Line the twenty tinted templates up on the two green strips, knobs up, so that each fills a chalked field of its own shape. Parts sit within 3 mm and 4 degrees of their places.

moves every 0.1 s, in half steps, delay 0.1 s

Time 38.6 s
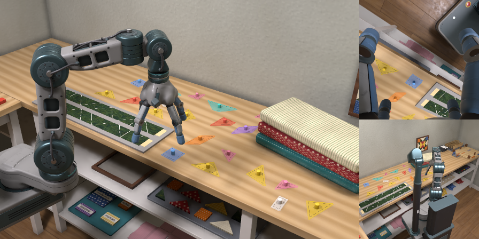C532 R483677526500600500432500574160t500407658i593500658m500593658r407500658e413620510

hold
R500494500
R500480500e500482500
R500464500e500464500
R500452500e500456500
R500450500e500458500
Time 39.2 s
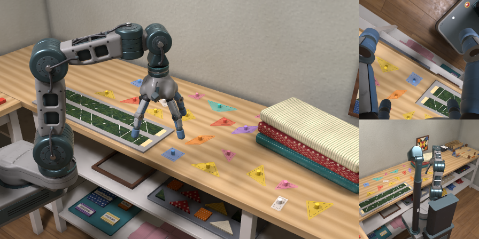C532 R483670525500600500432500574160t500407658i593500658m500593658r407500658e413614510

R500456500e500458500
R500460500e500458500
R500468500e498458499
R500484500e498472499
hold
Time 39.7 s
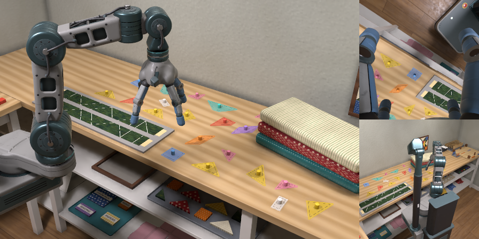C532 R483660525500600500432500574160t500407658i593500658m500593658r407500658e413603510

hold
hold
hold
hold
B493500492
B479500476
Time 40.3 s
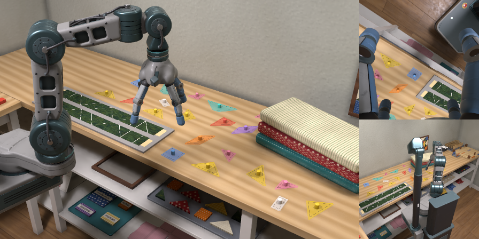C532 R483661525500600500432500574160t500407658i593500658m500593658r407500658e412603509

B464501457
R496496491 B453502444
B447503437
R498500499 B446503437
B450503443
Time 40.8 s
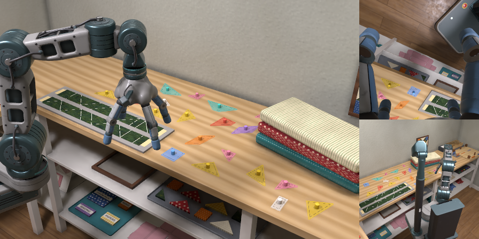C532 R464660487500600500447500585160t500407658i593500658m500593658r407500658e389603483

B459502454
B472501469
B487501486
R505502507 B502501491
B517500482
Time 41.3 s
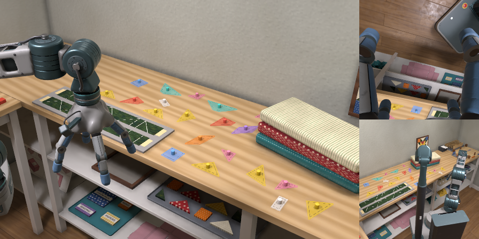C532 R446660464500600500459500591160t500407658i593500658m500593658r407500658e376603472

R504500501 B531500464
B543499448
B552497437
B558497430
R500500498 B560496430
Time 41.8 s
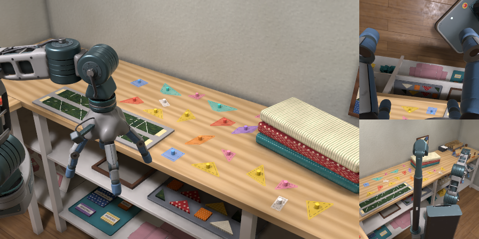C532 R460660452500600500475500597160t500407658i593500658m500593658r407500658e393603471

B559496431
R498500498 B555497435
B547497446
B537498457
R498498500 B524499473
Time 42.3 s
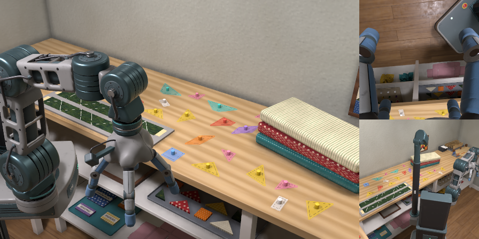C532 R474661430500600500498500600160t500407658i593500658m500593658r407500658e412603465

B511499491
R499498504 B503499504
B503499515
B507500525
B512500535
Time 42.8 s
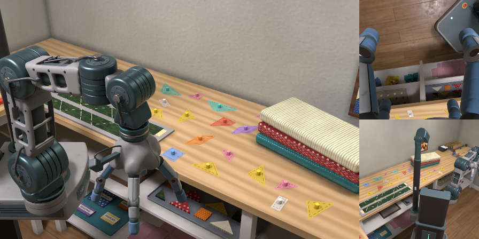C532 R478660430500600500499500600160t500407658i593500658m500593658r407500658e418603466

R502500502 B515500544
B517500552
B519501560
R502500502 B522501567
B524501572
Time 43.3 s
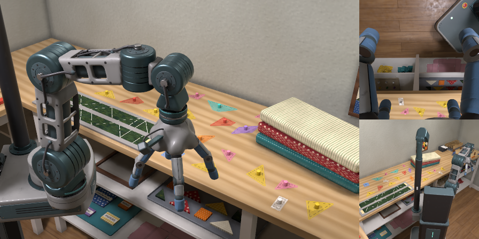C532 R501660451500600500480500598160t500407658i593500658m500593658r407500658e435603475

B525501576
B526502581
B526502583
R500500502 B526502582
B526502579
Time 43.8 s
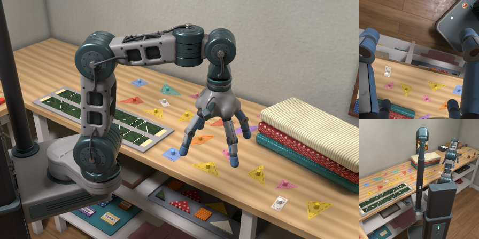C532 R526661490500600500453500588160t500407658i593500658m500593658r407500658e456603495

B526502577
B524502573
B522502567
B520502560
B518501552
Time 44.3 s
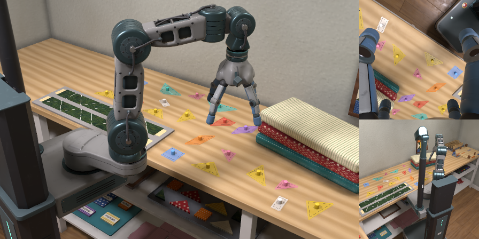C532 R538660533500600500430500572160t500407658i593500658m500593658r407500658e470603517

B515501543
R500500497 B512501534
B508501525
R500500497 B505501515
hold
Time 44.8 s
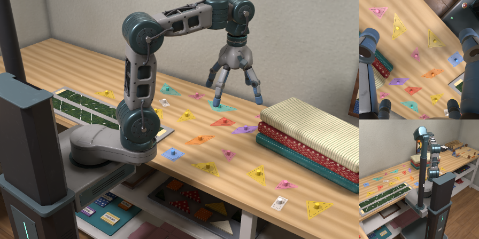C532 R540661555500600500421500561160t500407658i593500658m500593658r407500658e474603528

R500498497
hold
hold
hold
B500500500 E501503
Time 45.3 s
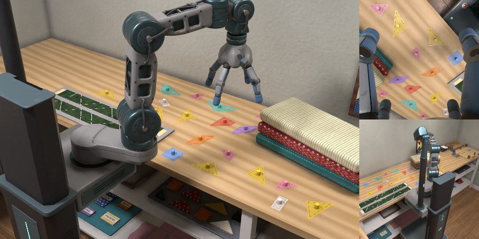C532 R540660555500600500421500561160t500407658i593500658m500593658r407500658e474603528

E505520
E512546
E518568
E519571
E514552
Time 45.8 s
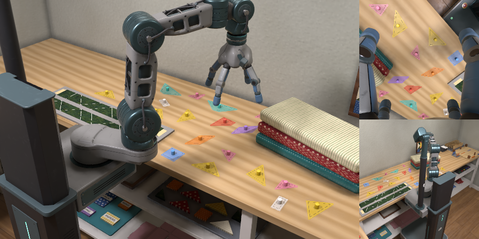C532 R540660555500600500421500561160t500407658i593500658m500593658r407500658e474603528

hold
hold
hold
hold
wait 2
R494528497500502500500t500503500i497500500m500497500r503500500
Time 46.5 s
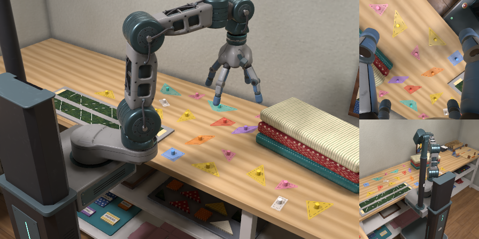C532 R540660555500600500421500561160t500407658i593500658m500593658r407500658e474603528

R487562496500506500500t500512500i488500500m500488500r512500500
R477600494500510500500
R470628493500512500500t500511500i489500500m500489500r511500500e487500482
R466642491500514500500t500511499i490500499m500490499r510500499e496500484
R465644490501516499500t500511500i489500500m500489500r511500500e509500494
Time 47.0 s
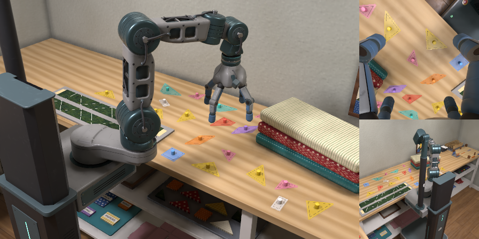C532 R535684554500600500426500567142t500420658i581500658m500581658r419500658e471603525

R463646491501516499500t500511500i489500500m500489500r511500500e523502506
R463642491500516500500t500512500i489500500m500489500r511500500e535506516
R465616490500516500500t500512500i489500500m500489500r511500500
R469584491501514499500t500511500i489500500m500489500r511500500
R477548494501508499500t500512500i489500500m500489500r511500500
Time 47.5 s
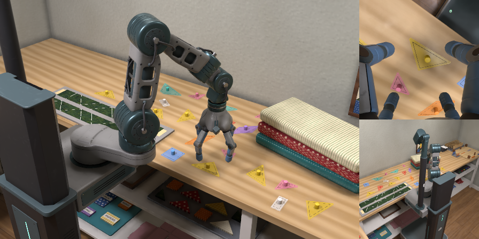C532 R525720551499600500436500577107t500438658i565500658m500565658r435500658e479605528

R489522497500504500500t500512500i489500500m500489500r511500500
R496508499500502500500t500512500i488500500m500488500r512500500
Rt500512500i488500500m500488500r512500500
Rt500512500i488500500m500488500r512500500
Rt500513500i487500500m500487500r513500500
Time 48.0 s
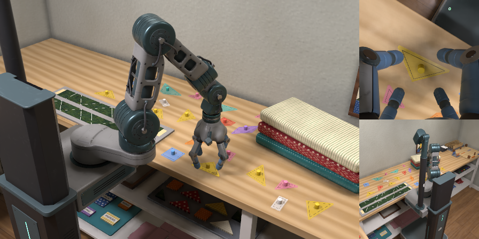C532 R523724550500600500439500579074t500456658i549500658m500549658r451500658e480605529

Rt500513500i487500500m500487500r513500500
Rt500513500i487500500m500487500r513500500
Rt500508500i487500500m500487500r513500500
Rt500506500i488500500m500488500r512500500
Rt500503499i496500499m500496499r504500499
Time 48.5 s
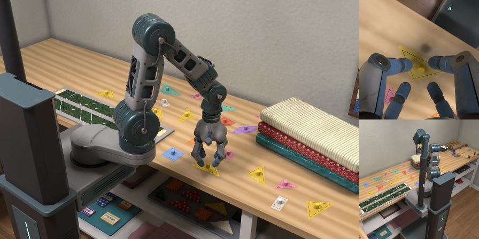C532 R523724550500600500439500579038t500474658i530500658m500530658r469500658e480605529

Rt500508497i492500496m500492496r508500496
Rt500501499i498500499m500498499r502500499
R500504500t500503499i492500498m500492498r508500498
R500510500t500505498i489500496m500489496r511500496
R499512499499500499500t500508497i486500495m500486495r514500495e508504497
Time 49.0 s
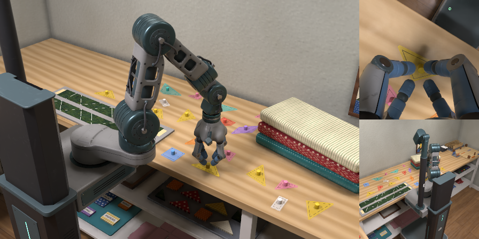C532 R523725550500600500439500579024t500479656i522500656m500522656r478500656e481605529

R499512499
R499510499t500494503i508500504m500508504r492500504
R500512503
R499512501
R500510500
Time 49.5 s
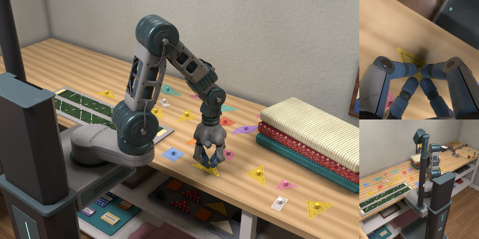C532 R523728550500600500439500579023t500478657i520500656m500520656r480500656e484606530

R500508500
R500506500
R500506500
R500506500
R500500500t500499500
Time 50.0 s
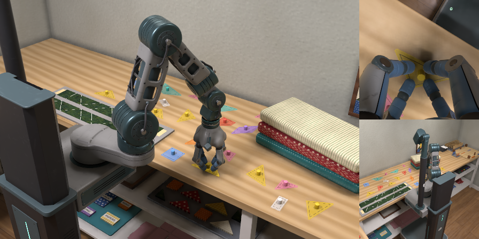C532 R523730550500600500439500579027t500477657i523500657m500523657r477500657e485607530

hold
hold
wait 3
R500498500i499500500r501500500
R500496500501502501500t500504498i494500497m500494497r506500497
Rt500508497i488500495m500488495r512500495
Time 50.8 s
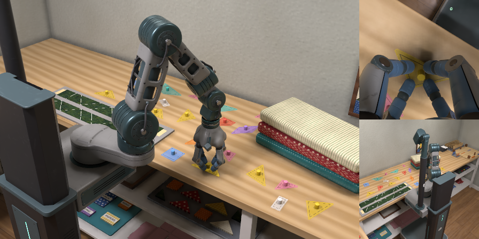C532 R523730550500600500439500579028t500476657i523500657m500523657r477500657e484607530

R500498500500500500500t500510495i486500493m500485493r514500493
Rt500507501i500500502m500495502r500500502
Rt500499503i508500504m500508504r492500504
Rt500495502i503500502m500504502r497500502
Rt500499498i495500497m500495496r505500497
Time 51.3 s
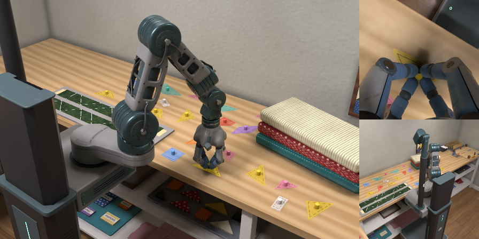C532 R523729550500600500439500579015t500484657i519500656m500517657r481500656e484607530

Rt500508496i483500493m500484493r517500493
hold
Rt500495502i505500503m500506503r494500503
Rt500498500i501500500m500501500r499500500
Rt500502498i494500496m500496497r506500496
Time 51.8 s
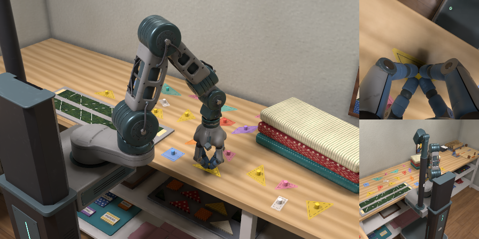C532 R523729550500600500439500579012t500483656i515500656m500514655r485500656e484607530

R500500500t500508496i488500494m500489494r512500494
R500500500t500507497m500490495
R494496503
R480482514i491500495e475496486
R456466530m500492496e453492476
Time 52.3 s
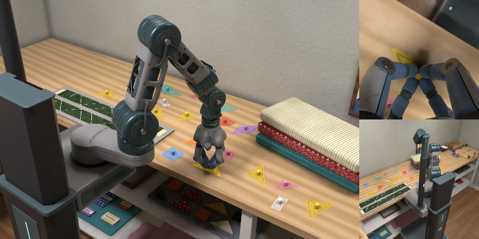C532 R522729551500600500439500579009t500484655i514500655m500512654r486500655e482606529

R425454549e435488472
R402456566e435490472
R391474575e452496483
R388490575e469500503
R388498577e479500518
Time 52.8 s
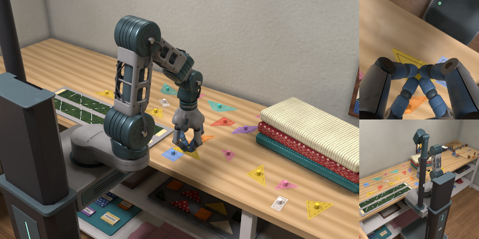C532 R499719566501600500439501580009t500484655i514500655m500512654r486500655e468604524

R388500577e487500530
R388502575
R388502575
R388500575
R388500575501502501500
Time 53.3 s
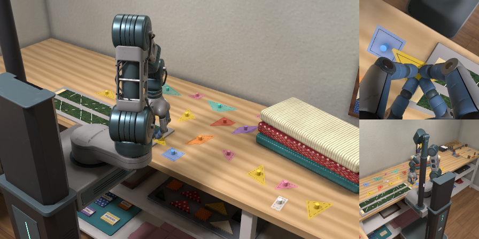C532 R469719586501600500439501579009t500484655i514500655m500512654r486500655e465605536

R389500576
R389500576
R389500576
R388500575
R388500575
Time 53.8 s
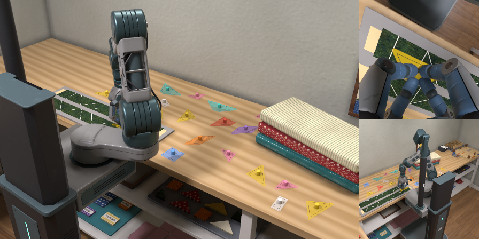C532 R439719606501600500440501580009t500484655i514500655m500512654r486500655e458609557

R391500575
R391500575
R391502575
R389504573
R392510573
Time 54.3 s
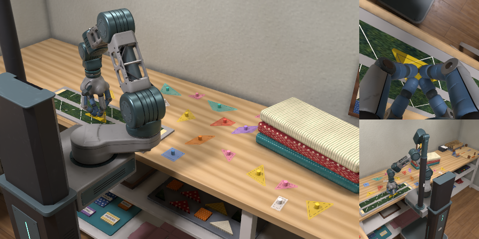C532 R409720626501600500440501580009t500484655i514500655m500512654r486500655e443617579

R395522570
R409532562
R439530541501500501500
R470522521
R491510508
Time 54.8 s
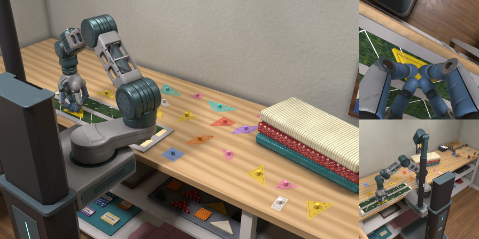C532 R386726641501600499440501580009t500484655i514500655m500512654r486500655e429627595

hold
hold
hold
hold
R497498500
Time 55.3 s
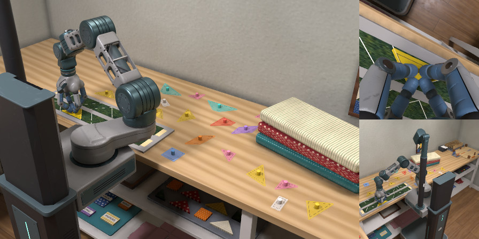C532 R386727642500600500440500580009t500484655i514500655m500512654r486500655e429627595

R494498503
hold
R499502501
hold
R500502500t500504498i493500496m500494497r508500496
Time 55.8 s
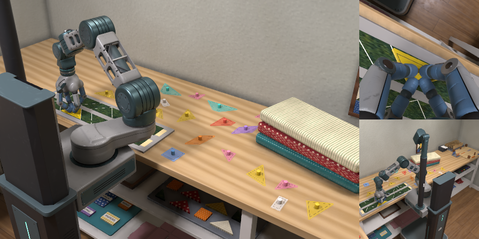C532 R385727642500600500440500580009t500484655i514500655m500512654r486500655e429627595

R500500500t500501500i498500499m500498499r503500499
Rt500499500i501500500m500501500r499500500
R500498500
R500494500
R500488500
R501480499
R506474497
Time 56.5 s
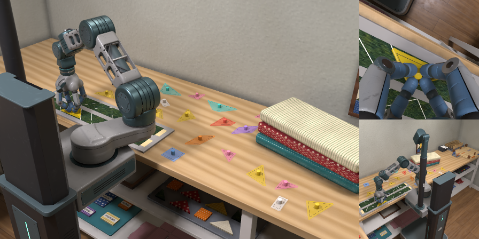C532 R385725642500600500440500580012t500482655i515500655m500514655r484500655e429626595

R514472492
R544482476
R575494456e548474452
R601498442500502500500e562468435
R612498437i499500499r501500499e567466425
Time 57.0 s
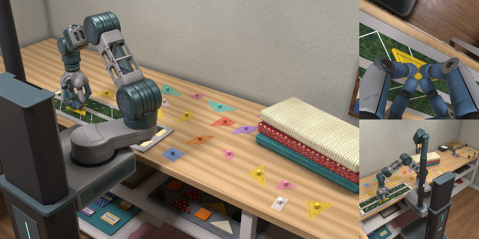C532 R397721635500600500440500580012t500483655i515500655m500514655r484500655e439620585

R616498432499502499500m500499499
R616500432499502499500
R618500434t500501499
R618500434497502500500
R618500434
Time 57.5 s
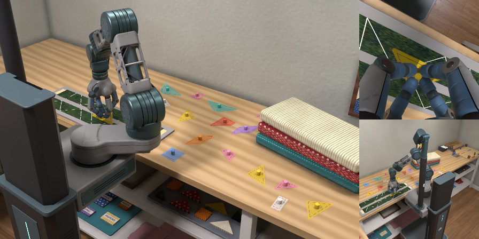C532 R428720618500600501442499581012t500483655i515500655m500514654r485500655e456611564

R618500434499502499500i498500500
R618500434t500501500r501500500
R618500434499504499500
R618500434r502500500
R616498435m500499500
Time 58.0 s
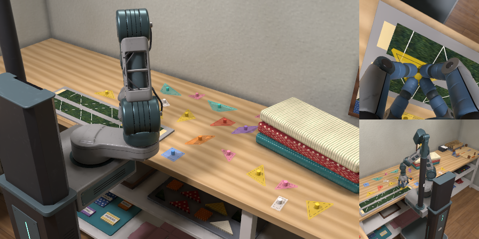C532 R460721600500600500444500583012t500483655i515500655m500514654r484500655e466606546

R615498434499502499500
R616500432i499500499
R618500434
R618500434499502499500r502500499e518506468
R616500435e521510470
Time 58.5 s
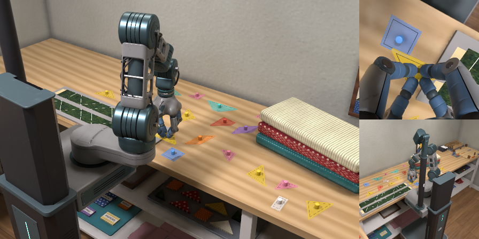C532 R491720582499600500445500583012t500483655i515500655m500514654r485500655e472605534

R618500434501502499500
R618500434501502499500
R616500435
R616500435499502499500i498500499
R616500435r502500499
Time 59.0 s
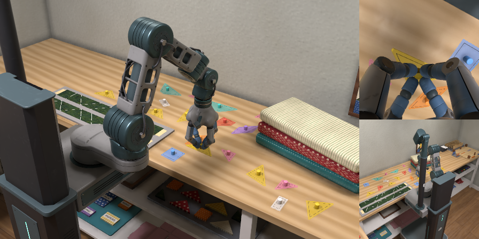C532 R523720564499600500446499584012t500483655i515500655m500514654r485500655e482609529

R619500435500502497500r502500499
R619502435500502497500r502500498
R616508435
R608514441499502499500e565544486
R584516454
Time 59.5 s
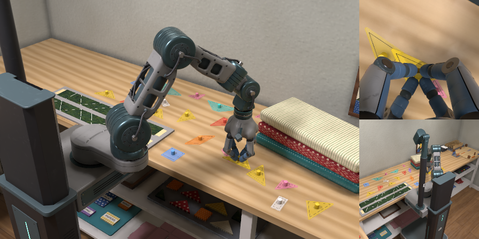C532 R554722546499600500447499585012t500483655i515500655m500514654r485500655e500618526

R555514470
R527508490m500499499
R508502500
hold
hold
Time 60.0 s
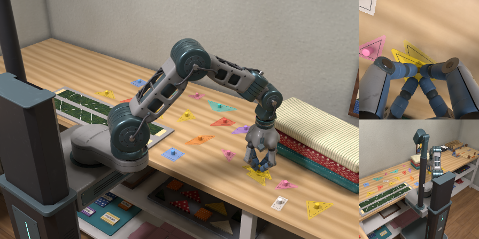C532 R565724541499600500448500585012t500483655i515500655m500513654r485500654e505622525

hold
Rm500499500r501500500
hold
hold
hold
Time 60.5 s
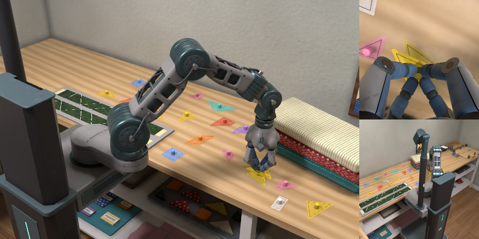C532 R565724541500600500448500585012t500483655i515500655m500513654r485500655e505621525

hold
R499498501t500498501i499500500m500501501r500500501
R496496504t500502500i495500498m500496499r505500498
R482490513t500505498i490500495m500491496r510500495
R460486523
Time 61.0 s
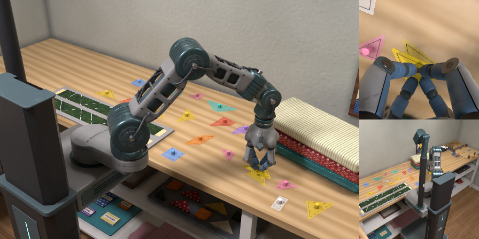C532 R563723542500600500448500585010t500483655i514500655m500512654r485500655e504620525

R428480541t500506497i490500495m500492496r510500495
R402478555
R388484563500498500500t500505498
R385494566
R385500566m500492496
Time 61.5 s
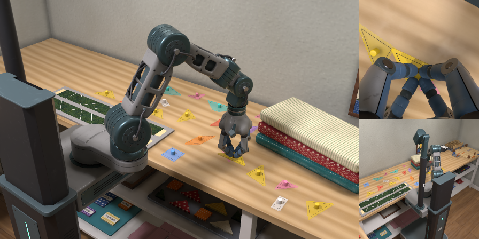C532 R538719556501600500447501585009t500484655i513500654m500512654r486500655e487610528

R384500568500498503500
R382500566
R384500565501498501500
R385500566501498501500
R385500566500498503500e470496513
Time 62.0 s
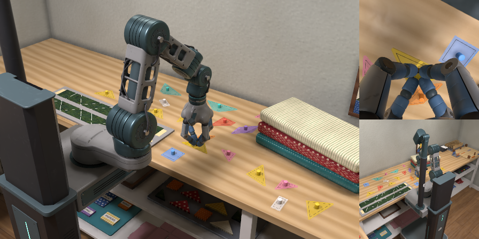C532 R507719574501600500446500584009t500484655i513500655m500512654r486500655e474605531

R385500566e474500517
R384500565500498503500
R384500568
R385500569501498501500
R385500566500498500500
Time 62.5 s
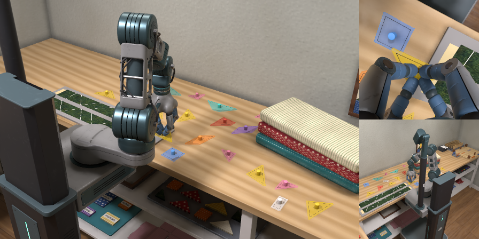C532 R476719591501600500445500583009t500484655i513500655m500512654r486500655e468605539

R385500563
R385500566501498501500
R385500566e470514564
R385500566500498503500e463518565
R384500565
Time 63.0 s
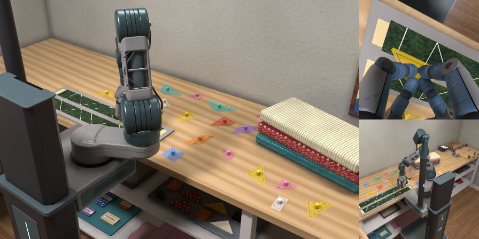C532 R445719609501600500444501583009t500484655i513500655m500512654r486500655e461608556

R385500566501496501500
R385500566
R387500565
R387500565
R385502566501498501500
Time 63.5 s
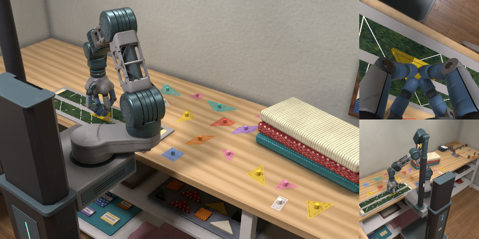C532 R413719626501600500442501582009t500484655i513500655m500512654r486500655e447615576

R387506565e435544571
R392520562501498501500
R402532555501498501500
R431532541
R462524524
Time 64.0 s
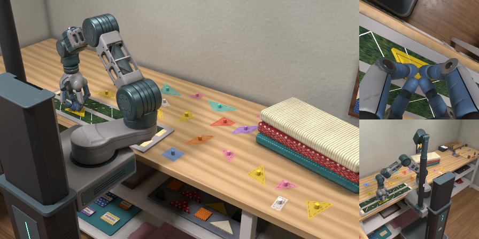C532 R387725641501600499441501581009t500484655i513500655m500512654r486500655e430626594

R489510508
R499502501
hold
hold
R500500500
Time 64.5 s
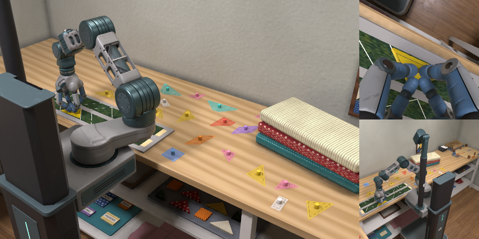C532 R385726642500600500441500581009t500484655i513500655m500512654r486500655e429627595

hold
R501502501
R501502501500502500500
R501504501
Rt500504498i493500496m500494497r507500497
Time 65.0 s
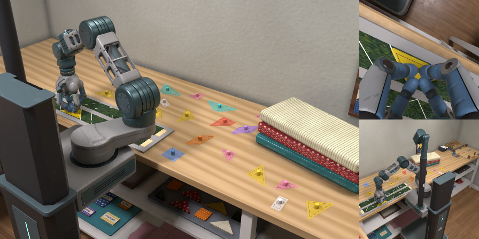C532 R385727642500600500442500581009t500484655i513500655m500512654r486500655e428628596

Rt500501499i498500499m500498499r502500499
R500500500t500499500i501500500m500501500r499500500
R500498500t500497500i503500500m500503500r497500500
Rt500495500i505500500m500505500r495500500
R500498500t500492501i509500501m500512502r491500501
Rt500494502i509500502r491500502
Ri507500502m500509502
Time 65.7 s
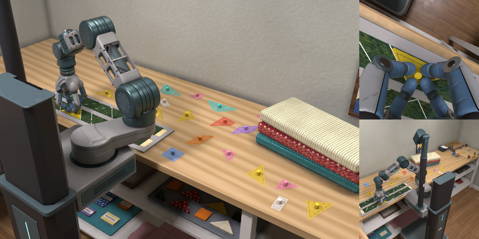C532 R385726642500600500442500581024t500477656i520500655m500519655r479500656e429627596

Rt500498501
Ri502500501m500502501r498500501
Ri502500501
Rm500501501
R501500499
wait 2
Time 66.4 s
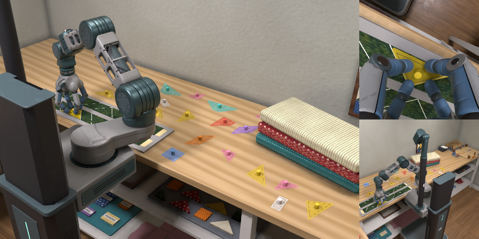C532 R385726642500600500441500581034t500474657i526500657m500526658r474500657e429627595

hold
R500490500t500505500i495500500m500495500r504500500
R500480500
R504472496t500501499i498500499m500498499r502500499
R514472492t500504498i493500497m500493497r507500497
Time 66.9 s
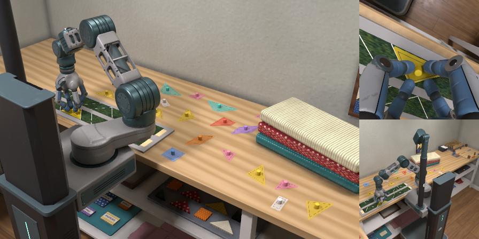C532 R385723642500600500441500581026t500478657i522500657m500523658r477500657e430626594

R544482476t500499500i499500500m500499500r501500500
R574494458t500504499i494500498m500494498r505500498
R596498444500502500500t500506498i491500496m500491496r509500496
R609498437t500509496i487500494m500487494r513500494e564468428
R615500434t500507497
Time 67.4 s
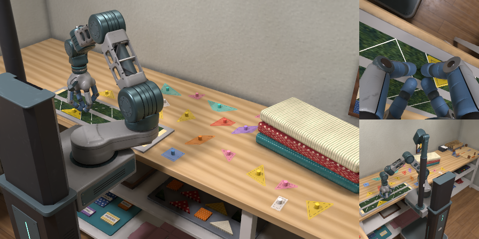C532 R405720631500600501442499582011t500484654i513500653m500513653r486500653e443618581

R616500432499502499500t500495503i508500504m500508504r492500504
R616500435
R615500437
R615500434499502499500i505500502
R615500434
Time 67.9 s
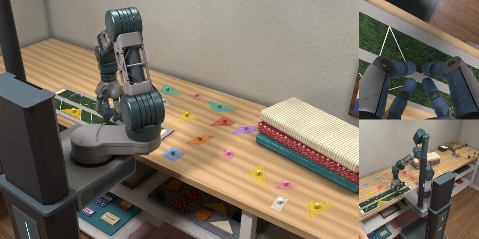C532 R437721613500600501443499582023t500479657i520500657m500521657r479500657e458609561

R616500435
R615500437499502499500
R613500435e526492432
R615498434e521496434
R616498432500502500500
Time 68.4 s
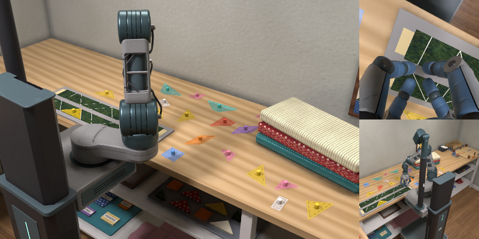C532 R468720595500600500444500583023t500479657i521500657m500521657r479500657e467606543

R615500437
R615500437499502499500
R615500437
R615500437499502499500
R615500434
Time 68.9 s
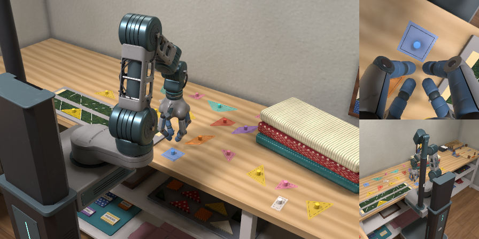C532 R499720578499600500446499584023t500479657i521500657m500521657r479500657e473606533

R615500434
R616500435499502499500
R615500437
R615500437e548522483
R615500434500502497500
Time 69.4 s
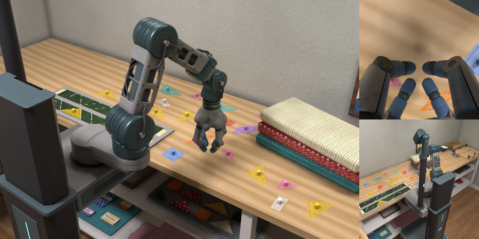C532 R530720561499600500447500585023t500479657i521500657m500521657r479500657e484610529

R615500434
R616502438
R612502439499502499500
R593506447
R572512462
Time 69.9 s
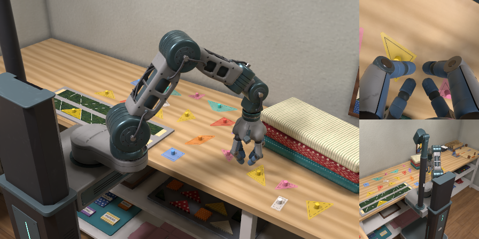C532 R559721544499600500448500585023t500479657i521500657m500521657r479500657e501618525

R540516480
R514514494
R501508501
R500502503
hold
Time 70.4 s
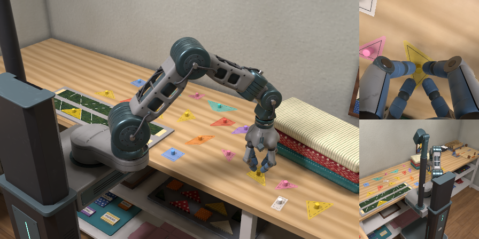C532 R564724541500600500448500585023t500479657i521500657m500521657r479500657e505621525

hold
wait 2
R500514503
R500528503t500505500i496500500m500496500r504500500
R499528501
R499518499t500505500i496500500m500495500
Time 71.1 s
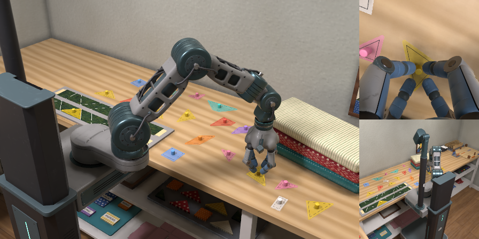C532 R564728541500600500448500585020t500481657i520500657m500520657r480500657e507622526

R500508500t500504500i495500500m500495500r504500500
Rt500503500r504500500
Rt500501499i499500499m500498499r501500499
R496498501t500504497i494500496m500493496r506500497
R482484510500498500500t500508495i489500493m500488493r511500494
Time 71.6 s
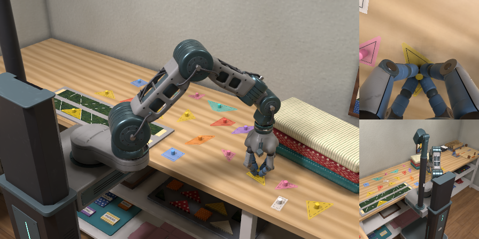C532 R564729541500600500448500585012t500485657i516500657m500516658r484500657e507623526

R462466524500494500500t500506497i491500496m500491495r508500496
R429454545500488500500e436462501
R402454561500484500500i493500497
R388468566501484501500t500506497i492500496m500491495r508500496
R387488570501482501500t500507497i490500495m500489494r509500495
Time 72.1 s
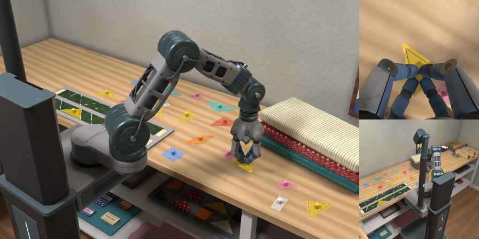C532 R547720552501600500440501580010t500486656i514500656m500514656r486500656e491613527

R387498570500482503500t500508496i489500494m500488493r511500494
R385500569500482503500t500507497i490500495m500489495r509500495
R387500570501482501500t500508496i489500494m500488493r510500494
R387500570500482500500i488500494m500487493r511500494
R387500570499482501500
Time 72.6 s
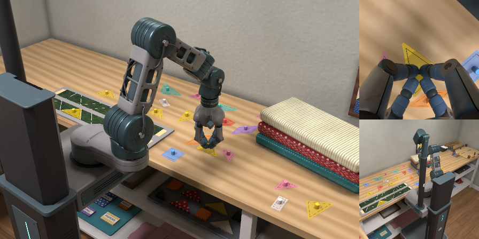C532 R517719570501600500428500569009t500486656i514500656m500514656r486500656e477607531

R387500570500482503500
R387500570500482503500
R387500570501482501500
R387500570501482501500e480502534
R387500570500482503500e480508542
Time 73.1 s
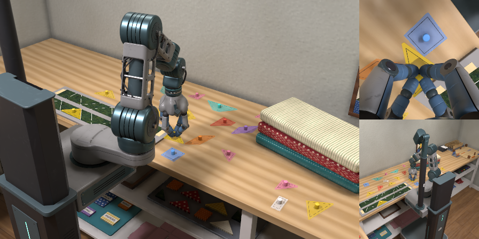C532 R486719589501600500417501556009t500486656i514500656m500514656r486500656e470605539

R385500569500482503500
R387500570501482501500
R387500570500482500500
R387500570500482500500t500505498i493500497m500492496r506500497
R387500570501482501500
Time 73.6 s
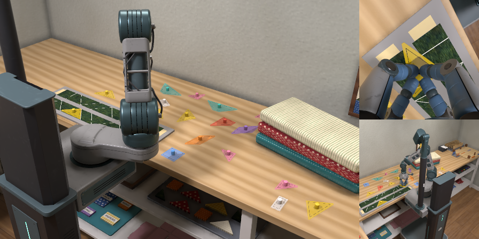C532 R455719607501600500409501542009t500486656i514500656m500514656r486500656e463608556

R388500569500482503500i492500496m500491496r507500497
R388500569501482501500t500506497e455524571
R387500570501482501500i492500496m500491496e450528569
R387500568501482501500m500491495r508500496e447530572
R388500569501482501500r507500496e445530572
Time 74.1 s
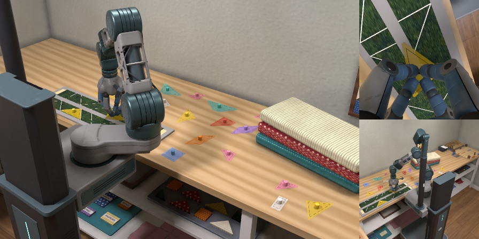C532 R425719626500600500403500526009t500486656i514500656m500514657r486500656e451614576

R387500570501482501500
R387500570501482501500r508500496
R387500570501482501500t500507497i490500495m500489495r509500496
R388500569501482501500t500506497i492500495m500490495r508500496
R392502565501484501500i490500495m500489495r509500496
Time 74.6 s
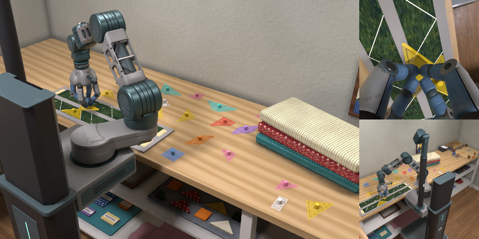C532 R394719645500600499400500509009t500486656i514500656m500514656r486500656e433624596

R402508561503486500500t500508496i489500494m500487493r511500494e431546558
R432520542503488500500i488500494e448540541
R463532523e466532525
R487530510501498501500
R497524503t500507497i490500495m500488494r509500495
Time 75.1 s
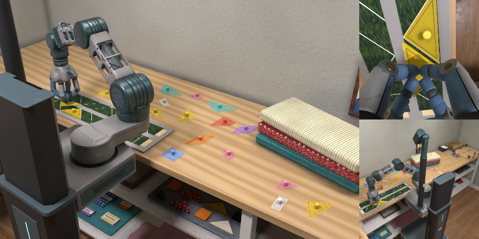C532 R375724656501600500400501500009t500486656i514500656m500514656r486500656e420633607

Rt500505498i493500497m500491496r506500497
hold
hold
hold
R503500497500498500500
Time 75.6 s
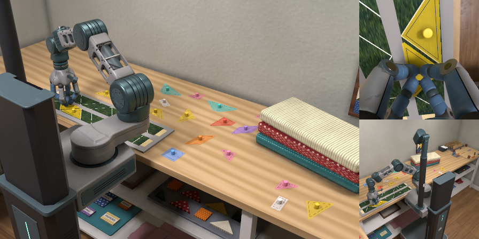C532 R375726656500600500400500499009t500486657i514500657m500514657r486500656e420634607

R504502496
R504502496500498500500
R501502496
R500502497
R501502499t500504498i494500497m500493497r505500498
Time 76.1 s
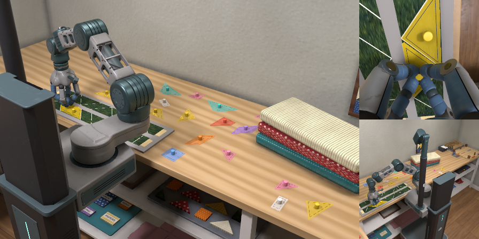C532 R376727655500600500400500498009t500486657i514500657m500514657r486500656e421633606

Rt500501499i498500499m500498499r502500499
Rt500499500i501500500m500501500r499500500
R500498500t500497500i503500500m500503500r497500500
R500496500t500495500i505500500m500505500r495500500
R500488500t500496500
R500480500t500496500r498500500
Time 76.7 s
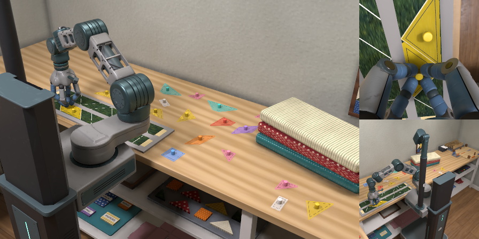C532 R376726655500600500400500498017t500482657i518500657m500518657r482500656e421633606

R504472499i502500500m500502500r498500500
R517472497i502500501r499500501
R550482493500502500500r498500501
R585492489t500499501
R615498485500504500500m500501500
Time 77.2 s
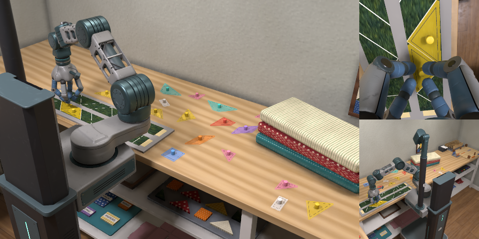C532 R383721654500600500400500499022t500479657i521500657m500521657r479500657e428628602

R627498483500504500500
R632500482499504499500
R634500482499504499500e571482461
R634500482500506500500e569488459
R634498482500506500500
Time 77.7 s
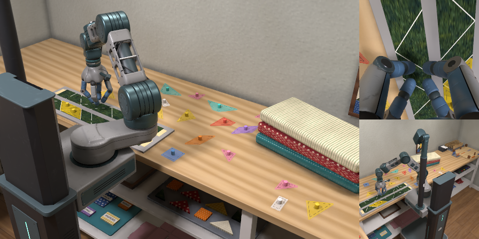C532 R417721650500600500400500503024t500478658i521500658m500521657r479500657e448622591

R633500483499504499500
R632500485499504499500
R632500482500506500500
R634500482500506500500
R634500482499504499500
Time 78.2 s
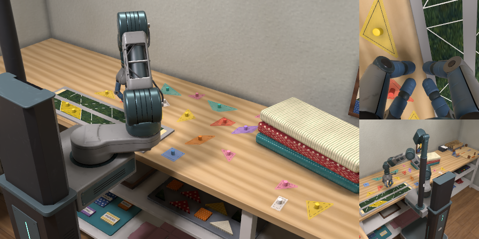C532 R453721645500600501400499507024t500478658i521500658m500521657r479500657e464618583

R633500483499504499500
R632498482500506500500
R632500482e555516485
R626506485501504499500
R613514486500504497500
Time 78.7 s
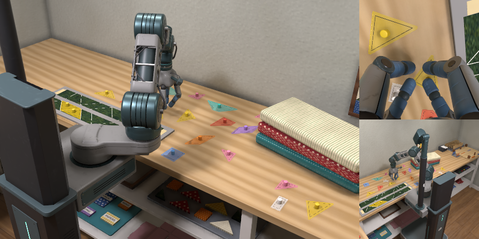C532 R489721641499600500401499511024t500478658i521500658m500521657r479500657e479621579

R581516490
R545514494500502500500
R517508497
hold
hold
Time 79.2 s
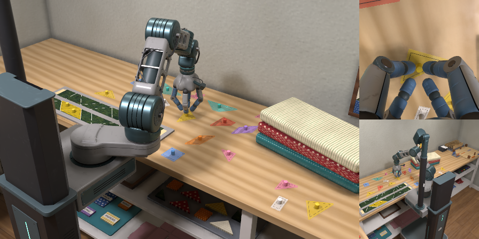C532 R504724639499600500401499513024t500478658i521500658m500521657r479500657e484623579

hold
R499514499
R499526499t500506500i495500500m500496500r504500500
R500526500
R500518500t500506499i494500499m500496500r505500500
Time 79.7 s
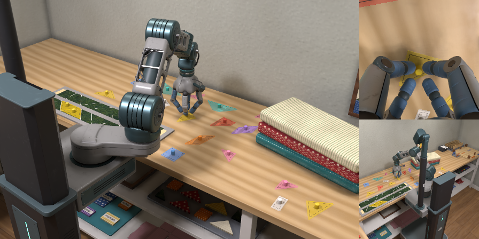C532 R504727639500600500401500513021t500481658i520500658m500520657r480500657e485624581

R500510500t500504499i495500499m500496500r505500500
Rt500503500i497500500m500496500r504500500
Rt500502499i497500499m500497499r503500499
R497498500500502500500t500505497i492500496m500492496r508500496
R487484504500506500500t500509495i486500492m500487493r513500492
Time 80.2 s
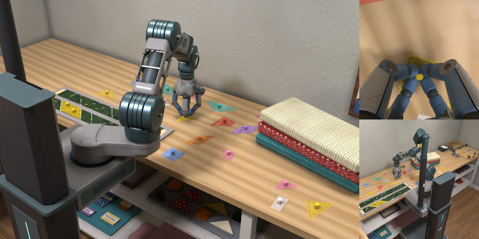C532 R504729639500600500401500514011t500486657i515500657m500516657r485500657e485625581

R472466508500512500500t500509495i486500492m500487492r513500492
R436454518500528500500m500488493
R402454527499546499500
R383470532499556499500
R375488534500558500500e449500520
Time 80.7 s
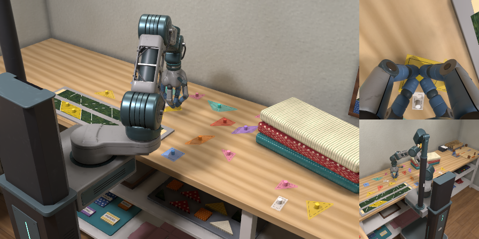C532 R484719644501600500410501543009t500487656i513500656m500515656r486500656e475619582

R374498535500560500500
R373500534500560500500
R370502536500560503500
R373500536500560503500
R374498535501562501500
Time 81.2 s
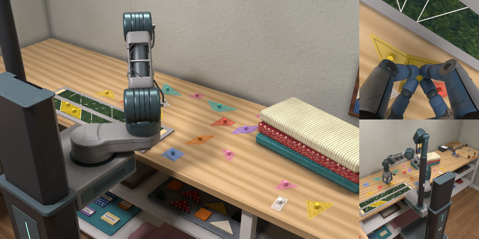C532 R450719653500600500446500584009t500487656i513500656m500515656r486500656e461621590

R374500535500562500500
R373502534500560500500
R374500535501560501500
R374502535501560501500e435530545
R374506535501560501500
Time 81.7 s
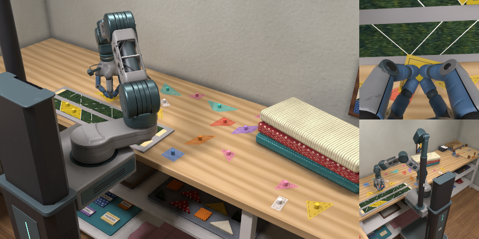C532 R416719663501600500499500600009t500487656i513500656m500515656r486500656e443626603

R387520531501554501500
R404532525501546501500
R441532517501530501500
R473524510501514501500
R494512503
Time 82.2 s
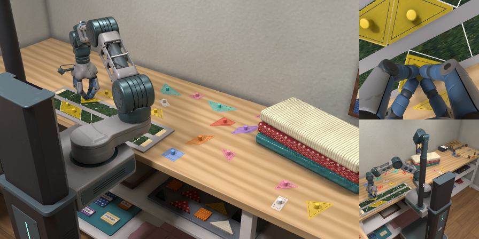C532 R395726668500600500533500594009t500487656i513500656m500515656r486500656e430633612

R500504500500502500500
hold
hold
R501500499501500501500
R500502497
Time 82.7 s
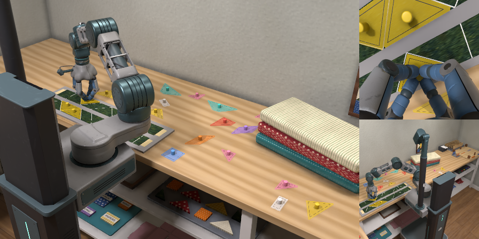C532 R395727668500600500534500594009t500487656i513500656m500515656r486500656e430634612

R500502497
Rt500505498i490500495m500491496r509500496
Rt500502499i497500498m500497498r503500498
Rt500499500i501500500m500501500r499500500
R500498500t500497500i503500500m500503500r497500500
R500494500t500496500i504500500m500504500r496500500
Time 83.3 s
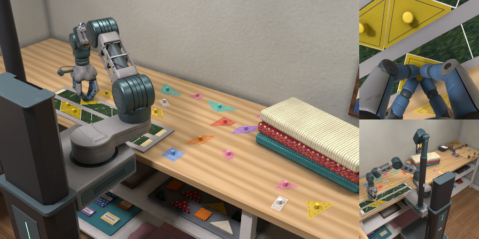C532 R395727668500600500534500594012t500486657i515500657m500516657r484500657e430633611

R500486500
R501480499t500497500i503500500m500502500
R506474500t500497501i503500501m500501501r498500501
R517472500499502499500t500497501i503500501m500501501r498500501
R549482504t500497501m500502501r498500501
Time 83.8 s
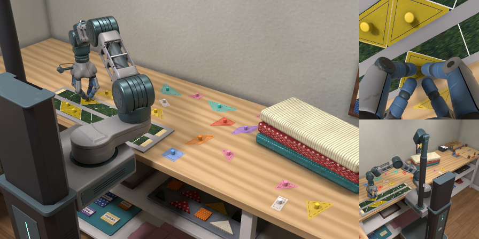C532 R395722668500600500534500594020t500481657i519500657m500520657r481500657e431631610

R582494506500504500500
R612498507i501500500e564494482
R623498507500504500500r499500500
R629500507
R627502509500504500500
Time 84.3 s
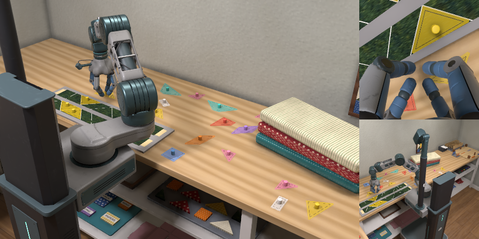C532 R421720670500600500537500593024t500479658i521500657m500521658r479500657e447629607

R617506507500504500500
R598512507
R561516504499502499500
R528514503
R507508501
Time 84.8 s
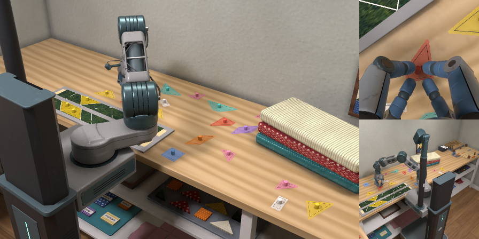C532 R446723672500600500540501592024t500479658i521500657m500521658r479500657e457629607

hold
hold
hold
hold
R501514499
R501526499t500505500i495500500m500495500r505500500
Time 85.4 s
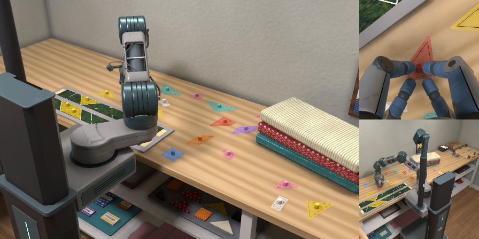C532 R446724672500600500540500592024t500479658i521500657m500521658r479500657e457630607

R500526500
R500518500t500505500m500495500
R500510500t500505500i495500500m500495500r505500500
Rt500503498i496500498m500495498r504500498
Rt500502500i497500500m500497500r503500500
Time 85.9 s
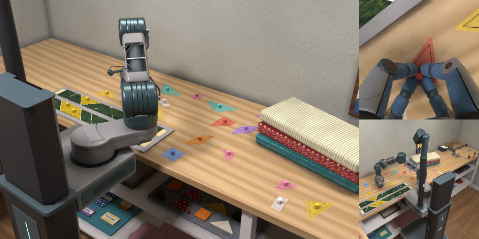C532 R446729672500600500540500592012t500485658i516500657m500516658r484500658e456632608

R497498500501498501500t500504498i495500497m500494497r505500497
R483484500501486501500t500507497i490500495m500489495r510500495
R463468503500468500500t500510495i486500492m500485492r515500492
R431456504500444500500m500485492r514500493e470494496
R407454505500422500500t500509495m500486492r513500493
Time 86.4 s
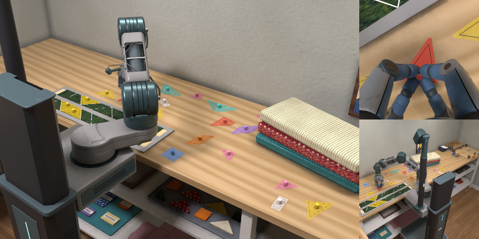C532 R440725672500600500524500597009t500486657i514500657m500514657r486500657e453630607

R395468505500412500500
R391488507500408500500
R391498507499408499500
R393500505500408500500
R392500508500408500500
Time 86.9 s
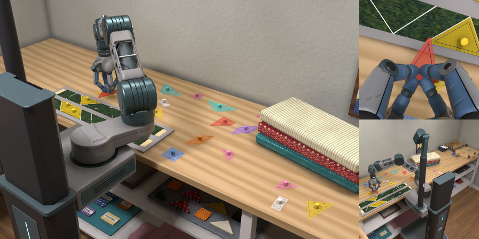C532 R412719674500600500445500583009t500487657i514500656m500514657r486500657e438631612

R394502507500410500500
R394502507501410501500e438526522
R400508504501414501500e441530520
R422520504500434500500
R449532503500456500500
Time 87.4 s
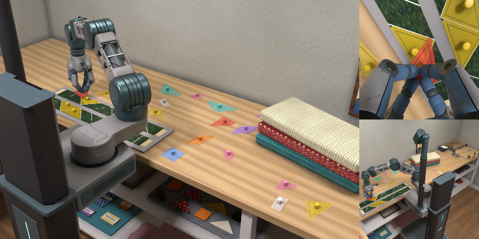C532 R384720675500600500401500517009t500487657i514500656m500514657r486500657e422638618

R477530503501478501500
R494522500
hold
R500504500
hold
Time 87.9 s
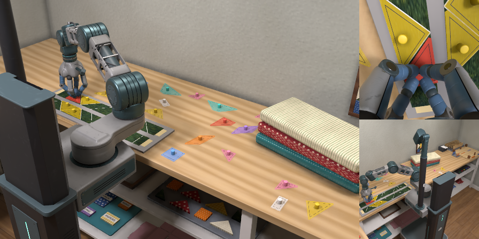C532 R380726675500600500400500503009t500487657i514500656m500514657r486500657e420641619

hold
R503500500500502500500
R506502500500504500500
R506504500500504500500
Rt500506497i490500495m500489494r510500495
Rt500502499i497500498m500496498r503500498
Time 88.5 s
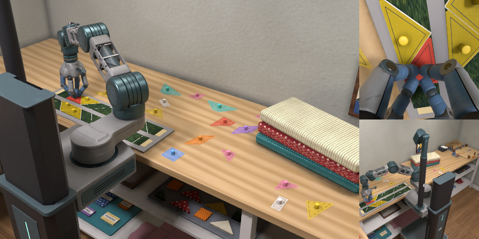C532 R381727676500600500400500505009t500486657i514500656m500514657r486500657e420641619

Rt500499500i501500500m500501500r499500500
R500498500t500497500i503500500m500503500r497500500
R500494500t500495500i505500500m500505500r495500500
R500486500t500494500i506500500m500506500r494500500
R501478499
R504472501
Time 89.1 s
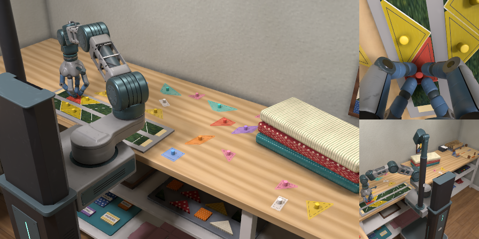C532 R381724675500600500400500505022t500480657i520500657m500520657r480500657e420639618

R514470509m500501500
R541480527501502499500
R573492545504502499500
R597500561506504500500
R610500568506504500500e552516521
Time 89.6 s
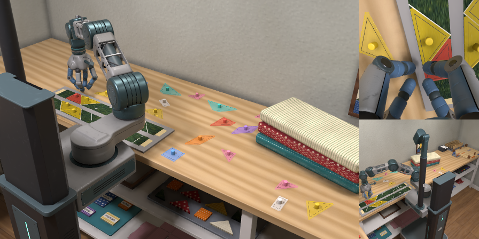C532 R395720684500600502400500506024t500479657i522500657m500522657r479500657e427638621

R614500570504504499500
R616500571506502500500
R613500571507502499500
R614500570507504499500
R612500570507504499500
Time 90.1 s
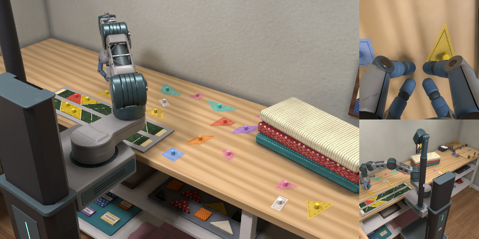C532 R425720704501600507400500509024t500479657i522500657m500522657r478500657e440644629

R610502568507504499500e538544538
R595508558e528546537
R572516544504502499500e518540530
R537518526
R513514510
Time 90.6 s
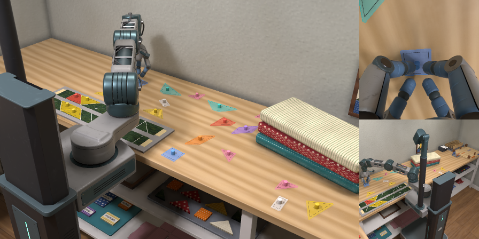C532 R447723717501599510401500511024t500479657i522500657m500522657r478500657e447654638

R500508503
hold
hold
hold
R500512500
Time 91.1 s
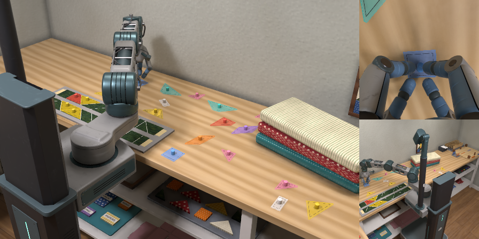C532 R447724717502599511401500511024t500479657i522500657m500522657r478500657e447655638

R499526499t500504500i497500500m500495500r504500500
R499526499
R500516500t500504500
R500510500t500504500i496500500m500495500r504500500
R500506500t500504500r504500500
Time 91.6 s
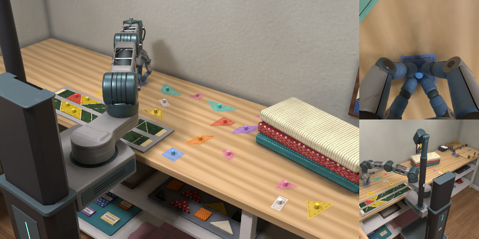C532 R447729717502599511401500512015t500483657i519500657m500517657r482500657e447656639

Ri496500500r504500500
R501498499t500499501i496500501m500499500
R499484499t500503498i496500498m500494497r504500498
R493468496t500507496i491500495m500488494r509500495
R470454487t500509495i490500493m500486492r511500493
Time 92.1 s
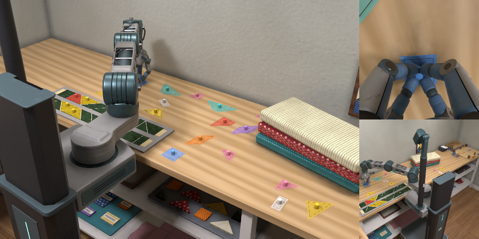C532 R446726717502599511401500511010t500485657i515500657m500514657r486500657e446655638

R442452476500496500500t500506497i492500495m500489494r508500495
R408466464500494500500i493500496m500490495r507500496
R388486456499494501500e462474467
R380498453499492501500
R381500452500492500500
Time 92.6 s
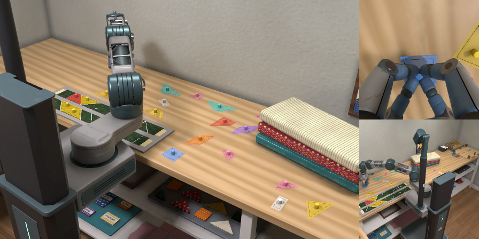C532 R422719708501599511400500507009t500486656i515500656m500514657r486500656e438646630

R381500452500492500500t500506497i491500496m500488494r509500496
R379500452499492501500
R380500453499494501500
R380500453500494500500
R380502450500492500500e436504484
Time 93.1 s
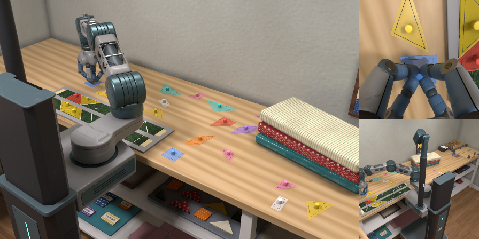C532 R390719695500599511400500500009t500486656i515500656m500514657r486500656e422641624

R383506453499492501500e439510487
R403520462499494501500e446514491
R425532470500496500500e456516493
R460532483500498500500e476518499
R486520494
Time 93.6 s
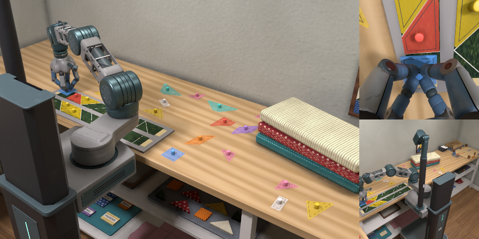C532 R367725685500599511400500495009t500486656i515500656m500514657r486500656e409645621

R500512500
hold
R500500500
hold
R501500499500498500500
R501500499500496500500
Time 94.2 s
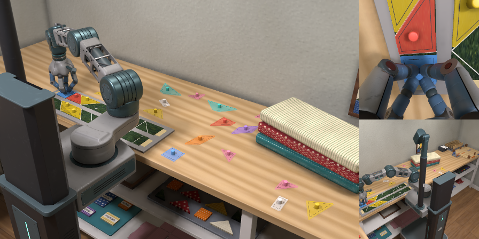C532 R367726685499599511400500495009t500486656i515500656m500514657r486500656e410646622

R503498500497492500500
R503500500
R503502497
R503502497
R501502499t500505497i493500496m500491495r507500496
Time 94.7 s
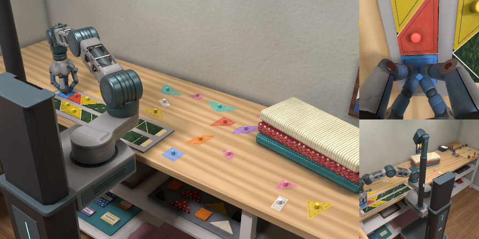C532 R368727685499600509400500491009t500486656i515500656m500514657r486500656e410646622

R500502500t500502499i498500499m500497498r502500499
R500498500t500499500i501500500m500501500r499500500
R500496500t500497500i503500500m500503500r497500500
R500494500t500495500i505500500m500504500r495500500
R500488500r496500500
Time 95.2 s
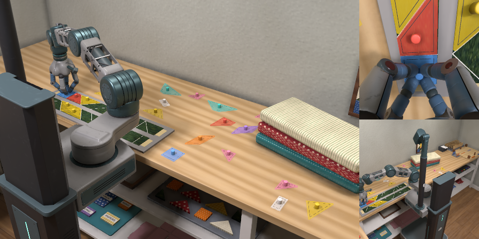C532 R368726685499600509400500491013t500484657i517500657m500516657r484500657e410646622

R501480499i502500500m500504500
R506472500t500498500i501500500m500503500r498500500
R516470501t500498501i501500501r498500501
R549480504497500500500m500502500
R583492507494500500500r498500501
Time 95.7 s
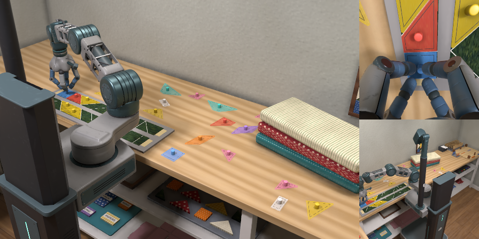C532 R370720685499600509400500491022t500479657i520500657m500520657r480500657e414642621

R615498510493500499500i501500500
R626502510492500500500
R629508510492500500500e578498502
R623514510493500499500e568506503
R595516507493500499500
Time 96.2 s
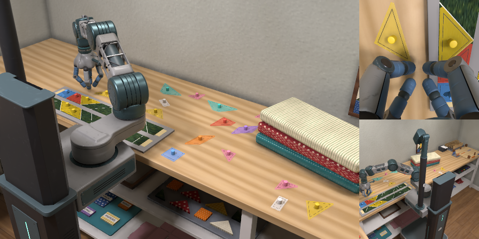C532 R401721688499600503400500491024t500478658i521500657m500521657r479500658e433640622

R561514504
R530510501
R511504500499500499500
hold
hold
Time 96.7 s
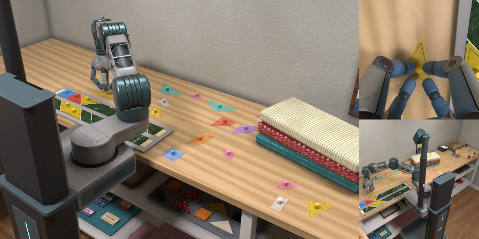C532 R413724688500600500400500491024t500478658i521500657m500521657r479500658e437641623

R500514500
R499526499t500505500i496500500m500496500r505500500
R497528500
R499518501t500505500i496500500m500496500r505500500
R500508500t500505500i496500500m500496500r505500500
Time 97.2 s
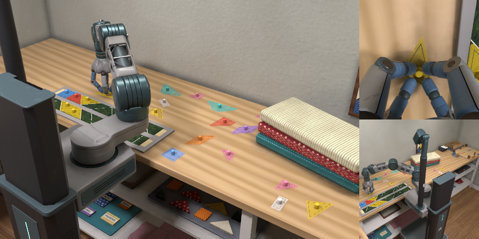C532 R413729688500600500400500491017t500483658i518500657m500519657r482500658e436643624

R500502500i496500500m500496500
Rt500503499i497500499m500497499r504500498
R497498497t500505497i492500496m500492496r509500495
R482484490500502500500t500509495i487500493m500487493r514500492
R459466479500504500500t500509495i486500493m500486493
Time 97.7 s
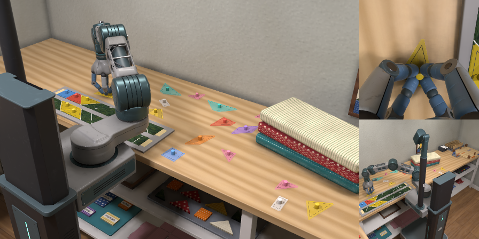C532 R412729688500600500400500491010t500486657i515500657m500515657r486500657e436642623

R425454462500506500500i487500493m500487493r513500493
R398454446500508500500
R383470439500510500500m500487493e446486472
R381488437500510500500
R383498439500510500500
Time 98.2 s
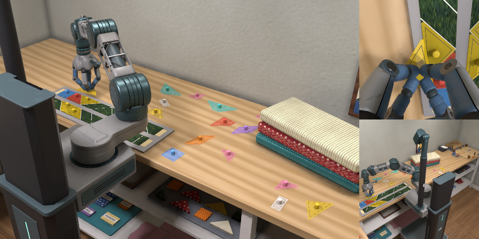C532 R388719676500600500400500499009t500487657i514500656m500515657r487500657e424637615

R383500439499510501500
R391502445499508501500
R411508453499508501500
R444520472
R475532486500502500500
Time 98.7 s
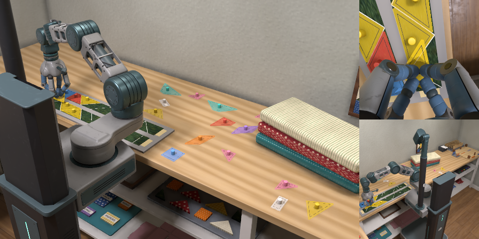C532 R361720661500600500400500507009t500487657i514500656m500515657r487500657e410637612

R494530497
R499522499
R500512500
hold
hold
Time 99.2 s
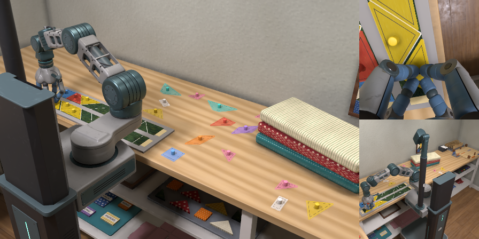C532 R359726660500600500400500507009t500487657i514500656m500515657r487500657e408639613

hold
R506502500
R507502501500502500500
R507502501
R503502500t500506497i490500495m500490495r510500495
Rt500502499i497500498m500496498r503500498
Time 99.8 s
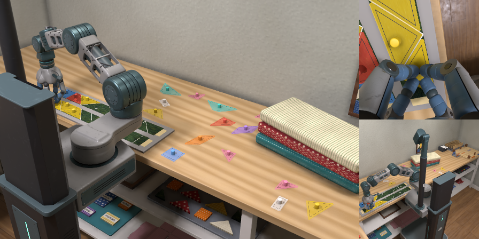C532 R360727661500600500400500508009t500487657i514500656m500515657r487500657e409639613

R500498500t500499500i501500500m500501500r499500500
Rt500497500i503500500m500503500r497500500
R500496500t500495500i505500500m500505500r495500500
R500488500e503500497
R501478499t500496500i502500500m500502500r496500500e504496496
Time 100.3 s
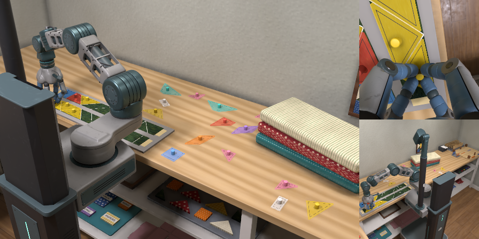C532 R360726660500600500400500508016t500483657i518500657m500518657r483500657e409639612

R506472497t500497500i502500500m500501500e511492492
R516472493500502500500i501500501m500501501r498500501e517486489
R545482480500504500500t500498501
R578494468500506500500i501500501r498500501
R603496456500508500500m500501500r499500500
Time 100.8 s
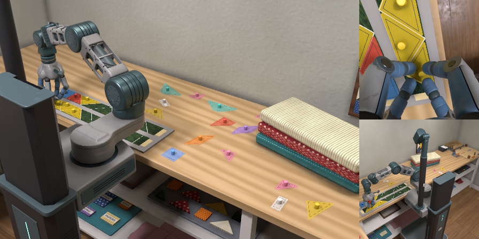C532 R366721658500600500401500510023t500479657i521500657m500521658r479500658e417634607

R616498449500508500500
R620500448500508500500
R623500448497508500500
R623500448497510500500
R622500449499510499500e571468435
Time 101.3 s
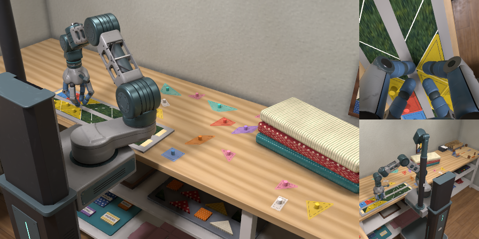C532 R398721644500600500402499518024t500478658i521500658m500521657r479500657e439622591

R622498447499508499500e567472434
R622498447499508499500
R622500449499510499500
R622500449499510499500
R622500449499510499500
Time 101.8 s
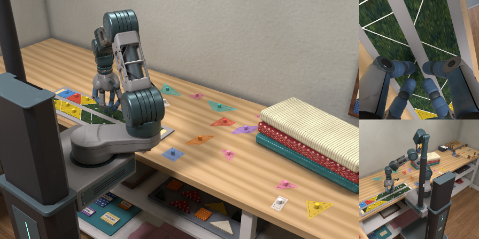C532 R431721631500600501404500526024t500478658i521500658m500521657r479500657e456614574

R620500448499510499500
R620500448499508499500
R622500449500508500500
R623500448500510500500e537498446
R622498449499510499500
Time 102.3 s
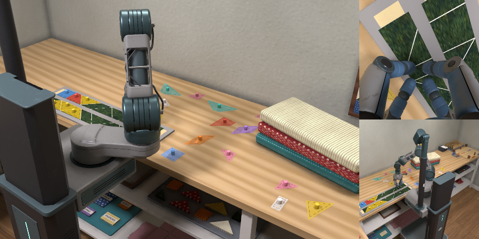C532 R464721617499600501406499534024t500478658i521500658m500521657r479500657e468610559

R620498448499508499500
R620500448499508499500
R622500449500510500500
R620502448500510500500
R615508451499510499500
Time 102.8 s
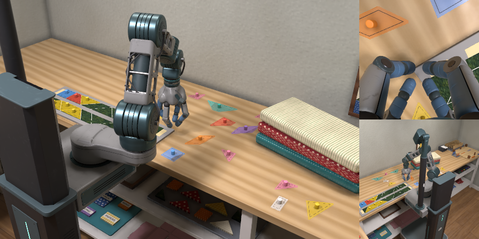C532 R496720603499600500409499542024t500478658i521500658m500521657r479500657e478610550

R605512455500508497500
R574514469500506497500
R541514482
R516508496
R503502500
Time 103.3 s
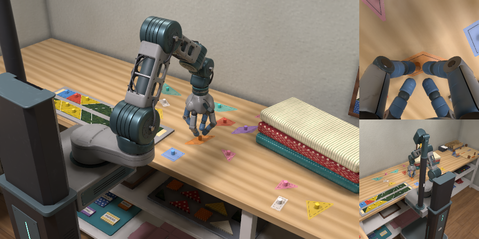C532 R517724594500600500412500547024t500478658i521500658m500521657r479500657e485613548

R500500500500500500500
hold
hold
R499514501
R499528501t500506500i495500500m500495500r505500500
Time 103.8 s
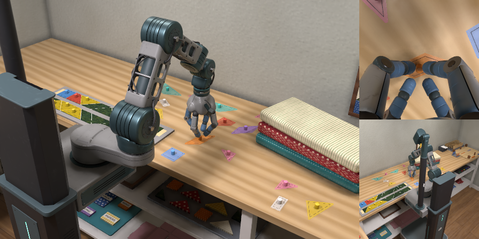C532 R517724594500600500412500547024t500478658i521500658m500521657r479500657e485613549

R500528500e506516506
R500518500t500506500i495500500m500495500r505500500e504514504
R499508499t500504500i495500500m500495500r505500500
Rt500504498i495500498m500496498r504500498
Rt500507496i490500495m500491495r509500495
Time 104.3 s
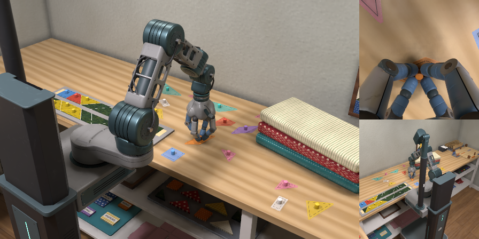C532 R517729594500600500412500547012t500485658i515500658m500516658r484500658e486615550

R497498500t500510495i485500492m500486492r514500492
R489484506500502500500t500509495i486500492m500486492
R475468514500504500500
R443456531500508500500
R414454549500514500500t500508496m500487493
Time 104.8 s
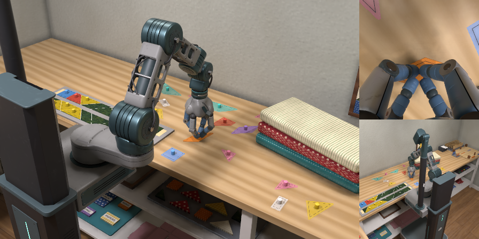C532 R513725596500600500413500549009t500487656i513500657m500514656r486500656e482612549

R394468561500516500500
R388488563499516501500
R387498565499518501500
R385500566500518500500
R385500566500518500500e465510544
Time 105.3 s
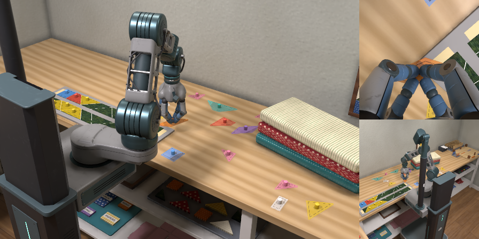C532 R484719613500600500421501562009t500487656i513500657m500514656r486500656e472610558

R387500565501518501500
R385500563501518501500
R385500566501516501500
R385500566500516503500
R385500563500518503500
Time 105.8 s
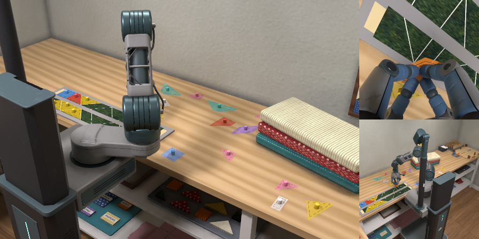C532 R453719630501600500432500573009t500487656i513500657m500514656r486500656e462614573

R387500565500518500500
R387502565500518500500e449530562
R387504565501518501500
R390508562501516501500
R398520559501514501500
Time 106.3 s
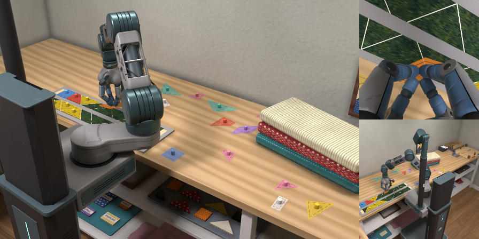C532 R422720647500600499445501584009t500487656i513500657m500514656r486500656e447622591

R414532549503514500500
R446530531
R476522513501504501500
R496512504
hold
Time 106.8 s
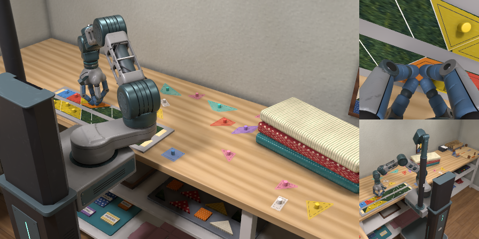C532 R406726656500600500452500588009t500487656i513500657m500514656r486500656e438628601

R500500500
hold
hold
R501502501
R500502503500502500500
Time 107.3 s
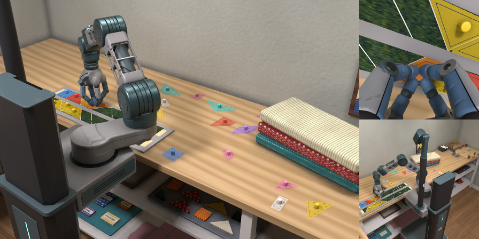C532 R406727656500600500452500588009t500487656i513500657m500514656r486500656e439628601

R500502503
R500502500t500506497i490500494m500490495r510500495
Rt500502499i496500498m500497498r503500498
Rt500499500i501500500m500501500r499500500
R500498500t500497500i503500500m500503500r497500500
R500494500t500495500i505500500m500505500r495500500
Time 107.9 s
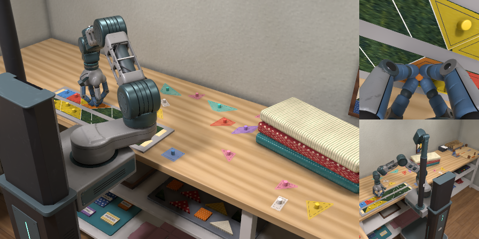C532 R406727657500600500453500588011t500486657i515500657m500516657r485500657e438628601

R500486500
R501480499t500496500i504500500m500502500
R506474500m500501501r498500501
R516472499t500498501i502500501m500501501
R548480492500502500500t500498501r499500501
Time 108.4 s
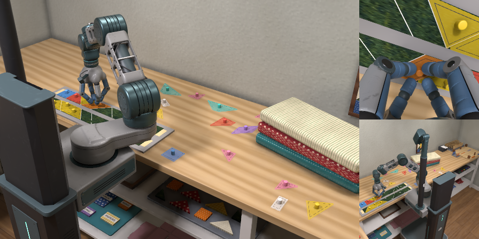C532 R407722657500600500453500588021t500480657i520500657m500520657r480500657e440626599

R582492486500504500500m500501500r499500500e545492469
R609498482500504500500i501500500m500501500r499500500e555490468
R623500479500506500500e561482465
R629502479499506499500e559486466
R629500479499506499500
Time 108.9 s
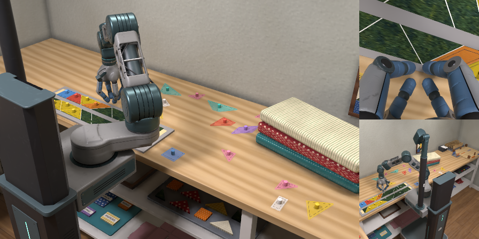C532 R432721652500600500457499590024t500479658i521500657m500521657r479500657e455622590

R629500479500506500500
R626502479500506500500
R615506482
R596512483499504499500
R561514490
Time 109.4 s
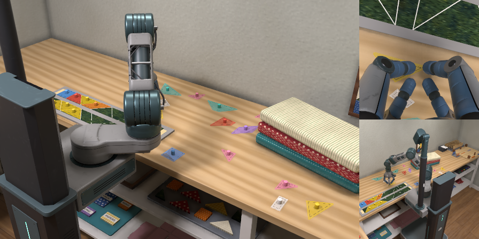C532 R465721647499600500460500592024t500479658i522500657m500521657r479500657e468621584

R530514496
hold
hold
R500500500
hold
R500502500
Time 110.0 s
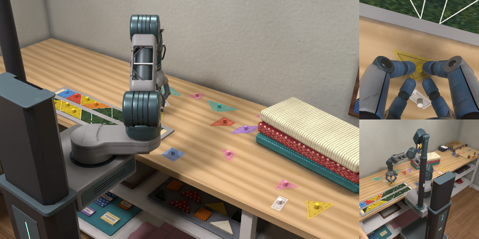C532 R471724646500600500461500592024t500479658i522500657m500521657r479500657e470621585

R500514500
R499528499t500505500i495500500m500495500r505500500
R500528500
R500518500t500505500i495500500
R500508500t500505500i495500500m500495500r505500500
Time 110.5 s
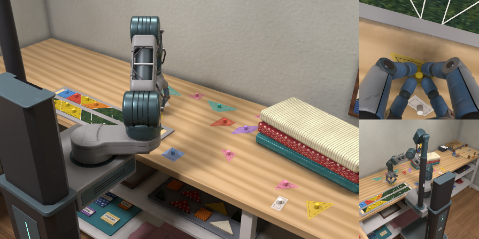C532 R471729646500600500461500592015t500483658i517500657m500517657r483500657e470623587

Rt500503499i496500499m500496499r504500499
Rt500506497i491500496m500491496r509500496
R499498501t500508495i488500493m500487493r512500493
R494484500i488500493
R483468500r511500494
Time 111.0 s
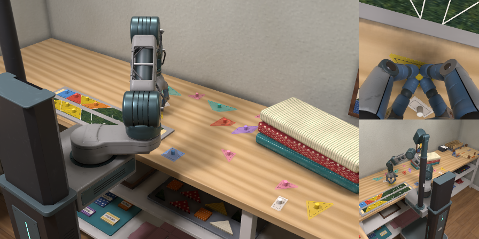C532 R471728646500600500462500592009t500486656i514500656m500514657r486500656e470623586

R451456498i488500494r511500494
R414452498500498500500t500507496m500487493e465480482
R384468497500496500500r512500494e453488490
R371488495500496500500t500508496i487500493e448496501
R367502497500496500500
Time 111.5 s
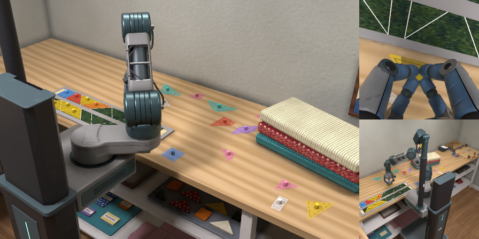C532 R447719646500600500460500592009t500486656i514500656m500514657r486500656e460619584

R367508497
R378520497499498501500
R398532497499496501500
R436532498
R472522500
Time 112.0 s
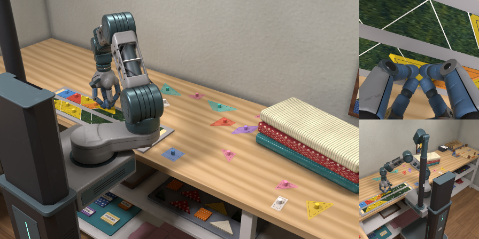C532 R418725645501600499457501590009t500486656i514500656m500514657r486500656e446622590

R493512499501500501500
hold
R500500500
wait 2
R500500503
R500500506
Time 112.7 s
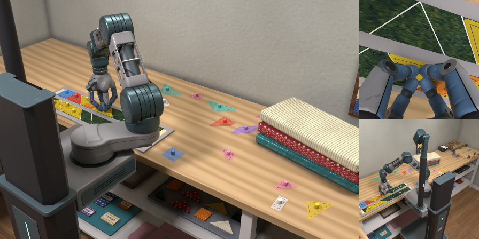C532 R417727645500600500457500590009t500486656i514500656m500514657r486500656e446623591

R500502503
Rt500506497i490500495m500490494r509500495
Rt500502499i497500498m500496498r503500498
Rt500499500i501500500m500501500r499500500
R500498500t500497500i503500500m500503500r497500500
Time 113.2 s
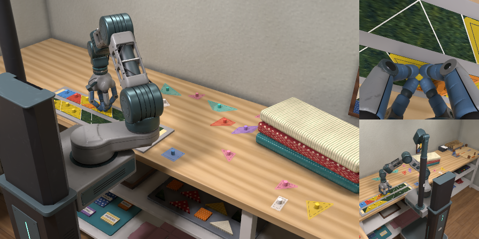C532 R417727645500600500457500590010t500486656i515500657m500515657r486500656e445623591

R500494500t500496500i504500500m500504500r496500500
R500488500
R501480501t500497500i503500500m500503500r497500500
R504474504t500497501i503500501m500503501r497500501
R513472510
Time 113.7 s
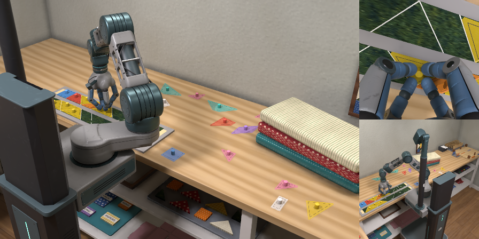C532 R418724645500600500457500590019t500481656i519500657m500519657r481500656e446622590

R538482530500504500500t500498501r498500501
R565492551500508500500e527514521
R586500570500510500500i501500500m500501500e534524531
R596502577500512500500r499500500
R602500579500512500500
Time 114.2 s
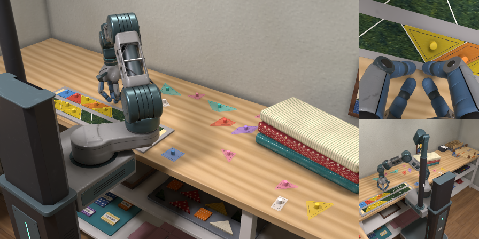C532 R433720658500600500462500593023t500479657i521500657m500521657r479500657e454625597

R603502581500512500500
R602500579501512499500
R600500581501512499500
R600500581501512499500e535546558
R600502581501510499500e534552559
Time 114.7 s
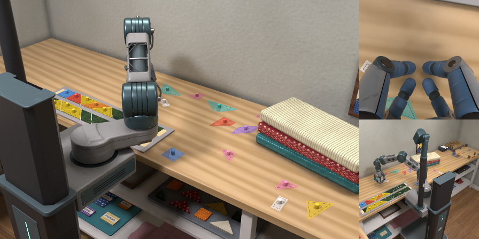C532 R460720679500600499473500596023t500479657i521500657m500521657r479500657e464635613

R597508575501510499500e531558565
R587512571501510499500e524558561
R561516550501508499500e514546548
R532514527e506530525
R513508510501502499500
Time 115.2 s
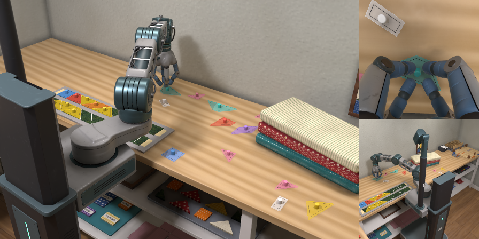C532 R481723696500600499481501598023t500479657i521500657m500521657r479500657e470648626

hold
hold
hold
R499514501
R499528501t500505500i495500500m500495500r505500500
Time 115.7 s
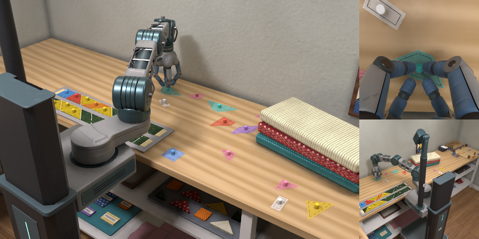C532 R482724697500600500482500598023t500479657i521500657m500521657r479500657e470649627

R500528500
R500518500t500505500i495500500m500495500
Rt500504500i495500500m500495500r505500500
R500504500t500503499i496500498m500496498r504500498
Rt500506497i491500496m500491496r509500496
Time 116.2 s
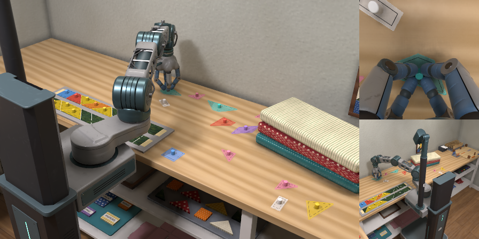C532 R482729697500600500482500598012t500485658i516500658m500516658r484500657e470651627

R497498497t500508495i487500493m500487493r512500493
R486484483500498500500t500508496
R472466463500494500500
R452452435500488500500r511500494
R434452411500484500500t500508496i487500493m500487493r512500494
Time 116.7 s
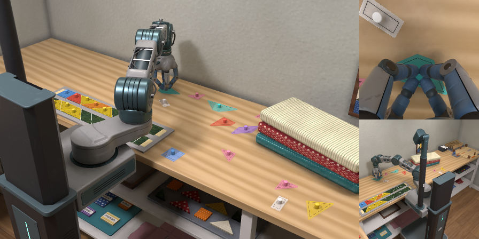C532 R478725692500600500479500598009t500486657i514500657m500514657r486500656e469642619

R422468397500482500500e480430404
R420486394499482501500
R418498395497482503500
R418500395499480501500
R418502395499480501500
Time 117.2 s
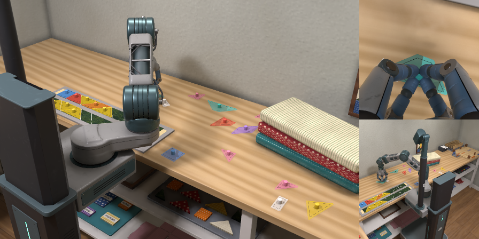C532 R457719665500600501463499593009t500486656i514500657m500514657r486500656e462625595

R421506395499482501500
R424522401497482500500e472476438
R430532409497484500500e472486455
R451530436499490501500e480496472
R475522466499494501500
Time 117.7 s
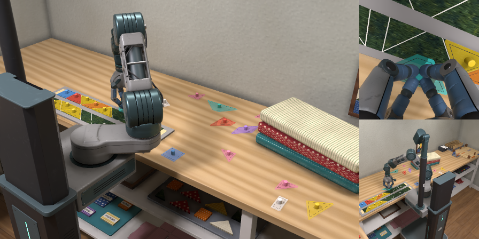C532 R438724639501600501448500586009t500486656i514500657m500514657r486500656e455619581

R492512486
hold
R500500500499500501500
hold
hold
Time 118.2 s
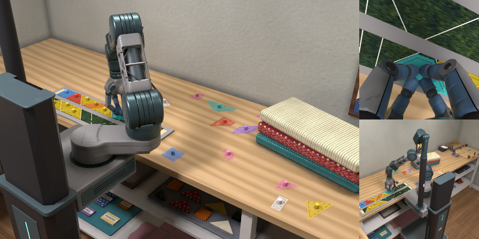C532 R436726636500600500447500585009t500486656i514500657m500514657r486500656e455619580

R497502500500502500500
R496502499500504500500
R497502500500504500500
R500502500t500506497i490500495m500490495r509500496
Rt500502499i497500498m500496498r503500498
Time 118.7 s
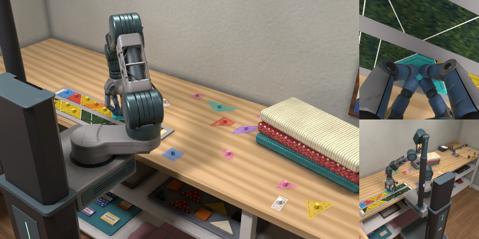C532 R435727636500600500449500586009t500486656i514500657m500514657r486500656e455619581

R500498500t500499500i501500500m500501500r499500500
Rt500497500i503500500m500503500r497500500
R500496500t500495500i505500500m500505500r495500500
R500486500
R500476500
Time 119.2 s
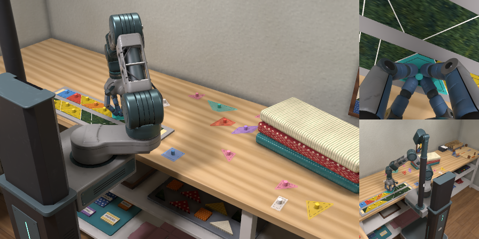C532 R435726636500600500449500586016t500482657i518500657m500518657r482500657e455619580

R506470500t500498500i502500500m500502500
R517470500500502500500i502500501r498500501
R549480502501506499500t500498501m500502501
R585492503503510497500
R613500503503514497500
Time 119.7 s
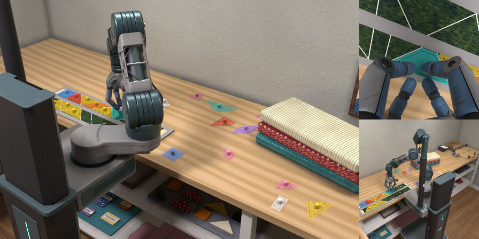C532 R442720636501600501452499588023t500479657i521500657m500521657r479500657e459616576

R627500503503516497500
R633500503503518494500
R633500503503518494500
R632500505504518496500
R632500505504518496500e547514493
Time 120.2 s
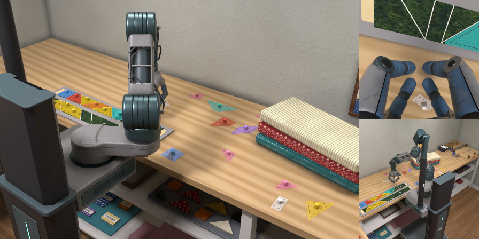C532 R477720637504600503466498594024t500478658i521500658m500521658r479500657e472617574

R633500503504516496500e548520497
R633500503506516494500e548518500
R632500505506518494500e549520504
R632500505504518496500
R632500502506516497500
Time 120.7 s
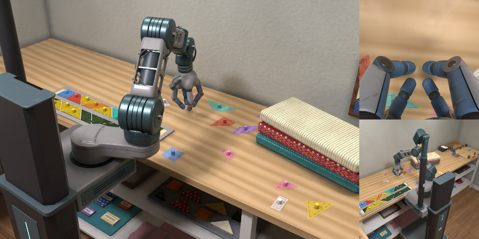C532 R512720638508599506481495598024t500478658i521500658m500521658r479500657e486622575

R632500505507516496500
R632500505506518494500
R632500505504518496500
R632500505506516497500
R632500505507516496500
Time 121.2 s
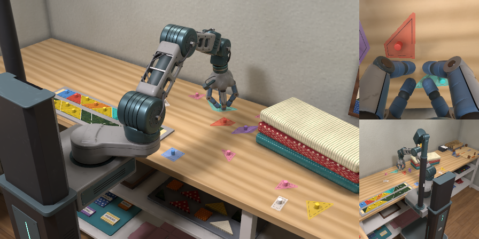C532 R548720640511599509497492600024t500478658i521500658m500521658r479500657e502632580

R632500505507516496500e564562524
R627502506507516496500e562574526
R609510505506514497500
R583518504504512496500
R545520506
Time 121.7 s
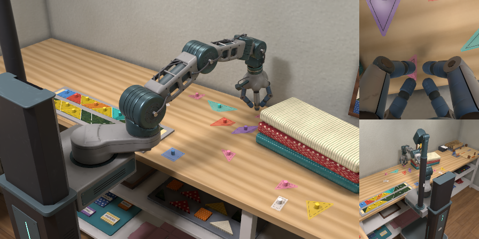C532 R581721640514598512510486599024t500478658i521500658m500521658r479500657e517650587

R516516504
R503508503
hold
hold
hold
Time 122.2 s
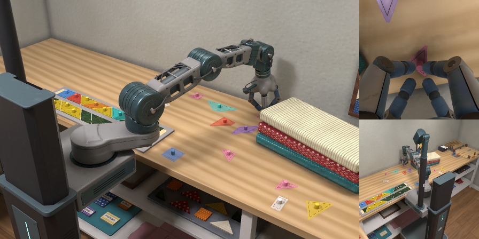C532 R585724641516598512512486598024t500478658i521500658m500521658r479500657e518653588

R497514500
R497526500t500506500i495500500m500494500r505500500
R499526501
R499516501t500506500i494500500r505500500
R499510501t500502499i498500499m500498499r501500499
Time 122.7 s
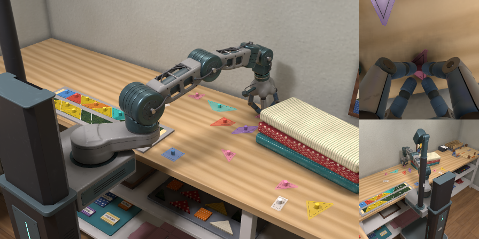C532 R585728641516598512512486598015t500483658i518500658m500517658r483500658e518654588

R500506500t500504498i494500497m500493497r506500497
Rt500508496i489500494m500488494r511500494
hold
Rr509500496
R499498499
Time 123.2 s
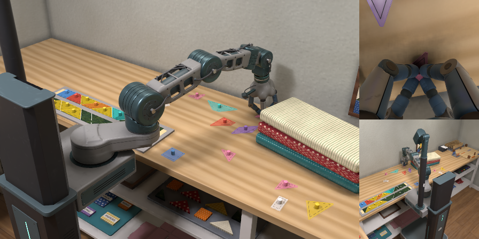C532 R584729641516598512512486598009t500486657i514500656m500515657r486500656e518655588

R494484500500502500500
R484466499i491500496
R451454496500506500500
R415452488500510500500
R385466487500512500500e435416457
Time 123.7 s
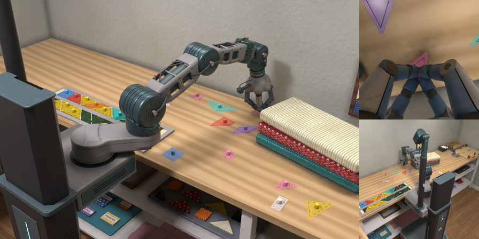C532 R574721640517598512516485598008t500487656i513500656m500514657r487500656e512642584

R371486484499514501500t500507497i490500495m500488494r510500495e428432456
R366498484500514503500t500508496i488500494m500487493r511500494e431440464
R364500485500514503500r512500494
R364500485499514501500m500487493
R364500485499514501500
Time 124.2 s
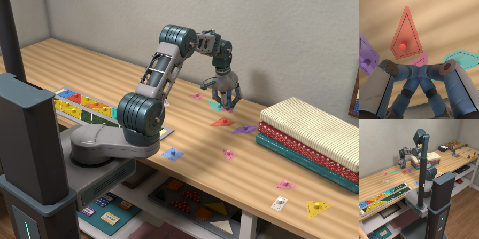C532 R539719636519598510528485595007t500487656i513500656m500513656r487500656e492625574

R364500485499514501500
R367502485499514501500
R366502487499514501500
R366500487500514503500e442480484
R364500485500514503500e443486483
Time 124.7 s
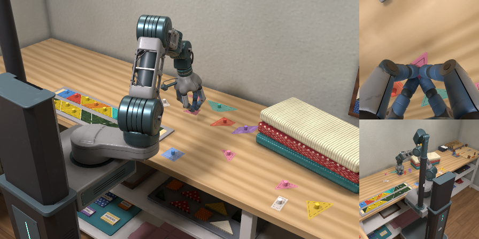C532 R503719631520598508540484590007t500487656i513500656m500513656r487500656e475616568

R366500484497514503500
R367500485499514501500
R366502487499514501500
R367502485499514501500
R369506487499514501500
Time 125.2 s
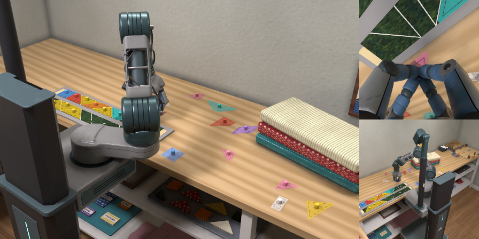C532 R467719627520598505552485584007t500487656i513500656m500513656r487500656e461613567

R380520487499514501500
R398532488499512501500
R436532493
R472522497501502501500
R493512499
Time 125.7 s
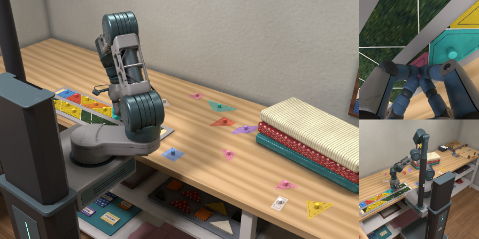C532 R445726624521598503559485579007t500487656i513500656m500513656r487500656e451616571

hold
R500502500499500501500t500505497i493499496m501493496r506499497
Rt500503499i495499498m501495498r504499499
hold
R501502501
R501504504t500504498i495499497m501494498r504499498
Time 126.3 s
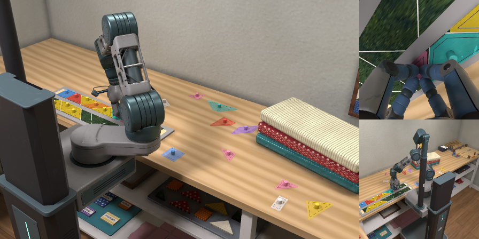C532 R445726624520598503559486579008t500487657i514500657m500513657r487500657e451616571

Ri495499497m501495498
R501506504i495499497m501495498
Rt500503498i496499498m501496498
Rt500501500i499500500m500499500r501500500
Rt500499500i501500500m500501500r499500500
R501502501t500497500i503500500m500503500r497500500
R501500501t500495500i505500500m500505500r495500500
R501492501t500493500i507500500m500508500r492500501
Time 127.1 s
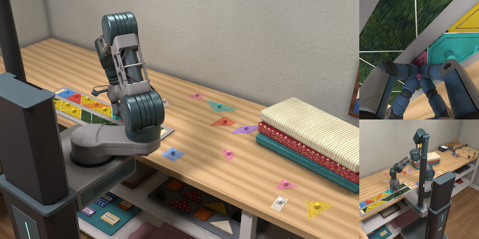C532 R445726625520598503559486579011t500485657i515500657m500515657r485500656e451616572

R503480500r492500501
R508470500m500504501r496500501
R518470499500504500500
R550480496501510501500
R585492492500516503500
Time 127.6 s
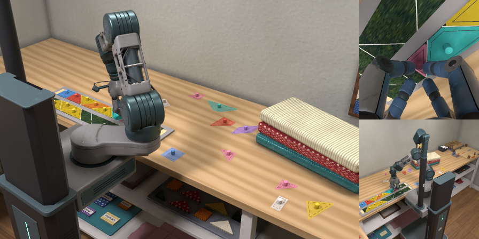C532 R448720625520598503561486578025t500478657i522500657m500522658r478500657e455613568

R615498488500520503500i500500501
R627500486500522503500
R632500485500524503500
R634500485500524503500
R636500486500524503500
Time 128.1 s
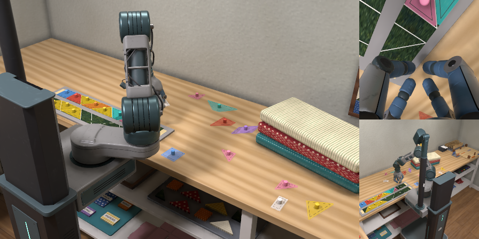C532 R479720622517599499575488565025t500478657i522500658m500522658r478500657e468613564

R633500486500524503500
R633500486500524503500
R633500486499524501500
R633500486499524501500e559528511
R632500488500524500500e561534513
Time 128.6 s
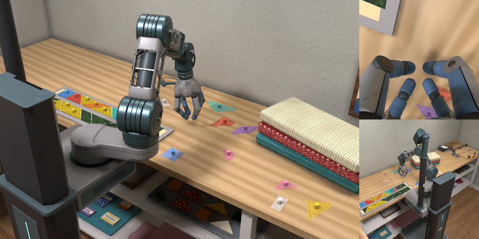C532 R515720618513599495588491546025t500478657i522500658m500522658r478500657e484618566

R633500486500526500500e565536517
R633502486500526500500e568538520
R630510486497524500500e568546526
R623516488499522499500
R596520492499516499500
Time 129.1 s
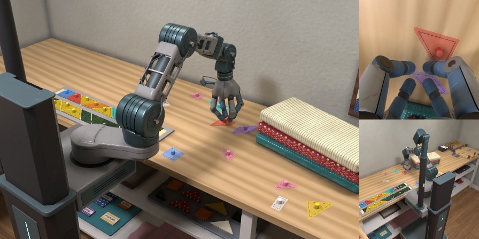C532 R551721614509599491597494525025t500478657i522500658m500522658r478500657e502629572

R562518495499510499500
R530510499
R508502500501502499500
hold
hold
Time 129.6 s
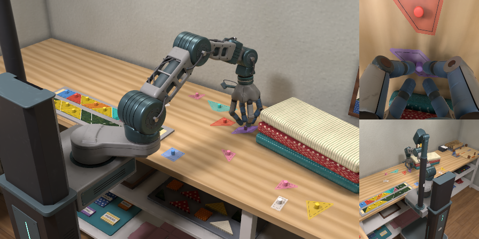C532 R562724613508599490598494518025t500478657i522500658m500522658r478500657e507634574

hold
hold
R500514500
R499528501t500504500i494500499m500494499r505500500
R499526501
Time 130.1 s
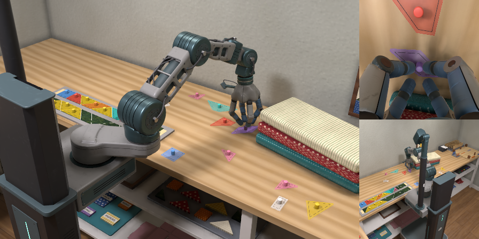C532 R562726613508599490598493518025t500478657i522500658m500522658r478500657e508635575

R499516501t500504500i494500500m500495500r505500500
R500510500t500504500i495500500m500496500r505500500
Rt500504500m500497500r504500500
Rt500501500i498500499m500498499r502500499
R500498500t500503498i494500496m500494496r507500496
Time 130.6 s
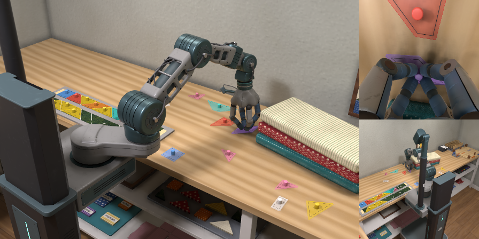C532 R562729613508599490598493518012t500484657i515500658m500516657r484500658e508636575

R496484501500498500500t500506496i488500493m500488493r512500493
R483466503500496500500t500508495i486500492m500486492r514500492
R449454506500486500500t500507496m500488494
R415452511500476500500
R388468515500468500500t500506497e435450474
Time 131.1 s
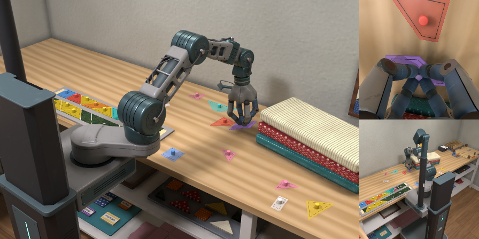C532 R555722614509599491597493525009t500486656i513500656m500514656r486500656e501627572

R374488518500464500500e432462474
R368498518500464500500
R367500517499464501500
R368500518499462501500
R368500518499462501500
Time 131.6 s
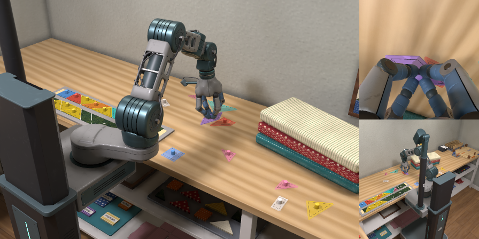C532 R521719618513599494583492555009t500486656i513500656m500514656r486500656e483618567

R368500518499464501500
R368500518500464503500
R368500518500462503500
R370498517499462501500
R368500518500464500500e452496506
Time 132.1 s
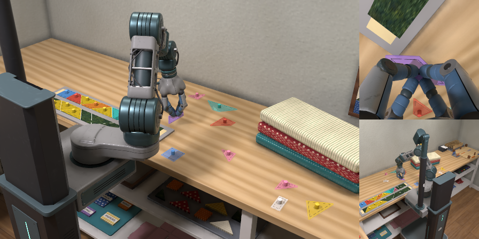C532 R486719623514599499559493581009t500486656i513500656m500514656r486500656e469613566

R368500518500464500500e452502508
R368500518499462501500
R368500518500462503500
R368500518500464503500
R370498517500464500500
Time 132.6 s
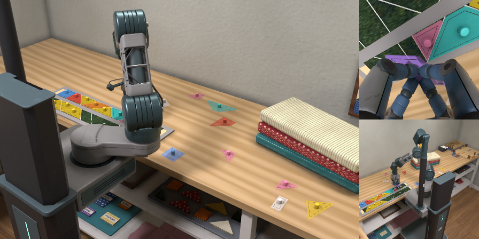C532 R450719628513599503528493596009t500486656i513500656m500514656r486500656e456613570

R370500519500462500500
R368502518499462501500
R368502518500462503500e443520534
R374508518501464501500e439526532
R394520512500470500500
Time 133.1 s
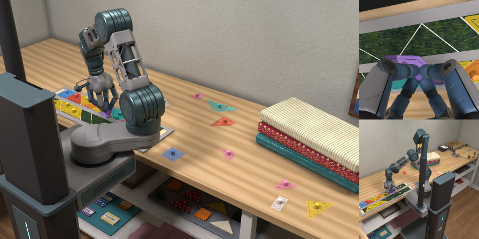C532 R415720633511599507494493600009t500486656i513500656m500514656r486500656e441617579

R418532511500478500500
R455532508501486501500
R486522503
R500510500
hold
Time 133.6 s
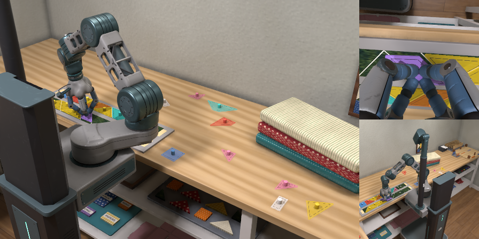C532 R400726634511599509479493598009t500486656i513500656m500514656r486500656e433622584

hold
hold
R499502499499504501500
R496504499499506501500
R496504499
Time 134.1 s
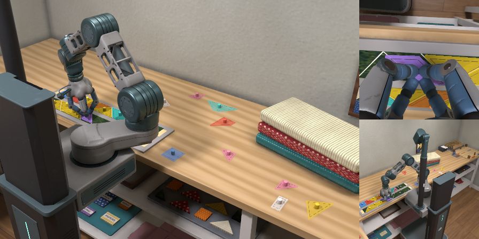C532 R400727634510599509481493598009t500486656i513500656m500514656r486500656e433622585

R497502500t500504498i490500495m500491496r509500495
Rt500501499i497500498m500497498r503500498
R500498500t500499500i501500500m500501500r499500500
Rt500497500i503500500m500503500r497500500
R501496499t500497500i503500500m500503500r497500500
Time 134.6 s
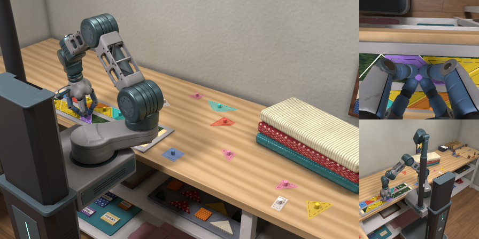C532 R399727634510599508482493598012t500484656i515500657m500515656r484500657e433622585

R501486501
R501478501i503500500m500503500r498500500
R504472501t500498501i504500501m500503501r497500501
R514470506t500497501m500503501
R545478520499500501500i503500501m500503501
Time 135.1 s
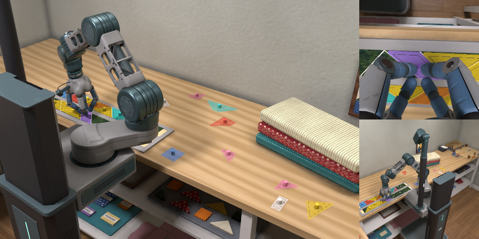C532 R400722635510599509482493598019t500481656i519500657m500519657r481500657e435620583

R578492533497502503500t500498501
R605500543496502504500r499500500
R616500548496502504500r499500500
R620500550496502504500e558506513
R621500551499502504500e557512514
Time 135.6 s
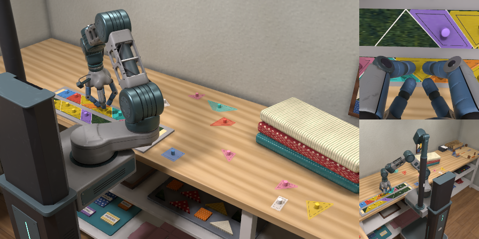C532 R424720645507600505483496598024t500479657i521500657m500521657r479500657e449619586

R621500551499502504500e555516521
R620498550497502503500e552516527
R621500551497502503500e554522531
R620502550497502503500
R619508548497502503500
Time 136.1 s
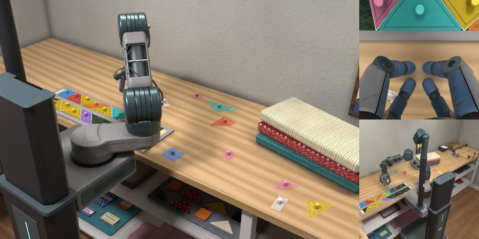C532 R456720659503600502485498599024t500479657i521500657m500521657r479500657e463624594

R612514547499502504500
R588518537499502504500
R558516524
R525508511
R506502503
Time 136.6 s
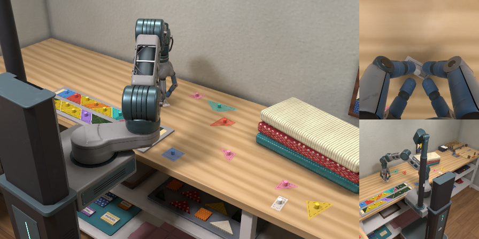C532 R479724668499600500486500599024t500479657i521500657m500521657r479500657e473631602

hold
R500500500
R500502500
R500514500
R500526500t500505500i495500500m500495500r505500500
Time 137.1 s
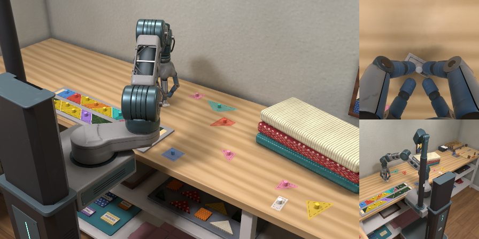C532 R480725668500600501486499599024t500479657i521500657m500521657r479500657e473631602

R500526500
R500518500t500505500i495500500
R500510500t500505500i495500500m500495500r505500500
Rt500503499i496500498m500496498r504500498
Rt500502500i498500500m500497500r503500500
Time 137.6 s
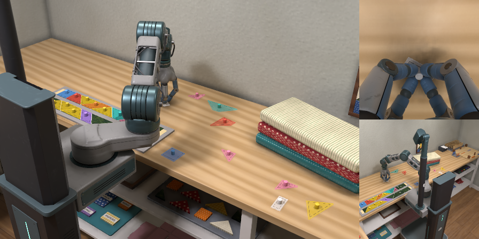C532 R480729668500600501486499599011t500485658i515500658m500515657r485500658e473633603

R499498499500502500500t500503498i494500497m500495497r505500497
R497484494500504500500t500507497i489500495m500490495r510500495
R492468486500508500500t500510495i485500492m500485492r515500492
R476454456500526500500t500509495
R459452425500546500500e485454428
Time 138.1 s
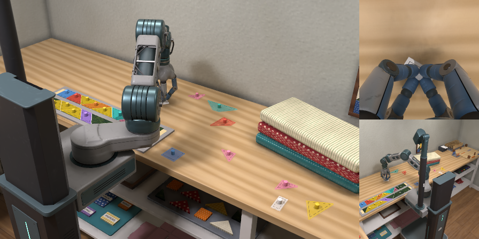C532 R477723664500600501496499600009t500486657i514500657m500514657r486500657e472628598

R448468399499562501500m500487493r513500493
R441488387499570501500
R437502382499574501500
R437506382499572501500
R444520392499566501500
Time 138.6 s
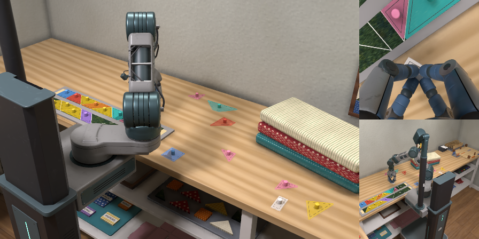C532 R462720635500600501555499583009t500486657i514500657m500514657r486500657e466615574

R452532409499556501500
R469532443499536501500
R485522473499516501500
R496512493499506501500
hold
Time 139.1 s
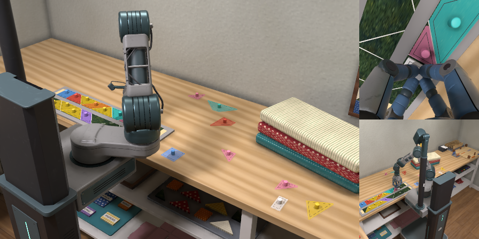C532 R455726621500600500577500564009t500486657i514500657m500514657r486500657e463613568

hold
hold
R500500500500496500500
R500500500500492500500
R499502501
R497502503
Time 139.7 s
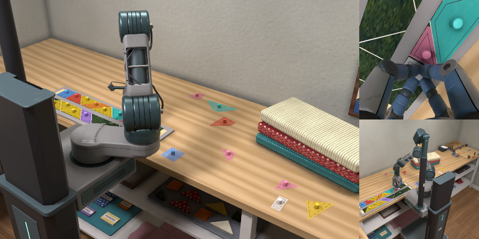C532 R455726621500600500575500566009t500486657i514500657m500514657r486500657e463613568

R497502503
R499502501t500506497i490500494m500490495r510500495
Rt500502499i496500498m500497498r503500498
Rt500499500i501500500m500501500r499500500
R500498500t500497500i503500500m500503500r497500500
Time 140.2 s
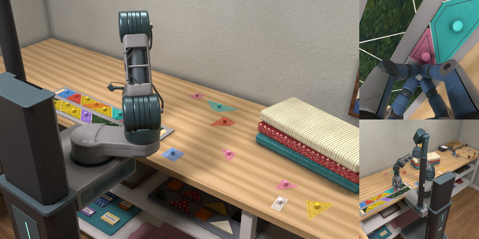C532 R454727622500600500575500567011t500486657i514500657m500515657r485500657e463613569

R501496499t500495500i505500500m500505500r495500500
R501488499t500494500i507500500m500506500r494500500
R501478499i505500500
R503472497
R513472490
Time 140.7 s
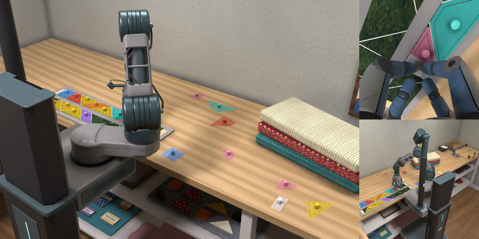C532 R455723622500600500575500567023t500479657i521500657m500521657r479500657e463612566

R538480468499500499500
R565492446499502499500e519492445
R586498428499504499500
R598498420
R602500415500502497500
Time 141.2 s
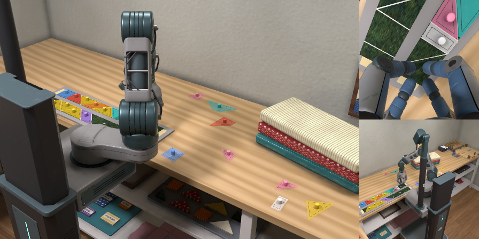C532 R473720607501600500576499565024t500479657i521500657m500522657r478500657e469609551

R602502415500504497500
R602500415497504497500
R602500415497504497500
R602500415
R602500415500504497500
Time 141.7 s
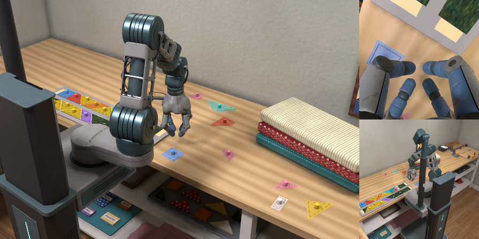C532 R500720584502600500577498563024t500479657i521500657m500522657r478500657e474607537

R602500415499504496500
R603500417
R603500417500502497500e530512470
R602500415500504497500e531516469
R601500414499504496500e535516473
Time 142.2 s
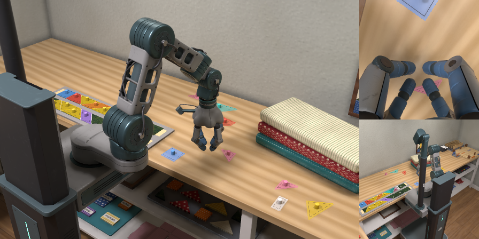C532 R528720561504600500579497561024t500479657i521500657m500522657r478500657e481609528

R602500415499504496500e542520475
R603500417
R602500415500504497500
R602500418499504496500
R602500418
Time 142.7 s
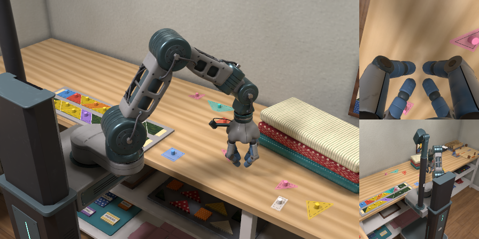C532 R556720538506600499581496558024t500479657i521500657m500522657r478500657e494615521

R603500417499502496500
R603500417499504496500
R602500418499504496500e559552472
R602500418499504496500
R603500417
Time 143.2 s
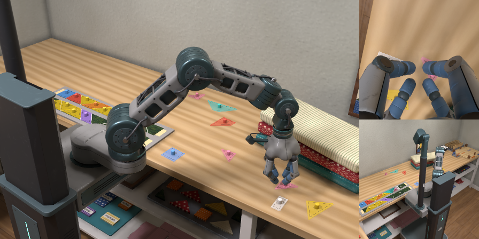C532 R583720516508600498583495556024t500479657i521500657m500522657r478500657e512628514

R602502421500504497500
R586508434
R565514449499502496500
R537516475
R514516494
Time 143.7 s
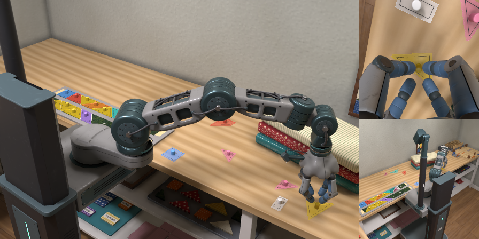C532 R603723499509600498584494554024t500479657i521500657m500522657r478500657e526647511

hold
R501502501
R501500501
hold
R500502503
R499514501
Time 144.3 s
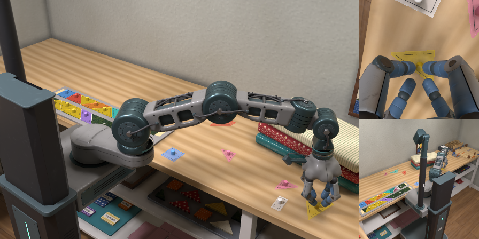C532 R603724500510600498584493554024t500479657i521500657m500522657r478500657e527647511

R499526501t500504500i496500500m500496500r504500500
R499526501
R500518503
R501508501t500504500i496500500m500496500r504500500
Rt500504500i496500500m500496500r504500500
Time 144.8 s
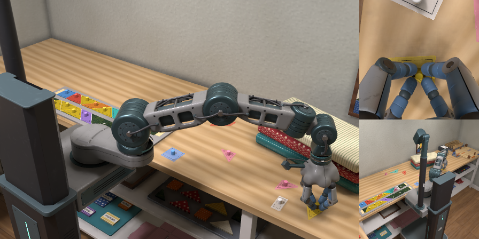C532 R603729500510600498584493554016t500483657i517500657m500518657r482500657e527649511

R500500500m500496500r504500500
R497498500i497500499m500497499r503500499
R490484507500498500500t500504498i492500496m500492496r508500496
R477468517500494500500t500508495i487500492m500487492r513500492e475462497
R446454537500484500500i486500492m500486492r513500492
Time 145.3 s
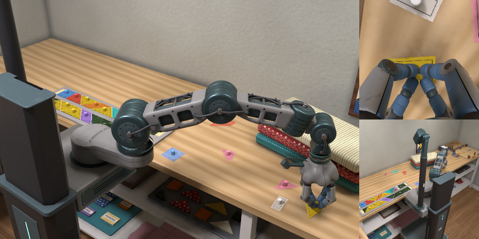C532 R601726502510599498582493556010t500486657i514500656m500515657r486500657e525645511

R415452554501476501500i488500493m500487493
R397466569501470501500m500488494r512500494
R391486575501468501500
R388498575501468501500
R388500575501468501500e422450510
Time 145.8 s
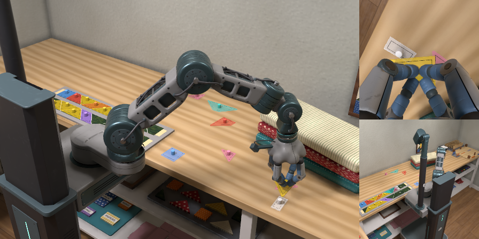C532 R575719519511599501565492575009t500486656i514500656m500514656r486500656e504622513

R389500576500468503500
R388500575500468503500
R389500576500468503500
R389500576501468501500
R391500575501468501500
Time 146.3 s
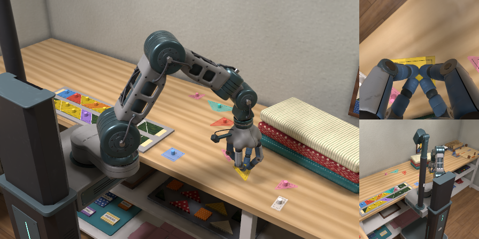C532 R545719539510599503540493591009t500486656i514500656m500514656r486500656e484611517

R391500575500468503500
R391500575500468503500
R391500575500468503500
R391500575501468501500
R391500577501470501500e459496507
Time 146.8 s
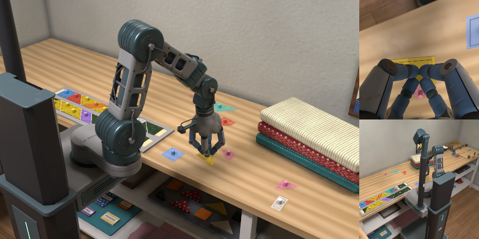C532 R516719559509599506512493599009t500486656i514500656m500514656r486500656e470605520

R391500575500470503500e466498508
R389498573500468503500e479494515
R392500576501468501500e487494521
R392500576500468500500e491498528
R389500573499468501500e494502537
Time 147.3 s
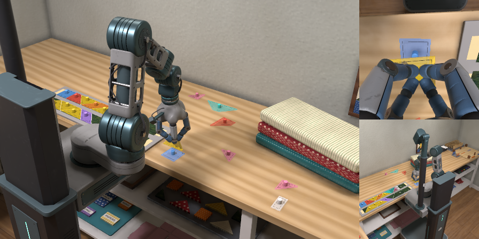C532 R486719579507599508483493598009t500486656i514500656m500514656r486500656e464604525

R391500575500468503500e494504545
R392500576501468501500
R391500575501468501500
R391500575501468501500e500502576
R392500576501468501500e498502586
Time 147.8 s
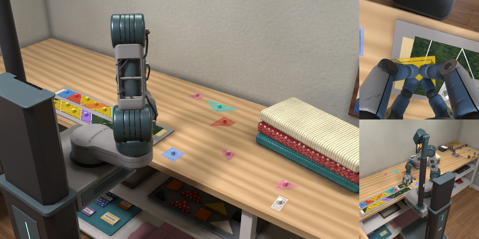C532 R457719599504600509455493589009t500486656i514500656m500514656r486500656e463605541

R391500577501468501500e486506590
R389500573499468501500
R389502573500470500500
R392508573501470501500
R402520566501472501500
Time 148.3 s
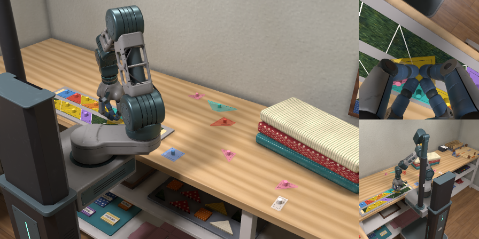C532 R427720619501600509431494572009t500486656i514500656m500514656r486500656e454609565

R418530556501476501500
R449530537501484501500
R477524517501492501500
R496512504
hold
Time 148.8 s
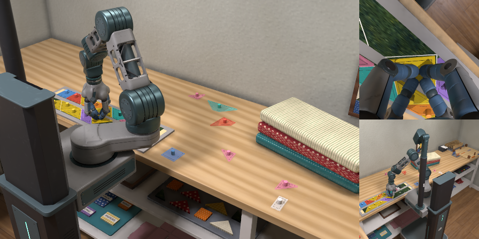C532 R415726627499600509423493563009t500486656i514500656m500514656r486500656e446614577

hold
hold
R500500500500504500500
R500500500500508500500
R497502500
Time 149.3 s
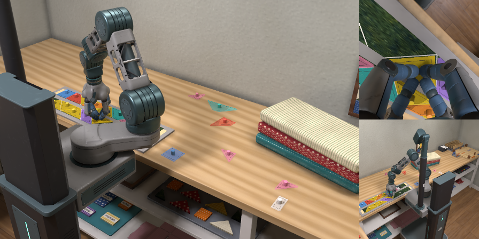C532 R415727627499600510425493565009t500486656i514500656m500514656r486500656e446614576

R496502499
hold
R500502500t500505497i491499495m500491495r509499495
Rt500502499i497500498m500497498r503500498
R500500500t500499500i501500500m500501500r499500500
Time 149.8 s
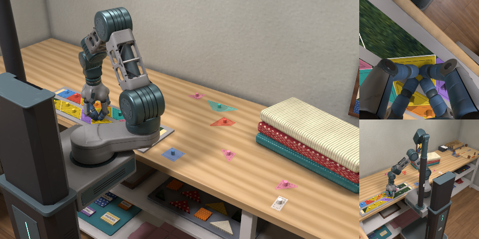C532 R414727627499600510425493566010t500486656i514500656m500514656r486500656e446614577

R500496500t500497500i503500500m500503500r497500500
R500494500t500496500i504500500m500504500r496500500
R500488500m500503500r497500500
R501478499
R506472500t500498501i503500501m500502501r498500501
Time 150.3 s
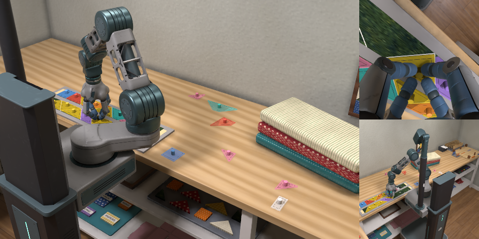C532 R414724627499600510425493566018t500482656i518500656m500519656r482500656e447613575

R516470504500498500500t500497501m500502501r498500501
R548480511499492499500m500502501r497500501
R583492521499486499500i502500501e535500490
R612500527497482497500e542504494
R624500529497478497500m500501500
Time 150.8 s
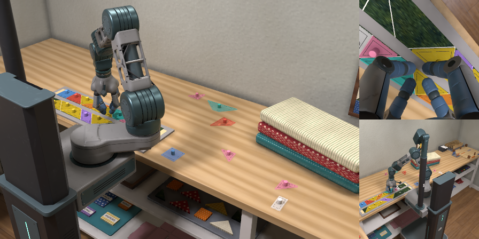C532 R430720631500600509419495559023t500479657i521500657m500520657r479500657e455612573

R629500530497476497500
R633500531499478499500
R630500531499478499500
R630500531497478497500
R630500531497478497500
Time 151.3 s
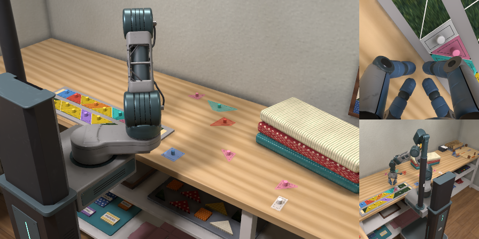C532 R465720639499600506409497540023t500479657i521500657m500521657r478500657e468614576

R630500531497478497500
R630500531497478497500
R629500533499478499500e555534527
R630500531499478499500e558542530
R630500529497478497500
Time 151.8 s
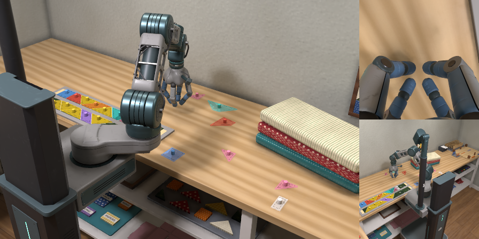C532 R500720648499600503402498521023t500479657i521500657m500521657r478500657e483622584

R629502533497478497500
R627502534499478499500
R623508530499478499500
R612514527500480497500
R576518520500486497500
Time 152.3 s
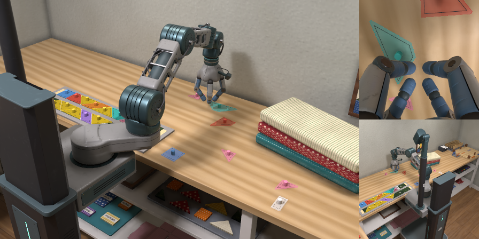C532 R534722656499600500400499501023t500479657i521500657m500521657r478500658e498637596

R542516511500492497500
R517508506
hold
hold
hold
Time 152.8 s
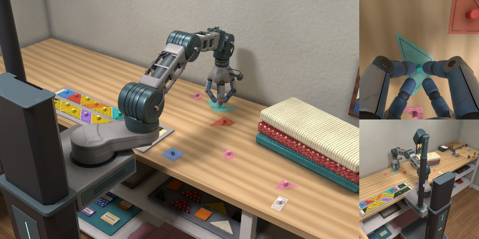C532 R540724657500600500400500497023t500479657i521500657m500521657r478500658e501641599

R497514500
R497528500t500504500i495500500m500495500r505500500
R497528500
R500518500t500504500i495500500r505500500
R500510500t500504500i495500500m500495500r505500500
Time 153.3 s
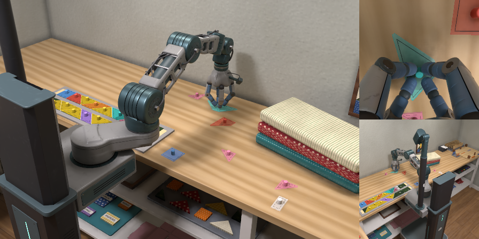C532 R539729657500600500400500497016t500483657i517500658m500517657r483500658e501643600

Rt500501500i498500499m500498499r502500499
Rt500504498i493500497m500493497r507500497
R499496501t500507497i488500494m500488494r512500494
R496484499500504500500t500509495i485500492m500486492r515500492
R486468494500512500500t500508496m500487493
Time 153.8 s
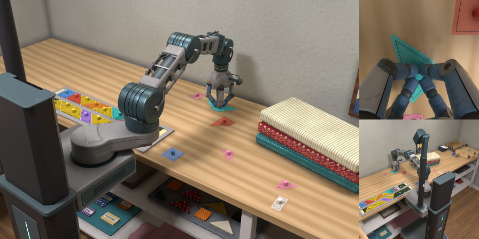C532 R539728657500600500400500498009t500486656i514500657m500514656r486500657e501642599

R458454483500534500500
R429452472500558500500
R405468462500578500500e453436450
R391488456499590501500
R387498454499594501500
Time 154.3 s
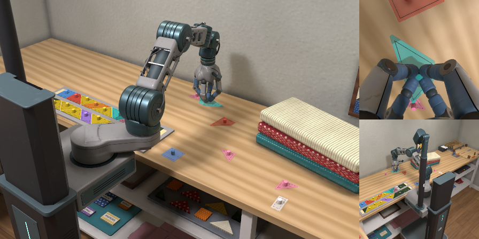C532 R520719649501600500414500552009t500486656i514500657m500514656r486500657e490627589

R387500454500594503500
R387500454500594503500
R387498454499594501500
R386500456499594501500
R386500456500594503500
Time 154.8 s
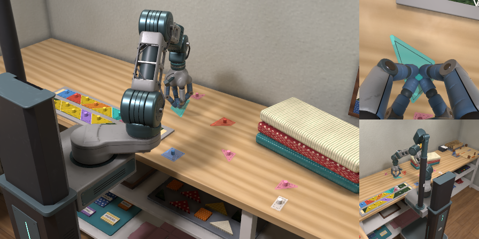C532 R489719637501600500484500599009t500486656i514500657m500514656r486500657e476615578

R387500454500594503500e459478462
R387500454499592501500e461486463
R387500454499594501500e463484469
R388500456500594503500
R387500457500594503500
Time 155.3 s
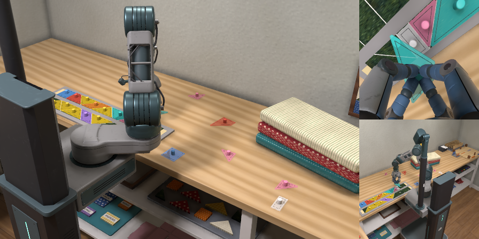C532 R459719625501600501565499576009t500486656i514500657m500513656r486500657e465609569

R387500454499594501500
R388502456499592501500
R397508459499588501500
R421520469500570503500
R448532479501546501500
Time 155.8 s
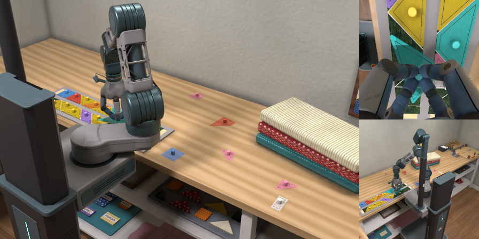C532 R432721614500600500600500508009t500486656i514500657m500513656r486500657e457608567

R475530489500524500500
R492522497
R499512501
hold
hold
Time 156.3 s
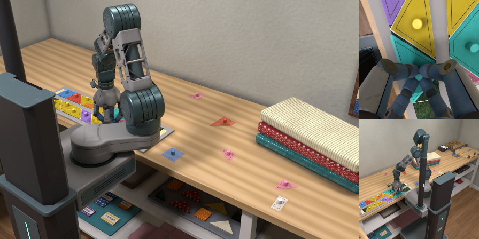C532 R428727613501600500600499497009t500486656i514500657m500513656r486500657e454609570

hold
R500500503499502501500
R500502506499504501500
R501502504500504500500
R501502501t500505497i490500494m500491495r510500494
Rt500502499i497500498m500497498r503500498
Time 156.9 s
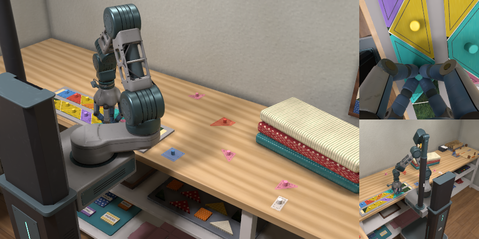C532 R429727614500600500600500495009t500486656i514500657m500514656r486500657e454610571

R500500500t500499500i501500500m500501500r499500500
R500496500t500497500i503500500m500503500r497500500
R500494500t500496500i504500500m500504500r496500500
R500488500
R501480499i503500500m500503500r497500500
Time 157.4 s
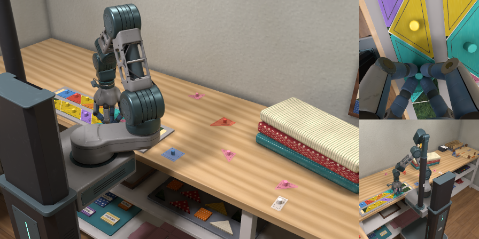C532 R429726614500600500600500495017t500482656i518500657m500518656r482500657e454609570

R506474497t500498501i503500501m500503501r497500501
R514472494t500498501
R545482483i502500501m500502501
R579494469500498500500
R608500458t500499500r499500500
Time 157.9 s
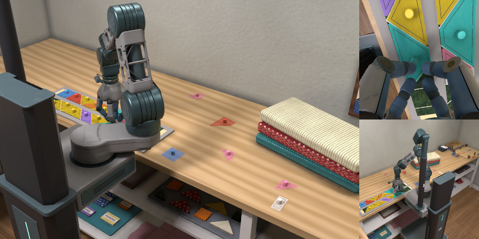C532 R438721610500600500600500495022t500479657i520500658m500520657r479500657e460606562

R619500452500498500500i501500500m500501500
R623500451
R623500451499498499500
R625500452499498499500
R625500452
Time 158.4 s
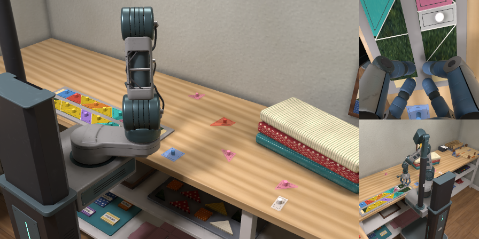C532 R471720597500600500600500497024t500479657i521500658m500521657r479500657e469604546

R625500452500498500500
R625500452
R625500452500498497500
R623500451500498497500e533514482
R623500451499498499500
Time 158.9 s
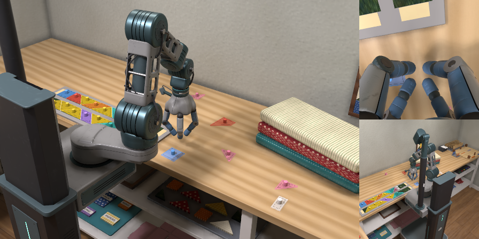C532 R504720585499600500600501499024t500479657i521500658m500521657r479500657e477606540

R623500451499498499500
R625500455
R620502456500498497500
R601506459
R576512469500498497500
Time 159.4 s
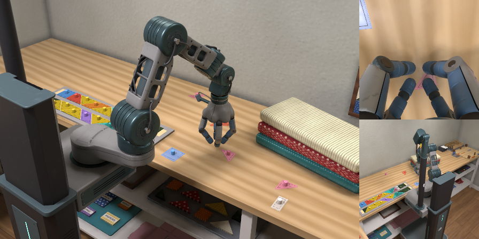C532 R536721572499600500600501500024t500479657i521500658m500521657r479500657e491611539

R544514485
R516514496
R501508501
R499502501500500500500
hold
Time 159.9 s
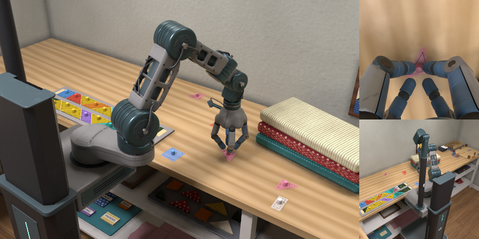C532 R542724570500600500600500501024t500479657i521500658m500521657r479500657e495613539

hold
R499516501
R500528500t500504500i495500500m500495500r505500500
R500528500
R500518500t500504500i495500500m500495500r505500500
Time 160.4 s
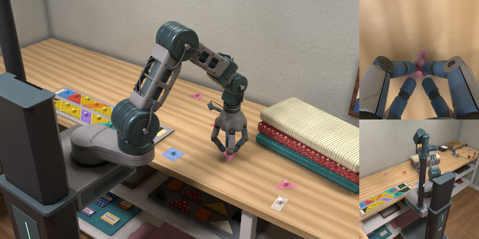C532 R542728570500600500600500501018t500481657i519500658m500518657r482500658e497615541

R500508500t500504500i495500500m500495500r505500500
R500504500t500501500i498500499m500499499r501500499
Rt500503498i493500497m500494497r506500497
R496498501t500506496i489500494m500489494r511500494
R480484508t500509495i485500492m500485492r515500492
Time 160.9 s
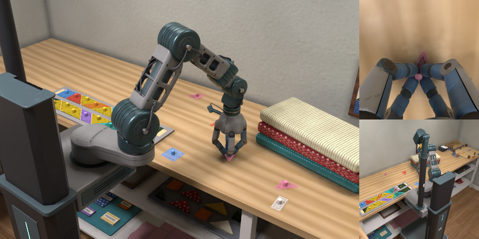C532 R542729570500600500600500501010t500485656i514500657m500514656r485500657e497615541

R458466517m500487493r514500493
R422454529500502500500t500507497e439470484
R394452541500504500500
R380468544500506500500
R377488546
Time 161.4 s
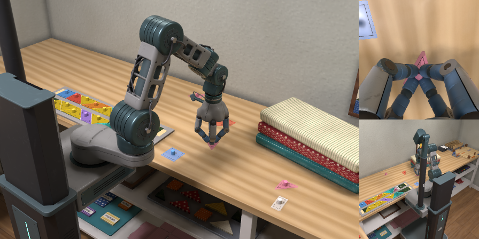C532 R520719578501600500600499498009t500485656i514500657m500513656r486500656e482607538

R377500549499504501500
R375500548499504501500
R375500548500504503500
R375500548500504503500
R375500548500504503500
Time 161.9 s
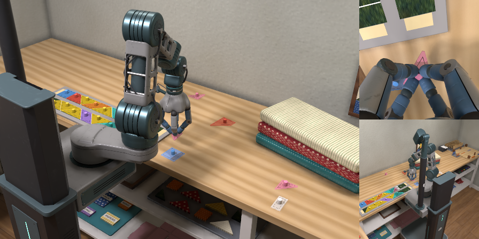C532 R486719591501600500600499494009t500485656i514500657m500513656r486500656e471604541

R377500546501504501500
R377502546501504501500
R377508546500506503500e476508549
R382520546
R394532538500504500500
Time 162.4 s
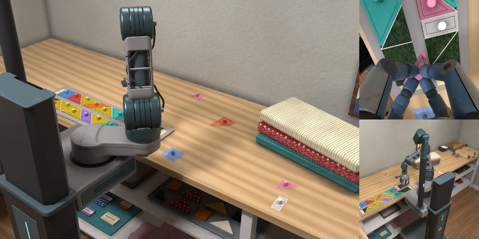C532 R454721603500600499600500491009t500485656i514500657m500513656r486500656e465605553

R425532529
R458524517501502501500
R484510507
hold
hold
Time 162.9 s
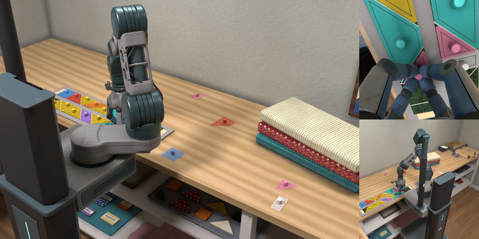C532 R442726607500600500599500489009t500485656i514500657m500513656r486500656e460607562

R501500499
hold
hold
R500502500500502500500
R497502500500504500500
R497504500
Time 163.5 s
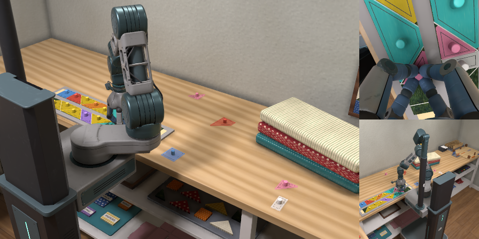C532 R442727607500600500599500488009t500485656i514500657m500513656r486500656e460608562

Rt500505498i490500495m500491496r510500495
Rt500502499i496500498m500497498r504500498
R500498500t500499500i501500500m500501500r499500500
Rt500497500i503500500m500503500r497500500
R500496500t500496500i504500500m500504500r496500500
R500488500
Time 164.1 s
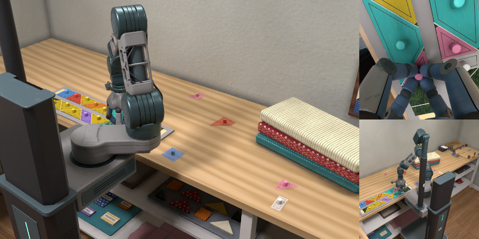C532 R442727607500600500599500487013t500483656i516500657m500516656r484500657e460608562

R501478499i504500500m500503500r497500500
R506472497t500498500m500503500r497500500
R513472490t500498501m500503501r497500501
R537482472500498500500i502500501
R565494452m500502501
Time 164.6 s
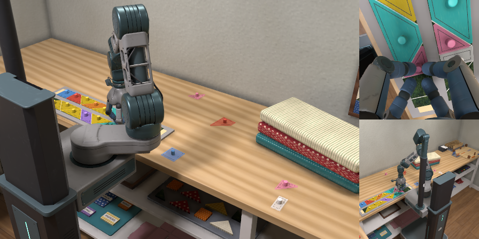C532 R444721605500600500599500488021t500479657i520500657m500520657r480500657e463605555

R588500435500496500500
R598500425e513498417
R601500422497496500500e503502415
R602500421499496499500e497504426
R603500425499496499500e499502436
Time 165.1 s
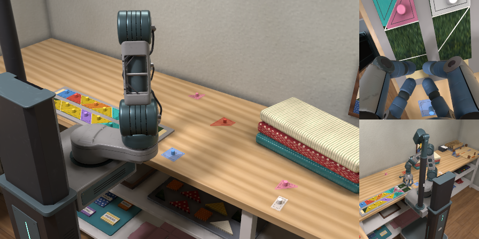C532 R468720587500600500600500491023t500479657i521500658m500521657r479500658e466605534

R599500427500496500500e499502448
R585506435500496500500e502504467
R564512451
R535516473499498499500
R514514492
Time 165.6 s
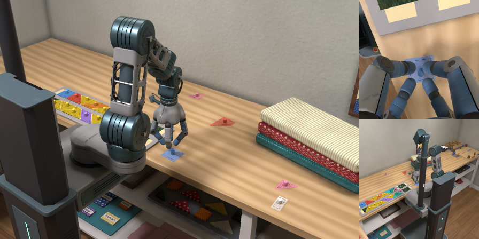C532 R490722571499600500600501494023t500479657i521500658m500521657r479500658e468605527

R503508500
hold
hold
R500516500
R499528499t500504500i494500500m500495500r505500500
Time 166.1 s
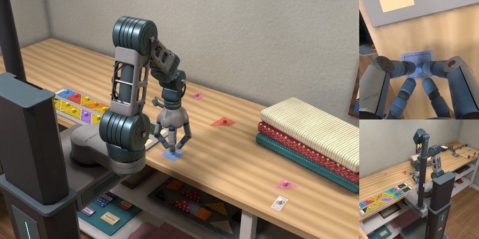C532 R491724571500600500600500494023t500479657i521500658m500521657r479500658e469606528

R500526500
R500516500t500505500m500495500r505500500
R500510500t500505500i496500500m500495500r505500500
Rt500502499i495500498m500496498r504500498
Rt500505498i490500496m500491496r509500496
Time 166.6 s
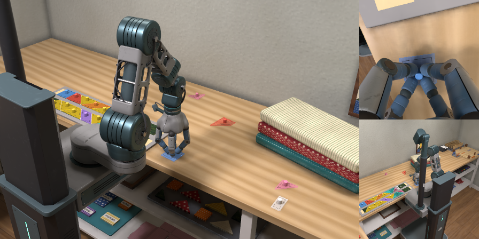C532 R491729570500600500600500494012t500485657i515500658m500516658r484500658e470607532

R497498503t500508495i485500492m500487492r514500492
R483484511t500509495m500486492r515500492
R463468525500498500500t500505497i490500495m500492496r510500495
R432456545500496500500t500504498
R409454562500496500500
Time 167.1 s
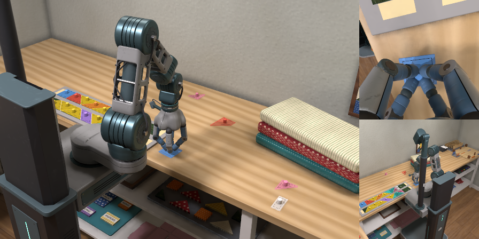C532 R486725574500600500600500495009t500486656i514500657m500514656r486500657e467605530

R397470569500494500500t500505498m500491496
R395494570500494500500t500506497i488500494m500489495r512500494
R398520568t500507497i487500493m500488494r513500493
R406532562500496500500t500508496i486500492m500487493r514500492
R435532542501496501500
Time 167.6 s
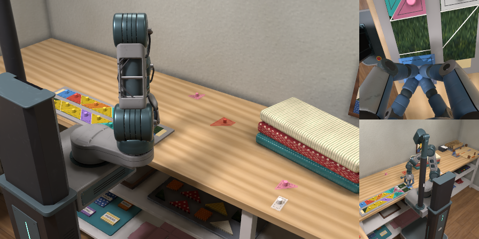C532 R459722592501600499600499499009t500486656i514500657m500514657r486500657e463607544

R465524524
R486514508r514500493
Rt500506497i488500493m500490494r511500494
Rt500504498i491500495m500492496r509500496
hold
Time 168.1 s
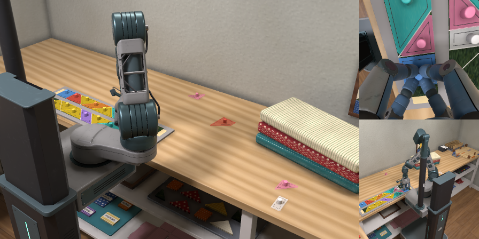C532 R451727597500600500600500501009t500486656i513500657m500514656r486500657e461608549

hold
R500500503500498500500
R499502504
hold
R499502501t500503498i493500496m500494497r507500496
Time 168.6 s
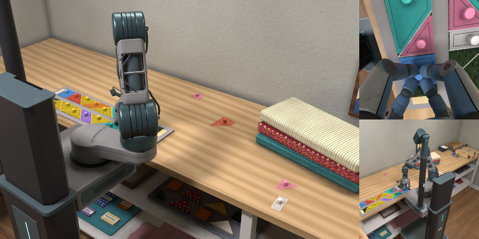C532 R451727597500600500600500502010t500486656i514500657m500514657r486500657e461608550

R500500500t500501500i497500499m500498499r502500499
R500498500t500499500i501500500m500501500r499500500
Rt500497500i503500500m500503500r497500500
R500496500t500495500i505500500m500504500r496500500
R500488500t500496500r496500500
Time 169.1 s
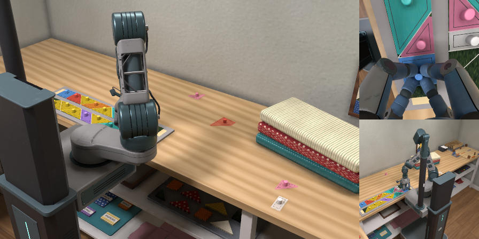C532 R451727597500600500600500502015t500483656i517500657m500517657r483500657e461608549

R500480500i504500500m500503500r496500500
R504474496499498501500i503500500m500503500
R514472492t500499500
R540482472500492500500t500499501m500502501
R567492451499486499500
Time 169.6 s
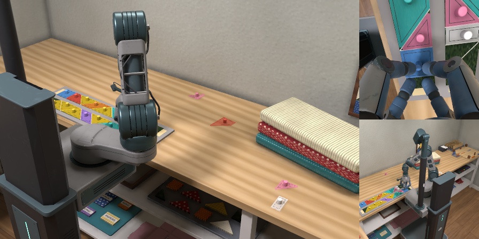C532 R455721595500600500600500505022t500479657i521500657m500520657r479500657e463606543

R591498432499484499500
R601500425500482500500
R605500421500480500500e502498436
R606500420499480499500e496504445
R603500420499480499500e499504456
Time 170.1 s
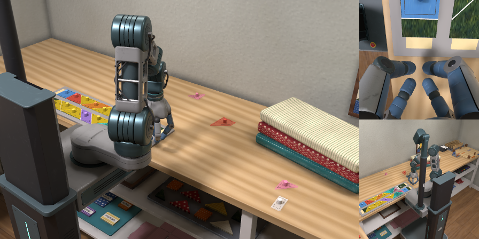C532 R481720575500600500598500521023t500479658i521500657m500521658r479500657e465605526

R606502422499480499500e504506467
R606500422499480499500
R605500421499480499500
R606500423500480500500
R606500423501480499500
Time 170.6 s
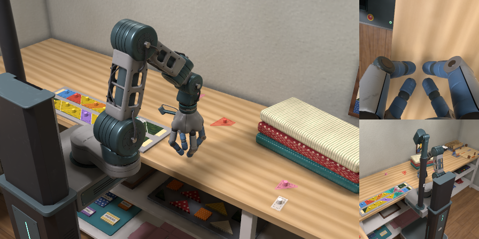C532 R510720554499600500592501539023t500479658i521500657m500521658r479500657e470606519

R606500423500480497500
R605500424499480499500
R605500424499478499500
R606500423499478499500
R606500423500480497500
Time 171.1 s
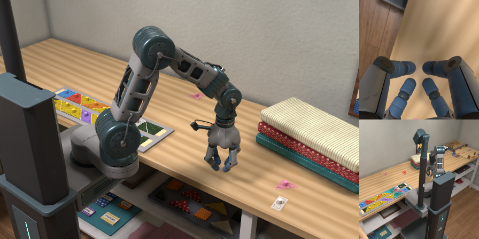C532 R538720532499600500583501556023t500479658i521500657m500521658r479500657e484611515

R606500425500480497500e561538476
R605500424499480499500e564542476
R605502424499480499500e568546478
R602508430499480499500e569552479
R592514437499482499500
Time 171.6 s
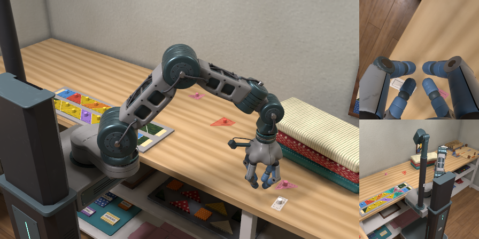C532 R566721512499600500572501570023t500479658i521500657m500521658r479500657e503623509

R565514455499488496500
R537514477499494496500
R516508496
hold
hold
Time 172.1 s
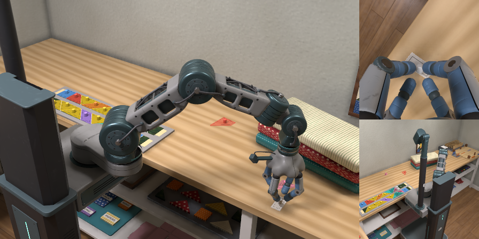C532 R576724505500600500567500574023t500479658i521500657m500521658r479500657e510630507

R499498501500500500500
hold
hold
R501514501
R500528503t500505500i495500500m500494500r504500500
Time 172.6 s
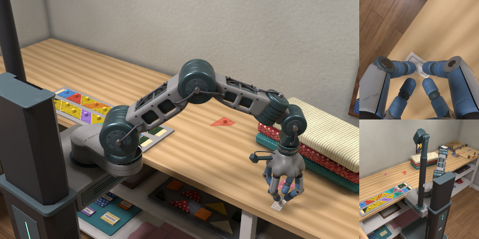C532 R576725505500600500567500574023t500479658i521500657m500521658r479500657e510630507

R500528500
R500518500t500505500r504500500
Rt500504500i495500500m500496500r504500500
R500504500t500501500i499500500m500498499r501500500
Rt500505498i494500497m500492496r506500497
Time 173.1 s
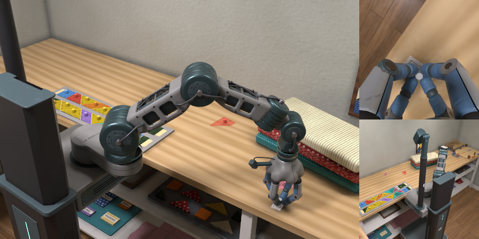C532 R576729505500600500567500574012t500485658i516500658m500515658r484500657e511632507

R499498501t500507495i489500494m500488493r510500494
R490484507t500508495i488500493m500487493r511500494
R476468518t500506497i491500496m500490495r507500497
R448454541i492500496
R419452561
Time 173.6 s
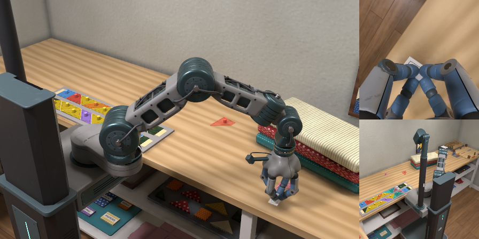C532 R570723509500600500567500574009t500486657i514500656m500514657r486500656e506625508

R401468573t500506497i491500495m500490495r508500496e421444520
R394488578t500507496i490500494m500488494r509500495
R392498579t500508496i488500494m500487493r511500494
R392500582m500486493
R391500580t500508496i488500494
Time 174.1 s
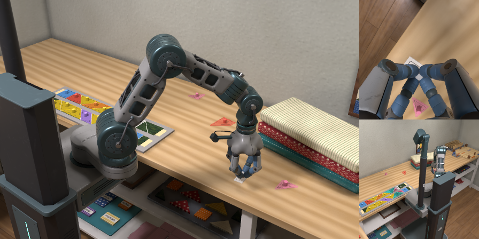C532 R543719530501600500567500574009t500486656i514500656m500514657r486500656e485612514

R391500580501502501500
R392500582
R392500582
R394500580500500503500
R392500579
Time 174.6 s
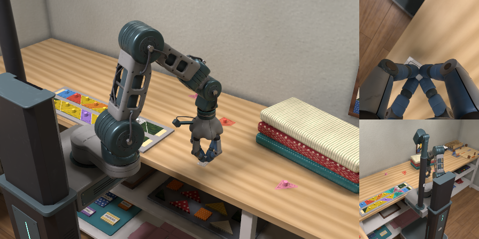C532 R514719551501600500568499573009t500486656i514500656m500514657r486500656e471606519

R392500582e466496511
R392500582
R392498579501502501500
R394500580
R392504582
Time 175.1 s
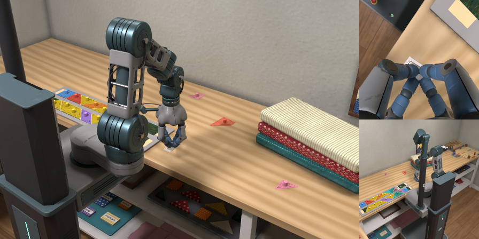C532 R485719572501600500569499572009t500486656i514500656m500514657r486500656e464605524

R394508580
R404520573e491512565
R419532561e491514571
R448530538e497510557
R477522520
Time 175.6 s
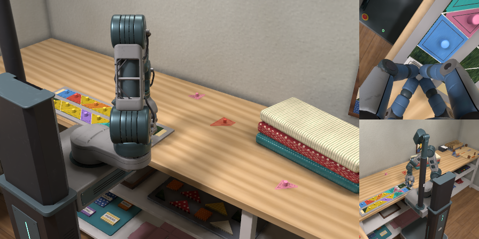C532 R462725589501600499569500573009t500486656i514500656m500514657r486500656e463607540

R494512506
Rt500505498i492500496m500491495r506500497
hold
hold
R499502501500502500500
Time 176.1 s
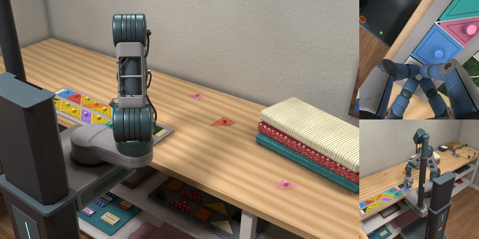C532 R461726590500600500569500572009t500486657i514500656m500514657r486500656e463607542

R497504503
hold
R501502501t500504498i494500497m500493497r505500498
Rt500501499i498500499m500498499r502500499
R500500500t500499500i501500500m500501500r499500500
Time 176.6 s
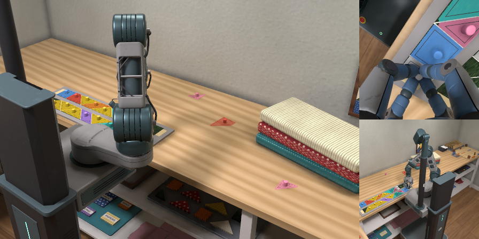C532 R461727590500600500569500572010t500485657i515500657m500514657r485500656e463608543

R500498500t500497500i503500500m500503500r497500500
R500496500t500495500i505500500m500505500r495500500
R500488500t500496500
R501480499t500497500m500504500r498500500
R506474497t500498500i502500500r498500500
R514472494500498500500m500502500r498500501
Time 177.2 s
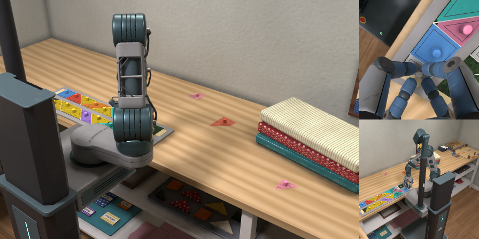C532 R461724590500600500569500572021t500480657i520500657m500520657r481500656e463606539

R542482477500494500500i502500500
R575492459500488500500t500499501i501500501
R601498448499484501500i501500501
R615500442499482501500
R619500441500480500500
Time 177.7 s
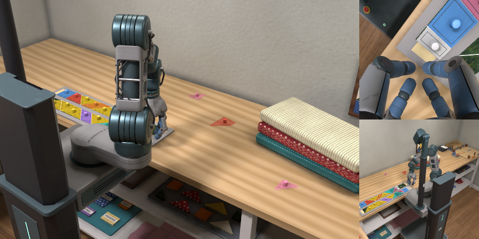C532 R479720581499600500562500578024t500478658i521500657m500521657r479500657e467605530

R619500438500480497500
R619502438500480497500
R618500440499480499500
R619500438499480499500
R620500440499480499500e547522490
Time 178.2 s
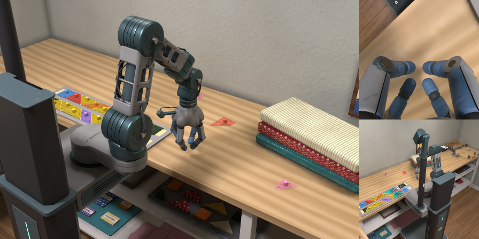C532 R511720565499600500547500588024t500478658i522500658m500521657r479500657e476607526

R620500440500482497500
R618500440500482497500
R619500441500480497500
R620502442499480499500
R620500440499480499500
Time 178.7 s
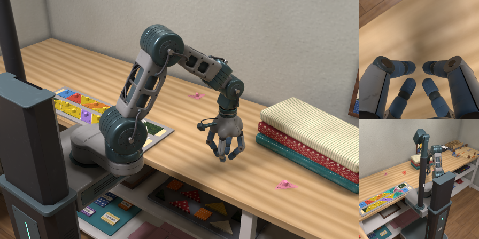C532 R543720548499600500530500595024t500478658i522500658m500521657r479500657e492614524

R620500442500480497500
R619500441500480497500
R618502442499482499500e572560487
R608508449499482499500
R591514458500484497500
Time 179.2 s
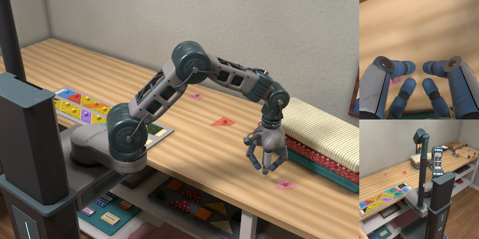C532 R574721532499600500513500599024t500478658i522500658m500521657r479500657e512628520

R559516475500490497500
R527514490
R508508500
hold
hold
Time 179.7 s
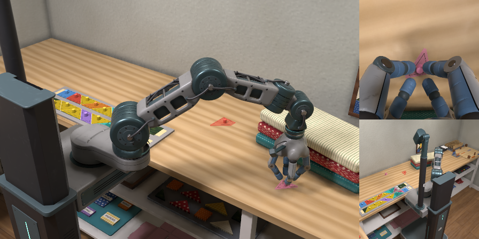C532 R585724526500600500507500600024t500478658i522500658m500521657r479500657e518634520

hold
hold
hold
R499514501
R497526503t500506500i495500500m500496501r504500501
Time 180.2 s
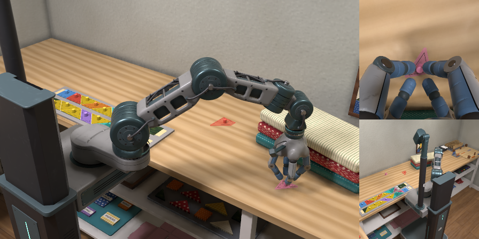C532 R585725527500600500507500600024t500478658i522500658m500521657r479500657e518634520

R500526503
R500518500t500506500i495500500m500496500r505500500
R500510500t500504500i495500500m500495500r505500500
Rt500504498i495500497m500494497r506500497
Rt500502500i497500500m500496500r503500500
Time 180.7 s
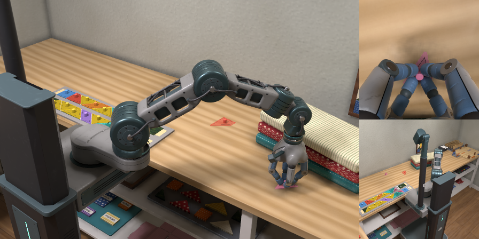C532 R585729527500600500507500600012t500485658i515500658m500516658r485500658e519636520

R497498503500498500500t500504498i495500498m500495498r504500498
R482484513500492500500t500507497i491500496m500491496r509500496
R462468527500486500500t500509495i488500493m500488493r512500493
R432454548500476500500t500507496i490500494m500489494r510500494
R405452566500466500500
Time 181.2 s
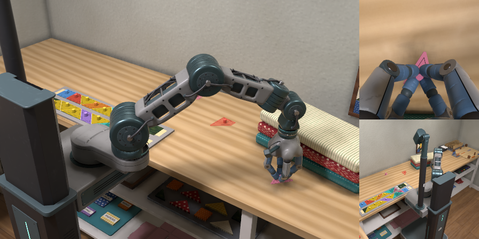C532 R577724533500600500497500600009t500487657i514500657m500515657r486500657e512628522

R392468576500460500500t500508496i488500494m500487493r512500494e422444515
R388486577499460501500i487500493m500486492r513500493e426458517
R388498577500460503500t500509496
R388500580500460503500
R389500579500460503500
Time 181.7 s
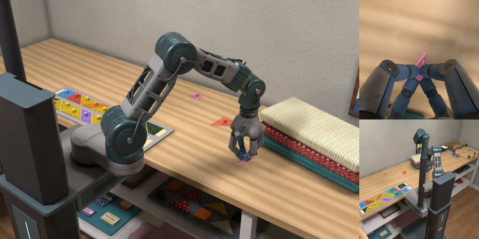C532 R547719553501600500461501592009t500487657i514500657m500515657r486500657e492615526

R389500579501460501500t500509495i486500493
R389500579501458501500
R391500577500458503500
R391500577500460503500
R391500577501460501500e462492521
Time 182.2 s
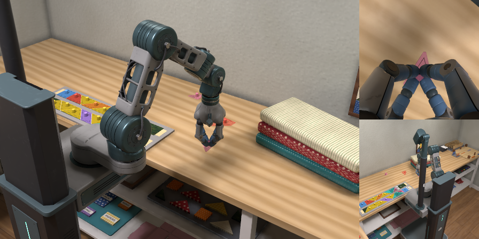C532 R518719574500600500429500571008t500487657i514500657m500515657r486500657e479609533

R389500576500460500500e463498525
R391500577499460501500
R389498579500460503500
R389502579501460501500
R391502577501460501500
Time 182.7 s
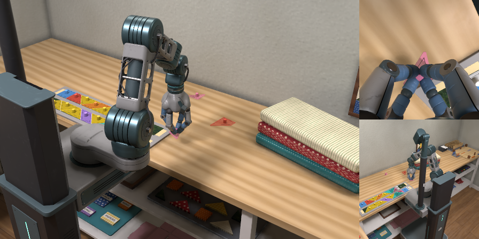C532 R488719595501600500408501540008t500487657i514500657m500515657r486500657e471608542

R391506577501460501500
R397520575500462500500
R406532568500466500500e476524572
R433532546500476503500e481524552
R463524525501486501500
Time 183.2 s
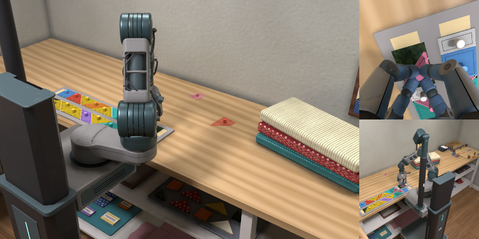C532 R462725613500600499400500509008t500487657i514500657m500515657r486500657e465612558

R487512510
hold
hold
R501498499
hold
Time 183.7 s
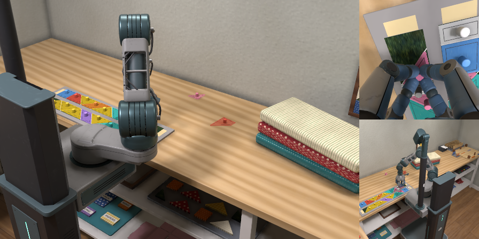C532 R461726614500600500400500507008t500487657i514500657m500515657r486500657e464613560

R500500500
hold
R499502501500504500500
R499504501
R499504501
Rt500504498i493500497m500492496r507500497
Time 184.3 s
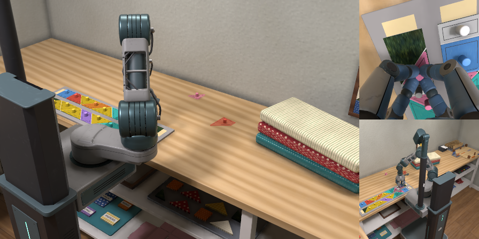C532 R461727614500600500400500508008t500487657i514500657m500515657r486500657e464613561

R500498500t500501500i501500500m500501500r501500500
Rt500498500i502500500m500502500r498500500
R500498500t500496500i504500500m500504500r496500500
R500492500t500493500i506500500m500506500r494500500
R500482500t500493500i506500500r493500500
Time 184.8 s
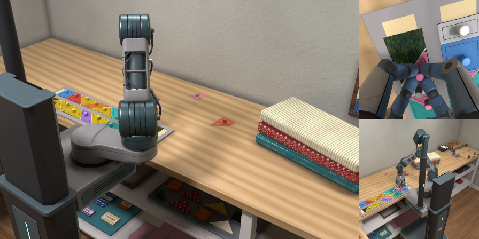C532 R460726614500600500400500508017t500483657i518500657m500519657r483500657e464613560

R503476500i504500500m500503500r496500500
R507472501t500498500
R530476504499502501500
R565488509
R599498514500502500500
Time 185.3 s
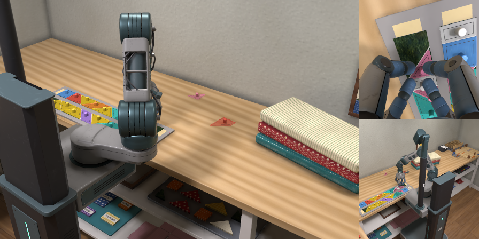C532 R467720615500600500400500509024t500478657i522500657m500522657r479500657e467612558

R619500517
R627500517500502500500
R630500517
R629500519501502499500
R627500517501504499500e555530521
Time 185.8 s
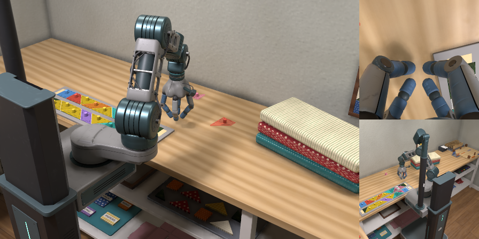C532 R501720620499600500401499511024t500478657i522500657m500522657r479500657e481616563

R627500517e557538520
R630502517500502497500
R627504517500502497500
R619510517
R595514513501502499500
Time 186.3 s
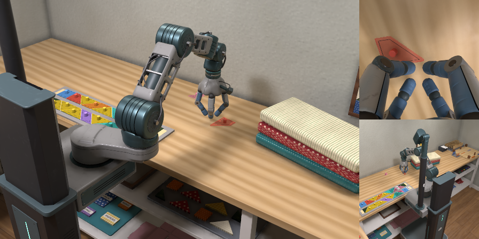C532 R535721625499600500401499513024t500478657i522500657m500522657r479500657e497627571

R558516510
R527512507
hold
hold
hold
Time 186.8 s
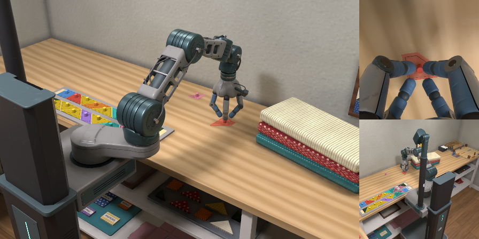C532 R543724626500600500401500513024t500478657i522500657m500522657r479500657e502631573

hold
hold
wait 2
R499514501
R499528501t500504500i496500500m500496500r504500500
R499528501
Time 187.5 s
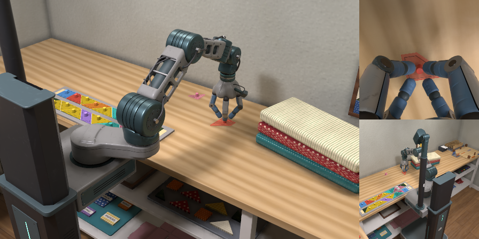C532 R543727626500600500401500513023t500479657i521500657m500521657r479500657e502632574

R499518499t500504500i496500500m500496500
R499508499t500505500i496500500m500496500r504500500
R500504500i496500500m500496500r504500500
Rt500501500i499500500m500499500r501500500
R497498500500502500500t500503498i494500497m500494497r506500497
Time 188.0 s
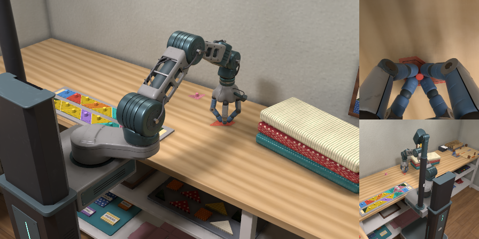C532 R543729626500600500401500513012t500485657i516500657m500516657r484500657e503633575

R489484497500508500500t500506497i489500495m500489495r510500495
R473466493500516500500t500508496i487500494m500487494r512500494
R436454487500536500500t500505497i491500495m500491495r508500496
R402452479499556501500t500505497i491500495m500491495r508500496
R381468474499568501500t500506497i489500494m500489494r510500495
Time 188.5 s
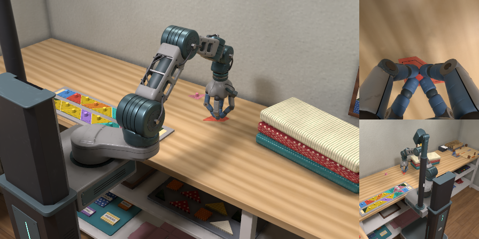C532 R530721623500600500408500538009t500486656i514500656m500514656r486500656e494624569

R374488473500572500500t500507497i488500494m500488494r511500494e434458456
R370498471499574501500t500508496i487500493m500487493r512500493
R370500471500574503500
R370504474500574503500r512500494
R371508473499574501500
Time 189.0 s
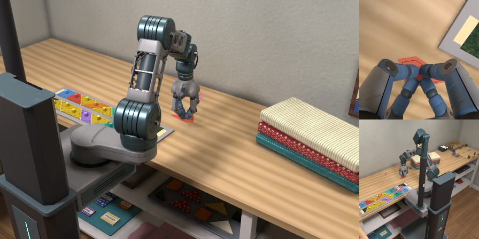C532 R496720616501600501452500588009t500486656i514500656m500514656r486500656e478614559

R376520471499572501500
R388532476500564503500
R421532483500546503500
R455522491500526503500
R482512496
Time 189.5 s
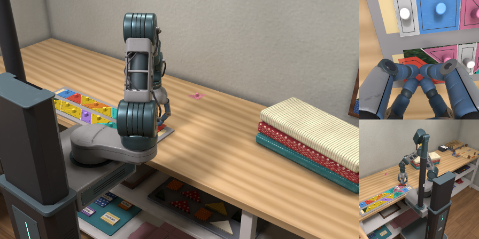C532 R471726610501600500499500600009t500486656i514500656m500514656r486500656e468612557

R496504499499502501500t500506497i489500494m500489494r509500495
Rt500504498i492500496m500492496r507500496
hold
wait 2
R499502501
R496502501
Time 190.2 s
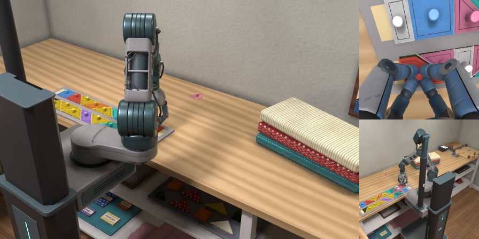C532 R471727610500600500500500600009t500486656i514500656m500514656r486500656e468612558

R497502500e496506496
R499502499t500503499i494500497m500494497r506500498
Rt500501499i498500499m500498499r502500499
Rt500499500i501500500m500501500r499500500
R500498500t500497500i503500500m500503500r497500500
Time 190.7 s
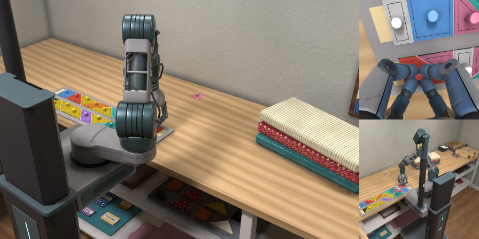C532 R470727610500600500500500600011t500485656i515500657m500515657r486500656e468613558

R500494500t500496500i504500500m500504500r496500500
R500488500
R501480501t500497500i503500500m500503500
R503472506500502500500t500498501m500503501r497500501
R508472514t500498501i502500501
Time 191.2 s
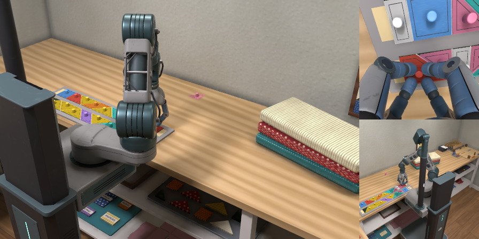C532 R470724610500600500500500600019t500481656i519500657m500519657r482500656e468611556

R527482541500504500500
R546494572500508500500t500499500
R561500598500512500500t500499500i501500500m500501500r499500500
R569502609500512500500
R570500613501512499500
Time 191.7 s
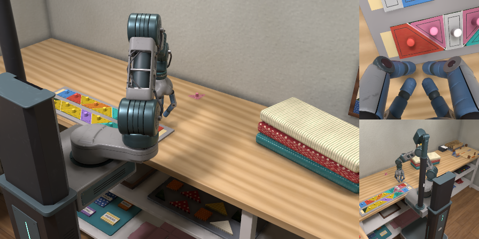C532 R481720628500600500507500600023t500479657i521500657m500521657r479500657e474617570

R572500615501512499500e535552592
R572500615501514499500e534556588
R573502613501514499500e534558593
R572502615501512499500e531560596
R572502615501512499500e529570600
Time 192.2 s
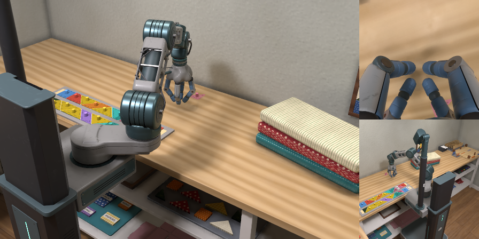C532 R500720658499600499519501598024t500479657i521500657m500521657r479500657e484632596

R568506610501512499500
R562512599501512499500
R542516571503508497500
R523516540503504497500
R510508516
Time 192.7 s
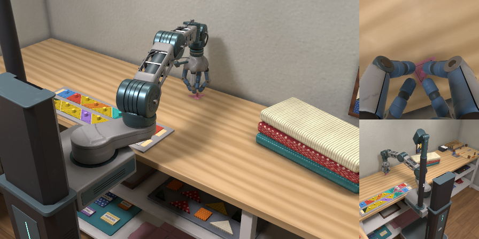C532 R515723682499600499528501596024t500479657i521500657m500521657r479500657e488649617

hold
hold
hold
R500514500
R500528500t500505500i496500500m500495500r504500500
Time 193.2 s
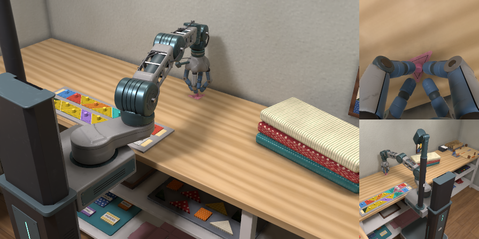C532 R516724683500600500529500596024t500479657i521500657m500521657r479500657e488650618

R499528499
R499518499i496500500r504500500
R500508500t500505500i495500500m500495500r504500500
Rt500502500i498500500m500498500r502500500
Rt500503499i495500498m500494498r505500498
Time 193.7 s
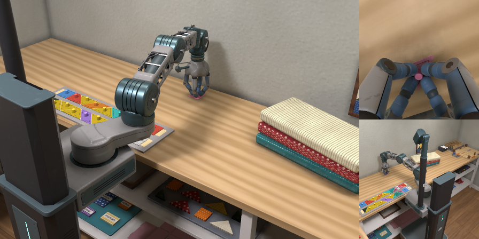C532 R516729683500600500529500596012t500485657i516500657m500516658r484500657e488651618

R497498500500498500500t500506496i490500495m500489494r510500495
R479484499500488500500t500509494i486500492m500485491r515500492
R453466496500474500500t500509495m500486492r513500493
R417454493500454500500t500507497i491500495m500489494r510500495
R385454493500436500500t500505498i493500497m500492496r508500496e452454472
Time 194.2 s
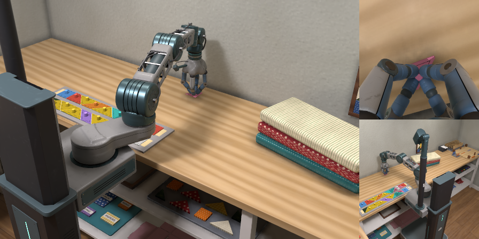C532 R509725683500600500515500599009t500486656i513500656m500514656r486500656e484645615

R367468491499428501500m500491496r509500496
R366488490499426501500t500507497i491500495m500489494r510500495
R366498490499424501500t500508496i489500494m500487493r512500494
R366500490499424501500i488500494
R366500490500424500500r513500493
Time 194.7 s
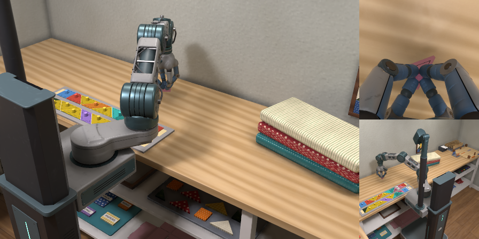C532 R474719680500600500449500586009t500486656i514500656m500514657r486500656e468636610

R366500493500426500500e439496498
R366498493499426501500i489500494
R367500491499424501500
R366500490500424500500
R366500490500426500500
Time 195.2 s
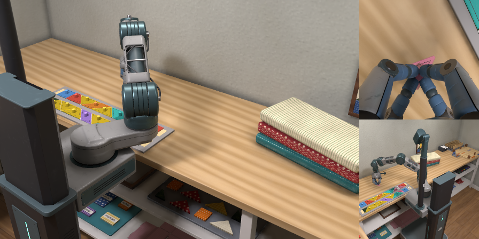C532 R438719678500600500406500533009t500486656i514500656m500514657r486500656e451635610

R364500491499426501500
R366500493499426501500e432514517
R367500491500424500500e429518514
R367500491501424501500e429518514
R367500491501426501500
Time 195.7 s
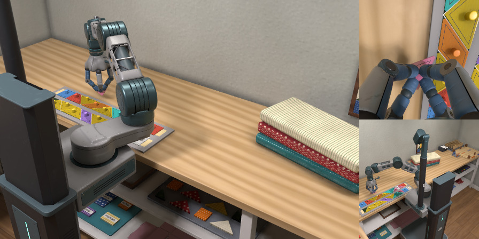C532 R402719675500600500407500464009t500486656i514500656m500514657r486500656e432638614

R367502491501426501500
R366502490500426500500
R367506491500426500500
R380520493501432501500
R400532493501442501500
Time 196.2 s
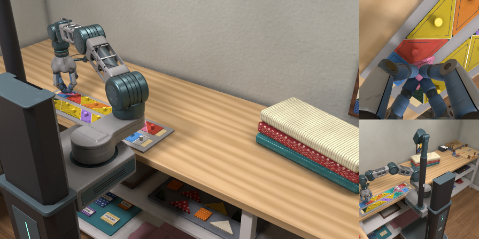C532 R366720673500600499451500413009t500486656i514500656m500514657r486500656e410644619

R438532494501464501500
R470524498501484501500
R493510501501496501500
Rt500504498i493500497m500491496r508500496
hold
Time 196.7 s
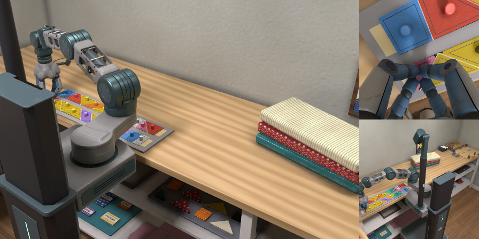C532 R354726672500600500473500404009t500486656i514500656m500514657r486500656e403648620

hold
Rt500505498i493500496m500491495
hold
R501500499
hold
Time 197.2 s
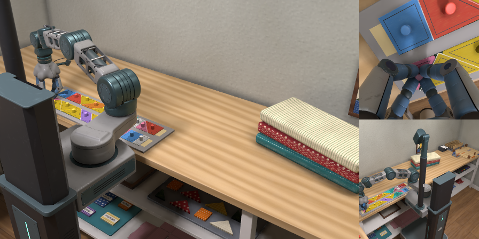C532 R354726672500600500473500404009t500486657i514500656m500514657r486500656e403648620

R501500499
hold
hold
R500500500500494500500
R501500499499490499500
Re500506500
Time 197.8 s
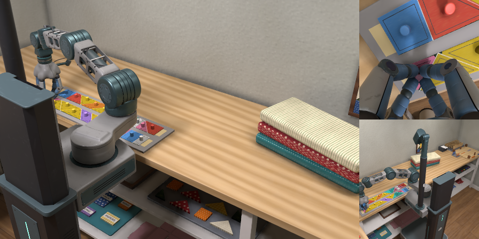C532 R354727671500600500476500403009t500486657i514500656m500514657r486500656e403648620

R501502496
hold
R501502499t500504498i495500498m500493497r506500497
Rt500501499i498500499m500498499r502500499
R500498500t500499500i501500500m500501500r499500500
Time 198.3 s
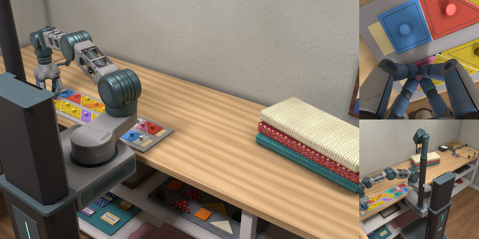C532 R354727671500600500477500403010t500486657i514500656m500514657r486500656e403649620

Rt500497500i503500500m500503500r497500500
R500496500t500496500i504500500m500504500r496500500
Rt500496500i504500500
R500494500t500497500m500503500r497500500
R503492500t500498500i502500500m500503500
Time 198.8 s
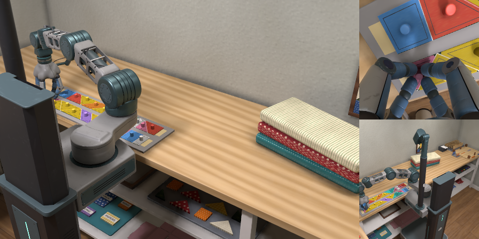C532 R354726671500600500477500403018t500481657i518500656m500518657r481500657e403648620

R507488499t500498501i502500501r498500501
R520484492500504500500i502500501
R535478487500506500500t500493501i508500501m500507501r492500501
R554474480500510500500t500482500i519500500m500519500r481500500
R571474475500514500500i518500500m500518500
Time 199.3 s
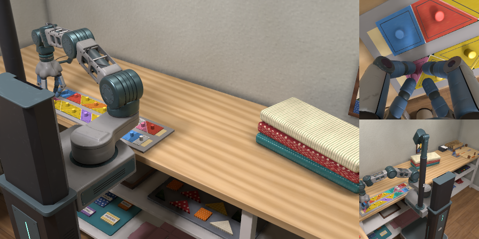C532 R360722669500600500474500403028t500476658i523500657m500523657r477500658e410643616

R591472469500518500500e574464458
R608470464500520500500t500495500
R625472458500522500500m500502500
R634472454497524500500
R639472452497526500500
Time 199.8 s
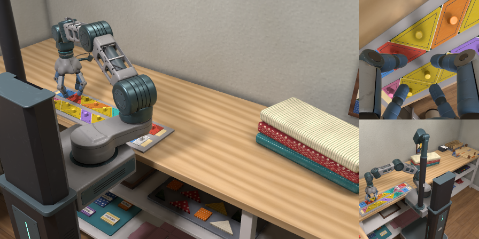C532 R388715660500600501457501410060t500461658i539500657m500539657r461500657e432631601

R639472452499526499500e582454430
R636472452499526499500e577462427
R639472452499526499500
R640472454497526500500
R639472452497524500500
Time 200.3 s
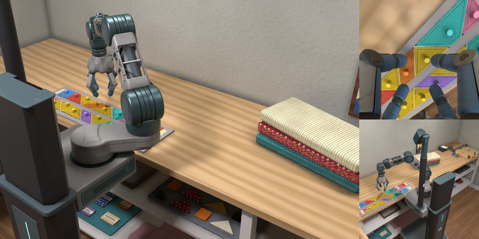C532 R425707647500600501436500423060t500460658i539500657m500539657r461500657e453619581

R637472454499524499500
R637472454499526499500
R637472454499526499500e547482439
R637472454499526499500e541490442
R639472452499526499500
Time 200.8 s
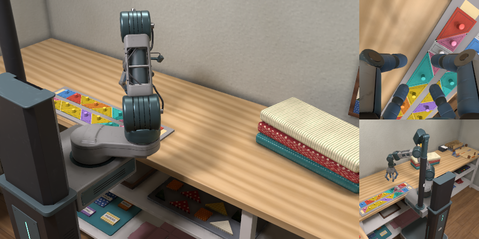C532 R462700635500600500420500440060t500460658i539500657m500539657r461500657e467613564

R637472454500526500500
R634474454500524500500
R630474455499524499500
R616474461499522499500
R598478468499518499500
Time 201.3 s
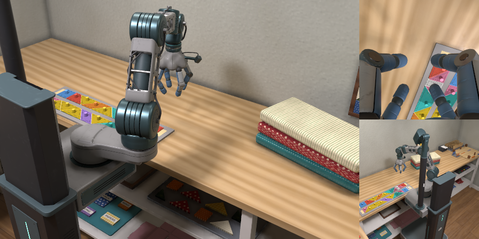C532 R498693622499600500408500460060t500460658i539500657m500539657r461500657e478611555

R578482473499514499500
R561486479500512500500
R541490487500508500500e514512494
R524494493500506497500e506508500
R510498496
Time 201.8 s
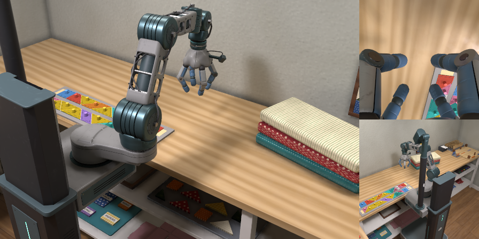C532 R515689616499600500405499470060t500460658i539500657m500539657r461500657e482613553

hold
R500500500500500500500
hold
hold
hold
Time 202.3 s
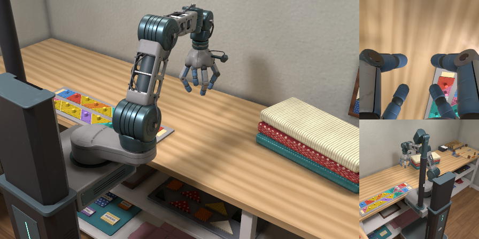C532 R516688616500600500404500471060t500460658i539500657m500539657r461500657e482612553

hold
hold
hold
hold
hold
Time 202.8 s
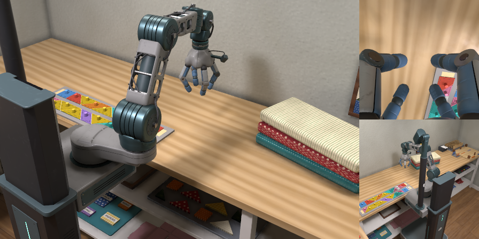C532 R516688616500600500404500471060t500460658i539500657m500539657r461500657e482612553

hold
hold
hold
hold
hold
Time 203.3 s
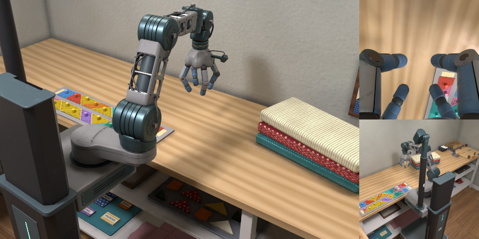C532 R516688616500600500404500471060t500460658i539500657m500539657r461500657e482612553

done
